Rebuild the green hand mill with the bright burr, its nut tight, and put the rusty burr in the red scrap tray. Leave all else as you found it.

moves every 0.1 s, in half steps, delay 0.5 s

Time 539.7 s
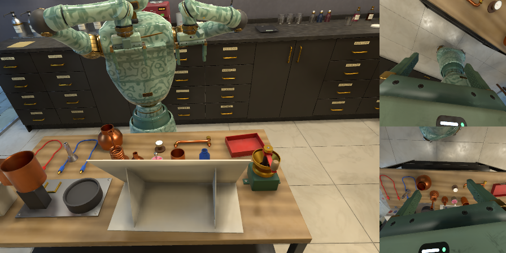C536 R434582481500600501597499524110e362535476 L498588502500600501403500475110e555554541

hold
R499498502 B501501500
B502505501
R500500500 B504509502
L501500502 B506514503
B509519504
B511523504
B513527505
B515531506
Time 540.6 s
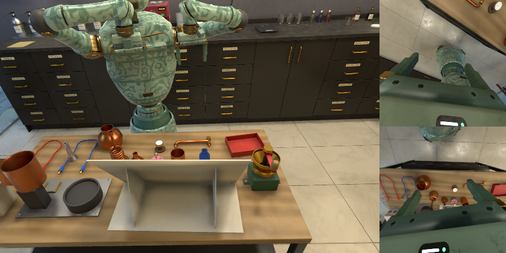C536 R436582481501600501597499525110e363535476 L499588502500600501403500475110e556554541

B516535507
B517538507
B519541508
B521544509
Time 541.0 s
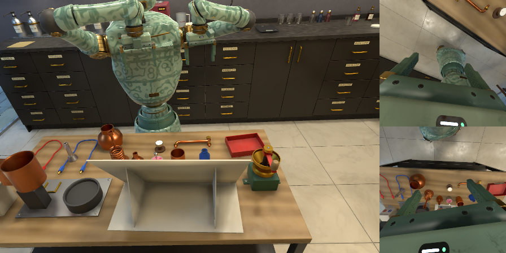C536 R446582479500600501597499526110e372535474 L509588501500600501404500474110e565554541

B522547509
B523549509
L501498502 B523551510
B524553511
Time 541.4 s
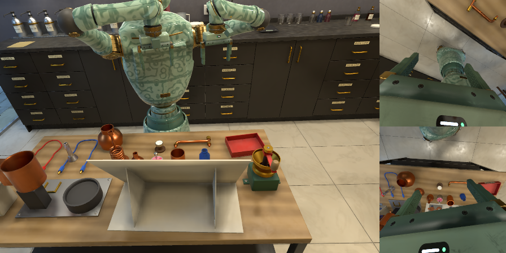C536 R465582476500600501596499528110e391535470 L528588500500600501404500472110e582554541

B525553510
B525554510
B524553510
B525553511
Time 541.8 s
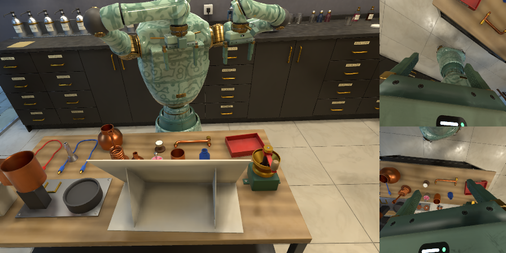C536 R491582473500600501595499530110e416535465 L553588499500600501405500469110e604554541

B525553511
B524552510
B523550509
B522548509
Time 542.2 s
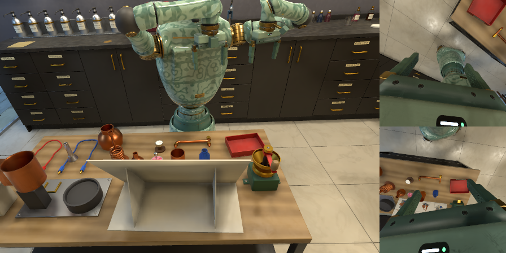C536 R520583471500600501594499533110e444535460 L581588498500600501406500466110e631554542

B521547509
B520543509
B519540508
B518537507
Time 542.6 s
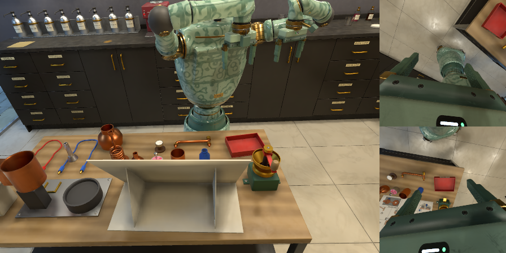C536 R548583469500600501593499536110e474535456 L609588499500600501407500463110e657554544

B516534506
B513530506
B512526505
B510522504
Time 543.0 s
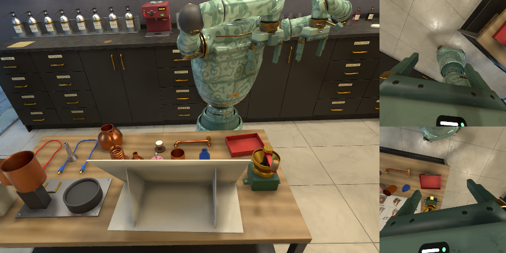C536 R573582469500600501592500539110e499535454 L632588500500600501408500461110e680554547

B508517504
B506512503
B504508502
hold
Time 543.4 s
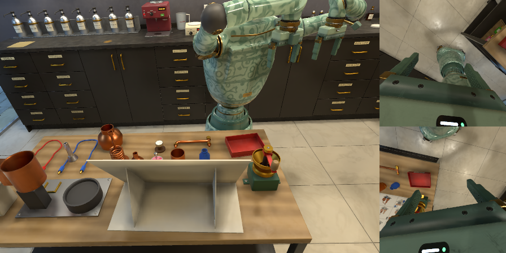C536 R590583469500600501591499541110e518535453 L649588501500600501409500459110e697554549

hold
hold
hold
hold
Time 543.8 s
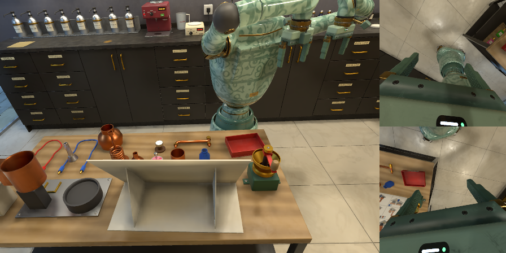C536 R599582469500600501591499542110e528535452 L657588502499600501409500458110e706554550

R494502490500524500460
R488506476500552500460
R482508466500576500460
R478510459500590500472
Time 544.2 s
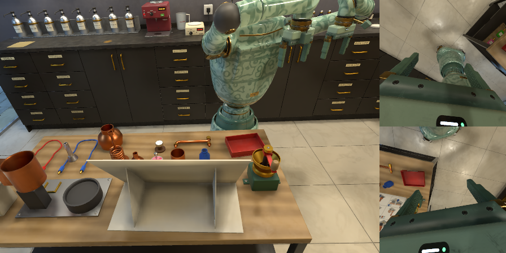C536 R599582469500600501591499542110e529535452 L657588502500600501409500458110e707554551

R477512456498596499500
R477512454498598499500
R479512455500600500500
R479512455500600500500
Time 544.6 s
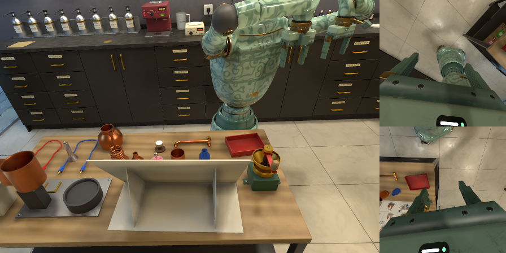C536 R597583466500600501599500517070e527536451 L657588502500600501409500458110e707554551

R477510454498600499500
R477510454498598499500
R477510456498598499500
R477512454498600499500
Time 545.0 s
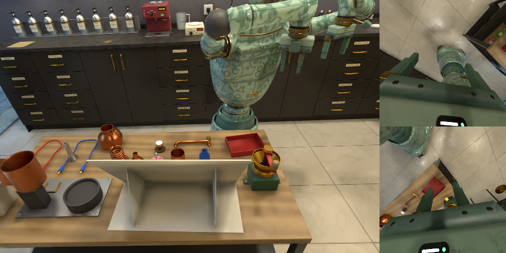C536 R592586456501600501585500447046e521539449 L658588502500600501409500458110e707554551

R477512454500600500500
R479510457500598500500
R479512457498600499500
R479512455498600499500
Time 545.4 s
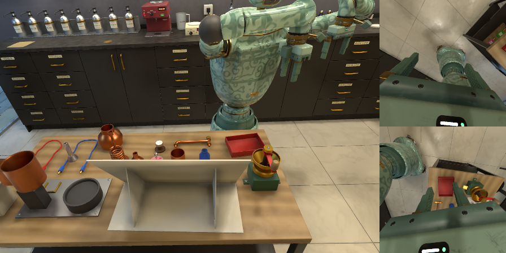C536 R588589446501600500526500403046e516543448 L658588502500600501409500458110e707554551

R477510454500598500500
R477510454500598500500
R479510455498598499500
R479512457498600499500
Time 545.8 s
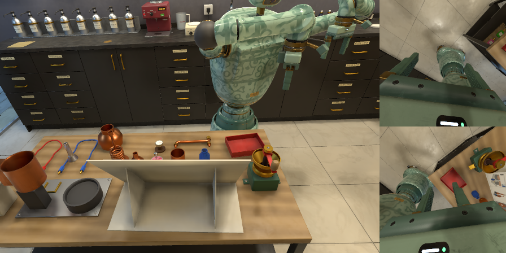C536 R583591436501600500453501412046e512547447 L658588502500600501409500458110e707554551

R477512456498598499500
R477512454500598500500
R479510455500598500500
R479510455498598501500
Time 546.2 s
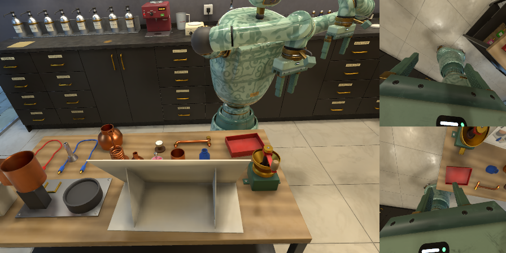C536 R578594425500600500405501468046e509551446 L658588502500600501409500458110e707554551

R477510454498600501500
R477512454498600499500
R477512456498598499500
R479512457498598499500
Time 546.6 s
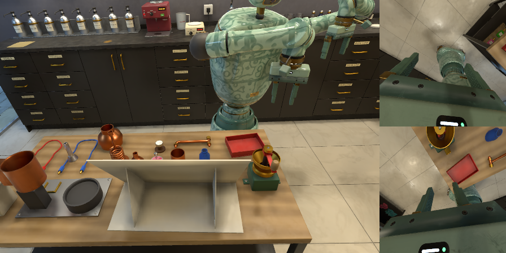C536 R573597415500600501409500540046e508555445 L657588502500600501409500458110e707554551

R479510455498598499500
R477512454498598499500
R479510455498598499500
R479512457498596499500
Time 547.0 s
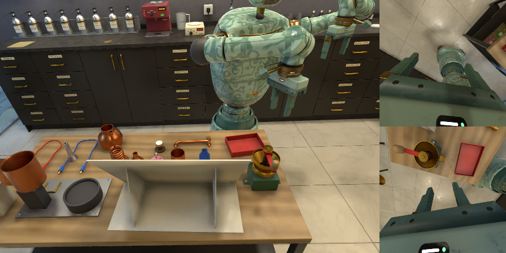C536 R568600405500600500462500592046e508558444 L658588502500600501409500458110e707554551

R483508464498582499500
R485506471498562499500
R492502485498534499500
R497500497500512500500
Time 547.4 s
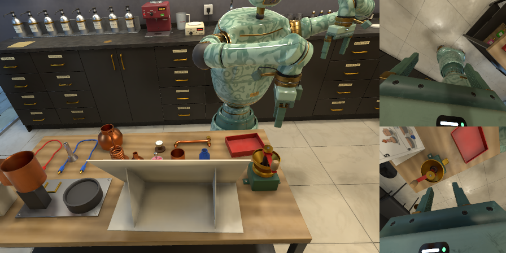C536 R563602395500600500534500594046e510562443 L658588502500600501409500458110e707554551

hold
hold
hold
hold
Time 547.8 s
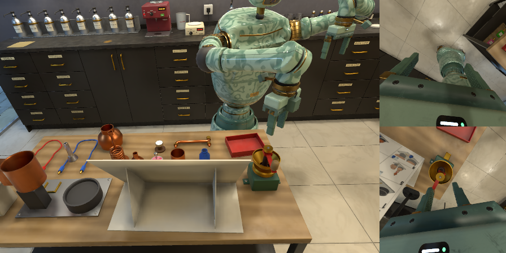C536 R560604388500600500578500562046e513564442 L658588502500600501409500458110e707554551

hold
R499498502
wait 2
R498512501500510500500
R496526501498522499500
R493538502498530499500
R493544502500534500500
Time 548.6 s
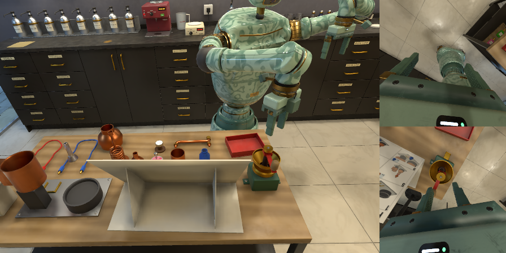C536 R560604388500600500579500561046e513565441 L658588502500600501409500458110e707554550

R495546503500534500500
R496546501499532498500
R495548503501524498500
R496544501500514500500
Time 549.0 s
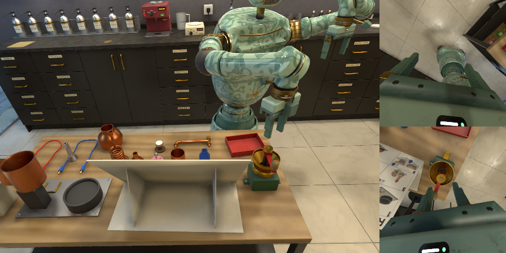C536 R559608388500600500586500552046e512567441 L658588502500600501409500458110e707554551

R498526501
R499506502500502500500
hold
R500498500500500500460
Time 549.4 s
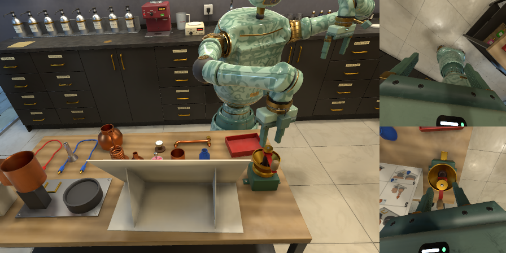C536 R558619388500600500596500529046e510574441 L658588502500600501409500458110e707554551

R500500500500500500460
R499498502500500500460
R499498502
hold
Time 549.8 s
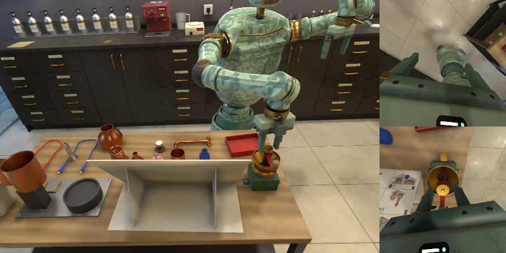C536 R558624388500600500597500525046e509578441 L658588502500600501409500458110e707554551

hold
R499498502500454500500
R499498502500406500500
R501498502500390500500
R501500502501388502500
R501500502501386502500
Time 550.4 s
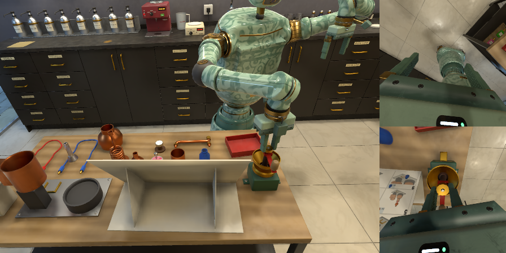C536 R558624388500600500597500525028e509578441 L658588502500600501409500458110e707554550

R501500502502386501500
R501500502502388501500
R501500504502390501500
R501500504502390501500
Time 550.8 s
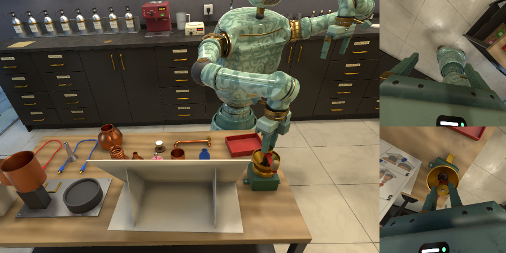C536 R557624388501600500571500571027e508576441 L657588502500600501409500458110e707554550

R503500505501388502500
R503500505501388502500
R502500507502388501500
R502500507504390501500
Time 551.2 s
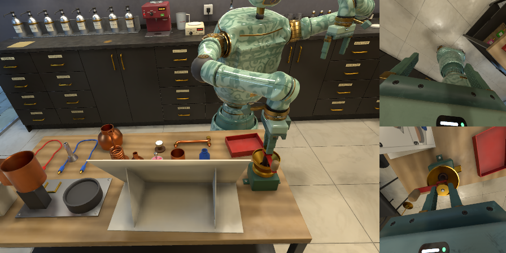C536 R557623388500600500493500600027e508573441 L657588502500600501409500458110e707554550

R500500506504388501500
R500500506504388501500
R500500506503388503500
R500502506501390502500
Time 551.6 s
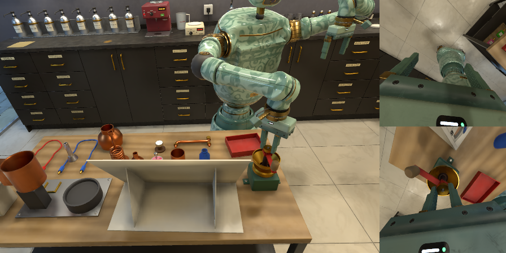C536 R557623387500600499421501562027e509570442 L657588502500600501409500458110e707554550

R500502506502388501500
R500502506504388501500
R500502506503388503500
R498502506501390502500
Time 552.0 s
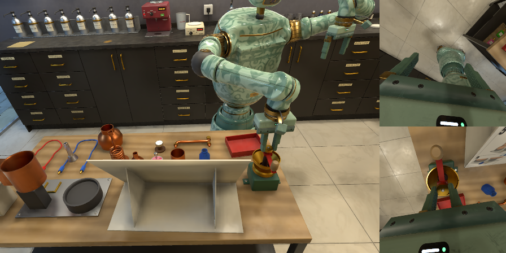C536 R558623387500600499402500483027e509568442 L658588502500600501409500458110e707554551

R498502506502390501500
R498502506504388501500
R498502506504386501500
R498502506502388501500
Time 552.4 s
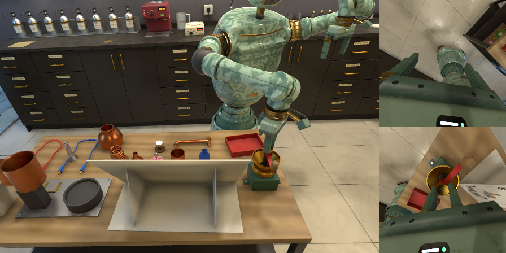C536 R558623387500600499447500415027e509566442 L658588502500600501409500458110e707554551

R498502506501390502500
R498502506503390503500
R498502506503398503500
R499502504503436503500
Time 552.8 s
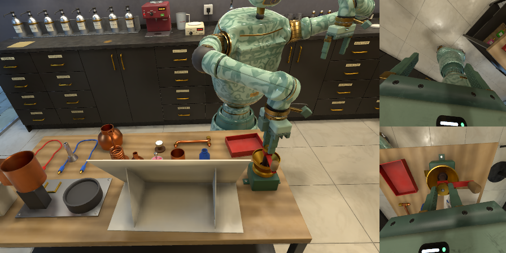C536 R558623387500600499527499404027e509564442 L658588502500600501409500458110e707554551

R499502504501476502500
hold
hold
R499502504502548501511
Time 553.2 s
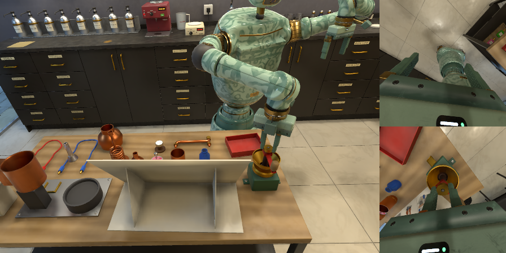C536 R558623388501600499590499456027e509563442 L658588502500600501409500458110e707554550

R499502504502594501500
R499502504499612502500
R499498502498612501500
R500498500498612499500
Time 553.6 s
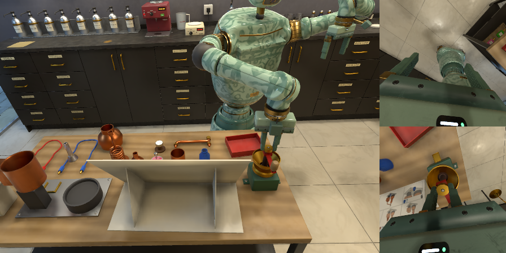C536 R558623388500600499599499484027e510562442 L658588502500600501409500458110e707554550

R499500502498610499500
R499500502500610500500
R500498500500610500500
R500498500498612499500
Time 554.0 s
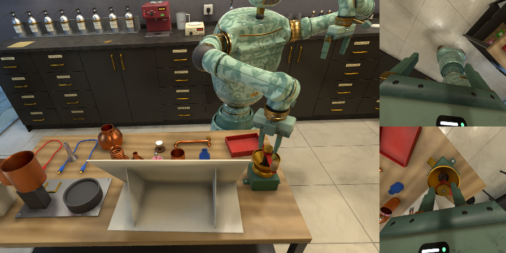C536 R558623388500600500575500434038e510563442 L658588502500600501409500458110e707554551

R499498502498612499500
R499498502498612499500
R500498500498610501500
R500498500498610499500
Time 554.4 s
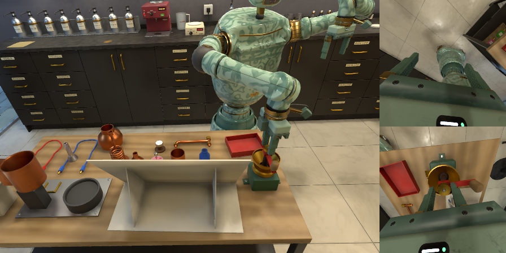C536 R558624388500600500502500400038e509565442 L658588502500600501409500458110e707554551

R500500500498612499500
R499500502500610500500
R499498502500612500500
R500498500498612499500
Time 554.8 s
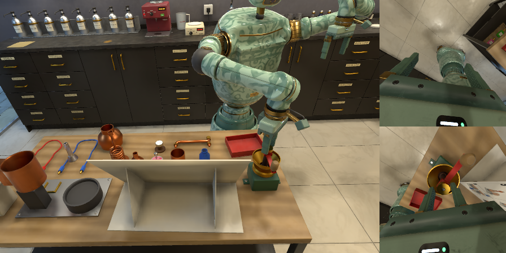C536 R558623388500600500427500432038e509566442 L657588502500600501409500458110e707554551

R498500499498612499500
R498498501498612499500
R499498502500612500500
R500498500500610500500
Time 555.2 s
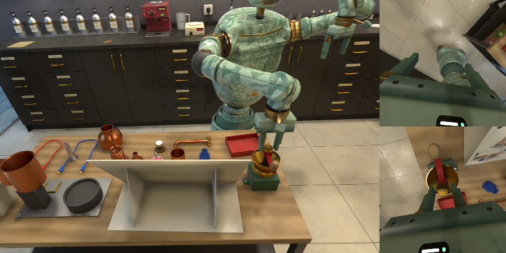C536 R558623388500600500400500508038e509568442 L657588502500600501409500458110e707554551

R500498500498612499500
R499500502498612499500
R499500502498610499500
R500498500498610499500
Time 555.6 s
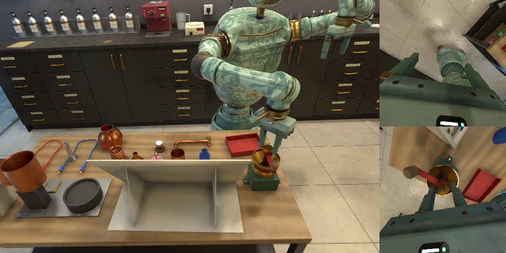C536 R558623388500600500440500580038e508571442 L658588502500600501409500458110e707554551

R500498500500604500500
R500498500501564498500
R499500502501522498500
hold
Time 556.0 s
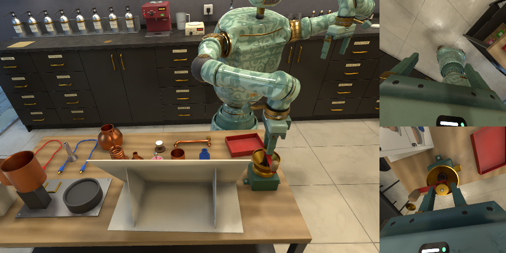C536 R558623388500600500520500598038e508573441 L658588502500600501409500458110e707554551

hold
R500498500499454502462
R499498502499410502500
R501498502500394500500
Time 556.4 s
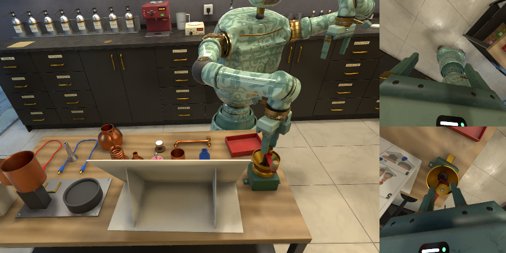C536 R558623388500600500578500563038e509575441 L658588502500600501409500458110e707554551

R501498502502392501500
R501498504502392501500
R501498504502394501500
R501498504502392501500
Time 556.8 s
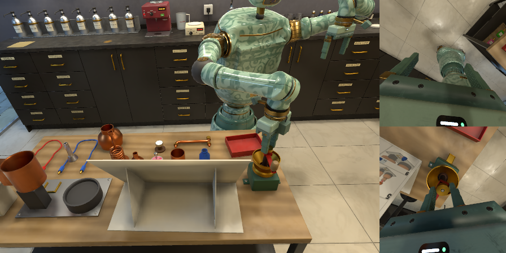C536 R557624388500600500570500572028e509575441 L658588502500600501409500458110e707554550

R501498504502390501500
R501498504502392501500
R500500506502394501500
R500500506501392502500
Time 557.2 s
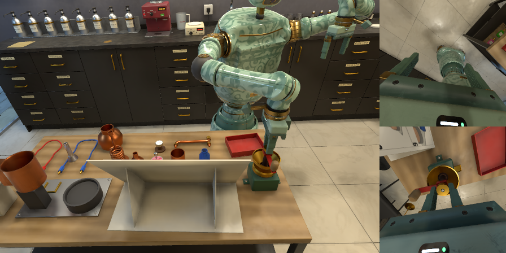C536 R557623388500600500497500600028e508572442 L657588502500600501409500458110e707554550

R500500506503390503500
R500500506504392501500
R500500506502392501500
R501500504502392501500
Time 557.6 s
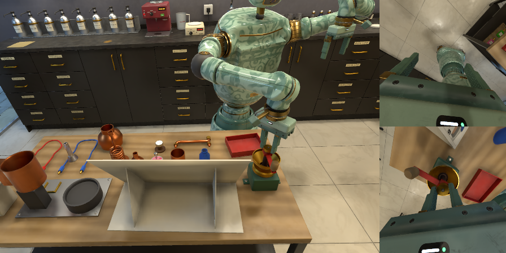C536 R557623387501600499426501567028e508570442 L658588502500600501409500458110e707554550

R501500504502392501500
R501500504502392501500
R501500504502392501500
R501500504502392501500
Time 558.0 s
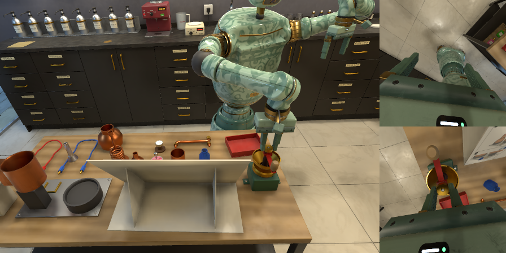C536 R558623388500600500400500493028e509568442 L658588502500600501409500458110e707554551

R503500505502392501500
R503500505502392501500
R502500507501392502500
R502500507501392502500
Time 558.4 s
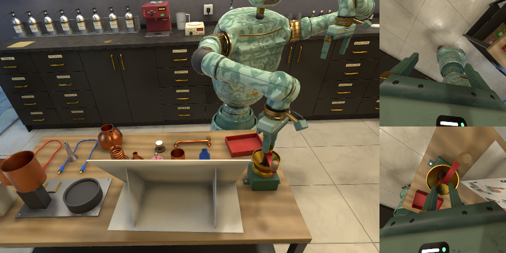C536 R557623388500600500437500423027e509566442 L657588502500600501409500458110e707554550

R502500507504392501500
R502502507504394501500
R502502507504394501500
R502502509503392503500
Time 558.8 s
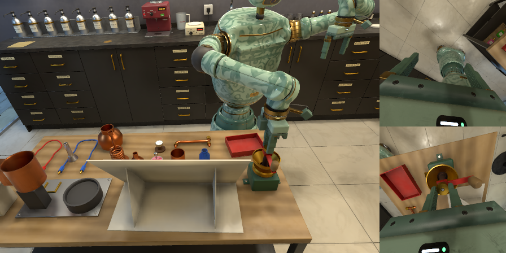C536 R557623387501600499512499401027e509564442 L657588502500600501409500458110e707554550

R502502509503400503500
R502502509503436503500
R500502508504476501500
hold
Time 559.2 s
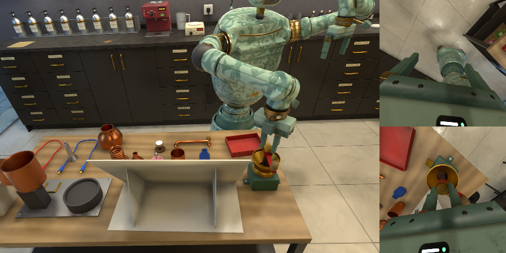C536 R557623387501600498580499440027e509563442 L657588502500600501409500458110e707554550

hold
R500502508502548501511
R500502508502596501500
R501498504502612501500
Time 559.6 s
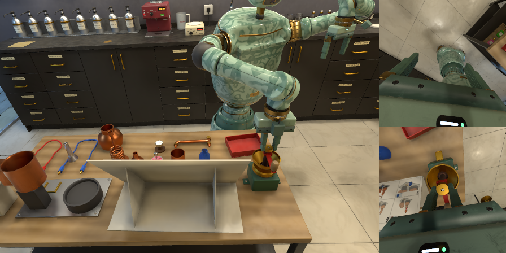C536 R558623387501600498600499503027e510562443 L658588502500600501409500458110e707554550

R499498502500612500500
R499500502500612500500
R500498500498612499500
R500498500498610499500
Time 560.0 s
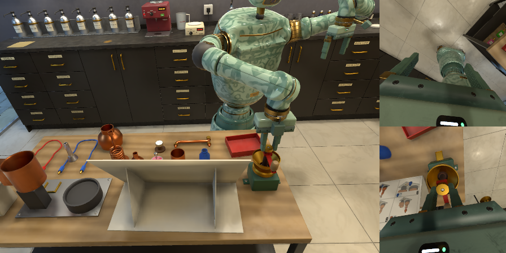C536 R558623388500600499600499492038e510562443 L658588502500600501409500458110e707554551

R499500502500612500500
R499498502500612500500
R500498500498610501500
R500498500498610501500
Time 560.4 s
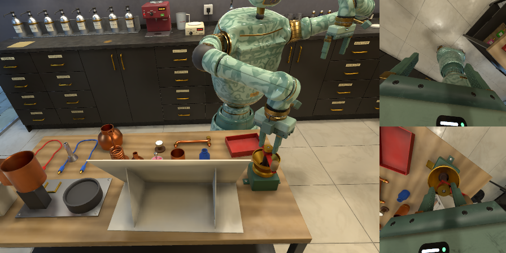C536 R558623388500600500561500420038e510563442 L658588502500600501409500458110e707554551

R499500502498612499500
R499500502498610499500
R498498499498610499500
R500496500498612499500
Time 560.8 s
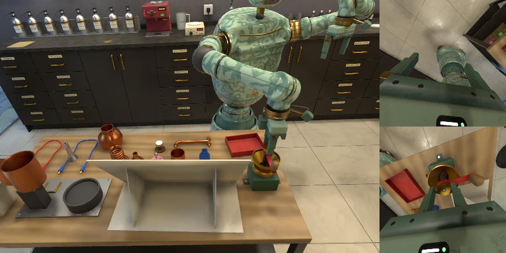C536 R558623388500600501481501402038e510565442 L658588502500600501409500458110e707554551

R499498502498612499500
R499500502500610500500
R498500499500612500500e501518498
R500498500498612499500
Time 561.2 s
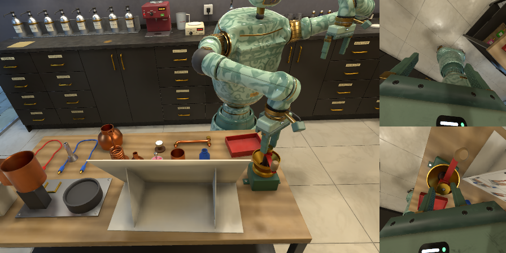C536 R558623388500600500415500448038e509567442 L657588502500600501409500458110e707554550

R499498502498610499500
R499498502498610499500
R500500500500610500500
R500500500500612500500
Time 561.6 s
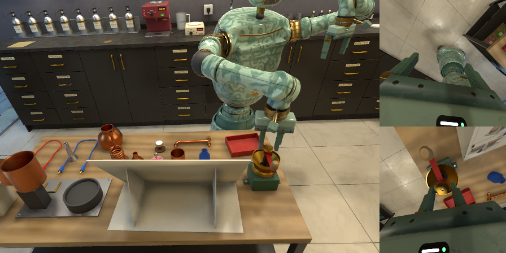C536 R558623388500600500404500528038e509568442 L658588502500600501409500458110e707554550

R500498500498612499500
R499498502498612499500
R498498501500612500500
R498498499500610500500
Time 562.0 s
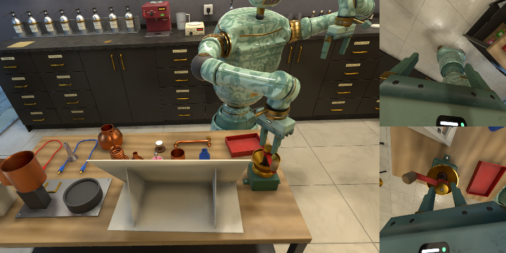C536 R558623388500600500457500590038e508572442 L657588502500600501409500458110e707554550

R500498500498604499500
R499500502498564499500
R499498502500522500500
hold
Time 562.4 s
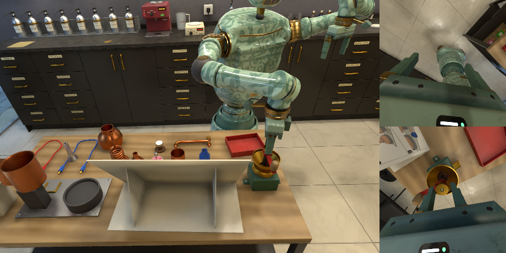C536 R558623388500600500539500592038e508574441 L658588502500600501409500458110e707554550

hold
R500500500500452500462
R499500502500406500500
R501498502502390499500
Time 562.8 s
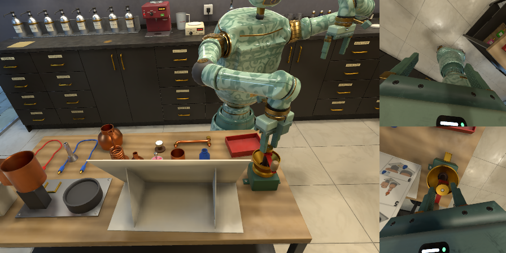C536 R558623388500600500589500546038e509577441 L658588502500600501409500458110e707554550

R501498502502388501500
R501498502500388500500
R501498504500388500500
R501500504502390501500
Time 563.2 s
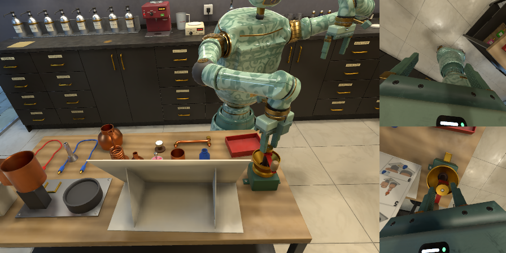C536 R558623388500600500582500557028e509576441 L658588502500600501409500458110e707554550

R501500504502388501500
R503500505502386501500
R503500505501388502500
R502500507501388502500
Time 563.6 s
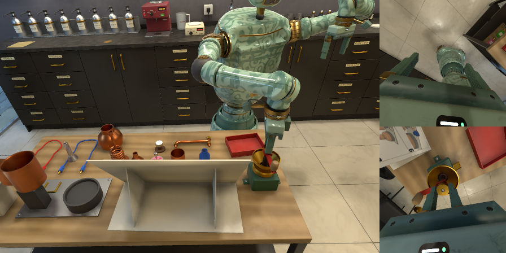C536 R557623388500600500513500599027e508573441 L657588502500600501409500458110e707554550

R500500506504388501500
R500500506504388501500
R500500506503388503500
R500500506501388502500
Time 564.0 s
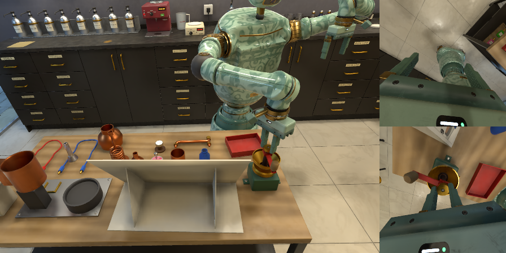C536 R557623387501600500436501577027e508571442 L657588502500600501409500458110e707554550

R500500506502388501500
R500500506502390501500
R500500506501390502500
R500500506503388503500
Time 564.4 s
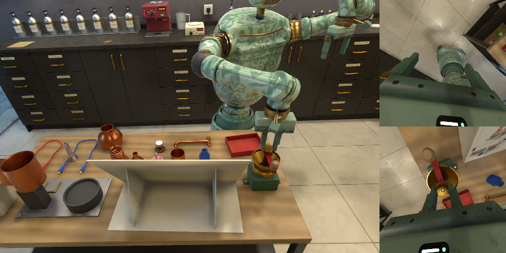C536 R558623387501600499400501503027e509568442 L658588502500600501409500458110e707554550

R498500506503386503500
R498502506502388501500
R498502506502390501500
R498502506504388501500
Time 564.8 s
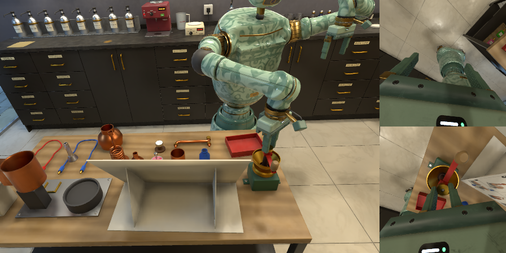C536 R558623387501600499430500428027e509566442 L658588502500600501409500458110e707554550

R498502506504388501500
R498502506503388503500
R498502506503388503500
R498502506503388503500
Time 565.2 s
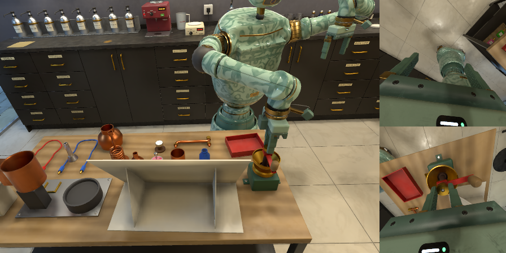C536 R558623387500600499507499400027e509565442 L658588502500600501409500458110e707554550

R498502506503398503500
R501502504501434502500
hold
hold
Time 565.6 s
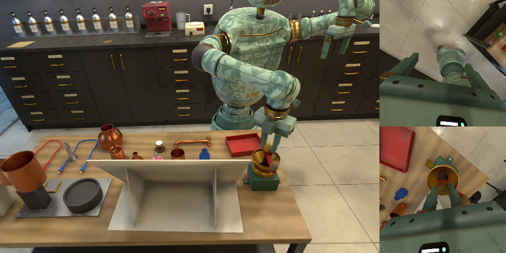C536 R558623388501600499579499439027e509563442 L658588502500600501409500458110e707554550

R501502504502500501500
hold
hold
R501502504502548501511
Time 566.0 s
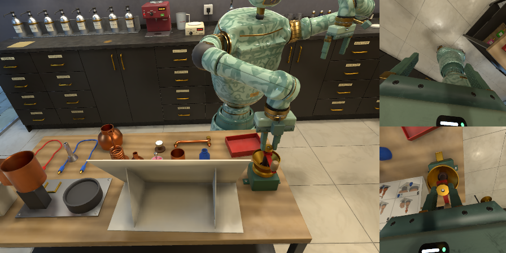C536 R558622388501600499600499503027e510562443 L657588502500600501409500458110e707554550

R501502504502594501500
R499500504500612500500
R498498501499614502500
R500498500498610499500
R502498501498612499500
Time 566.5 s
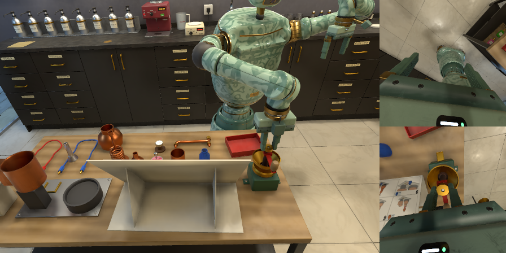C536 R558622388501600499600499502027e510562443 L657588502500600501409500458110e707554550

R499498502498612499500
R499498502498610499500
R499500502500610500500
R500500500500610500500
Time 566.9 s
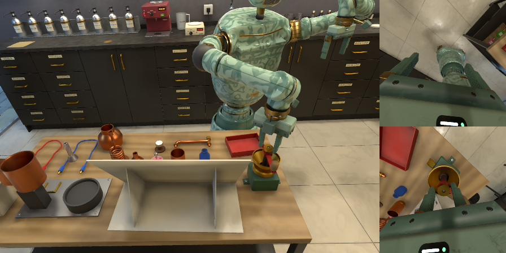C536 R558623388500600500569500427038e510563442 L657588502500600501409500458110e707554550

R500498500498610499500
R499498502498612499500
R498498501498610499500
R498498499500612500500
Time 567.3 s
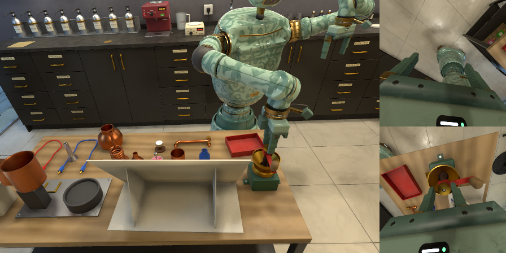C536 R558623388500600500492500400038e509565442 L658588502500600501409500458110e707554550

R500500500500612500500
R502500501498610501500
R499498502498612501500
R499498502498610499500
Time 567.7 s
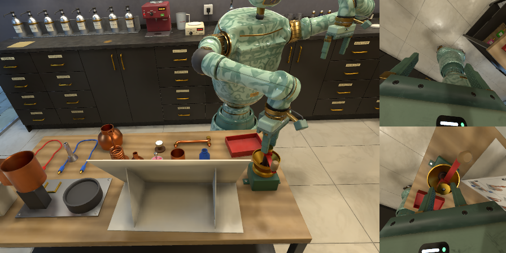C536 R558623388500600500421500439038e509566442 L658588502500600501409500458110e707554550

R498500501500610500500
R498500499500612500500
R500498500498612499500
R499498502498610499500
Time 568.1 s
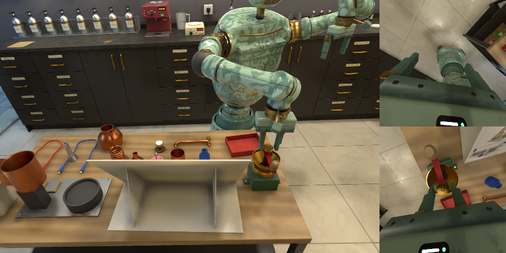C536 R558623388500600500402500519038e509568442 L658588502500600501409500458110e707554550

R499498502498612499500
R500498500498610499500
R500498500498612499500
R500498500498612499500
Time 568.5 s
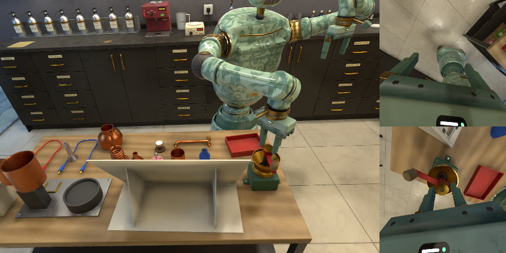C536 R558623388500600500448500585038e509570442 L658588502500600501409500458110e707554550

R499500502501612498500
R499500502501604498500
R500498500500564500500
R500498500500522500500
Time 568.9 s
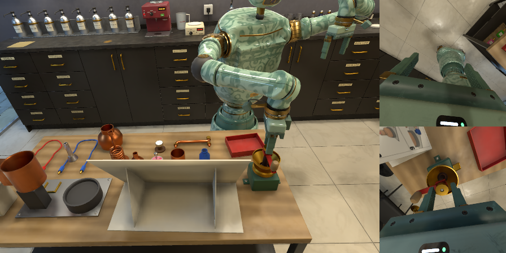C536 R558623388500600500528500596038e508573441 L658588502500600501409500458110e707554550

hold
hold
R499498502500454500462
R499498502500406500500
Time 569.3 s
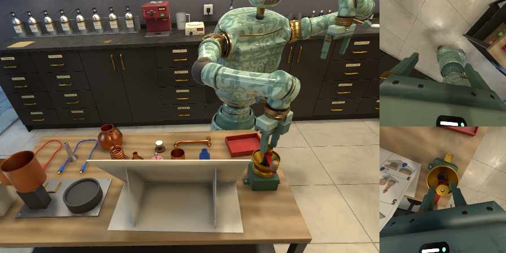C536 R558623388500600500587500549038e509576441 L658588502500600501409500458110e707554550

R499498502500388500500
R501500502500388500500
R501500502501388502500
R501500504501388502500
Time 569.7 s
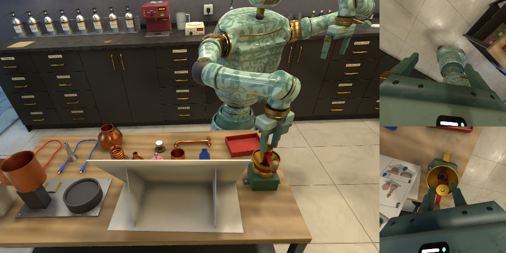C536 R558623388500600500587500549038e509576441 L658588502500600501409500458110e707554550

R501500504502390501500
R501500504502390501500
R503500505502388501500
R503500505502388501500
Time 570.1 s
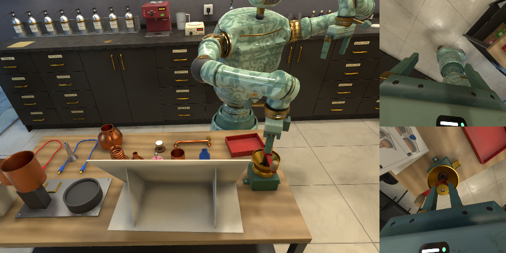C536 R557623388501600500524500597027e508573441 L657588502500600501409500458110e707554550

R502500507504388501500
R500500506503390503500
R500500506501388502500
R500500506502388501500
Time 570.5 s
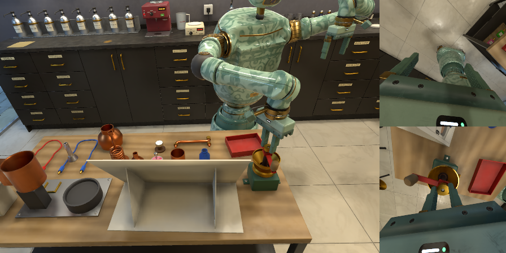C536 R557623387500600499444501583027e508571442 L657588502500600501409500458110e707554550

R500502506504388501500
R500502506503388503500
R500502506503388503500
R500502506502390501500
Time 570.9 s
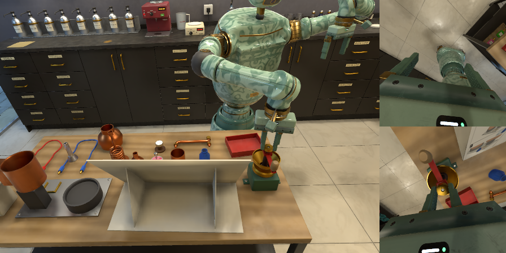C536 R558622387500600499401500514027e509568442 L658588502500600501409500458110e707554550

R500502506502388501500
R498502506504388501500
R498502506504390501500
R498502506501388502500
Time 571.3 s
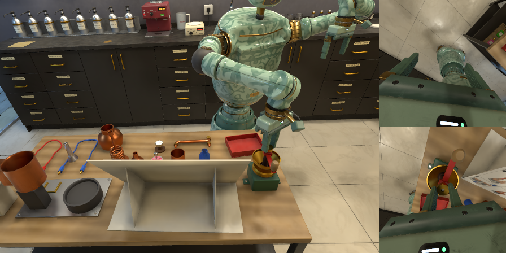C536 R558622387500600499424500435027e509566442 L658588502500600501409500458110e707554550

R498502506501388502500
R498502506503388503500
R498502506504388501500
R498502506504390501500
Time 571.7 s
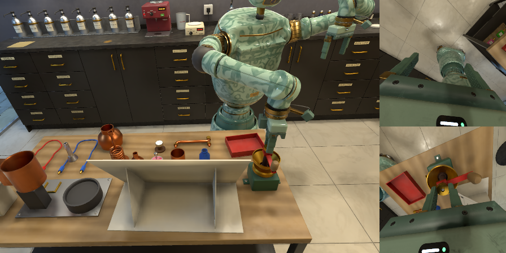C536 R558622387500600499497499400027e509564442 L658588502500600501409500458110e707554550

R498502506503390503500
R498502506503396503500
R501502504503434503500
hold
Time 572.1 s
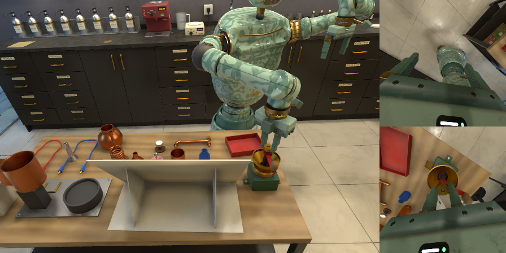C536 R558622388500600499572499431027e509563442 L658588502500600501409500458110e707554550

R501502504502496501500
hold
hold
R501502504500548500511
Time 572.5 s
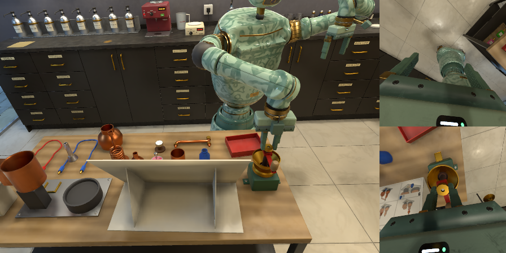C536 R558622388501600499600499501027e509562443 L658588502500600501409500458110e707554550

R501502504500594500500
R499500504500610500500
R498498501500612500500
R500500500500612500500
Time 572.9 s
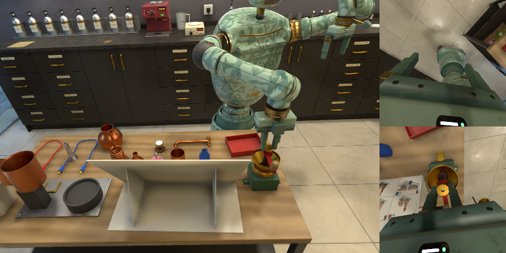C536 R558622388500600499600500505027e510562443 L657588502500600501409500458110e707554550

R500500500498612501500
R499498502498612501500
R499498502498612499500
R500498500498610499500
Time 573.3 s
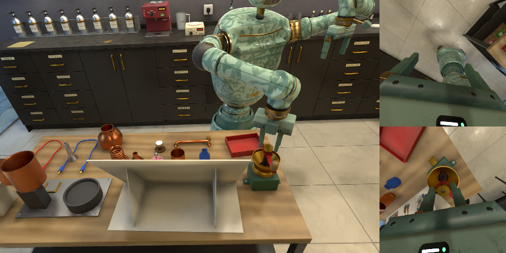C536 R558622388500600500583500444038e510562442 L658588502500600501409500458110e707554551

R500500500498610499500
R499498502498610499500
R499498502498612499500
R500498500498612499500
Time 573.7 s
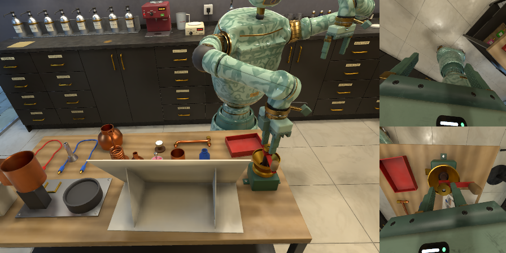C536 R558622388500600500513500401038e510564442 L658588502500600501409500458110e707554550

R498500499500612500500
R500500500500612500500
R499498502498604499500
R499498502498564499500
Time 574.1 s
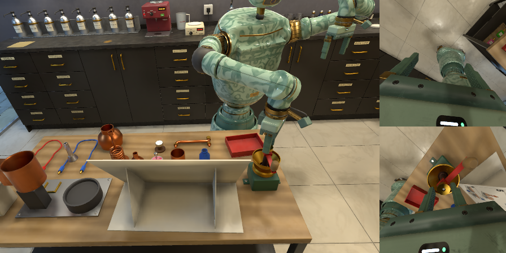C536 R558622388500600500435500424038e509565442 L658588502500600501409500458110e707554550

R499500502500524500500
hold
R500498500
hold
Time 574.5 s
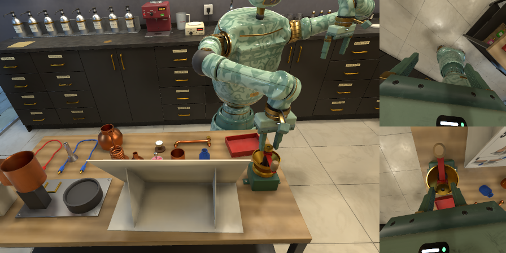C536 R558623388500600501400500496038e509567442 L658588502500600501409500458110e707554550

R499498502500492500462
R499498502500456500500
R499498502500418500500
R500498500500400500500
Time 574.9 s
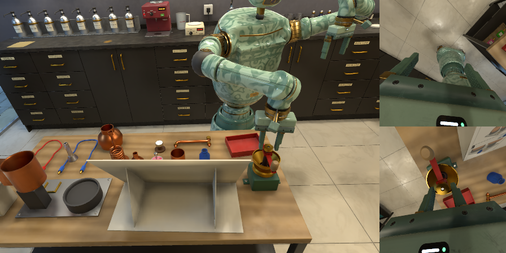C536 R558623388500600501401500516038e509568442 L658588502500600501409500458110e707554550

R500498500502398501500
R501498502502398501500
R501498502502396501500
R503500503502394501500
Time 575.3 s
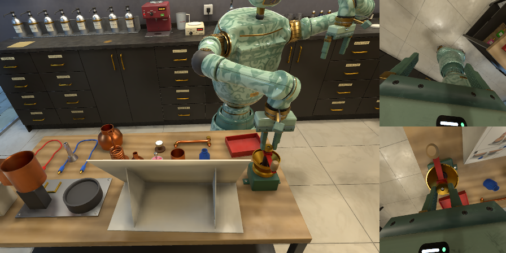C536 R558623388500600500400500494027e509568442 L657588502500600501409500458110e707554550

R503500503502396501500
R503498503502396499500
R505498505502396499500
R505496505502396501500
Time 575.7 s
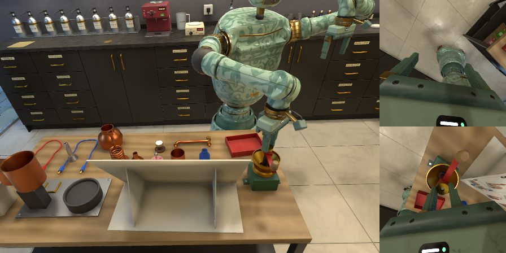C536 R557622388500600500432500426027e509566442 L657588502500600501409500458110e707554550

R504496507504396501500
R504494507504396501500
R504494507504398501500
R504494509504396501500
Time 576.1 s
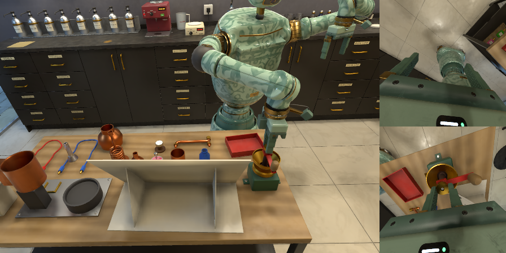C536 R557622387500600499504499400027e509564442 L657588502500600501409500458110e707554550

R504492509504402501500
R503492511504440501500
R502494509504478501500
hold
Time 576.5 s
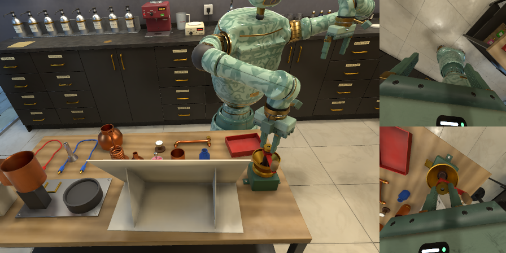C536 R557622387500600499573499431027e509563442 L657588502500600501409500458110e707554550

hold
R501482504
R500468506
R506462522500504500500
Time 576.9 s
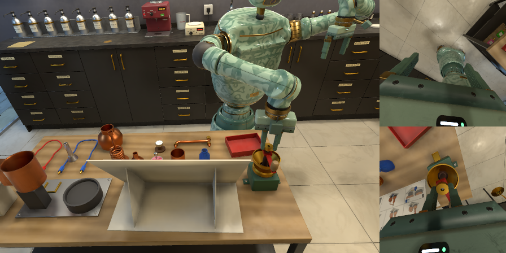C536 R558622387500600499598500481027e510561443 L658588502500600501409500458110e707554550

R515474543498506499500
R519510559500506500500
R523548568500506500500
R520574563501506498500
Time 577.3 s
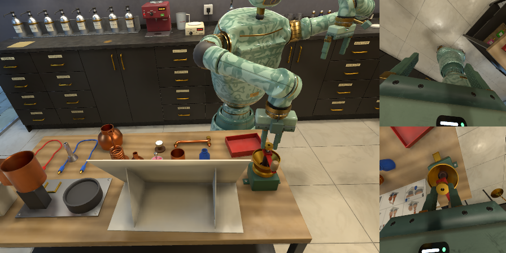C536 R558619387500600500598500482027e511561443 L657588502500600501409500458110e707554550

R518584555501506498500
R515590543
R512594539501504498500
R511594534501504498500
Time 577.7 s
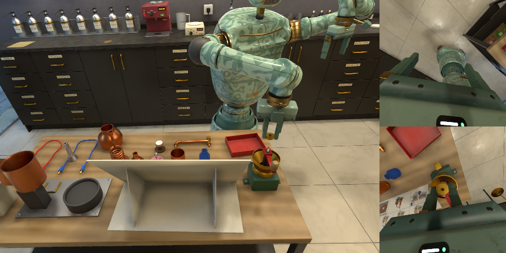C536 R561619397499600499598501478027e507558444 L658588502500600501409500458110e707554551

R509592529
R506582522500502500500
R505566514
R502544507
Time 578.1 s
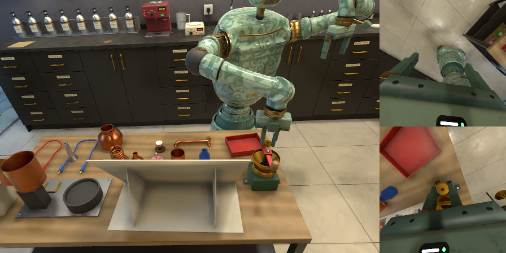C536 R565638408499600500597500475027e503567443 L658588502500600501409500458110e707554550

R499526502
R500512500
hold
hold
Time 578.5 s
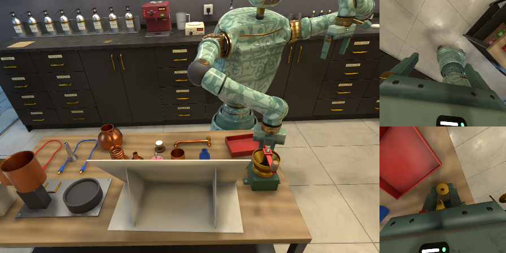C536 R567658413499600500596501472027e505577442 L658588502500600501409500458110e707554550

R498502501
R498500501500500500519
hold
hold
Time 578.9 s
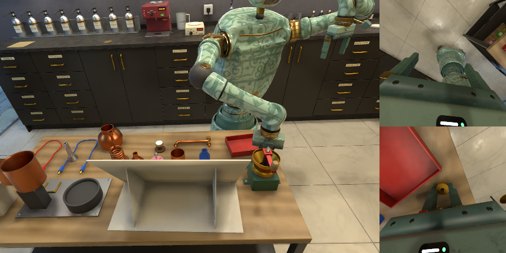C536 R567662414500600499596500472027e506580442 L657588502500600501409500458110e707554550

R500498500
R500492500
R500472500500502500500
R499448498500508500500
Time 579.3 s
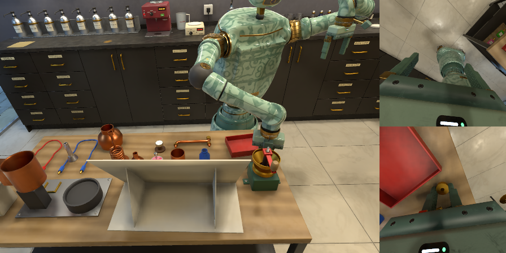C536 R567662414500600499596500472041e506580442 L658588502500600501409500458110e707554550

R496424491500528500500
R493408486500552500500
R491400479500572500500
R490404475500582500500
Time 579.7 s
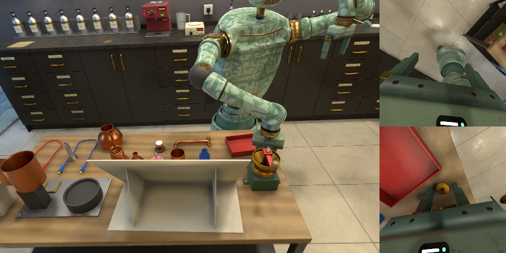C536 R567661414500600500596500472046e506580442 L658588502500600501409500458110e707554550

R489410470500588500500
R489420470500590500500
R489434472499592502500
R489448472499592502500
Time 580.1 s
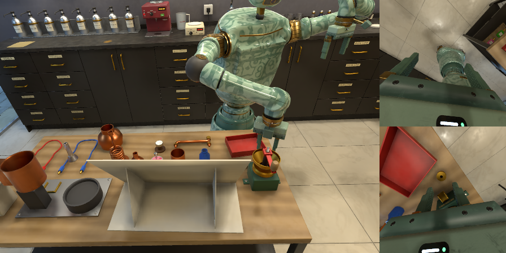C536 R566644411500600500585500447046e503573443 L658588502500600501409500458110e707554550

R491458473498592499500
R489466472498592499500
R489478472500592500500
R489488470500592500500
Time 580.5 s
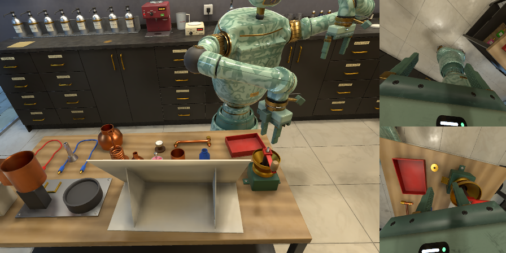C536 R564625405500600500533500406046e502566444 L658588502500600501409500458110e707554550

R491494473498590501500
R491494473498592501500
R489496472498594499500
R488498474498588499500
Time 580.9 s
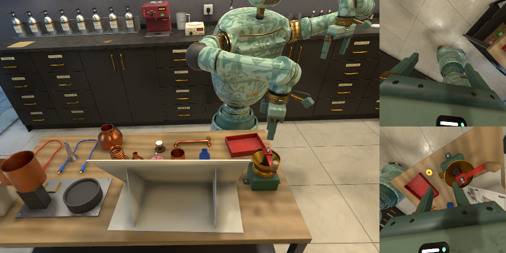C536 R561617399500600500464500407046e504563444 L657588502500600501409500458110e707554550

R492498477500576500500
R494498484500558500500
R496498493499532502500
R499498498
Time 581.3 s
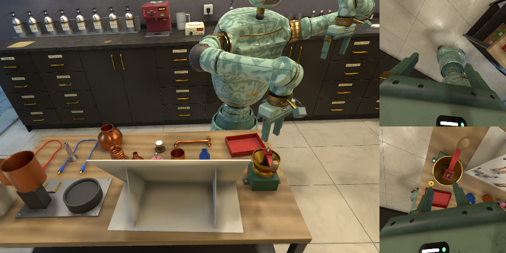C536 R559615393500600500412500452046e507564443 L658588502500600501409500458110e707554550

R500498500498500499500
hold
hold
R498524499510498501500
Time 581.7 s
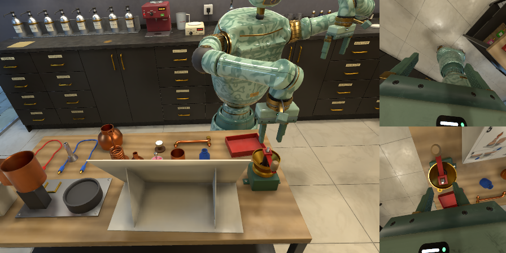C536 R558615388500600501400500501046e509565442 L658588502500600501409500458110e707554550

R499550498518498501500
R501556498515500500500
R499548502508500500500
R499528504504500499500
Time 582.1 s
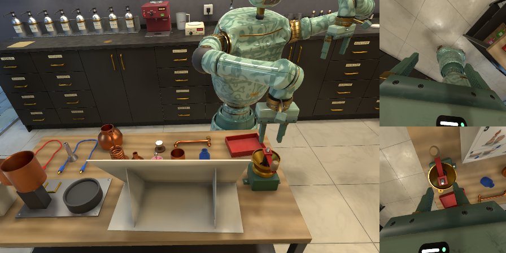C536 R558615388500600500400500502046e509565442 L657588502500600501409500458110e707554550

hold
hold
R500498500500500500460
R499498502500500500460
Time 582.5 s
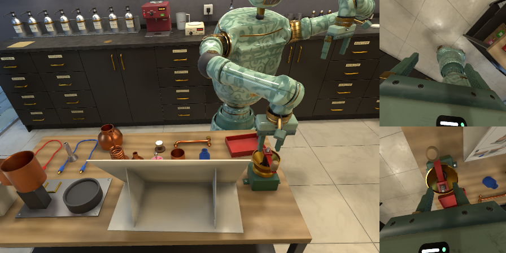C536 R558625387500600510400500502046e514569441 L658588502500600501409500458110e707554550

R499498502500500500460
hold
hold
hold
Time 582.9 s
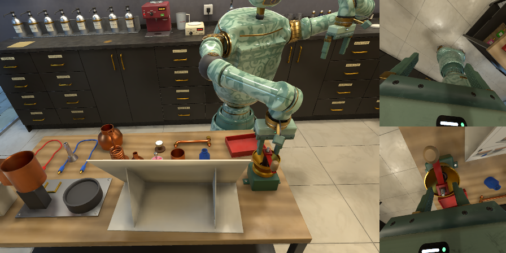C536 R558627388500599511400500502046e515571440 L658588502500600501409500458110e707554550

R500490500487498501500
R500480500477498500500
R499466502482500499500
R498454501494504500500
R492442508500514500500
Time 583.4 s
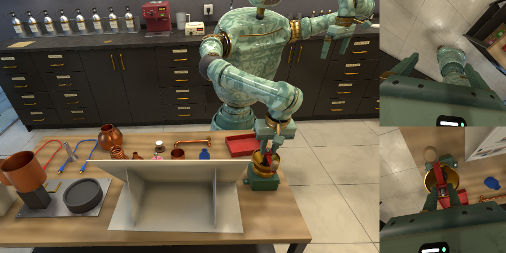C536 R558627388500599511400500502025e515571440 L658588502500600501409500458110e707554550

R480440520500528500500
R460478541498554499500
R445524558498578499500
R437548564501590498500
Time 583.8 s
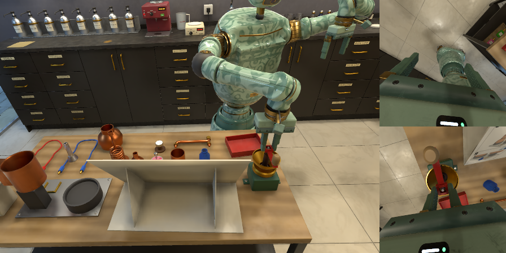C536 R558622388500600500400500502025e509569442 L657588502500600501409500458110e707554550

R437550566501594498500
R439548566500592500500
R439548566500592500500
R437550566501592498500
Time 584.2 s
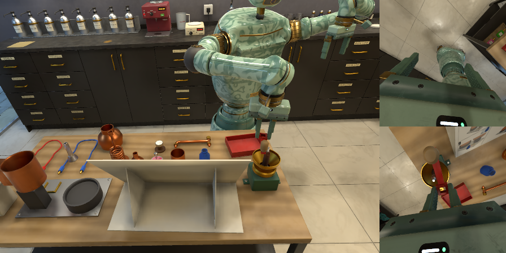C536 R552615394500600499405500532025e502565444 L658588502500600501409500458110e707554550

R437552566501590498500
R445562560502582499500
R455574550502568501500
R470586533500546500500
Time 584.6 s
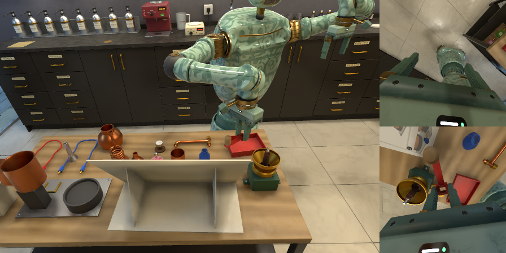C536 R538626408500600499447501585025e483573451 L658588502500600501409500458110e707554550

R482592520500528500500
R491582510501514498500
R497566505500506500500
R499544504
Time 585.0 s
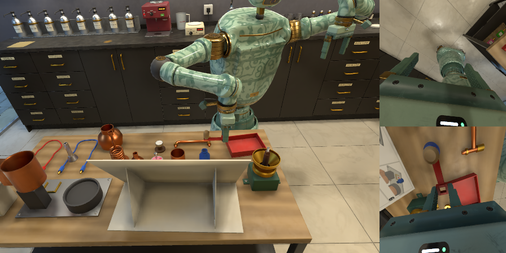C536 R526639421501600500509500600025e468580463 L657588502500600501409500458110e707554550

R499528502500500500500
R500512500
R499502502
hold
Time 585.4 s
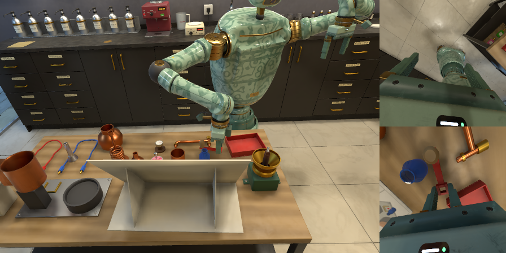C536 R522658424500600500528500596025e465584466 L657588502500600501409500458110e707554550

hold
R500502500
R500504500
hold
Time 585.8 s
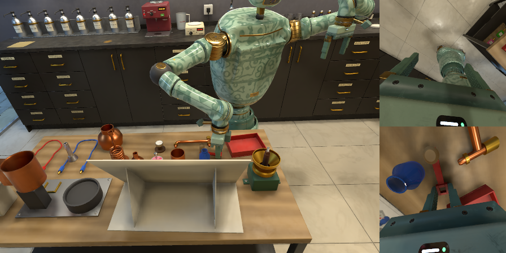C536 R522663425500600500528500596025e466586466 L657588502500600501409500458110e707554550

hold
R500502500
R500500500500500500521
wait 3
R499494502
R500470500
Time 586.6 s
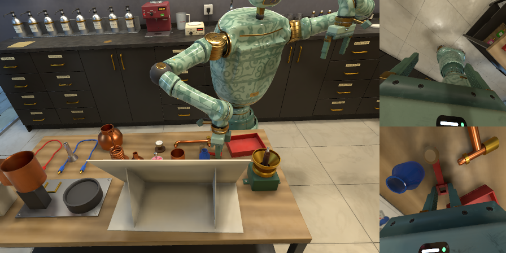C536 R522663425500600500528500596025e466586466 L657588502500600501409500458110e707554550

R503442497499494502540
R515422483499470502540e507476489
R532414467500446500540e521476475
R544412454500428500528e538478460
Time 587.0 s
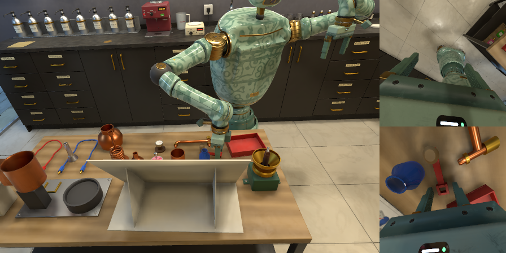C536 R522663425501600500528500596046e466586466 L658588502500600501409500458110e707554550

R547418450499420502500e547476455
R549418449499416502500
R551416450501414502500
R551418448501412502500
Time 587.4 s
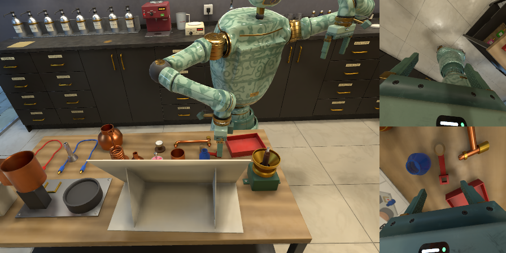C536 R525650422500600500513500599091e466583465 L657588502500600501409500458110e707554550

R552424446500410500500
R555442442500406500500
R557466441500402500500
R560494440500400500500
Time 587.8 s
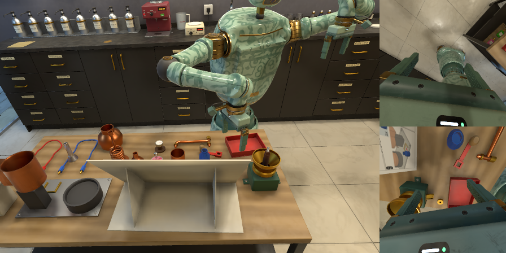C536 R535631411500600500454500589110e476578456 L657588502500600501409500458110e707554550

R555522442500404500500
R540560459500430500500
R523588477498460499500
R508580492498482499500
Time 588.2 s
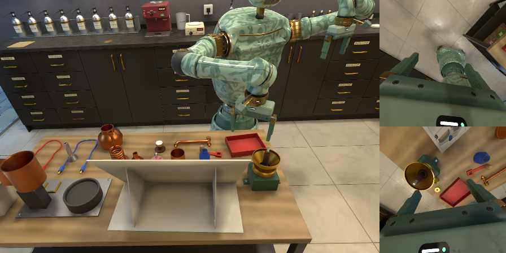C536 R547617399500600501408500539110e491569448 L657588502500600501409500458110e707554550

R500554500
R499532502
R498520501498500499460
R498510501500500500460
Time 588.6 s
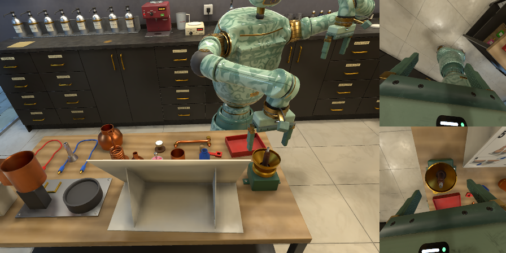C536 R557624388499600501402500481110e508568442 L658588502500600501409500458110e707554550

R500502500500500500460
R500500500500500500490
R499500502500500500490
R499500502500500500490
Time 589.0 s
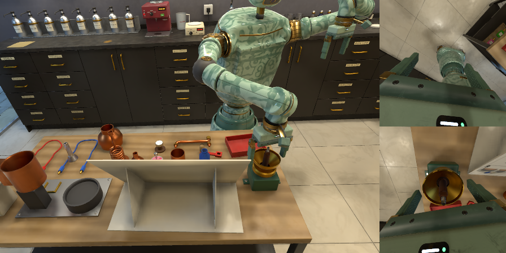C536 R558635388500600500403500476110e510575441 L658588502500600501409500458110e707554551

hold
hold
hold
hold
R500474500
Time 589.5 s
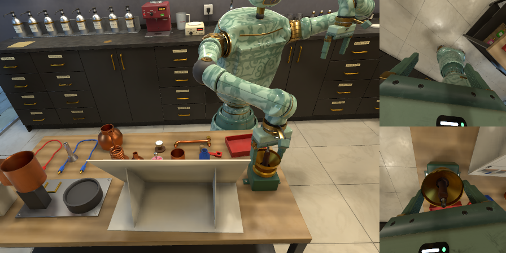C536 R558636388499600500403500476090e510576441 L658588502500600501409500458110e707554551

R500448500
R499420502
R498402501
R498396501
R492402506
R466434526
R440472544
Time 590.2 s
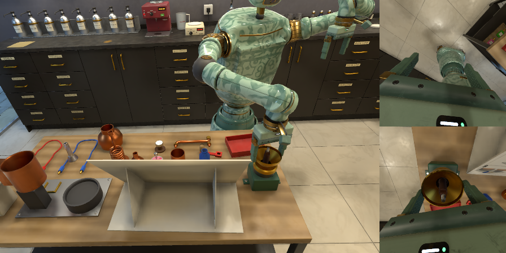C536 R558631387500600500403500476090e509573441 L658588502500600501409500458110e707554551

R431520548
R439556542500502500500
R451578534
R461586531
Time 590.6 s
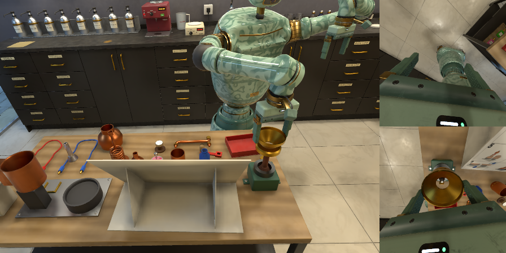C536 R557610388500600500403500476090e510562443 L658588502500600501409500458110e707554551

R466590526
R471594523501498498500
R478594519
R484594514
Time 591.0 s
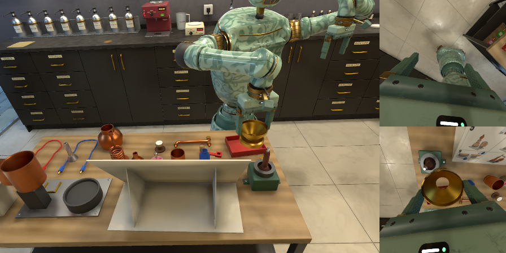C536 R544612397500600500403500476090e493563448 L657588502500600501409500458110e707554551

R492582508
R497566505
R499544502
R500526500
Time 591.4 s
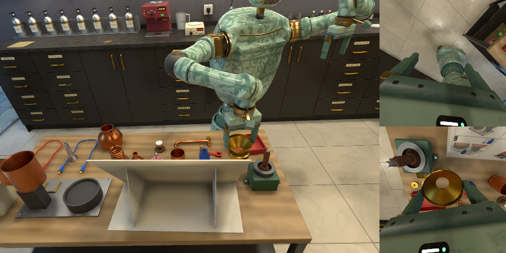C536 R537632403500600500403500476090e483573451 L657588502500600501409500458110e707554551

R500510500
hold
hold
R498504501
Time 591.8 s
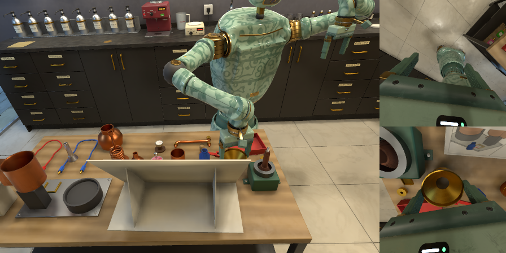C536 R534651404500600500403500476090e482581452 L657588502500600501409500458110e707554551

R498500501502500501519
hold
R500498500500500500500
hold
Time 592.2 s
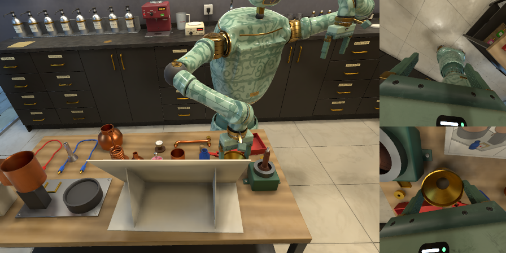C536 R534653404500600500403500476090e482582452 L657588502500600501409500458110e707554551

R500494500
R500476500
R502454499
R510432492500504500500
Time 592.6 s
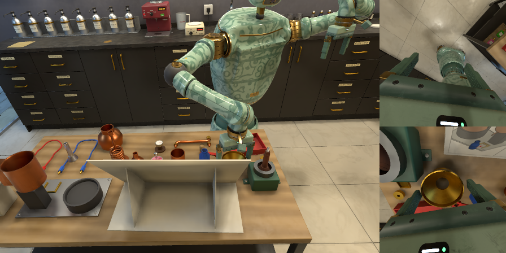C536 R534654404500600501403500476109e482582452 L658588502500600501409500458110e707554551

R521420485500508500460
R533416478500510500460
R541420472500512500460
R544424468499514502500
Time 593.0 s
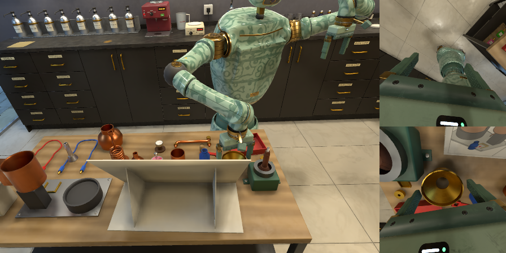C536 R534652404500600500403500476109e482581452 L658588502500600501409500458110e707554551

R548426467499516502500
R554434463500518500500
R557450459500518500461
R551498464500516500500
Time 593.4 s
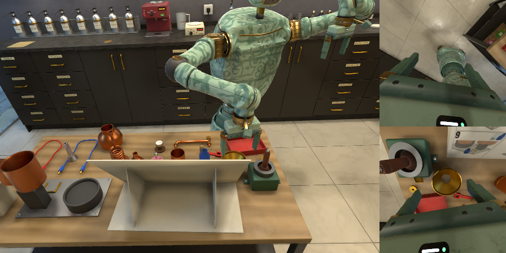C536 R539635401500600500402500481109e485575450 L657588502500600501409500458110e707554551

R538546473498512499500
R520572487
R505574497
R498552501
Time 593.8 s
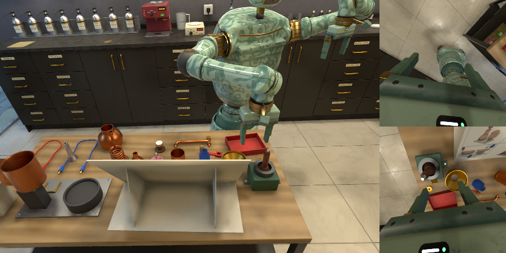C536 R549620394500600501400500493069e498568445 L657588502500600501409500458110e707554550

R499526502
R500508500
hold
R499500502
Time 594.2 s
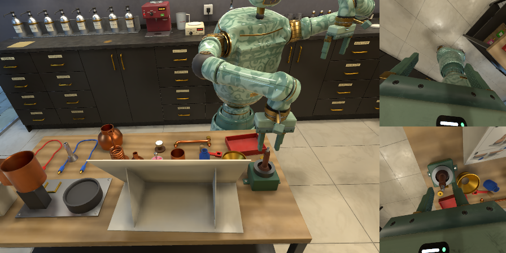C536 R558626388500600501400500501043e509571441 L658588502500600501409500458110e707554550

R499500502500500500460
R499498502500500500460
R499498502500500500465
hold
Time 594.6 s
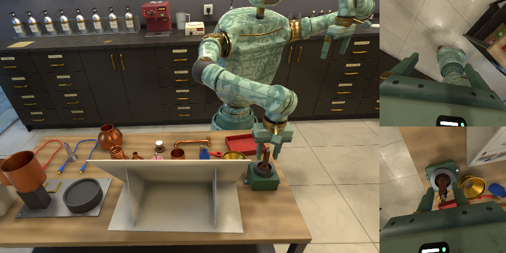C536 R558633388500600500400500501043e509575441 L658588502500600501409500458110e707554551

hold
hold
R500474500
R500446500
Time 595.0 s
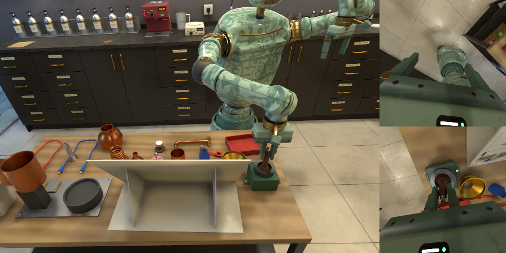C536 R558633388500600500400500501018e509575441 L658588502500600501409500458110e707554551

R499418502
R499402502
R500396500
R499398502
R498412514
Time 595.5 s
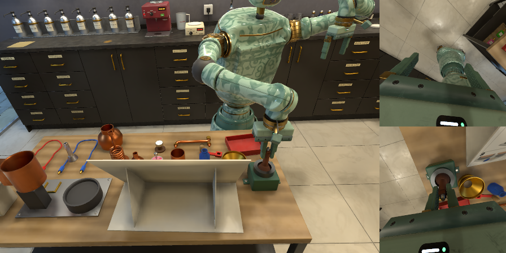C536 R558630387500600500400500501018e509574441 L658588502500600501409500458110e707554551

R496434530
R492484552
R489532570
R490558576
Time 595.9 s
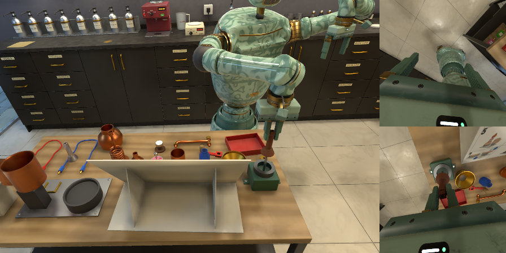C536 R558609388500600500400500501018e510564442 L658588502500600501409500458110e707554551

R490562576
R492562576
R490562576e455530515
R490562576e458528516
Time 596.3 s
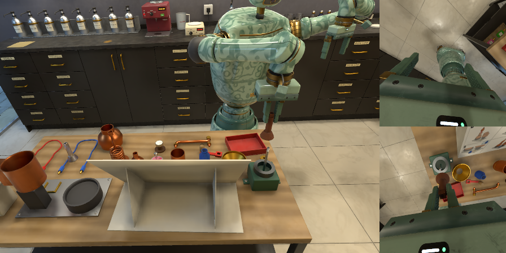C536 R557601396500600500400500501018e506557444 L658588502500600501409500458110e707554551

R492564576501500498500
R492562575
R491560572
R492550560
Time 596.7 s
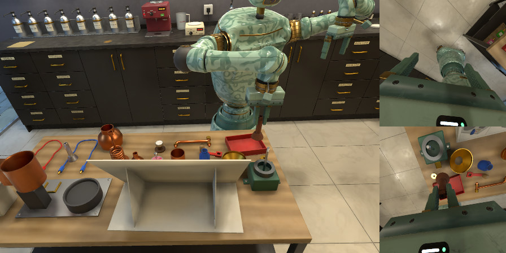C536 R555615412500600500400500501018e493565447 L658588502500600501409500458110e707554551

R495538542
R498520524
hold
hold
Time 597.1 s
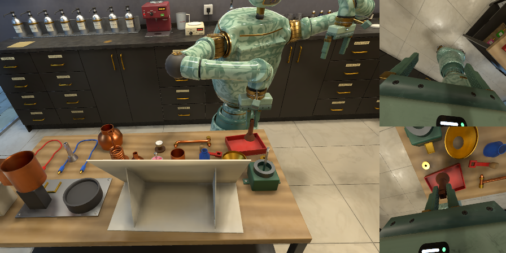C536 R553629428500600500400500501018e485572450 L658588502500600501409500458110e707554551

hold
R500516500
R500534500
R499542502
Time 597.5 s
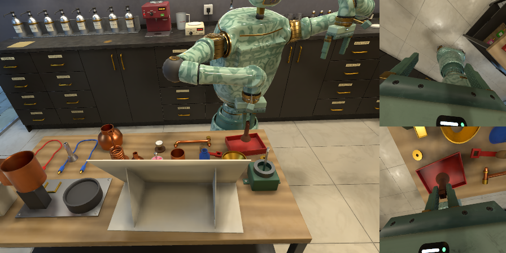C536 R552636436500600500400500501018e482577452 L658588502500600501409500458110e707554551

R499542502
R499534502
R499522502
R499510502
hold
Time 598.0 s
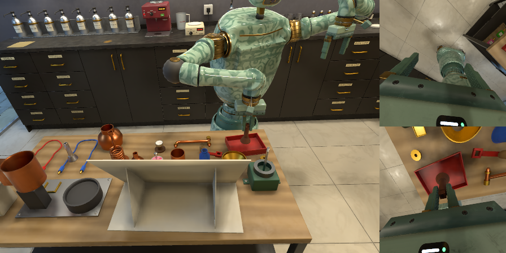C536 R552640435500600500400500501018e482578452 L658588502500600501409500458110e707554550

hold
R500506500500500500526
hold
hold
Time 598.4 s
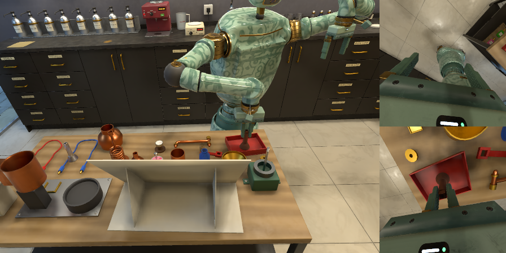C536 R552648435500600500400500502018e482582452 L657588502500600501409500458110e707554550

R499498502
R499494502
R500478500
R500460500
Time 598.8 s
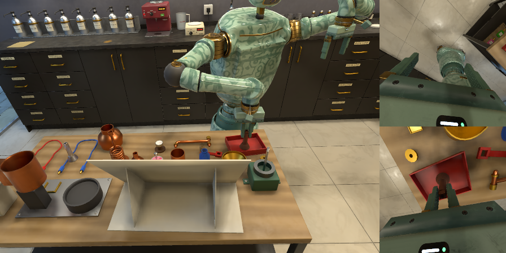C536 R552648435500600500400500502033e482582452 L657588502500600501409500458110e707554550

R499436502
R499422502
R498432499
R498450499
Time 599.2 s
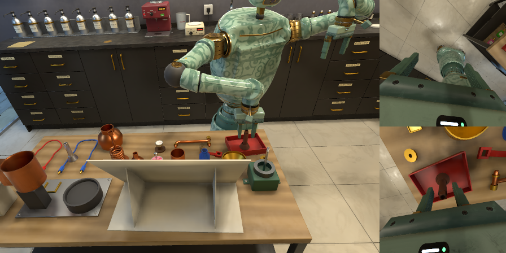C536 R552648435500600500400500502044e482582452 L658588502500600501409500458110e707554551

R500472500
hold
hold
hold
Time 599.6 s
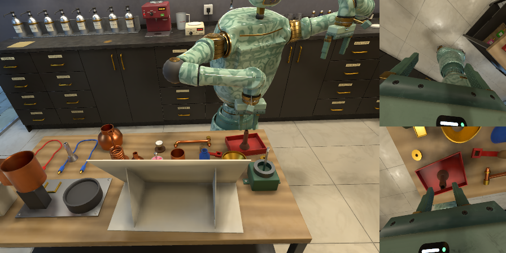C536 R552636435500600500400500501044e482577452 L658588502500600501409500458110e707554550

hold
hold
B499495496
B498487490
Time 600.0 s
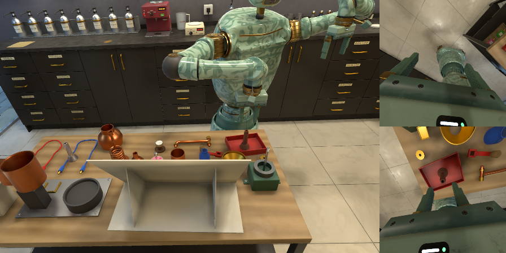C536 R552629435500600500400500501044e481574452 L658588502500600501409500458110e707554550

B496478483
B494469477
B492462471
B490456466
R498498501 B489452462
B489449460
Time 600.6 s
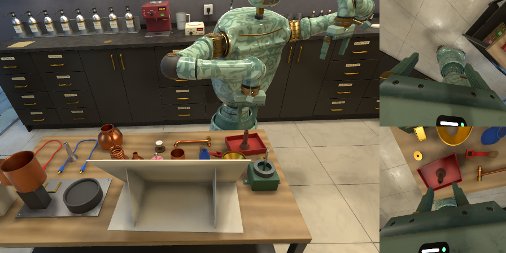C536 R549629435500600500400500503044e478574453 L655588500499600501409500459110e704554548

B489447459
B488447459
B488449461
B490453464
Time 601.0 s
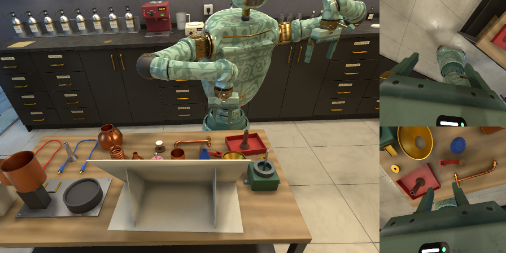C536 R521629434500600501401500511044e452574458 L633588490499600501406500467110e686554533

B491457467
B493464472
B494472479
B496481485
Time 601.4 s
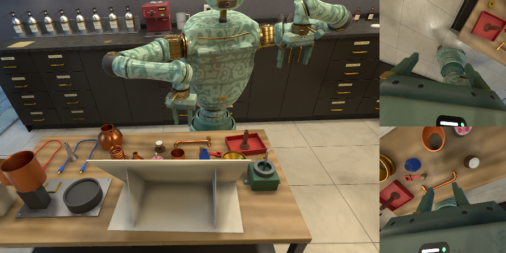C536 R482629436500600501403500523044e416574468 L599588478500600501402500479110e658554514

B498490492
hold
hold
hold
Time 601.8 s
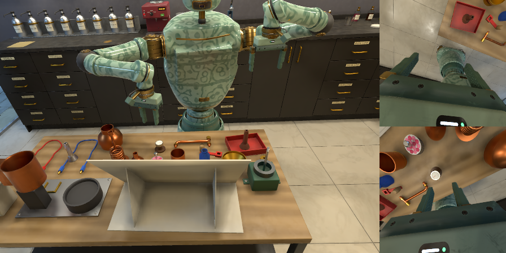C536 R450629442501600501406500533044e388574480 L571588471500600501401500489110e633554502

hold
hold
hold
hold
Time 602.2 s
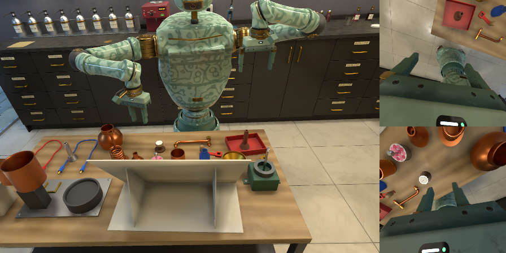C536 R441629444500600500407500536044e381574485 L563588470500600501400500492110e626554499

R478484496500502500500
R453470489500504500500
R431460486500508500500
R416458481499510502500
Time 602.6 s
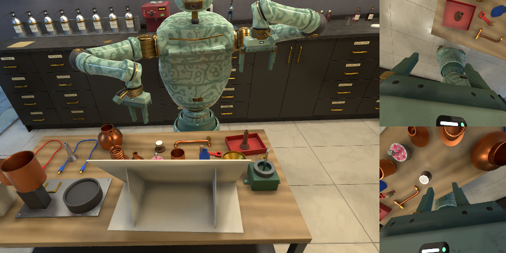C536 R441629444500600500407500536044e381574484 L563588470500600501400500492110e626554499

R406464479499510502500
R400476477499510502500
R399488477499510502500
R399498477500510500500
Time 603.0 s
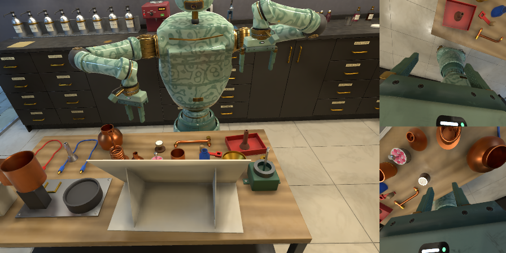C536 R436626443500600500407500537044e379573487 L563588470500600501400500492110e626554499

R399508477500510500500
R399518477499510502500
R400530477501510502500
R404536478499508502500
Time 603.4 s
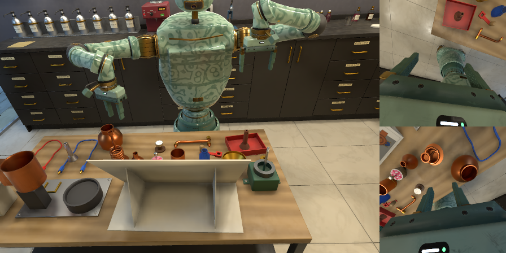C536 R417619439500600500410500544044e373571496 L563588470500600501400500492110e626554499

R406542479499508502500
R408542479499510502500
R422538481499508502500
R443530487499506502500
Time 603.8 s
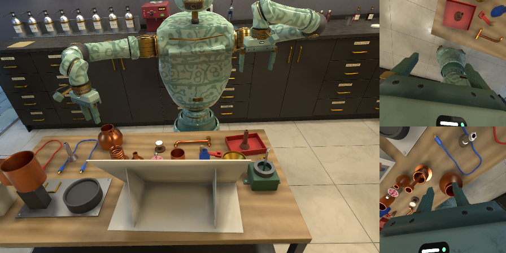C536 R395620434501600500414501551044e371572502 L563588470500600501400500492110e626554499

R469516492
hold
hold
hold
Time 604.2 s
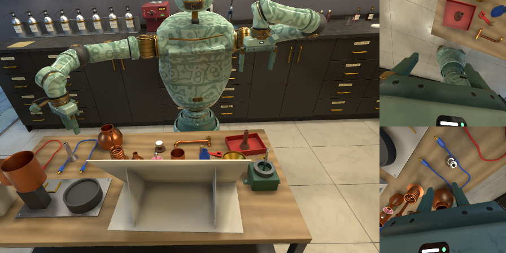C536 R374628429501600500418501557044e371575501 L563588470500600501400500492110e626554499

R498502501500490500500
R495504503500480500500
R493508504500474500500
R490512506500470500500
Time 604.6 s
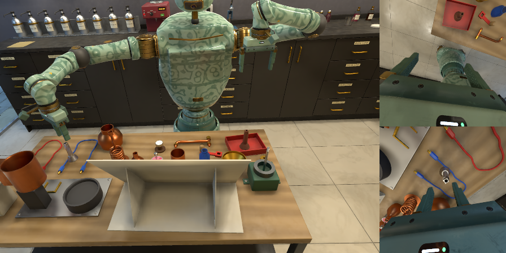C536 R366633427501600500419500559044e372576499 L563588470500600501400500492110e626554499

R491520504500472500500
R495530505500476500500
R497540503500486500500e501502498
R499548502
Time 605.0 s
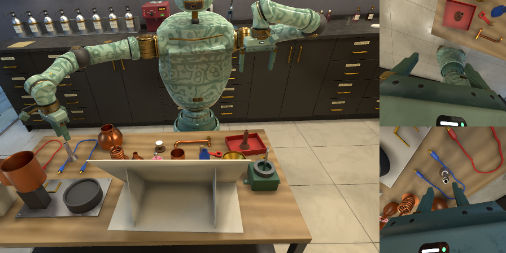C536 R365633427500600500415500553044e372576499 L563588470500600501400500492110e626554499

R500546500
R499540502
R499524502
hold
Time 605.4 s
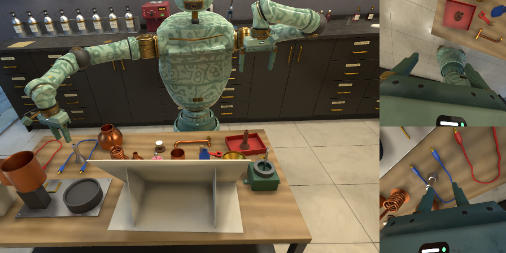C536 R364638428500600500406500534044e372577500 L563588470500600501400500492110e626554499

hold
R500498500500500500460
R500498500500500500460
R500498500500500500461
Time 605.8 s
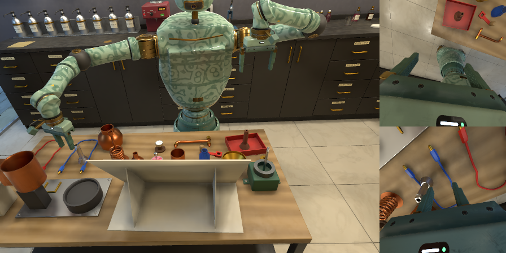C536 R363648428500600500405500532044e372579499 L563588470500600501400500492110e626554499

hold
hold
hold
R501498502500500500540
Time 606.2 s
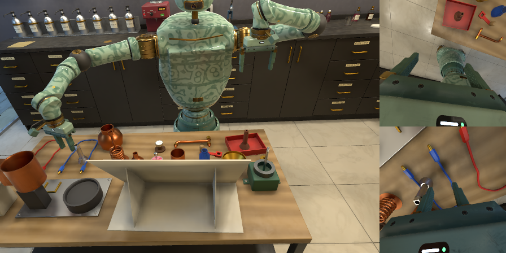C536 R363649428500600500405500533039e372579499 L563588470500600501400500492110e626554499

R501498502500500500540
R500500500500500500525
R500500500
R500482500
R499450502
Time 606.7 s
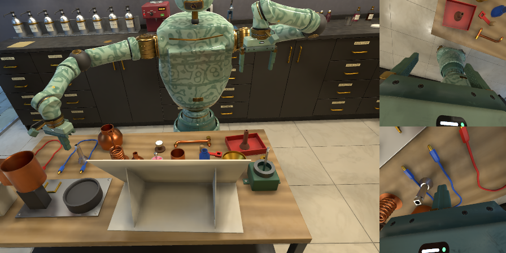C536 R363649428500600500405500533000e372579498 L563588470500600501400500492110e626554499

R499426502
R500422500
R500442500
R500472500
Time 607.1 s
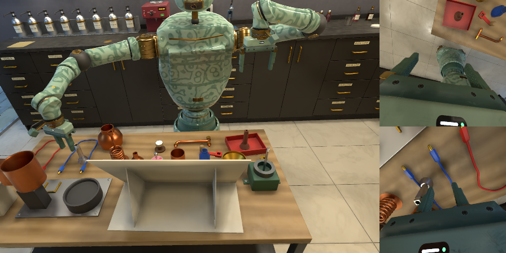C536 R364649428500600500405500533043e372579498 L563588470500600501400500492110e626554499

hold
hold
hold
hold
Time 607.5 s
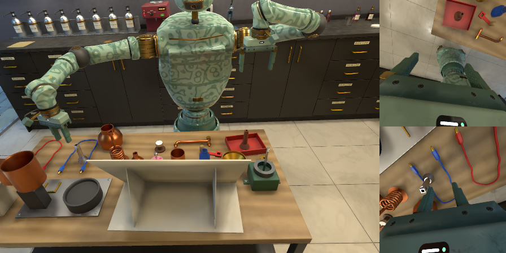C536 R364635428500600500405500532043e371575500 L563588470500600501400500492110e626554499

R502500501500510500500
R506502500500520500500
R509504498498528499500
R511506499498534501500
R511506499500536500500
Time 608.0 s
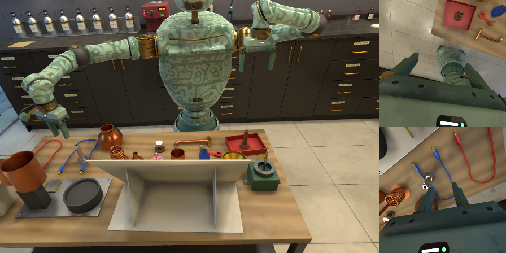C536 R364632428500600500405500532043e372575500 L563588470500600501400500492110e626554499

R511504497500538500500
R511506497500538500500
R511506499500536500500
R511506499498536499500
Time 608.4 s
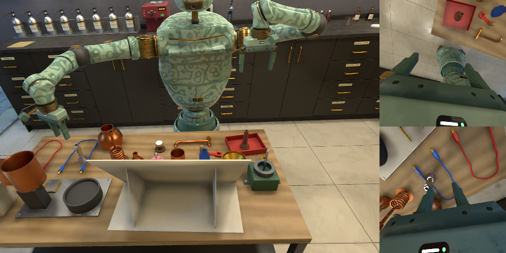C536 R365633428500600500410500544043e372575500 L563588470500600501400500492110e626554499

R511506497498536499500
R511506497500538500500
R511504497500538500500
R511504499500536500500
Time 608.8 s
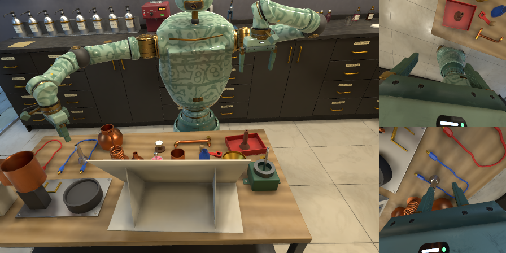C536 R367634427500600500427500568043e372576499 L563588470500600501400500492110e626554499

R511506499500536500500
R511506499500538500500
R513506499499538502500
R513506497499536502500
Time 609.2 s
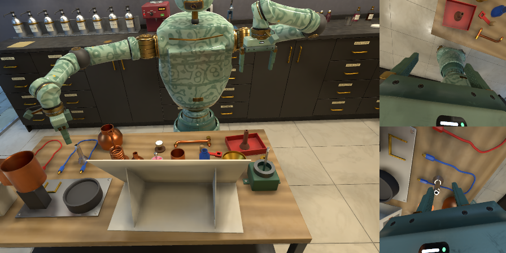C536 R369636426500600500448500585043e372577499 L563588470500600501400500492110e626554499

R511506497498536499500
R509504498498536499500
R511504499500536500500
R511504497500536500500e503496497
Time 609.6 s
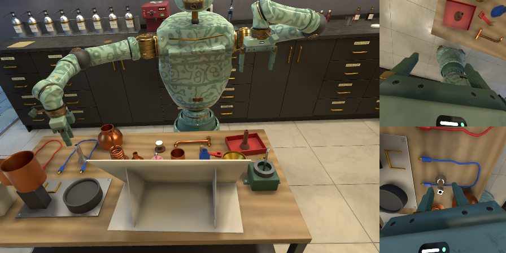C536 R372637426500600500474500597043e372577498 L563588470500600501400500492110e626554499

R511506497500534500500
R509516498498528499500
R506528502500518500500
R501538502500508500500
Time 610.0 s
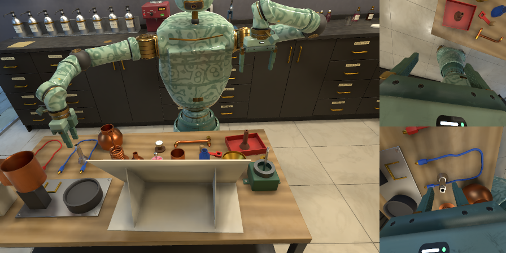C536 R374639425500600500502500600043e373578498 L563588470500600501400500492110e626554499

R500542500
R500528500
hold
hold
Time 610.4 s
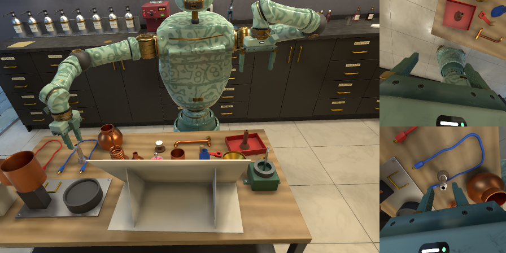C536 R376641424500600500527500596043e373578496 L563588470500600501400500492110e626554499

R501498502500500500460
R499498502500500500460
R499498502500500500474
hold
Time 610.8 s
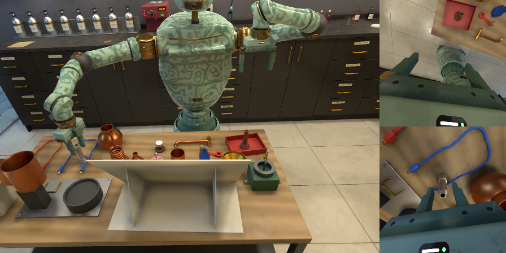C536 R377649424500600500530500595043e374581496 L563588470500600501400500492110e626554499

hold
R500498500
hold
hold
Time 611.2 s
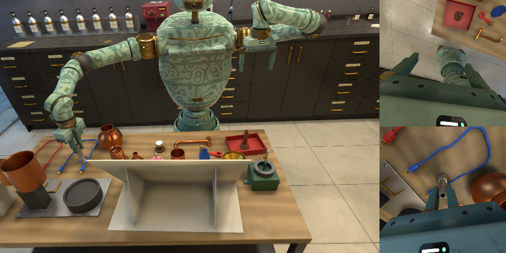C536 R377649424500600500530500595018e374581496 L563588470500600501400500492110e626554499

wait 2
R501474502
R504446507
R513420520
R522410533
R532408544
R538414552500502500500
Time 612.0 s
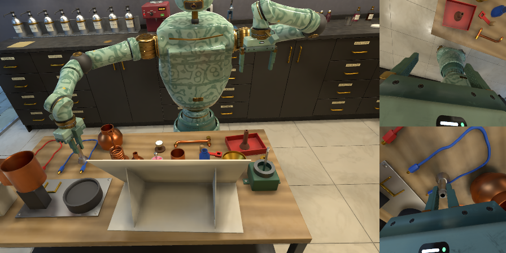C536 R377649424500600500530500595018e374581496 L563588470500600501400500492110e626554499

R551434557
R564458561
R580480557
R592492550
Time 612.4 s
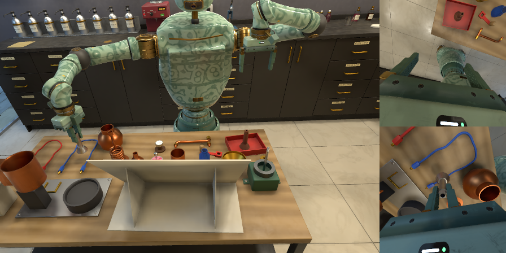C536 R379634428500600500530500595018e371577500 L563588470500600501400500492110e626554499

R600498535501500498500
R604498522
R601498509e518490449
R595504501501498498500
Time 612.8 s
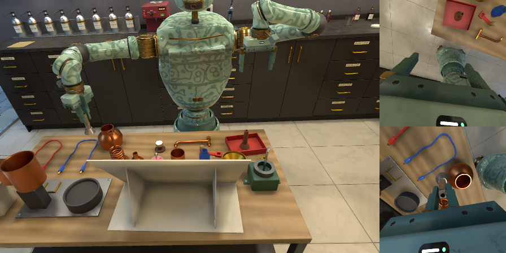C536 R390620440499600500531500595018e368574509 L563588470500600501400500492110e626554499

R565524497
R534542499
R512532501
hold
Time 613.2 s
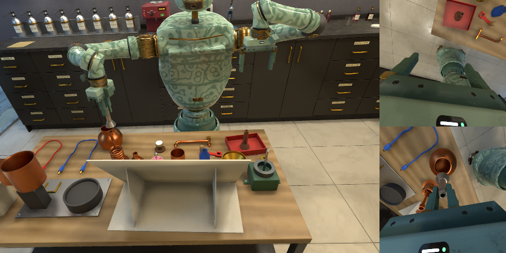C536 R411619447500600500531500595018e369574506 L563588470500600501400500492110e626554499

hold
hold
hold
B501506505
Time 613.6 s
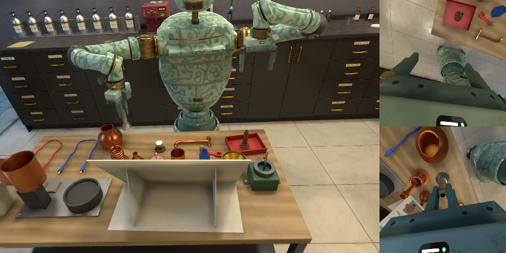C536 R425624447500600500530500595018e373575497 L563588470500600501400500492110e626554499

B503517513
B505530522
R508496500 B506541530
B507550537
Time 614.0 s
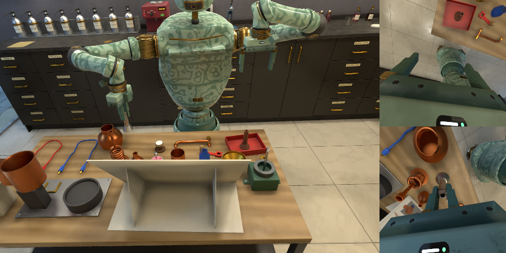C536 R425626447500600500530500595018e373575497 L563588470500600501400500492110e626554499

B508557542
B508561545
B508563547
B508562546
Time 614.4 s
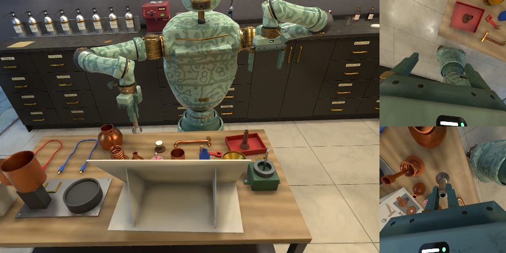C536 R440626443500600500526500597018e382575492 L576588472500600501401500487110e635554503

R498498501498500499500 B508560544
B507554540
B506546535
B505534526
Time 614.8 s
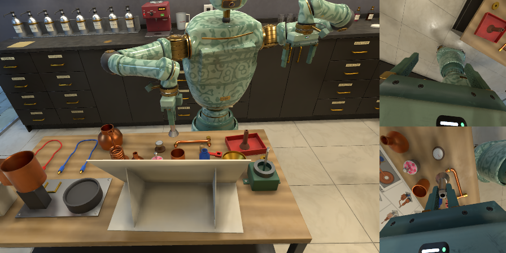C536 R482626435500600501513499599018e416575477 L613588482500600501403500474110e666554519

B504523518
B502512509
hold
hold
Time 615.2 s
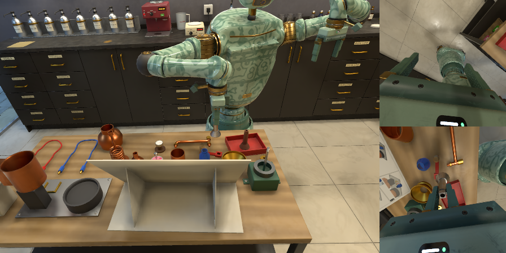C536 R524626433500600500500500600018e455575466 L649588497499600501408500462110e697554541

hold
hold
R501496502
hold
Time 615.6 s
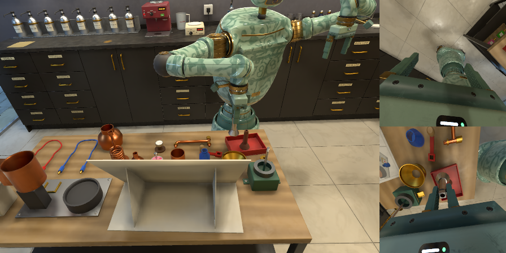C536 R539626433500600500495500600018e472575462 L660588503499600501409500458110e709554551

hold
hold
R512484480500506500500
R524468459500512500500
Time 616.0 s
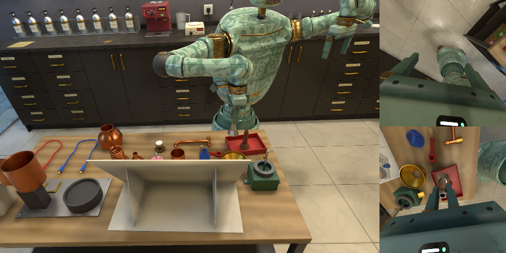C536 R538626433500600500495500600018e471575462 L659588503500600501409500458110e708554551

R536456437500518500500
R541448424498522499500
R544444421498522499500
R545442417498522499500
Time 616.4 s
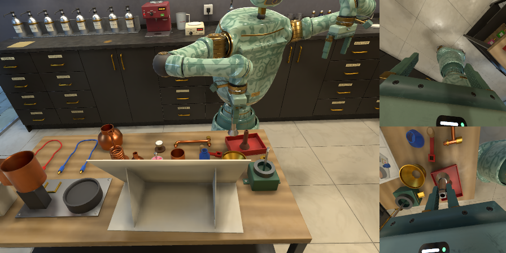C536 R538626433500600500496500600018e471575462 L659588503500600501409500458110e709554551

R545446417498524499500
R546450415498524499500
R549460412498524499500
R549472412498524501500
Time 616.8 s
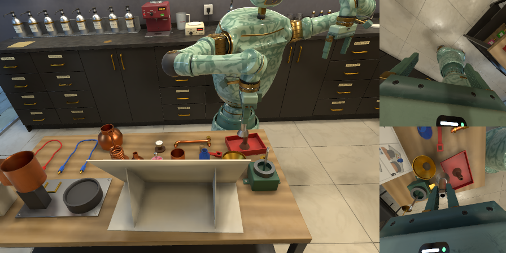C536 R546616418500600500510500599018e481572454 L659588503500600501409500458110e709554551

R542486422498522501500
R533496440498518501500
R517500467498510499500
hold
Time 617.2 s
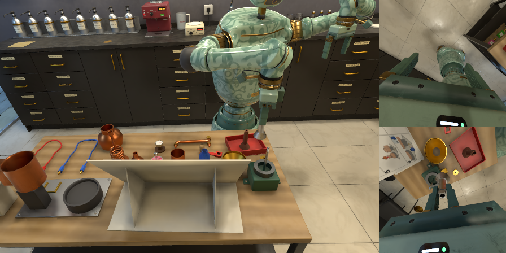C536 R556605400501600501527499596018e498566446 L659588503500600501409500458110e709554551

hold
hold
R485504508502500501500
R471510515504500501500
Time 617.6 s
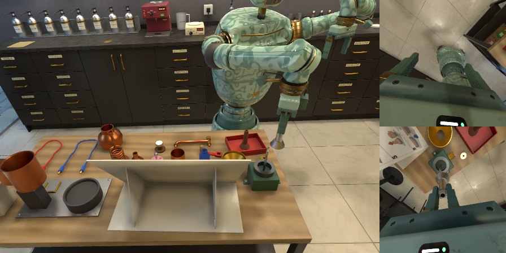C536 R564603385500600500541500591018e520562442 L659588502500600501409500458110e709554551

R467510516
R474510514
R487512509
R497512505
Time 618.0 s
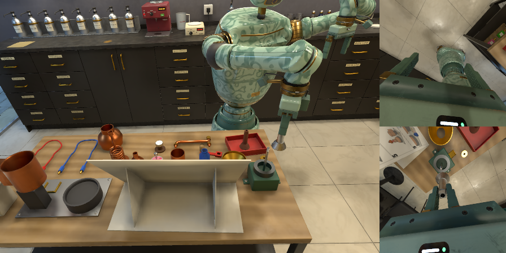C536 R564603385500600500542500591018e522562442 L659588503500600501409500458110e709554551

R499506502
hold
hold
hold
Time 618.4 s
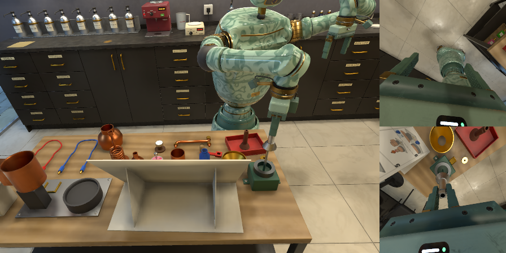C536 R558606387500600502542499591018e514564442 L659588503500600501409500458110e709554551

R499520502500494500500
R499544502500488500500
R499564502500484500500
R499570502500480500500
R499564502500482500500
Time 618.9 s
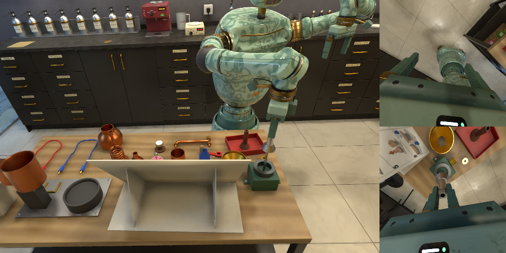C536 R558607388500600502542498591018e513565442 L659588503500600501409500458110e709554551

R499554502501482498500
R499536502501478498500
R499520502500474500500
R499510502500470500500
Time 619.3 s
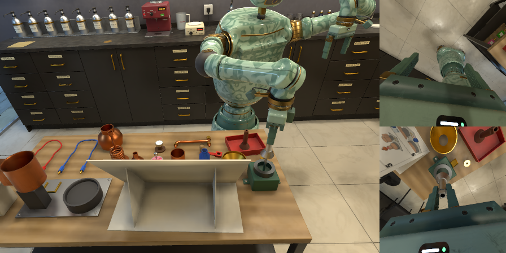C536 R558616387500600502535499594018e512570442 L659588503500600501409500458110e709554551

R500508500500472500500
R500506500500482500500
hold
hold
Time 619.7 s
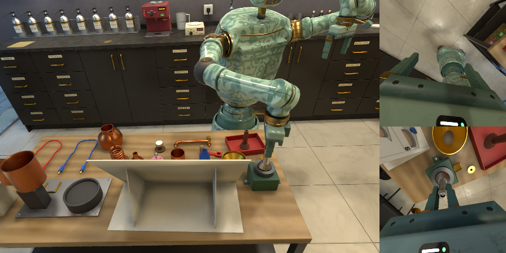C536 R558629388500600502520498598018e511576442 L659588503500600501409500458110e709554551

hold
R500506500
R500514500500500500526
R500512500
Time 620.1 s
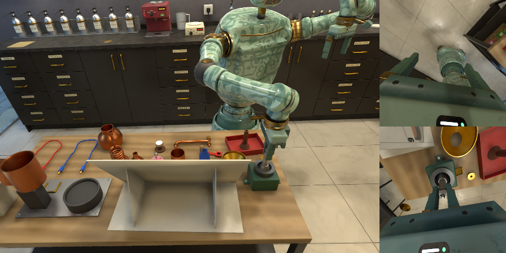C536 R558631388500600502501498600018e511577442 L659588503500600501409500458110e709554551

hold
hold
R499494502
R499472502498500499500
R498448501496500499500
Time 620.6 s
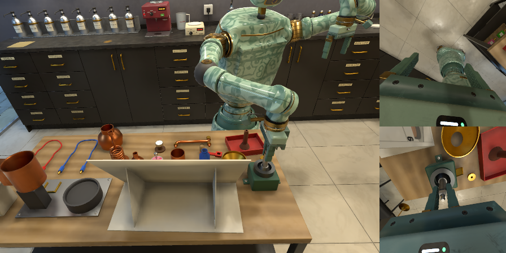C536 R558633388500600502501498600020e511578442 L659588503500600501409500458110e709554551

R495424503496492499500
R490414508498480499540
R478440519502450501540
R464476527501422502540
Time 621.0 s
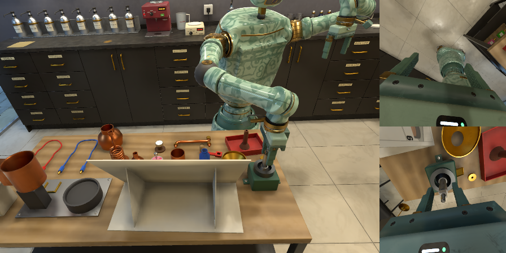C536 R558634387500600502501498600044e511578442 L659588503500600501409500458110e709554551

R457494530502410501526
R456498532502406501500
R458500532502406501500
R459506530502408501500
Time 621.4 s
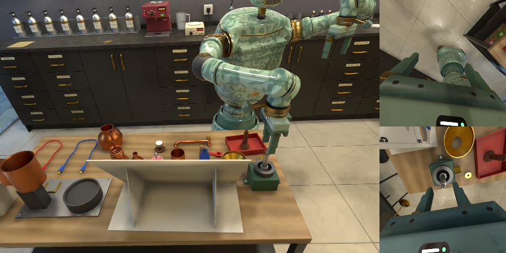C536 R557619388501600499494501600062e509570443 L659588503500600501409500458110e709554551

R461536529502414501500
R464566527500422500500
R468586525500428500500
R471588523502434501500
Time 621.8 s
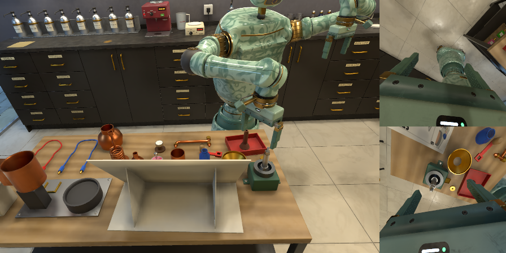C536 R549616394500600500435500576110e498567446 L659588503500600501409500458110e709554551

R474578520502444501500
R481558516501458498500
R489530509500476500500
R497508503
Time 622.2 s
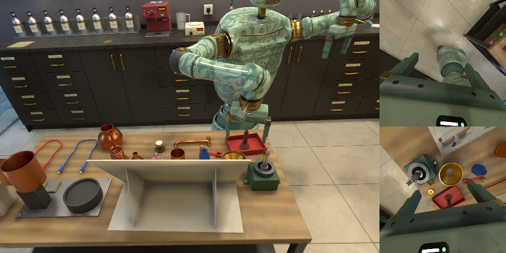C536 R540624400500600500402500521110e488570451 L659588503500600501409500458110e709554551

hold
hold
R500522500
R501544498
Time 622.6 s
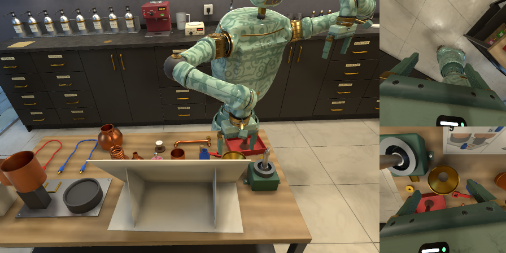C536 R535641404500600500402500479110e482576453 L659588503500600501409500458110e709554551

R501552498501500498500
R500546500
R499526502
hold
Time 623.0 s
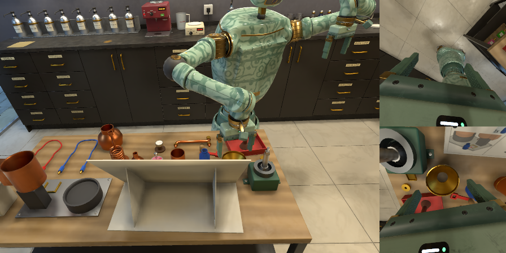C536 R534642405500600500403500476110e482576454 L659588503500600501409500458110e709554551

hold
R500498500500500500460
R500500500500500500460
R499500502500500500460
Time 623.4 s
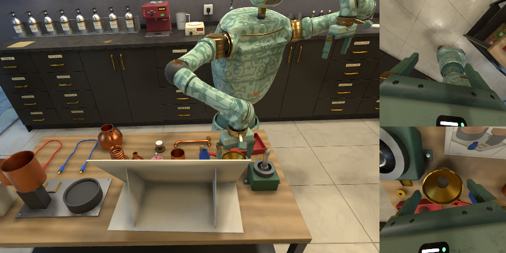C536 R534652404500600501403500476110e483580453 L659588503500600501409500458110e709554551

R499500502500500500490
R499500502500500500490
R499500502500500500490
hold
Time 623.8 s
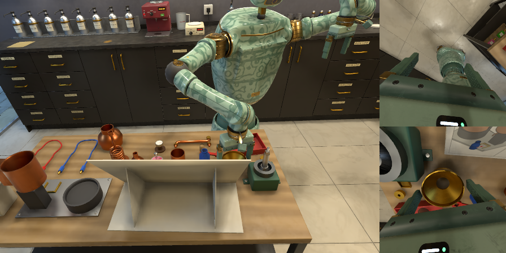C536 R534653404500600501403500476092e484581453 L659588503500600501409500458110e709554551

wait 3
R500470500
R501438498
R503410497e498458501
R508394494498500501500
R520390487
R530396479
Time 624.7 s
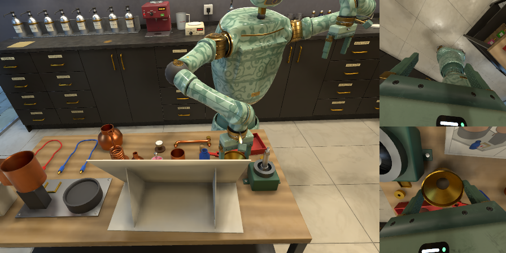C536 R534653404500600501403500476090e483581453 L659588503500600501409500458110e709554551

R536398473
R543400470
R556420463
R566444456500500500500
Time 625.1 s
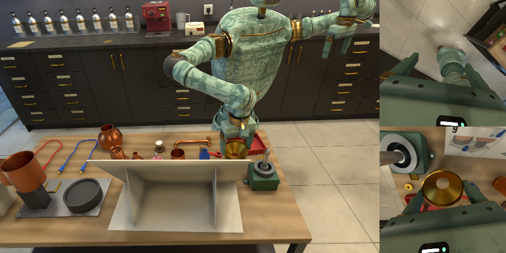C536 R535636403500600500403500476090e483573453 L659588503500600501409500458110e709554551

R566476456
R554498461
R531506477
hold
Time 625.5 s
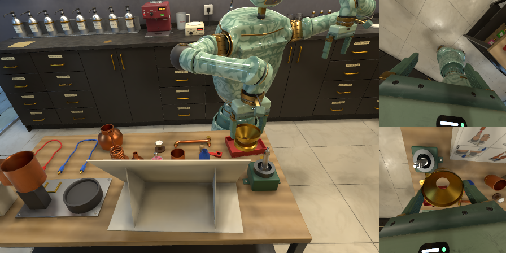C536 R543614398500600500403500476090e492564449 L659588503500600501409500458110e709554551

R499500502500500500500
hold
hold
hold
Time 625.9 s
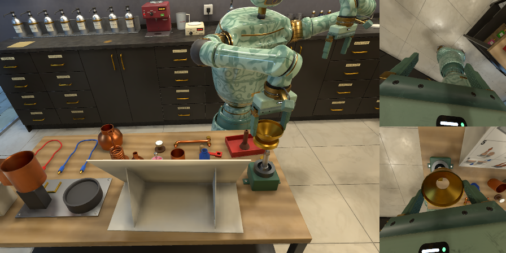C536 R556607389500600501403500476090e510559444 L659588503500600501409500458110e709554551

hold
R500522500
R502550501
R502574501
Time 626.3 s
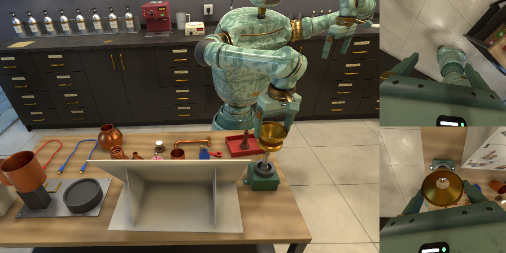C536 R558607388500600500403500476090e512560444 L659588503500600501409500458110e708554551

R499584502
R499580502
R499568502
R499544502
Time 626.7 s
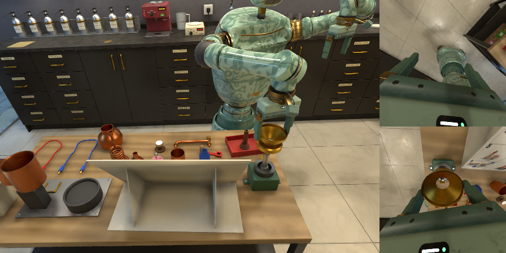C536 R558611388500600500403500476090e512561443 L659588503500600501409500458110e709554551

R499524502
R499508502
R499500502
hold
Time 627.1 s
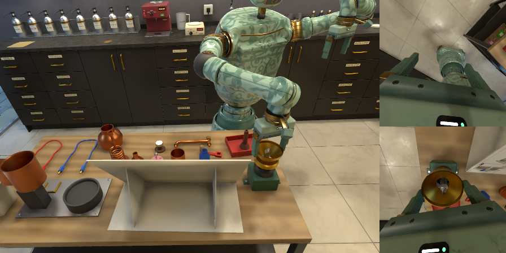C536 R558629388500600501403500476090e511570442 L659588503500600501409500458110e709554551

hold
R499506502
R499516502501500498519
R499512502
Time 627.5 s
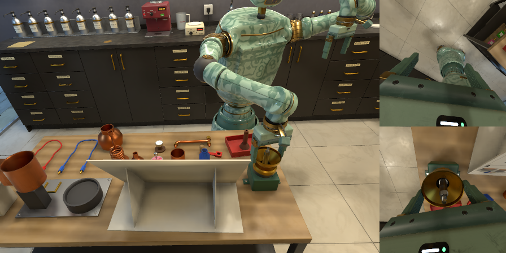C536 R558634388500600500403500476090e511574442 L659588503500600501409500458110e709554551

R501502502500500500500
hold
R500494500
R498474499
R499450502
R499422502500502500500
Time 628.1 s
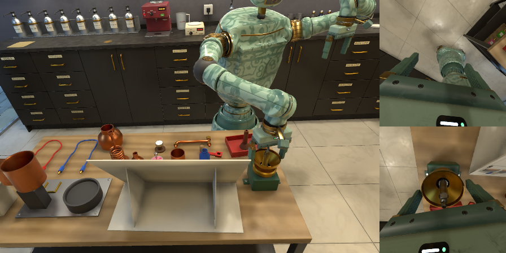C536 R558636388500600500403500476109e510575442 L659588503500600501409500458110e709554551

R494410507500508500460
R477430523500538500460
R457460542500568500460
R446484554498586499500
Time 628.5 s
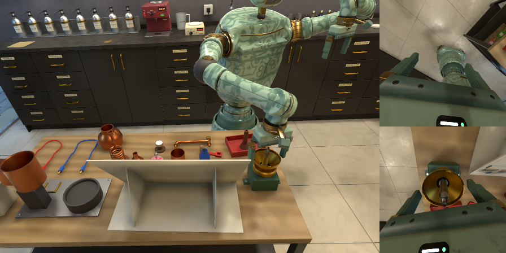C536 R558634388500600500403500476109e510574442 L659588503500600501409500458110e709554551

R443500557500590500500
R443522557500592500500
R445546558500592500466
R447564556501588498500
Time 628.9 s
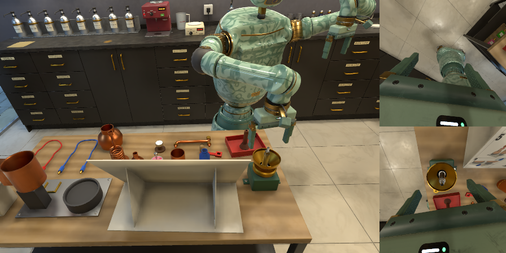C536 R556618390500600500401500488109e507566443 L660588503500600501409500458110e709554551

R449572552501584498500
R452574549500580500500
R453574550500578500500
R453576551501578498500
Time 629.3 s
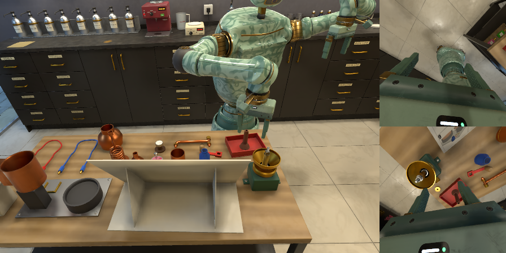C536 R545618402500600499414500551069e490568450 L659588503500600501409500458110e709554551

R454572548501576498500
R462562541500566500500
R473546532500550500500
R485524517501526498500
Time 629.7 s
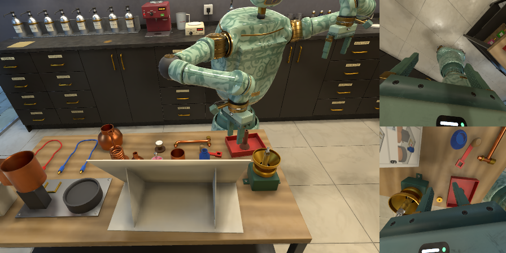C536 R534633413500600499462501592045e476577458 L659588503500600501409500458110e709554551

hold
hold
hold
hold
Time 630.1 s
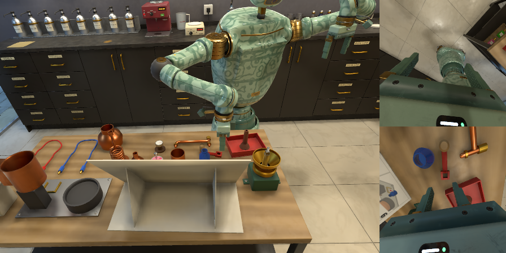C536 R524649423500600499516501599045e467582467 L659588503500600501409500458110e709554551

hold
R500500500
hold
hold
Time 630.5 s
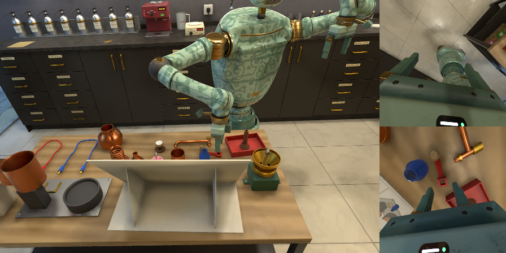C536 R522652425501600500527500596045e466582469 L659588503500600501409500458110e709554551

hold
R502522501
R502544501e509506490
R500550500
R500542500
R499526502
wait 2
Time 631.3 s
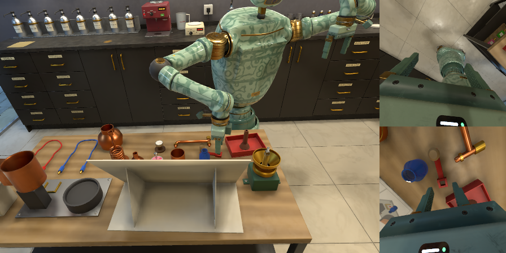C536 R522656425500600500527500596045e466583468 L659588503500600501409500458110e709554551

R500498500500500500460
R500498500500500500460
R500498500500500500463
hold
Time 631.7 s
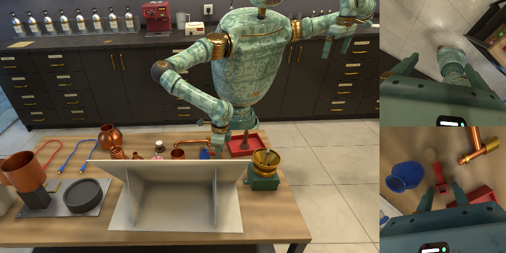C536 R522663425500600500528500596045e468585467 L659588503500600501409500458110e709554551

hold
R499500502
hold
hold
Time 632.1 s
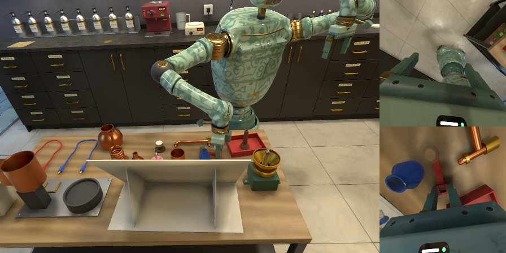C536 R522663424500600500528500596025e468585467 L659588503500600501409500458110e709554551

R500474500
R500444500
R503418497500496500500
R508404492501486502500
R523408475501464502500
R541420457499440502500
R552432446500422500500
R560440440502412501500e563472444
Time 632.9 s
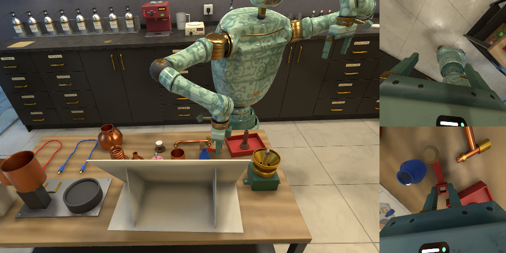C536 R522655424501600499527500596025e467583468 L659588503500600501409500458110e709554551

R563442436499406502500
R561444436498406501500
R560446438500408500500
R561446436500408500500
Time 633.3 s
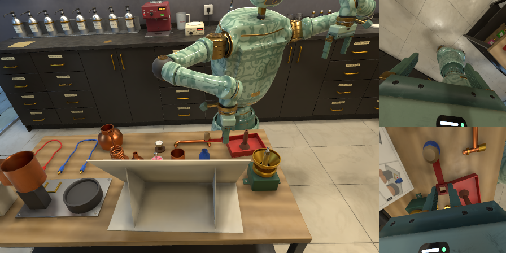C536 R529637418500600500494500600025e470579464 L659588503500600501409500458110e709554551

R563450436499406502500
R560460440499408502500
R546496454498430499500
R529532470498456499500
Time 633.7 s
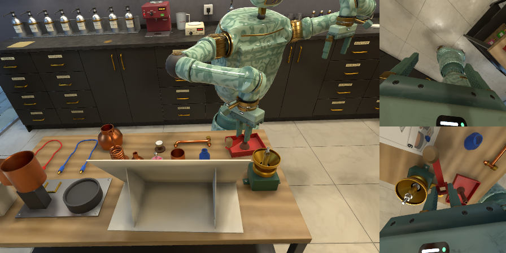C536 R542624404500600501431500572025e485573452 L659588503500600501409500458110e709554551

R512546487498478499500
R501542496
R498524499
hold
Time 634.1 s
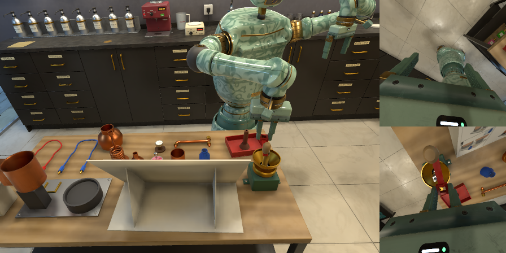C536 R555615391500600501401500514025e505565444 L659588503500600501409500458110e709554551

hold
hold
R497502503489500489500
R495502503481500478500
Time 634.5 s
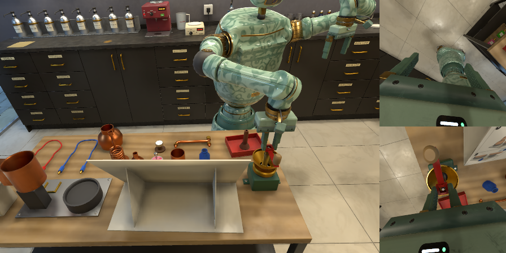C536 R558623388500600500400500499025e510568442 L659588503500600501409500458110e709554551

R495502503486502484500
R499504502
R505504497498500499500
R505500495502500501500
R503502497511500511500
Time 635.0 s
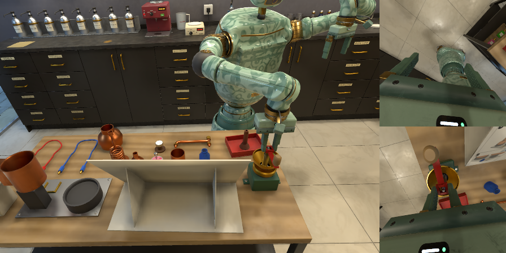C536 R558624388503600497400503499025e507570443 L660588503500600501409500458110e709554551

R501502498518500519500
R500502500512500516500
R500504500
R498502501
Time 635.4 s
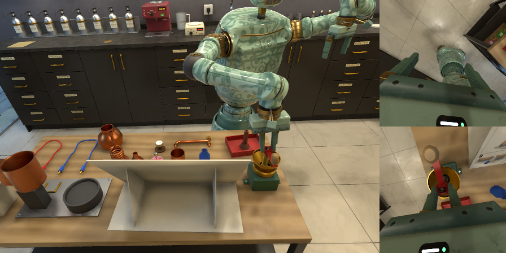C536 R558625388510599490400510500025e501572444 L659588503500600501409500458110e709554551

hold
hold
hold
hold
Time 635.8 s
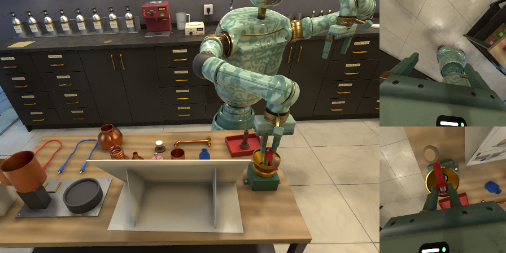C536 R558626387500600501400500500025e510570442 L660588503500600501409500458110e709554551

R500498500
R500502500
R500506500
R499508502500500500521
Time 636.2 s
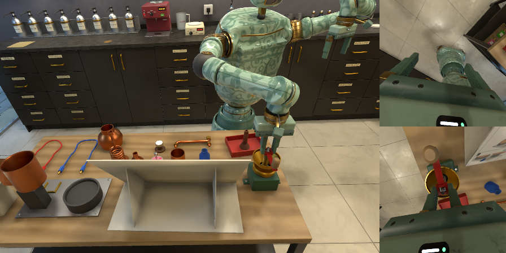C536 R558626387500600500400500500025e510570442 L659588503500600501409500458110e709554551

hold
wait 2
R500484500
R500456500500498500500
R502444509500476500500
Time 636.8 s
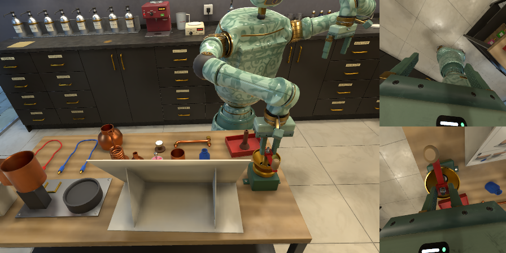C536 R558628387500600500400500500043e510571442 L659588503500600501409500458110e709554551

R507450521500442500500
R509466529500416500500
R510482532500402500500
R510496534502400501500
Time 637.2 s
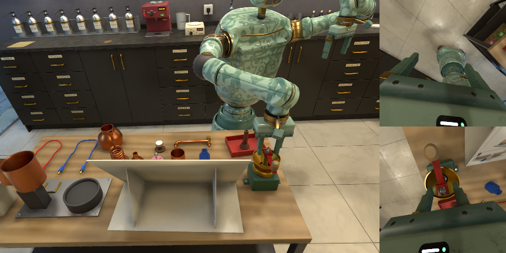C536 R558627387500600500400500500046e510571442 L659588503500600501409500458110e709554551

R510500534502400501500
R511508534502400501500
R511520534502398501500
R510534534502400501500
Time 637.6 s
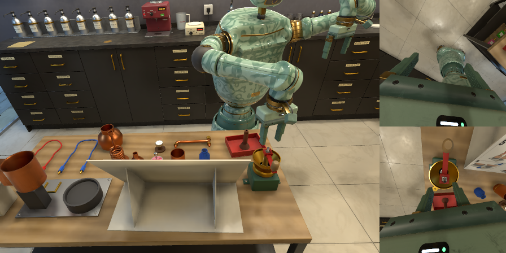C536 R559617391500600500407500463046e509564443 L659588503500600501409500458110e709554551

R510548534502400499500
R512558532502400499500
R511568534500400500500
R511578534500400500500
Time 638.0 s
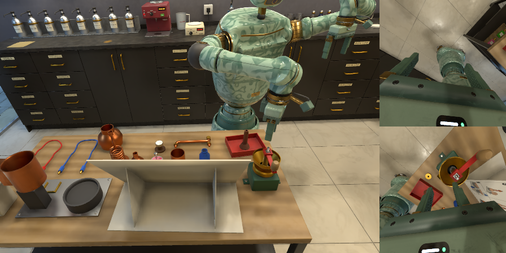C536 R561617398500600500458500409046e506562444 L659588503500600501409500458110e709554551

R511588534501400498500
R510586532502408499500
R508572525500424500500
R505548518500450500500
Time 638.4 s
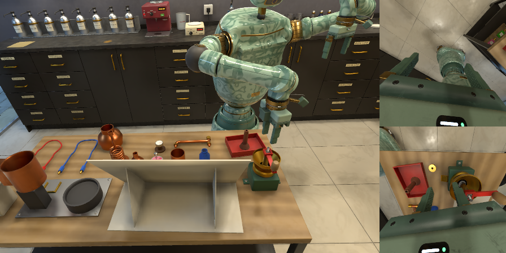C536 R564627405500600500532500405046e504565444 L659588503500600501409500458110e709554551

R502520509500478500500
hold
hold
R501520502
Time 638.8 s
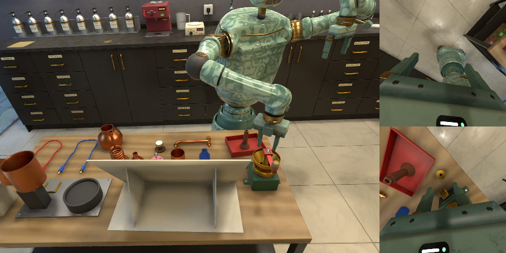C536 R566646412500600500587500451046e504572444 L659588503500600501409500458110e709554551

R501540502
R501546502
R499540502
R499524502
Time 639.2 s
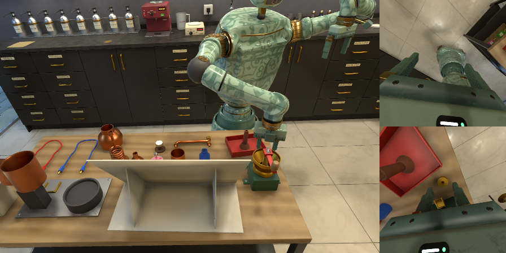C536 R567652414499600500596500473046e505575443 L659588503500600501409500458110e709554551

hold
hold
R499498502501500498460
R498500501501500498460
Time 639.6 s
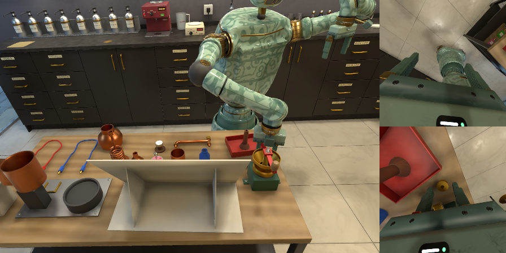C536 R567659414499600500596501473046e506579443 L659588503500600501409500458110e709554551

R498500499500500500463
hold
hold
hold
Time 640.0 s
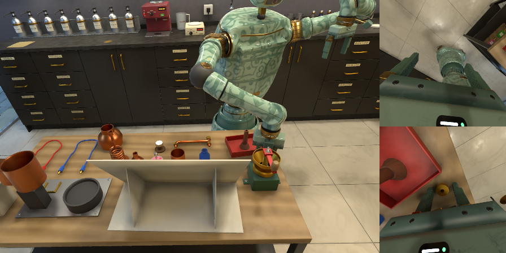C536 R567662414499600500596500472046e507580443 L659588503500600501409500458110e709554551

R498472499
R497442495
R494416484
R490404475500498500500
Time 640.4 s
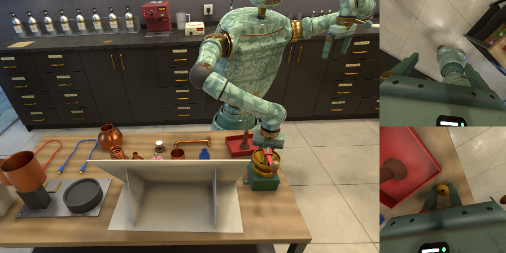C536 R567662414500600500596500472027e506580443 L659588503500600501409500458110e709554551

R489400466
R486402461501498502500
R483404454499496502500
R483406450499496502500
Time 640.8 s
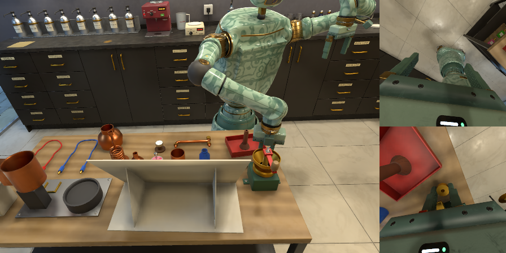C536 R567654413500600500596500472027e505577443 L659588503500600501409500458110e709554551

R479414440499496502500
R477426434499496502500
R478446436500496500500
R482464445500496500500
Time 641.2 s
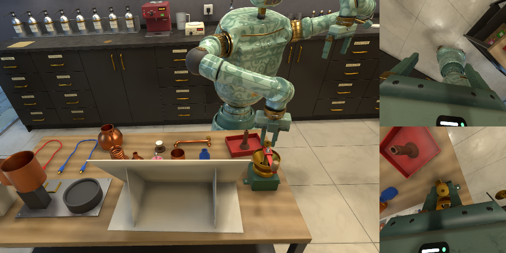C536 R564633406500600500597500474027e504567444 L659588503500600501409500458110e709554551

R488482468
hold
hold
hold
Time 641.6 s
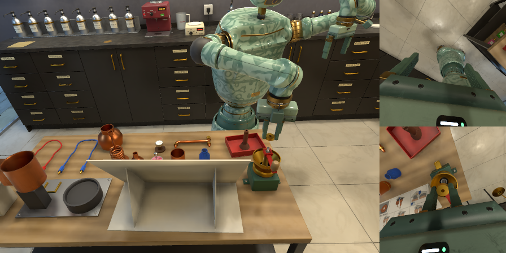C536 R559615392500600500597500478027e508559445 L659588503500600501409500458110e709554551

hold
hold
R499512504
R500524508
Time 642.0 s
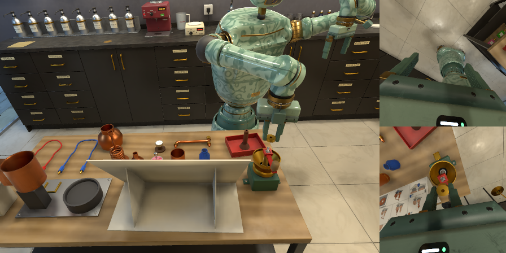C536 R557612387500600500598500479027e513557444 L659588503500600501409500458110e709554551

R500530506
R499530504
R499526502
R499518502
R499510502
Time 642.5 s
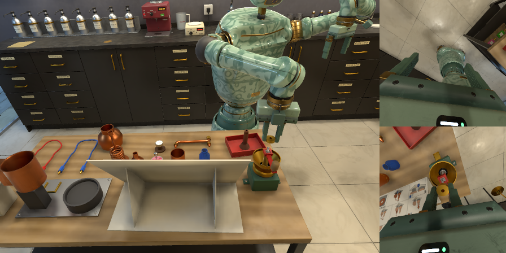C536 R557614387500600500598500479027e513558444 L659588503500600501409500458110e709554551

hold
hold
hold
R500506500
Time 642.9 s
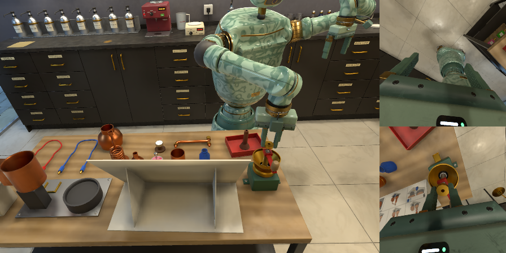C536 R558620387500600500598500479027e511561443 L659588503500600501409500458110e709554551

R500512500500508500500
R500508500500544500500
R500502500498584499500
R500502500498602501500
R498502501498606501500
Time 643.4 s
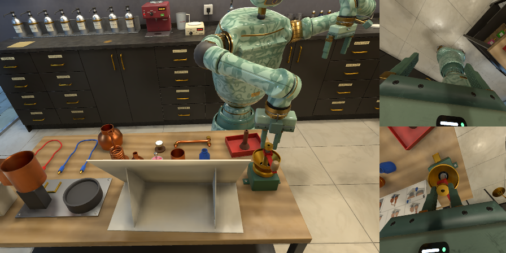C536 R558621388500600500598500479027e511561443 L659588503500600501409500458110e709554551

R498502501498608499500
R498502501498608499500
R498502501498606499500
R498500501498606501500
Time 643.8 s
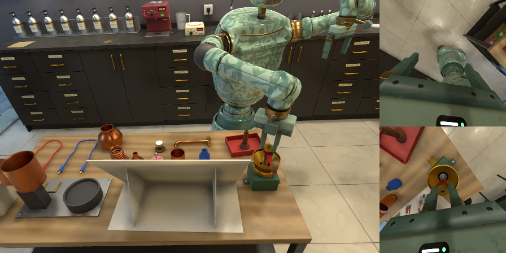C536 R558622388500600500581500441027e511563443 L659588503500600501409500458110e709554551

R498500501498608501500
R498500501498606499500
R498500501498606499500
R497500503498608501500
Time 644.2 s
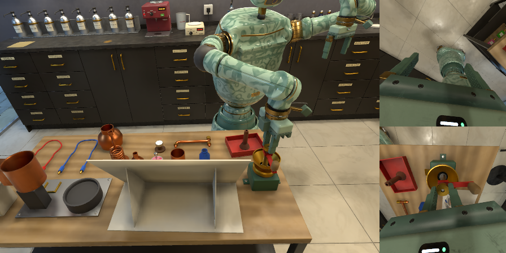C536 R558623387500600500513500401027e511564443 L659588503500600501409500458110e709554551

R499500504498608501500
R499500504498608501500
R499500504500608500500
R499500504500608500500
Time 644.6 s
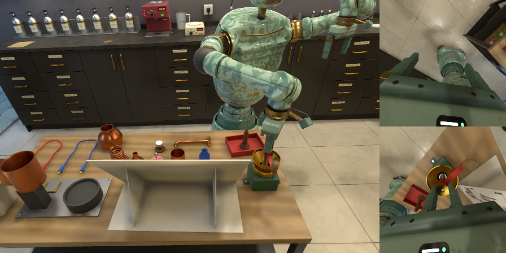C536 R558623387500600500439501421027e511566443 L659588503500600501409500458110e709554551

R499500504500606500500
R499500502500606500500
R499500502498606499500
R501500502498606499500
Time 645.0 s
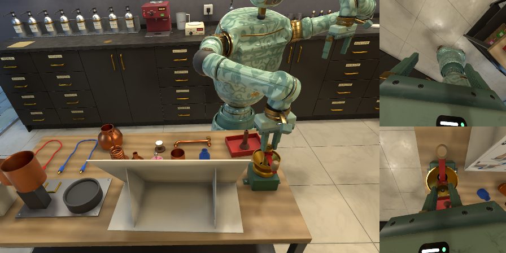C536 R558623387500600500401500489027e510567443 L659588502500600501409500458110e709554551

R501500502498606499500
R501500502498606499500e501504498
R502498501498606499500
R502498501498608499500
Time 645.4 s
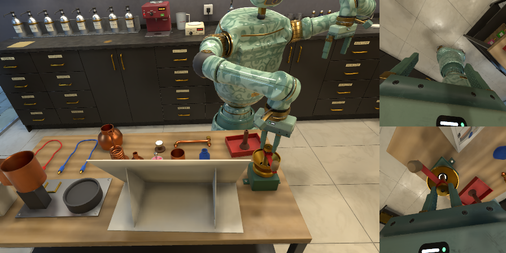C536 R557623387500600500424500565027e510569442 L659588503500600501409500458110e709554551

R500498500498606499500
R500498500498606499500
R501496498496606499500
R501496498496600501500
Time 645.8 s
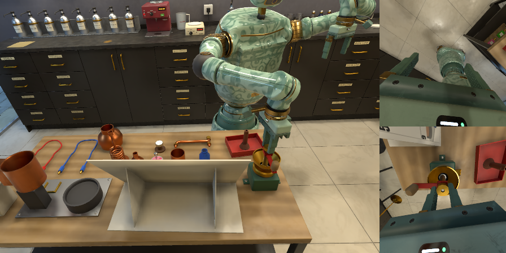C536 R557623388500600500493500600027e510571442 L659588503500600501409500458110e709554551

R501496498498560501500
R501496498498522499500
hold
hold
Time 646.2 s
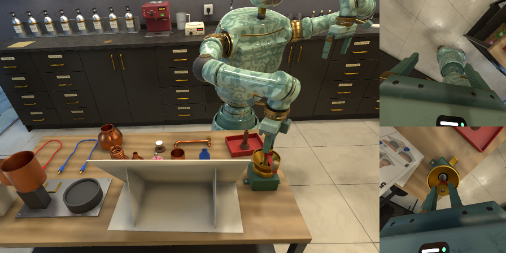C536 R557623388500600501567499574027e510573442 L659588503500600501409500458110e709554551

R501496498498452501511
R501496498498406499500
R501496498500388500500
R499498502500386500500
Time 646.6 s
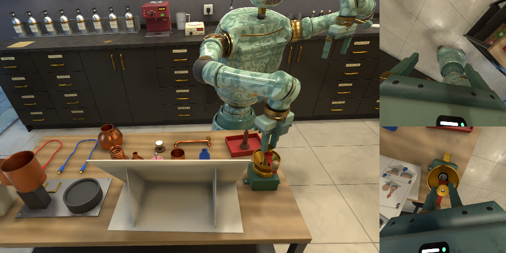C536 R558623388500600501590499544027e510574442 L659588503500600501409500458110e709554551

R499498502500388500500
R499500502500388500500
R500498500502388501500
R500498500501388502500
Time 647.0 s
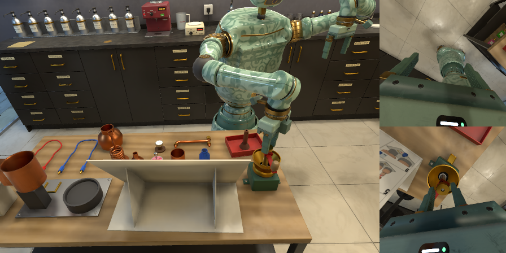C536 R558623388500600500562500579038e510573442 L659588503500600501409500458110e709554551

R499498502500388500500
R499498502500390500500
R498500501500390500500
R499500502502388501500
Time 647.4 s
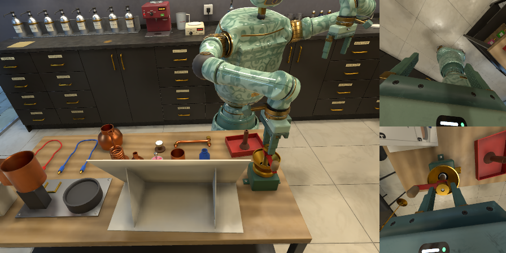C536 R558623388501600500483500598038e510571442 L659588503500600501409500458110e709554551

R499498502502390501500
R500498500502390501500
R500498500501390498500
R500498500501388498500
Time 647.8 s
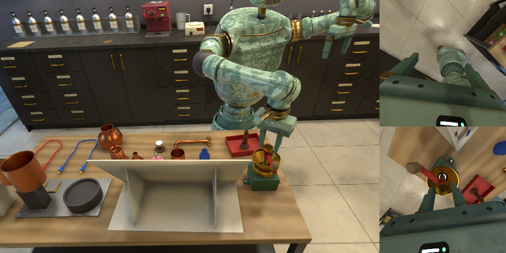C536 R558623388500600500415500553038e510569442 L659588503500600501409500458110e709554551

R499500502502388501500
R499500502502390501500
R499498502500390500500
R499498502500388500500
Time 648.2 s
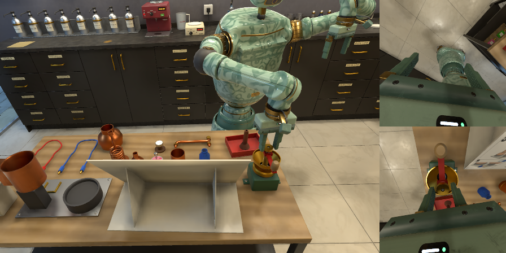C536 R558623388500600500404500473038e511567443 L659588503500600501409500458110e709554551

R498500501502388501500
R500500500502388499500
R500498500502388499500
R499498502500388500500
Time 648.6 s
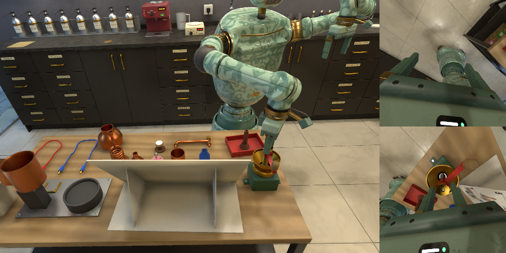C536 R558623388500600500456500410038e511565443 L659588503500600501409500458110e709554551

R499498502500388500500
R499500502502398501500
R500498500502436501500
R500498500500478500500
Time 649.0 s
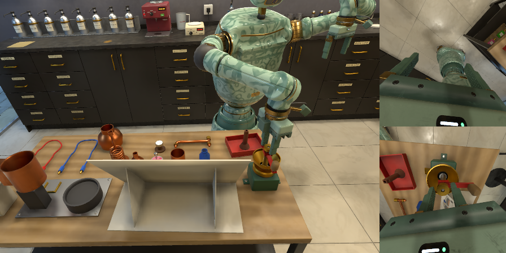C536 R558623387500600500537500407038e511564443 L659588503500600501409500458110e709554551

hold
hold
hold
hold
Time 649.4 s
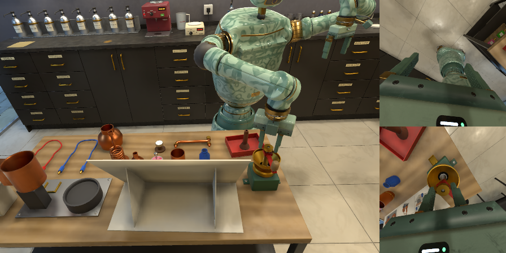C536 R558623388500600500591500460038e511562443 L659588503500600501409500458110e709554551

R499498502500546500462
R499498502500592500500
R500500500498610499500
R498500501498610499500
R498500501498610499500
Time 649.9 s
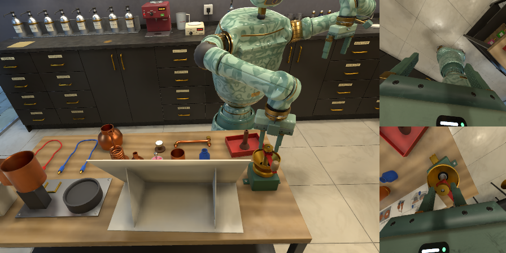C536 R558623387500600500593500463038e511562443 L659588503500600501409500458110e709554551

R498500501498614501500
R498500501498612501500
R498498501498610499500
R498498501498612499500
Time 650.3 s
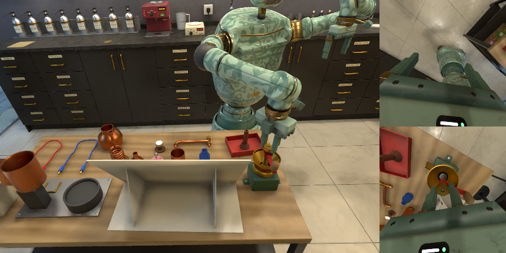C536 R558623388500600500552500415029e511563443 L659588503500600501409500458110e709554551

R498498501498612501500
R499498502498612501500
R499498504498612501500
R499498504498612501500
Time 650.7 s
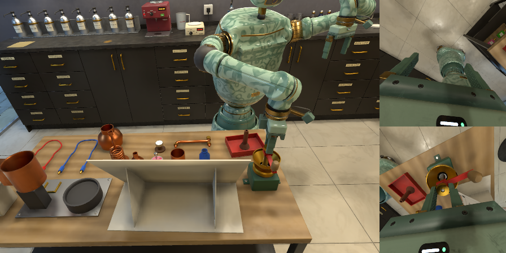C536 R558623387500600500471500404029e511564443 L659588503500600501409500458110e709554551

R499498504500612500500
R499498504500610500500
R499498502500610500500
R499498502500612500500
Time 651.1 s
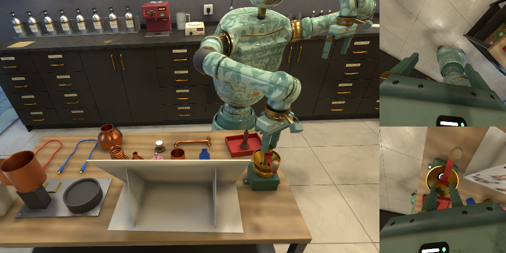C536 R558623387500600500410500457029e511566443 L659588502500600501409500458110e709554551

R499498502498612499500
R499498502498610499500
R501498502498612499500
R502498501498612499500
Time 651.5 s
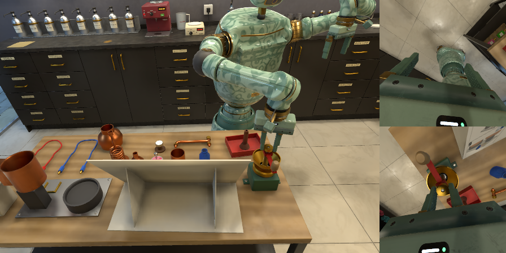C536 R558623387500600500408500538029e510568442 L659588502500600501409500458110e709554551

R502498501498610499500
R500496500498610499500
R500496500498612499500
R500496500496612499500
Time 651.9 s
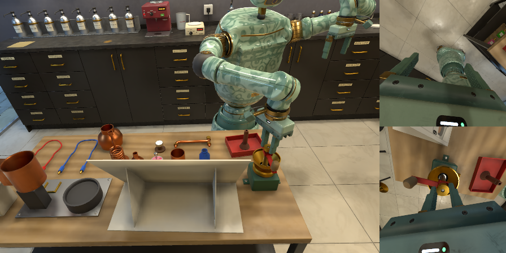C536 R557623388500600500467500595029e510570442 L659588503500600501409500458110e709554551

R501496498496604501500
R501496498498566501500
hold
hold
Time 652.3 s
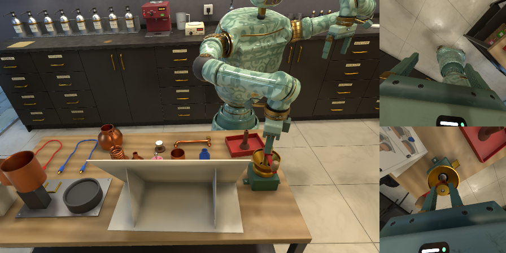C536 R557623388500600501548499588029e510572442 L659588503500600501409500458110e709554551

hold
R501496498498452499510
R501496498500406500509
R500498500499388502500
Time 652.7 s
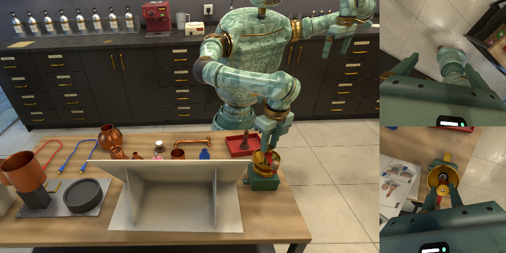C536 R558623388500600501589500545029e510575442 L659588503500600501409500458110e709554551

R499500502499388502500
R499498502500388500500
R499498502502388501500
R499500502502390501500
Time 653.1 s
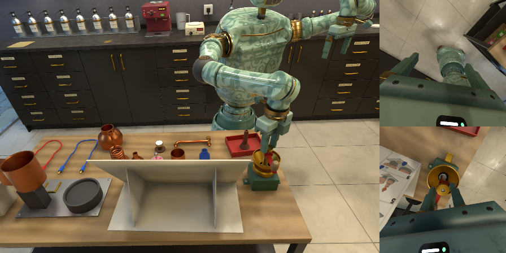C536 R558623388501600500577499564039e510574442 L659588503500600501409500458110e709554551

R500500500500388500500
R499500502500388500500
R499498502502388501500
R499498502502390501500
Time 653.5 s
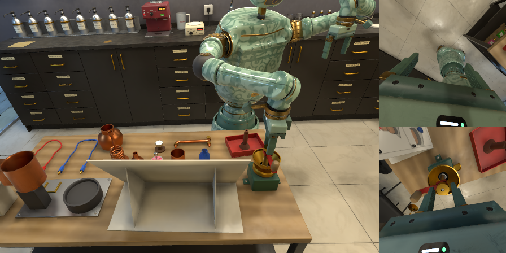C536 R558623388500600500503500600038e510572442 L659588503500600501409500458110e709554551

R500498500500388500500
R498498499500388500500
R498498501502390501500
R499500502502388501500
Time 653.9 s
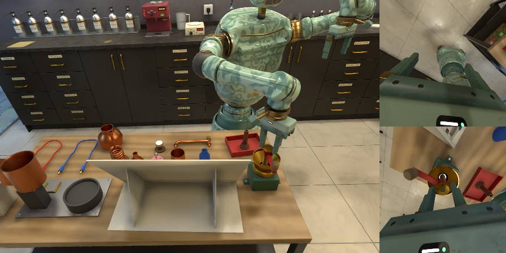C536 R558623388500600500428500570038e510569442 L659588503500600501409500458110e709554551

R500500500500390500500
R499498502501388498500
R499498502502390501500
R499498502502388501500
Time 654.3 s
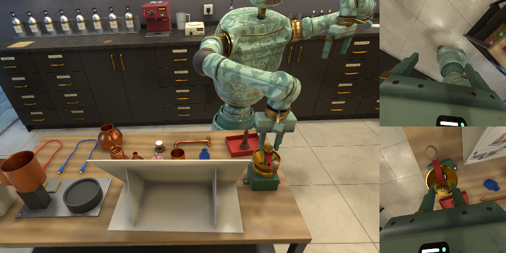C536 R558623388500600500400500493038e510567443 L659588503500600501409500458110e709554551

R500498500502388501500
R499500502502388501500
R499500502502390499500
R500498500501390498500
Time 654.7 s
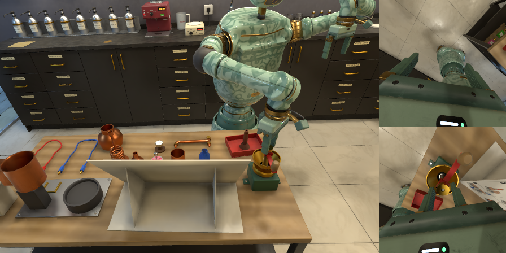C536 R558623388500600500438500421038e510566443 L659588503500600501409500458110e709554551

R500498500500388500500
R499498502502388501500
R499498502502396501500
R499500502500436500500
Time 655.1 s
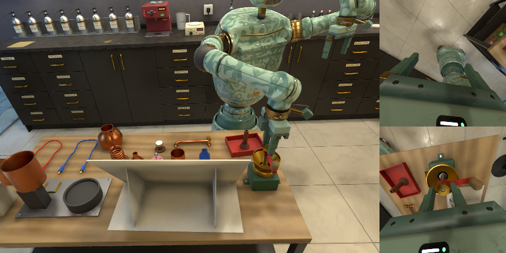C536 R558623388499600500517500402038e511564443 L659588503500600501409500458110e709554551

R499500502500478500500
hold
hold
R500498500500546500462
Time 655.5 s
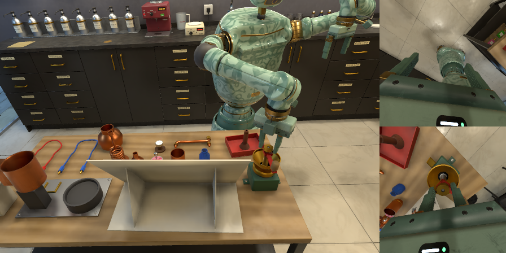C536 R558623388500600500585500447038e511563443 L659588503500600501409500458110e709554551

R500498500500594500500
R498498499498610499500
R498498501498612499500
R498498501498610499500
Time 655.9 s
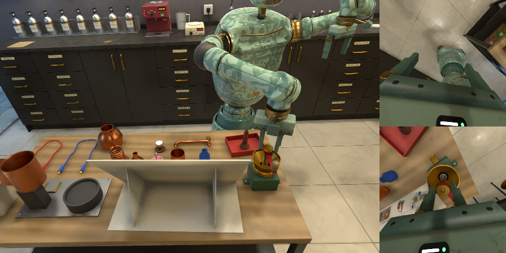C536 R558623388500600500593500464038e511562443 L659588503500600501409500458110e709554551

R498498501498612501500
R498498501498612501500
R499498502498612499500
R499498502498612499500
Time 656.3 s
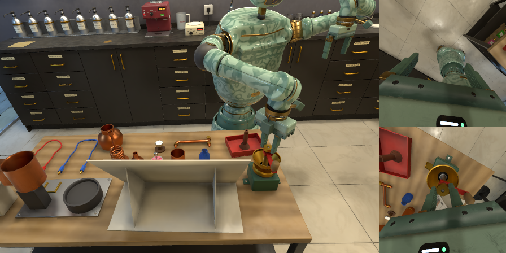C536 R558623388500600500552500415028e511563443 L659588503500600501409500458110e709554551

R499498502498610499500
R499498502498612499500
R499498502498612499500
R499498502499612502500
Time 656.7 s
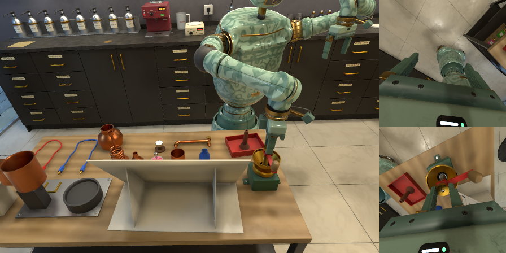C536 R558623387500600500471500404028e511564443 L659588503500600501409500458110e709554551

R499498502499612502500
R499498502498612499500
R499498502498612499500
R499498502498612499500
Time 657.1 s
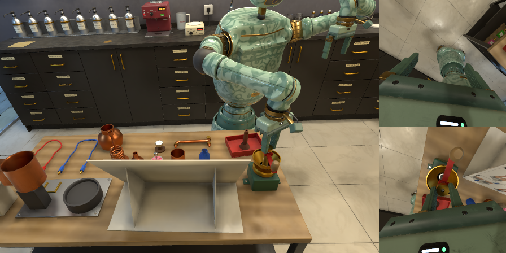C536 R558623387500600500410500457028e510566443 L659588502500600501409500458110e709554551

R499498502498612499500
R499498502498612499500
R499498502498612499500
R500496500498610499500
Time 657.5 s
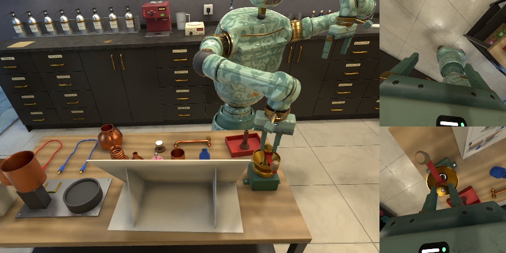C536 R558623387500600500408500538027e510568442 L659588503500600501409500458110e709554551

R500496500498612499500
R500496500496612499500
R500496500496612499500
R500496500498610499500
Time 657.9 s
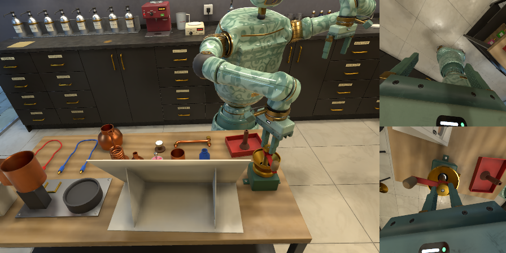C536 R557623388500600500467500594027e510570442 L659588503500600501409500458110e709554551

R500496500498604499500
R500496500498566501500
R500496500498524501500e500494500
hold
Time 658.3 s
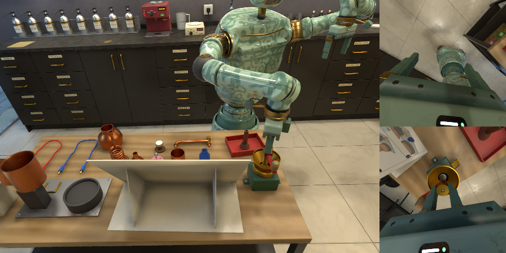C536 R558623388500600500548499588027e510573442 L659588503500600501409500458110e709554551

hold
R500496500500452500511
R500496500500406500500
R499500502499390502500
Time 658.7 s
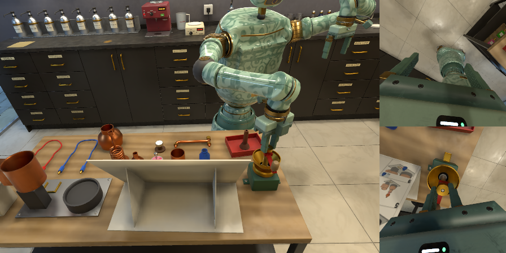C536 R558624388500600501589500545027e510575442 L659588503500600501409500458110e709554551

R500500500499390502500
R499500502502388501500
R499498502502388501500
R499498502500388500500
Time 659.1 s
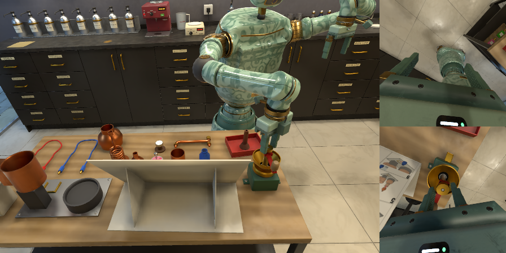C536 R558623388501600500576499565038e510574442 L659588503500600501409500458110e709554551

R499500502500388500500
R500500500502390501500
R499498502502390501500
R499498502500390500500
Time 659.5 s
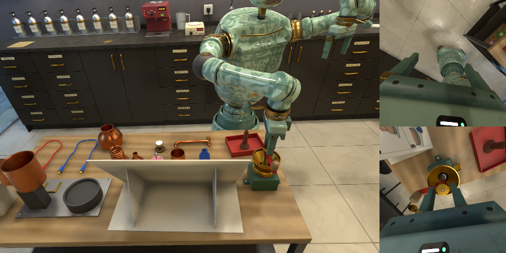C536 R558623388500600500504500600038e510571442 L659588503500600501409500458110e709554551

R498498501500388500500
R498500501502388501500
R500500500502390501500
R500498500500390500500
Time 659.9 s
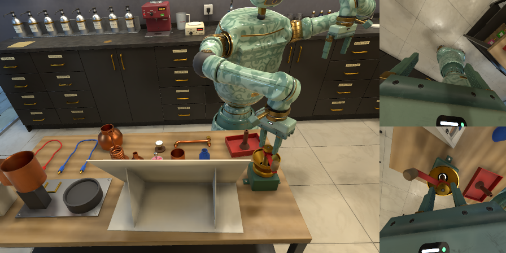C536 R558623388500600501428500569038e510569442 L659588503500600501409500458110e709554551

R499498502501388498500
R499498502502388501500
R499498502502388501500
R500498500502388501500
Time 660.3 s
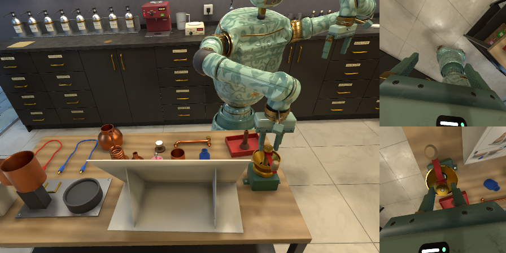C536 R557623388500600500400500493038e510567443 L659588503500600501409500458110e709554551

R499500502502388499500
R499500502501390498500
R500498500500390500500
R499498502502390501500
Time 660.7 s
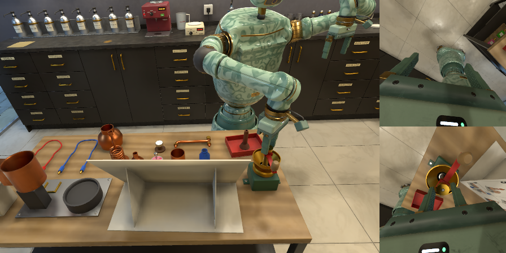C536 R558623388500600500438500421038e511565443 L659588503500600501409500458110e709554551

R499498502502390501500
R500500500500388500500
R500500500501396498500
R499498502502434501500
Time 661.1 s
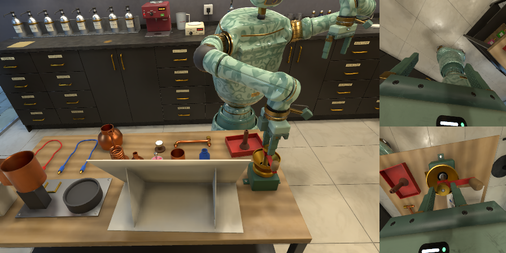C536 R558623388500600500518500402038e511564443 L659588503500600501409500458110e709554551

hold
hold
hold
hold
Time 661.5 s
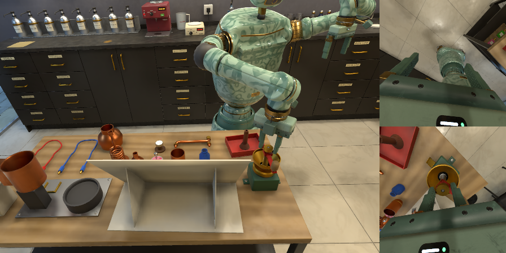C536 R558623387500600499584500446038e511563443 L659588503500600501409500458110e709554551

hold
R500498500498546499462
R500498500498592499500
R499500502498610499500
R499500502498612499500
R499500502498612499500
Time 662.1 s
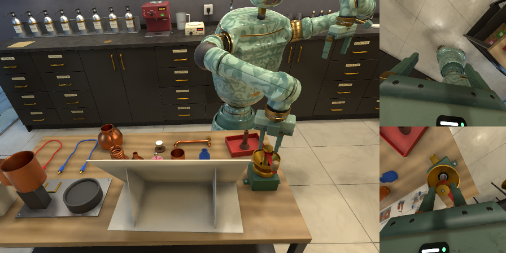C536 R558623388500600500593500463038e511562443 L659588503500600501409500458110e709554551

R499500502498610499500
R499500502498610499500
R499498502498612499500
R499498502498612499500
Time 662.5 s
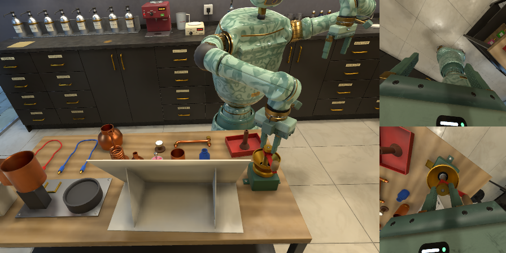C536 R558623387500600500561500421028e511563443 L659588503500600501409500458110e709554551

R499498502498612499500
R499498502500612500500
R499498502499612502500
R499498502498612501500
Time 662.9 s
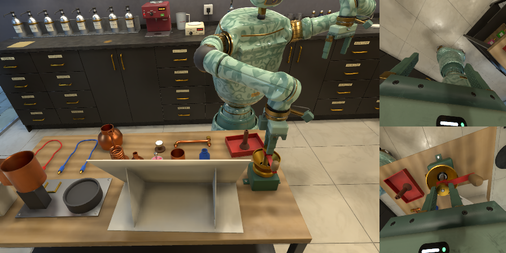C536 R558623387500600500482500402028e511564443 L659588503500600501409500458110e709554551

R499498502498610499500
R499498502500612500500
R499498502500610500500
R499498502498612499500
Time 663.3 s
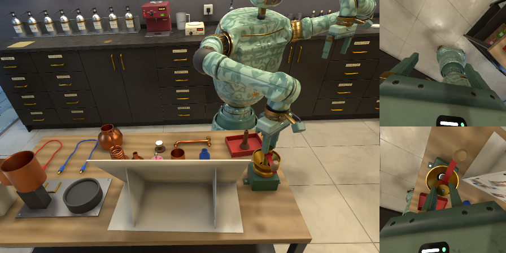C536 R558623387501600500414501448028e510566443 L659588503500600501409500458110e709554551

R499498502498612499500
R499498502498610499500
R499498502498610499500
R500498500498612499500
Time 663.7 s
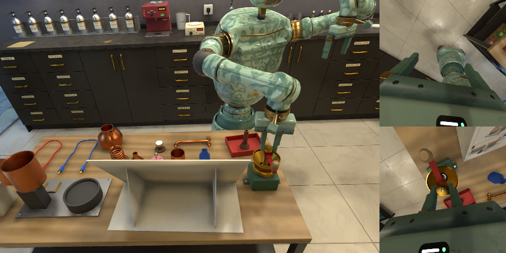C536 R558623387500600500404500529028e510568442 L659588503500600501409500458110e709554551

R500498500498612499500
R500498500498612499500
R500498500498612499500
R500496500498612499500
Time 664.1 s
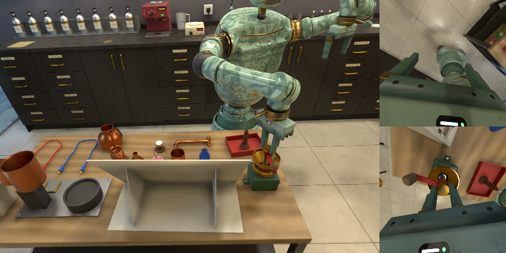C536 R557624388500600500457500590028e510570442 L659588503500600501409500458110e709554551

R500496500498604499500
R500496500498566499500
R500496500498524499500
hold
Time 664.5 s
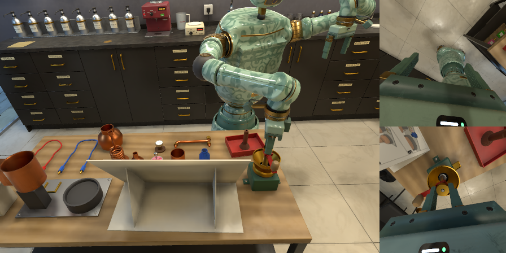C536 R558624388500600500538500592028e510572442 L659588503500600501409500458110e709554551

hold
hold
hold
hold
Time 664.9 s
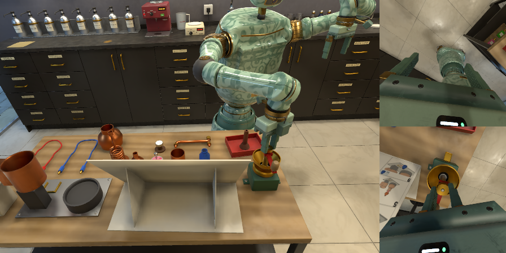C536 R558624388500600500589500546027e510575442 L659588503500600501409500458110e709554551

R498494501
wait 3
R499494502500454500511
R499494502500406500500
R499496502500388500500
R499500502501388502500
R499500502501390502500
R499500502502388501500
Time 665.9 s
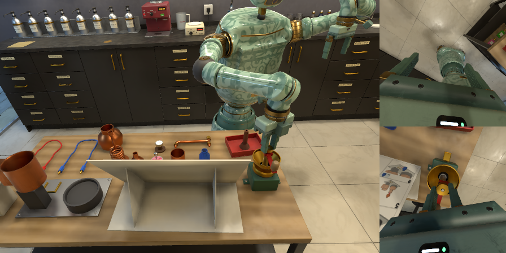C536 R558624388500600500589500545027e510575442 L659588502500600501409500458110e709554551

R499498502501388498500
R499500502500390500500
R499500502502388501500
R500498500502388501500
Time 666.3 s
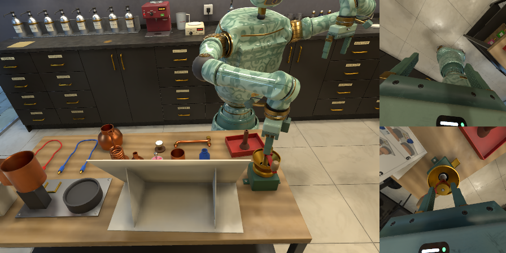C536 R557623388500600500534500594038e510572442 L659588503500600501409500458110e709554551

R500498500500390500500
R499498502500388500500
R499498502502388501500
R499500502502388501500
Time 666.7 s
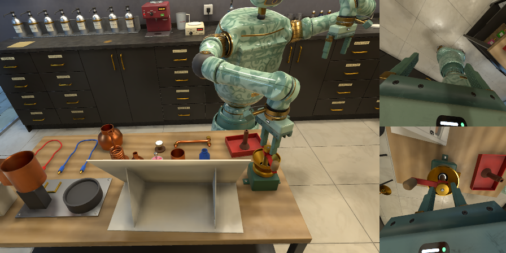C536 R557623388500600500453500588038e509570442 L659588503500600501409500458110e709554551

R500500500500390500500
R498498499501390498500
R498498501502390499500
R499498502502388501500
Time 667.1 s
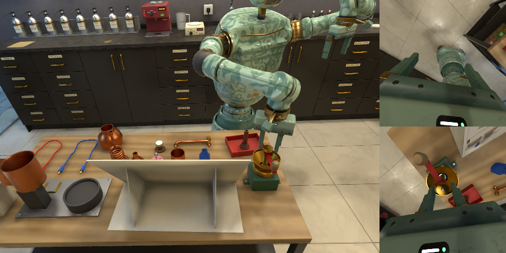C536 R558623388500600500403500524038e510568442 L659588503500600501409500458110e709554551

R499498502500388500500
R499498502500388500500
R499500502502388501500
R500500500502388501500
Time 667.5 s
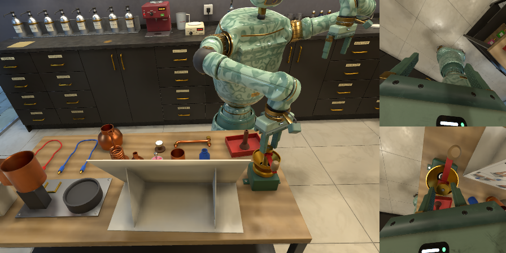C536 R558623388500600500417500444038e510566443 L659588503500600501409500458110e709554551

R500498500502390499500
R499498502502388499500
R499498502500388500500
R499500502500396500500
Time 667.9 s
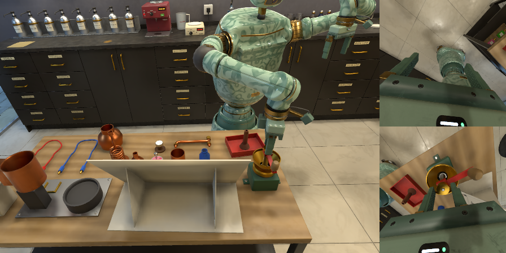C536 R557623388500600500486500401038e510564443 L659588503500600501409500458110e709554551

R499498502500436500500
R500498500
hold
R499500502502500501462
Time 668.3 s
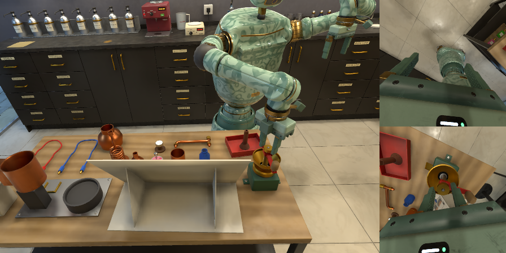C536 R557623388500600500564500423038e511563443 L659588503500600501409500458110e709554551

hold
hold
hold
hold
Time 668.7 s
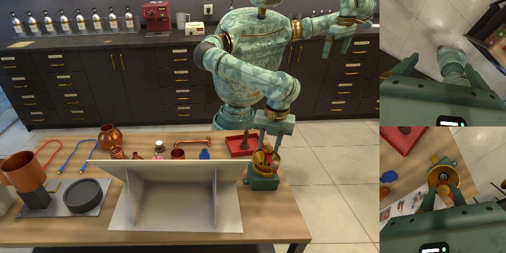C536 R557623388500600499593500464038e511562443 L659588503500600501409500458110e709554551

hold
R498498501500546500500
R498498501498590499500
R498498501498608499500
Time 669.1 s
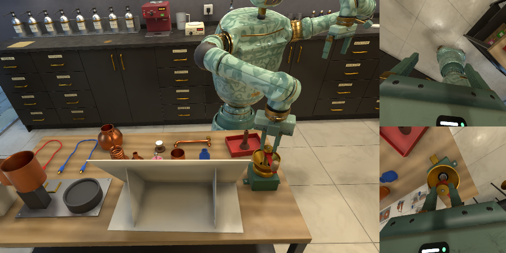C536 R558623388500600500593500464028e511562443 L659588503500600501409500458110e709554551

R498498501498610499500
R499498502500608500500
R499498504500608500500
R499498504498608501500
R497498503498608501500
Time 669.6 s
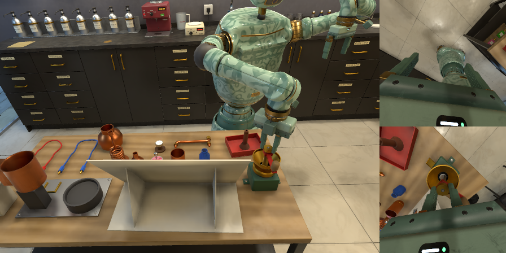C536 R558623387500600500570500429028e511563443 L659588503500600501409500458110e709554551

R497498503498610499500
R497498503498608499500
R499498504499608502500
R499498504499610502500
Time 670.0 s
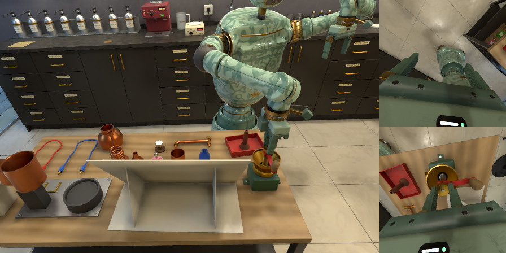C536 R558623387500600500497500400027e511564443 L659588502500600501409500458110e709554551

R499498504498610501500
R499498504498608501500
R499496504500608500500
R499496504500610500500
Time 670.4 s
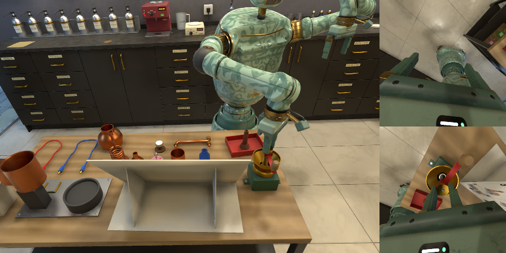C536 R558623387500600500426500433027e510566443 L659588502500600501409500458110e709554551

R499496502500608500500
R499496502498608499500
R499496502498608501500
R499496502498608499500
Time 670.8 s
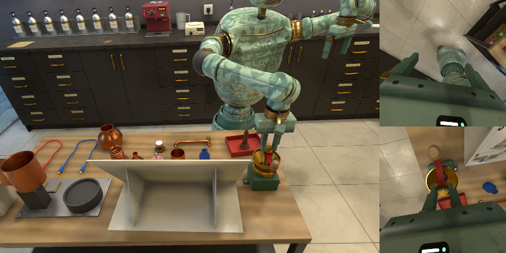C536 R558624387500600500400500508027e510567443 L659588502500600501409500458110e709554551

R499496502498610499500
R499496502500604500500e499504502
R499498502500566500500
R499498502500526500500
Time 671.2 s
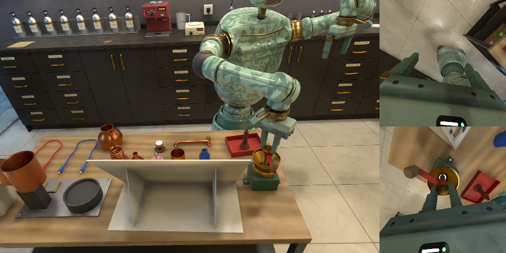C536 R558624388500600500437500577027e510569442 L659588502500600501409500458110e709554551

R499498502500506500500
hold
hold
hold
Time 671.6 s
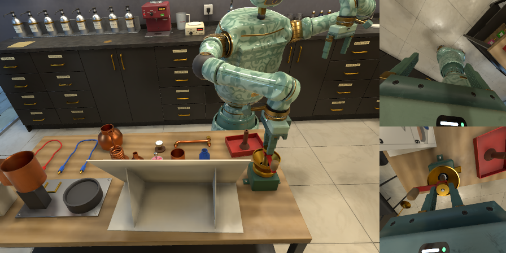C536 R558623388500600500505500600029e510571442 L659588503500600501409500458110e709554551

hold
R499500502
hold
hold
R499500502500526500500
R499500502500550500500
R499500502500538500500
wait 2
R499500502500504500519
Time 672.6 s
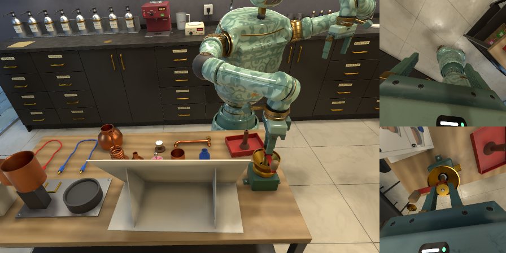C536 R558623388500600500511500599028e510571442 L659588503500600501409500458110e709554551

hold
hold
hold
R499494502
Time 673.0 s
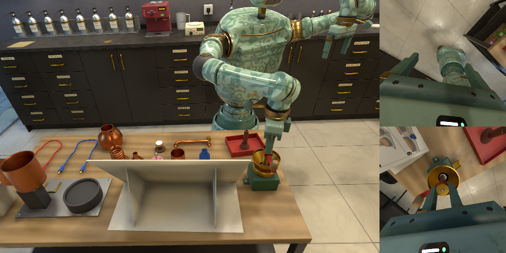C536 R558624388500600500532500595027e510572442 L659588503500600501409500458110e709554551

R499476502
R499454502
R500430508500498500500
R501416521500492500500
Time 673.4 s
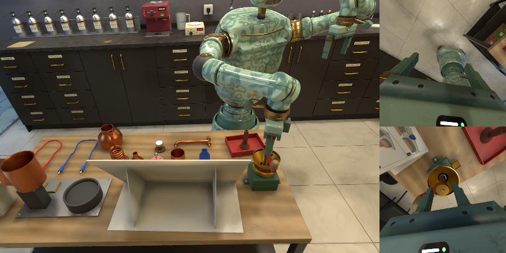C536 R558624388500600500534500594046e510572442 L659588503500600501409500458110e709554551

R503420544500482500500
R502434563500476500500
R500452560500478500500
R502466546500482500500
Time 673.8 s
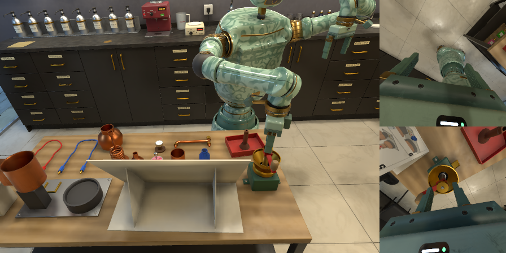C536 R557619388500600500534500594046e510569442 L659588503500600501409500458110e709554551

R503482528502488501500
hold
hold
hold
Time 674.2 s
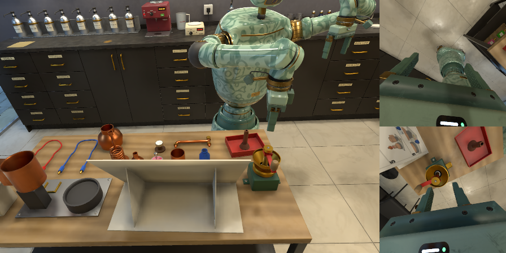C536 R558602397500600499523500597046e505561445 L659588503500600501409500458110e709554551

hold
hold
hold
hold
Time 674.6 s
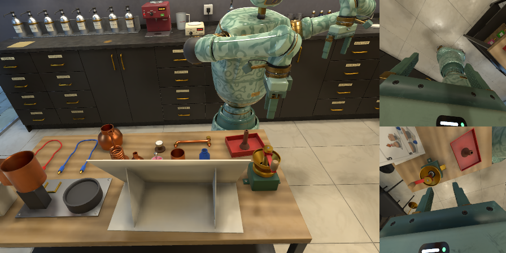C536 R559598403500600500514500599046e502558446 L659588503500600501409500458110e709554551

hold
hold
hold
hold
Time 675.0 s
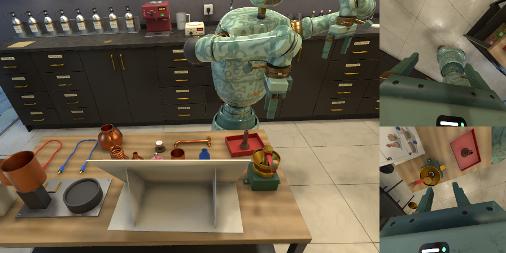C536 R559598403500600500514500599046e502558446 L659588503500600501409500458110e709554551

hold
hold
hold
hold
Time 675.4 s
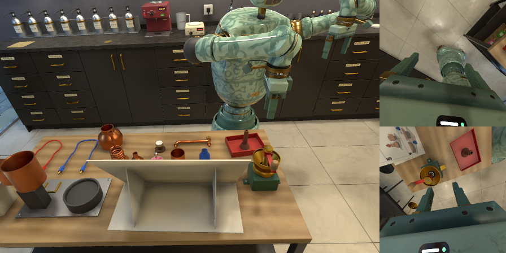C536 R559598403500600500514500599046e502558446 L659588503500600501409500458110e709554551

done
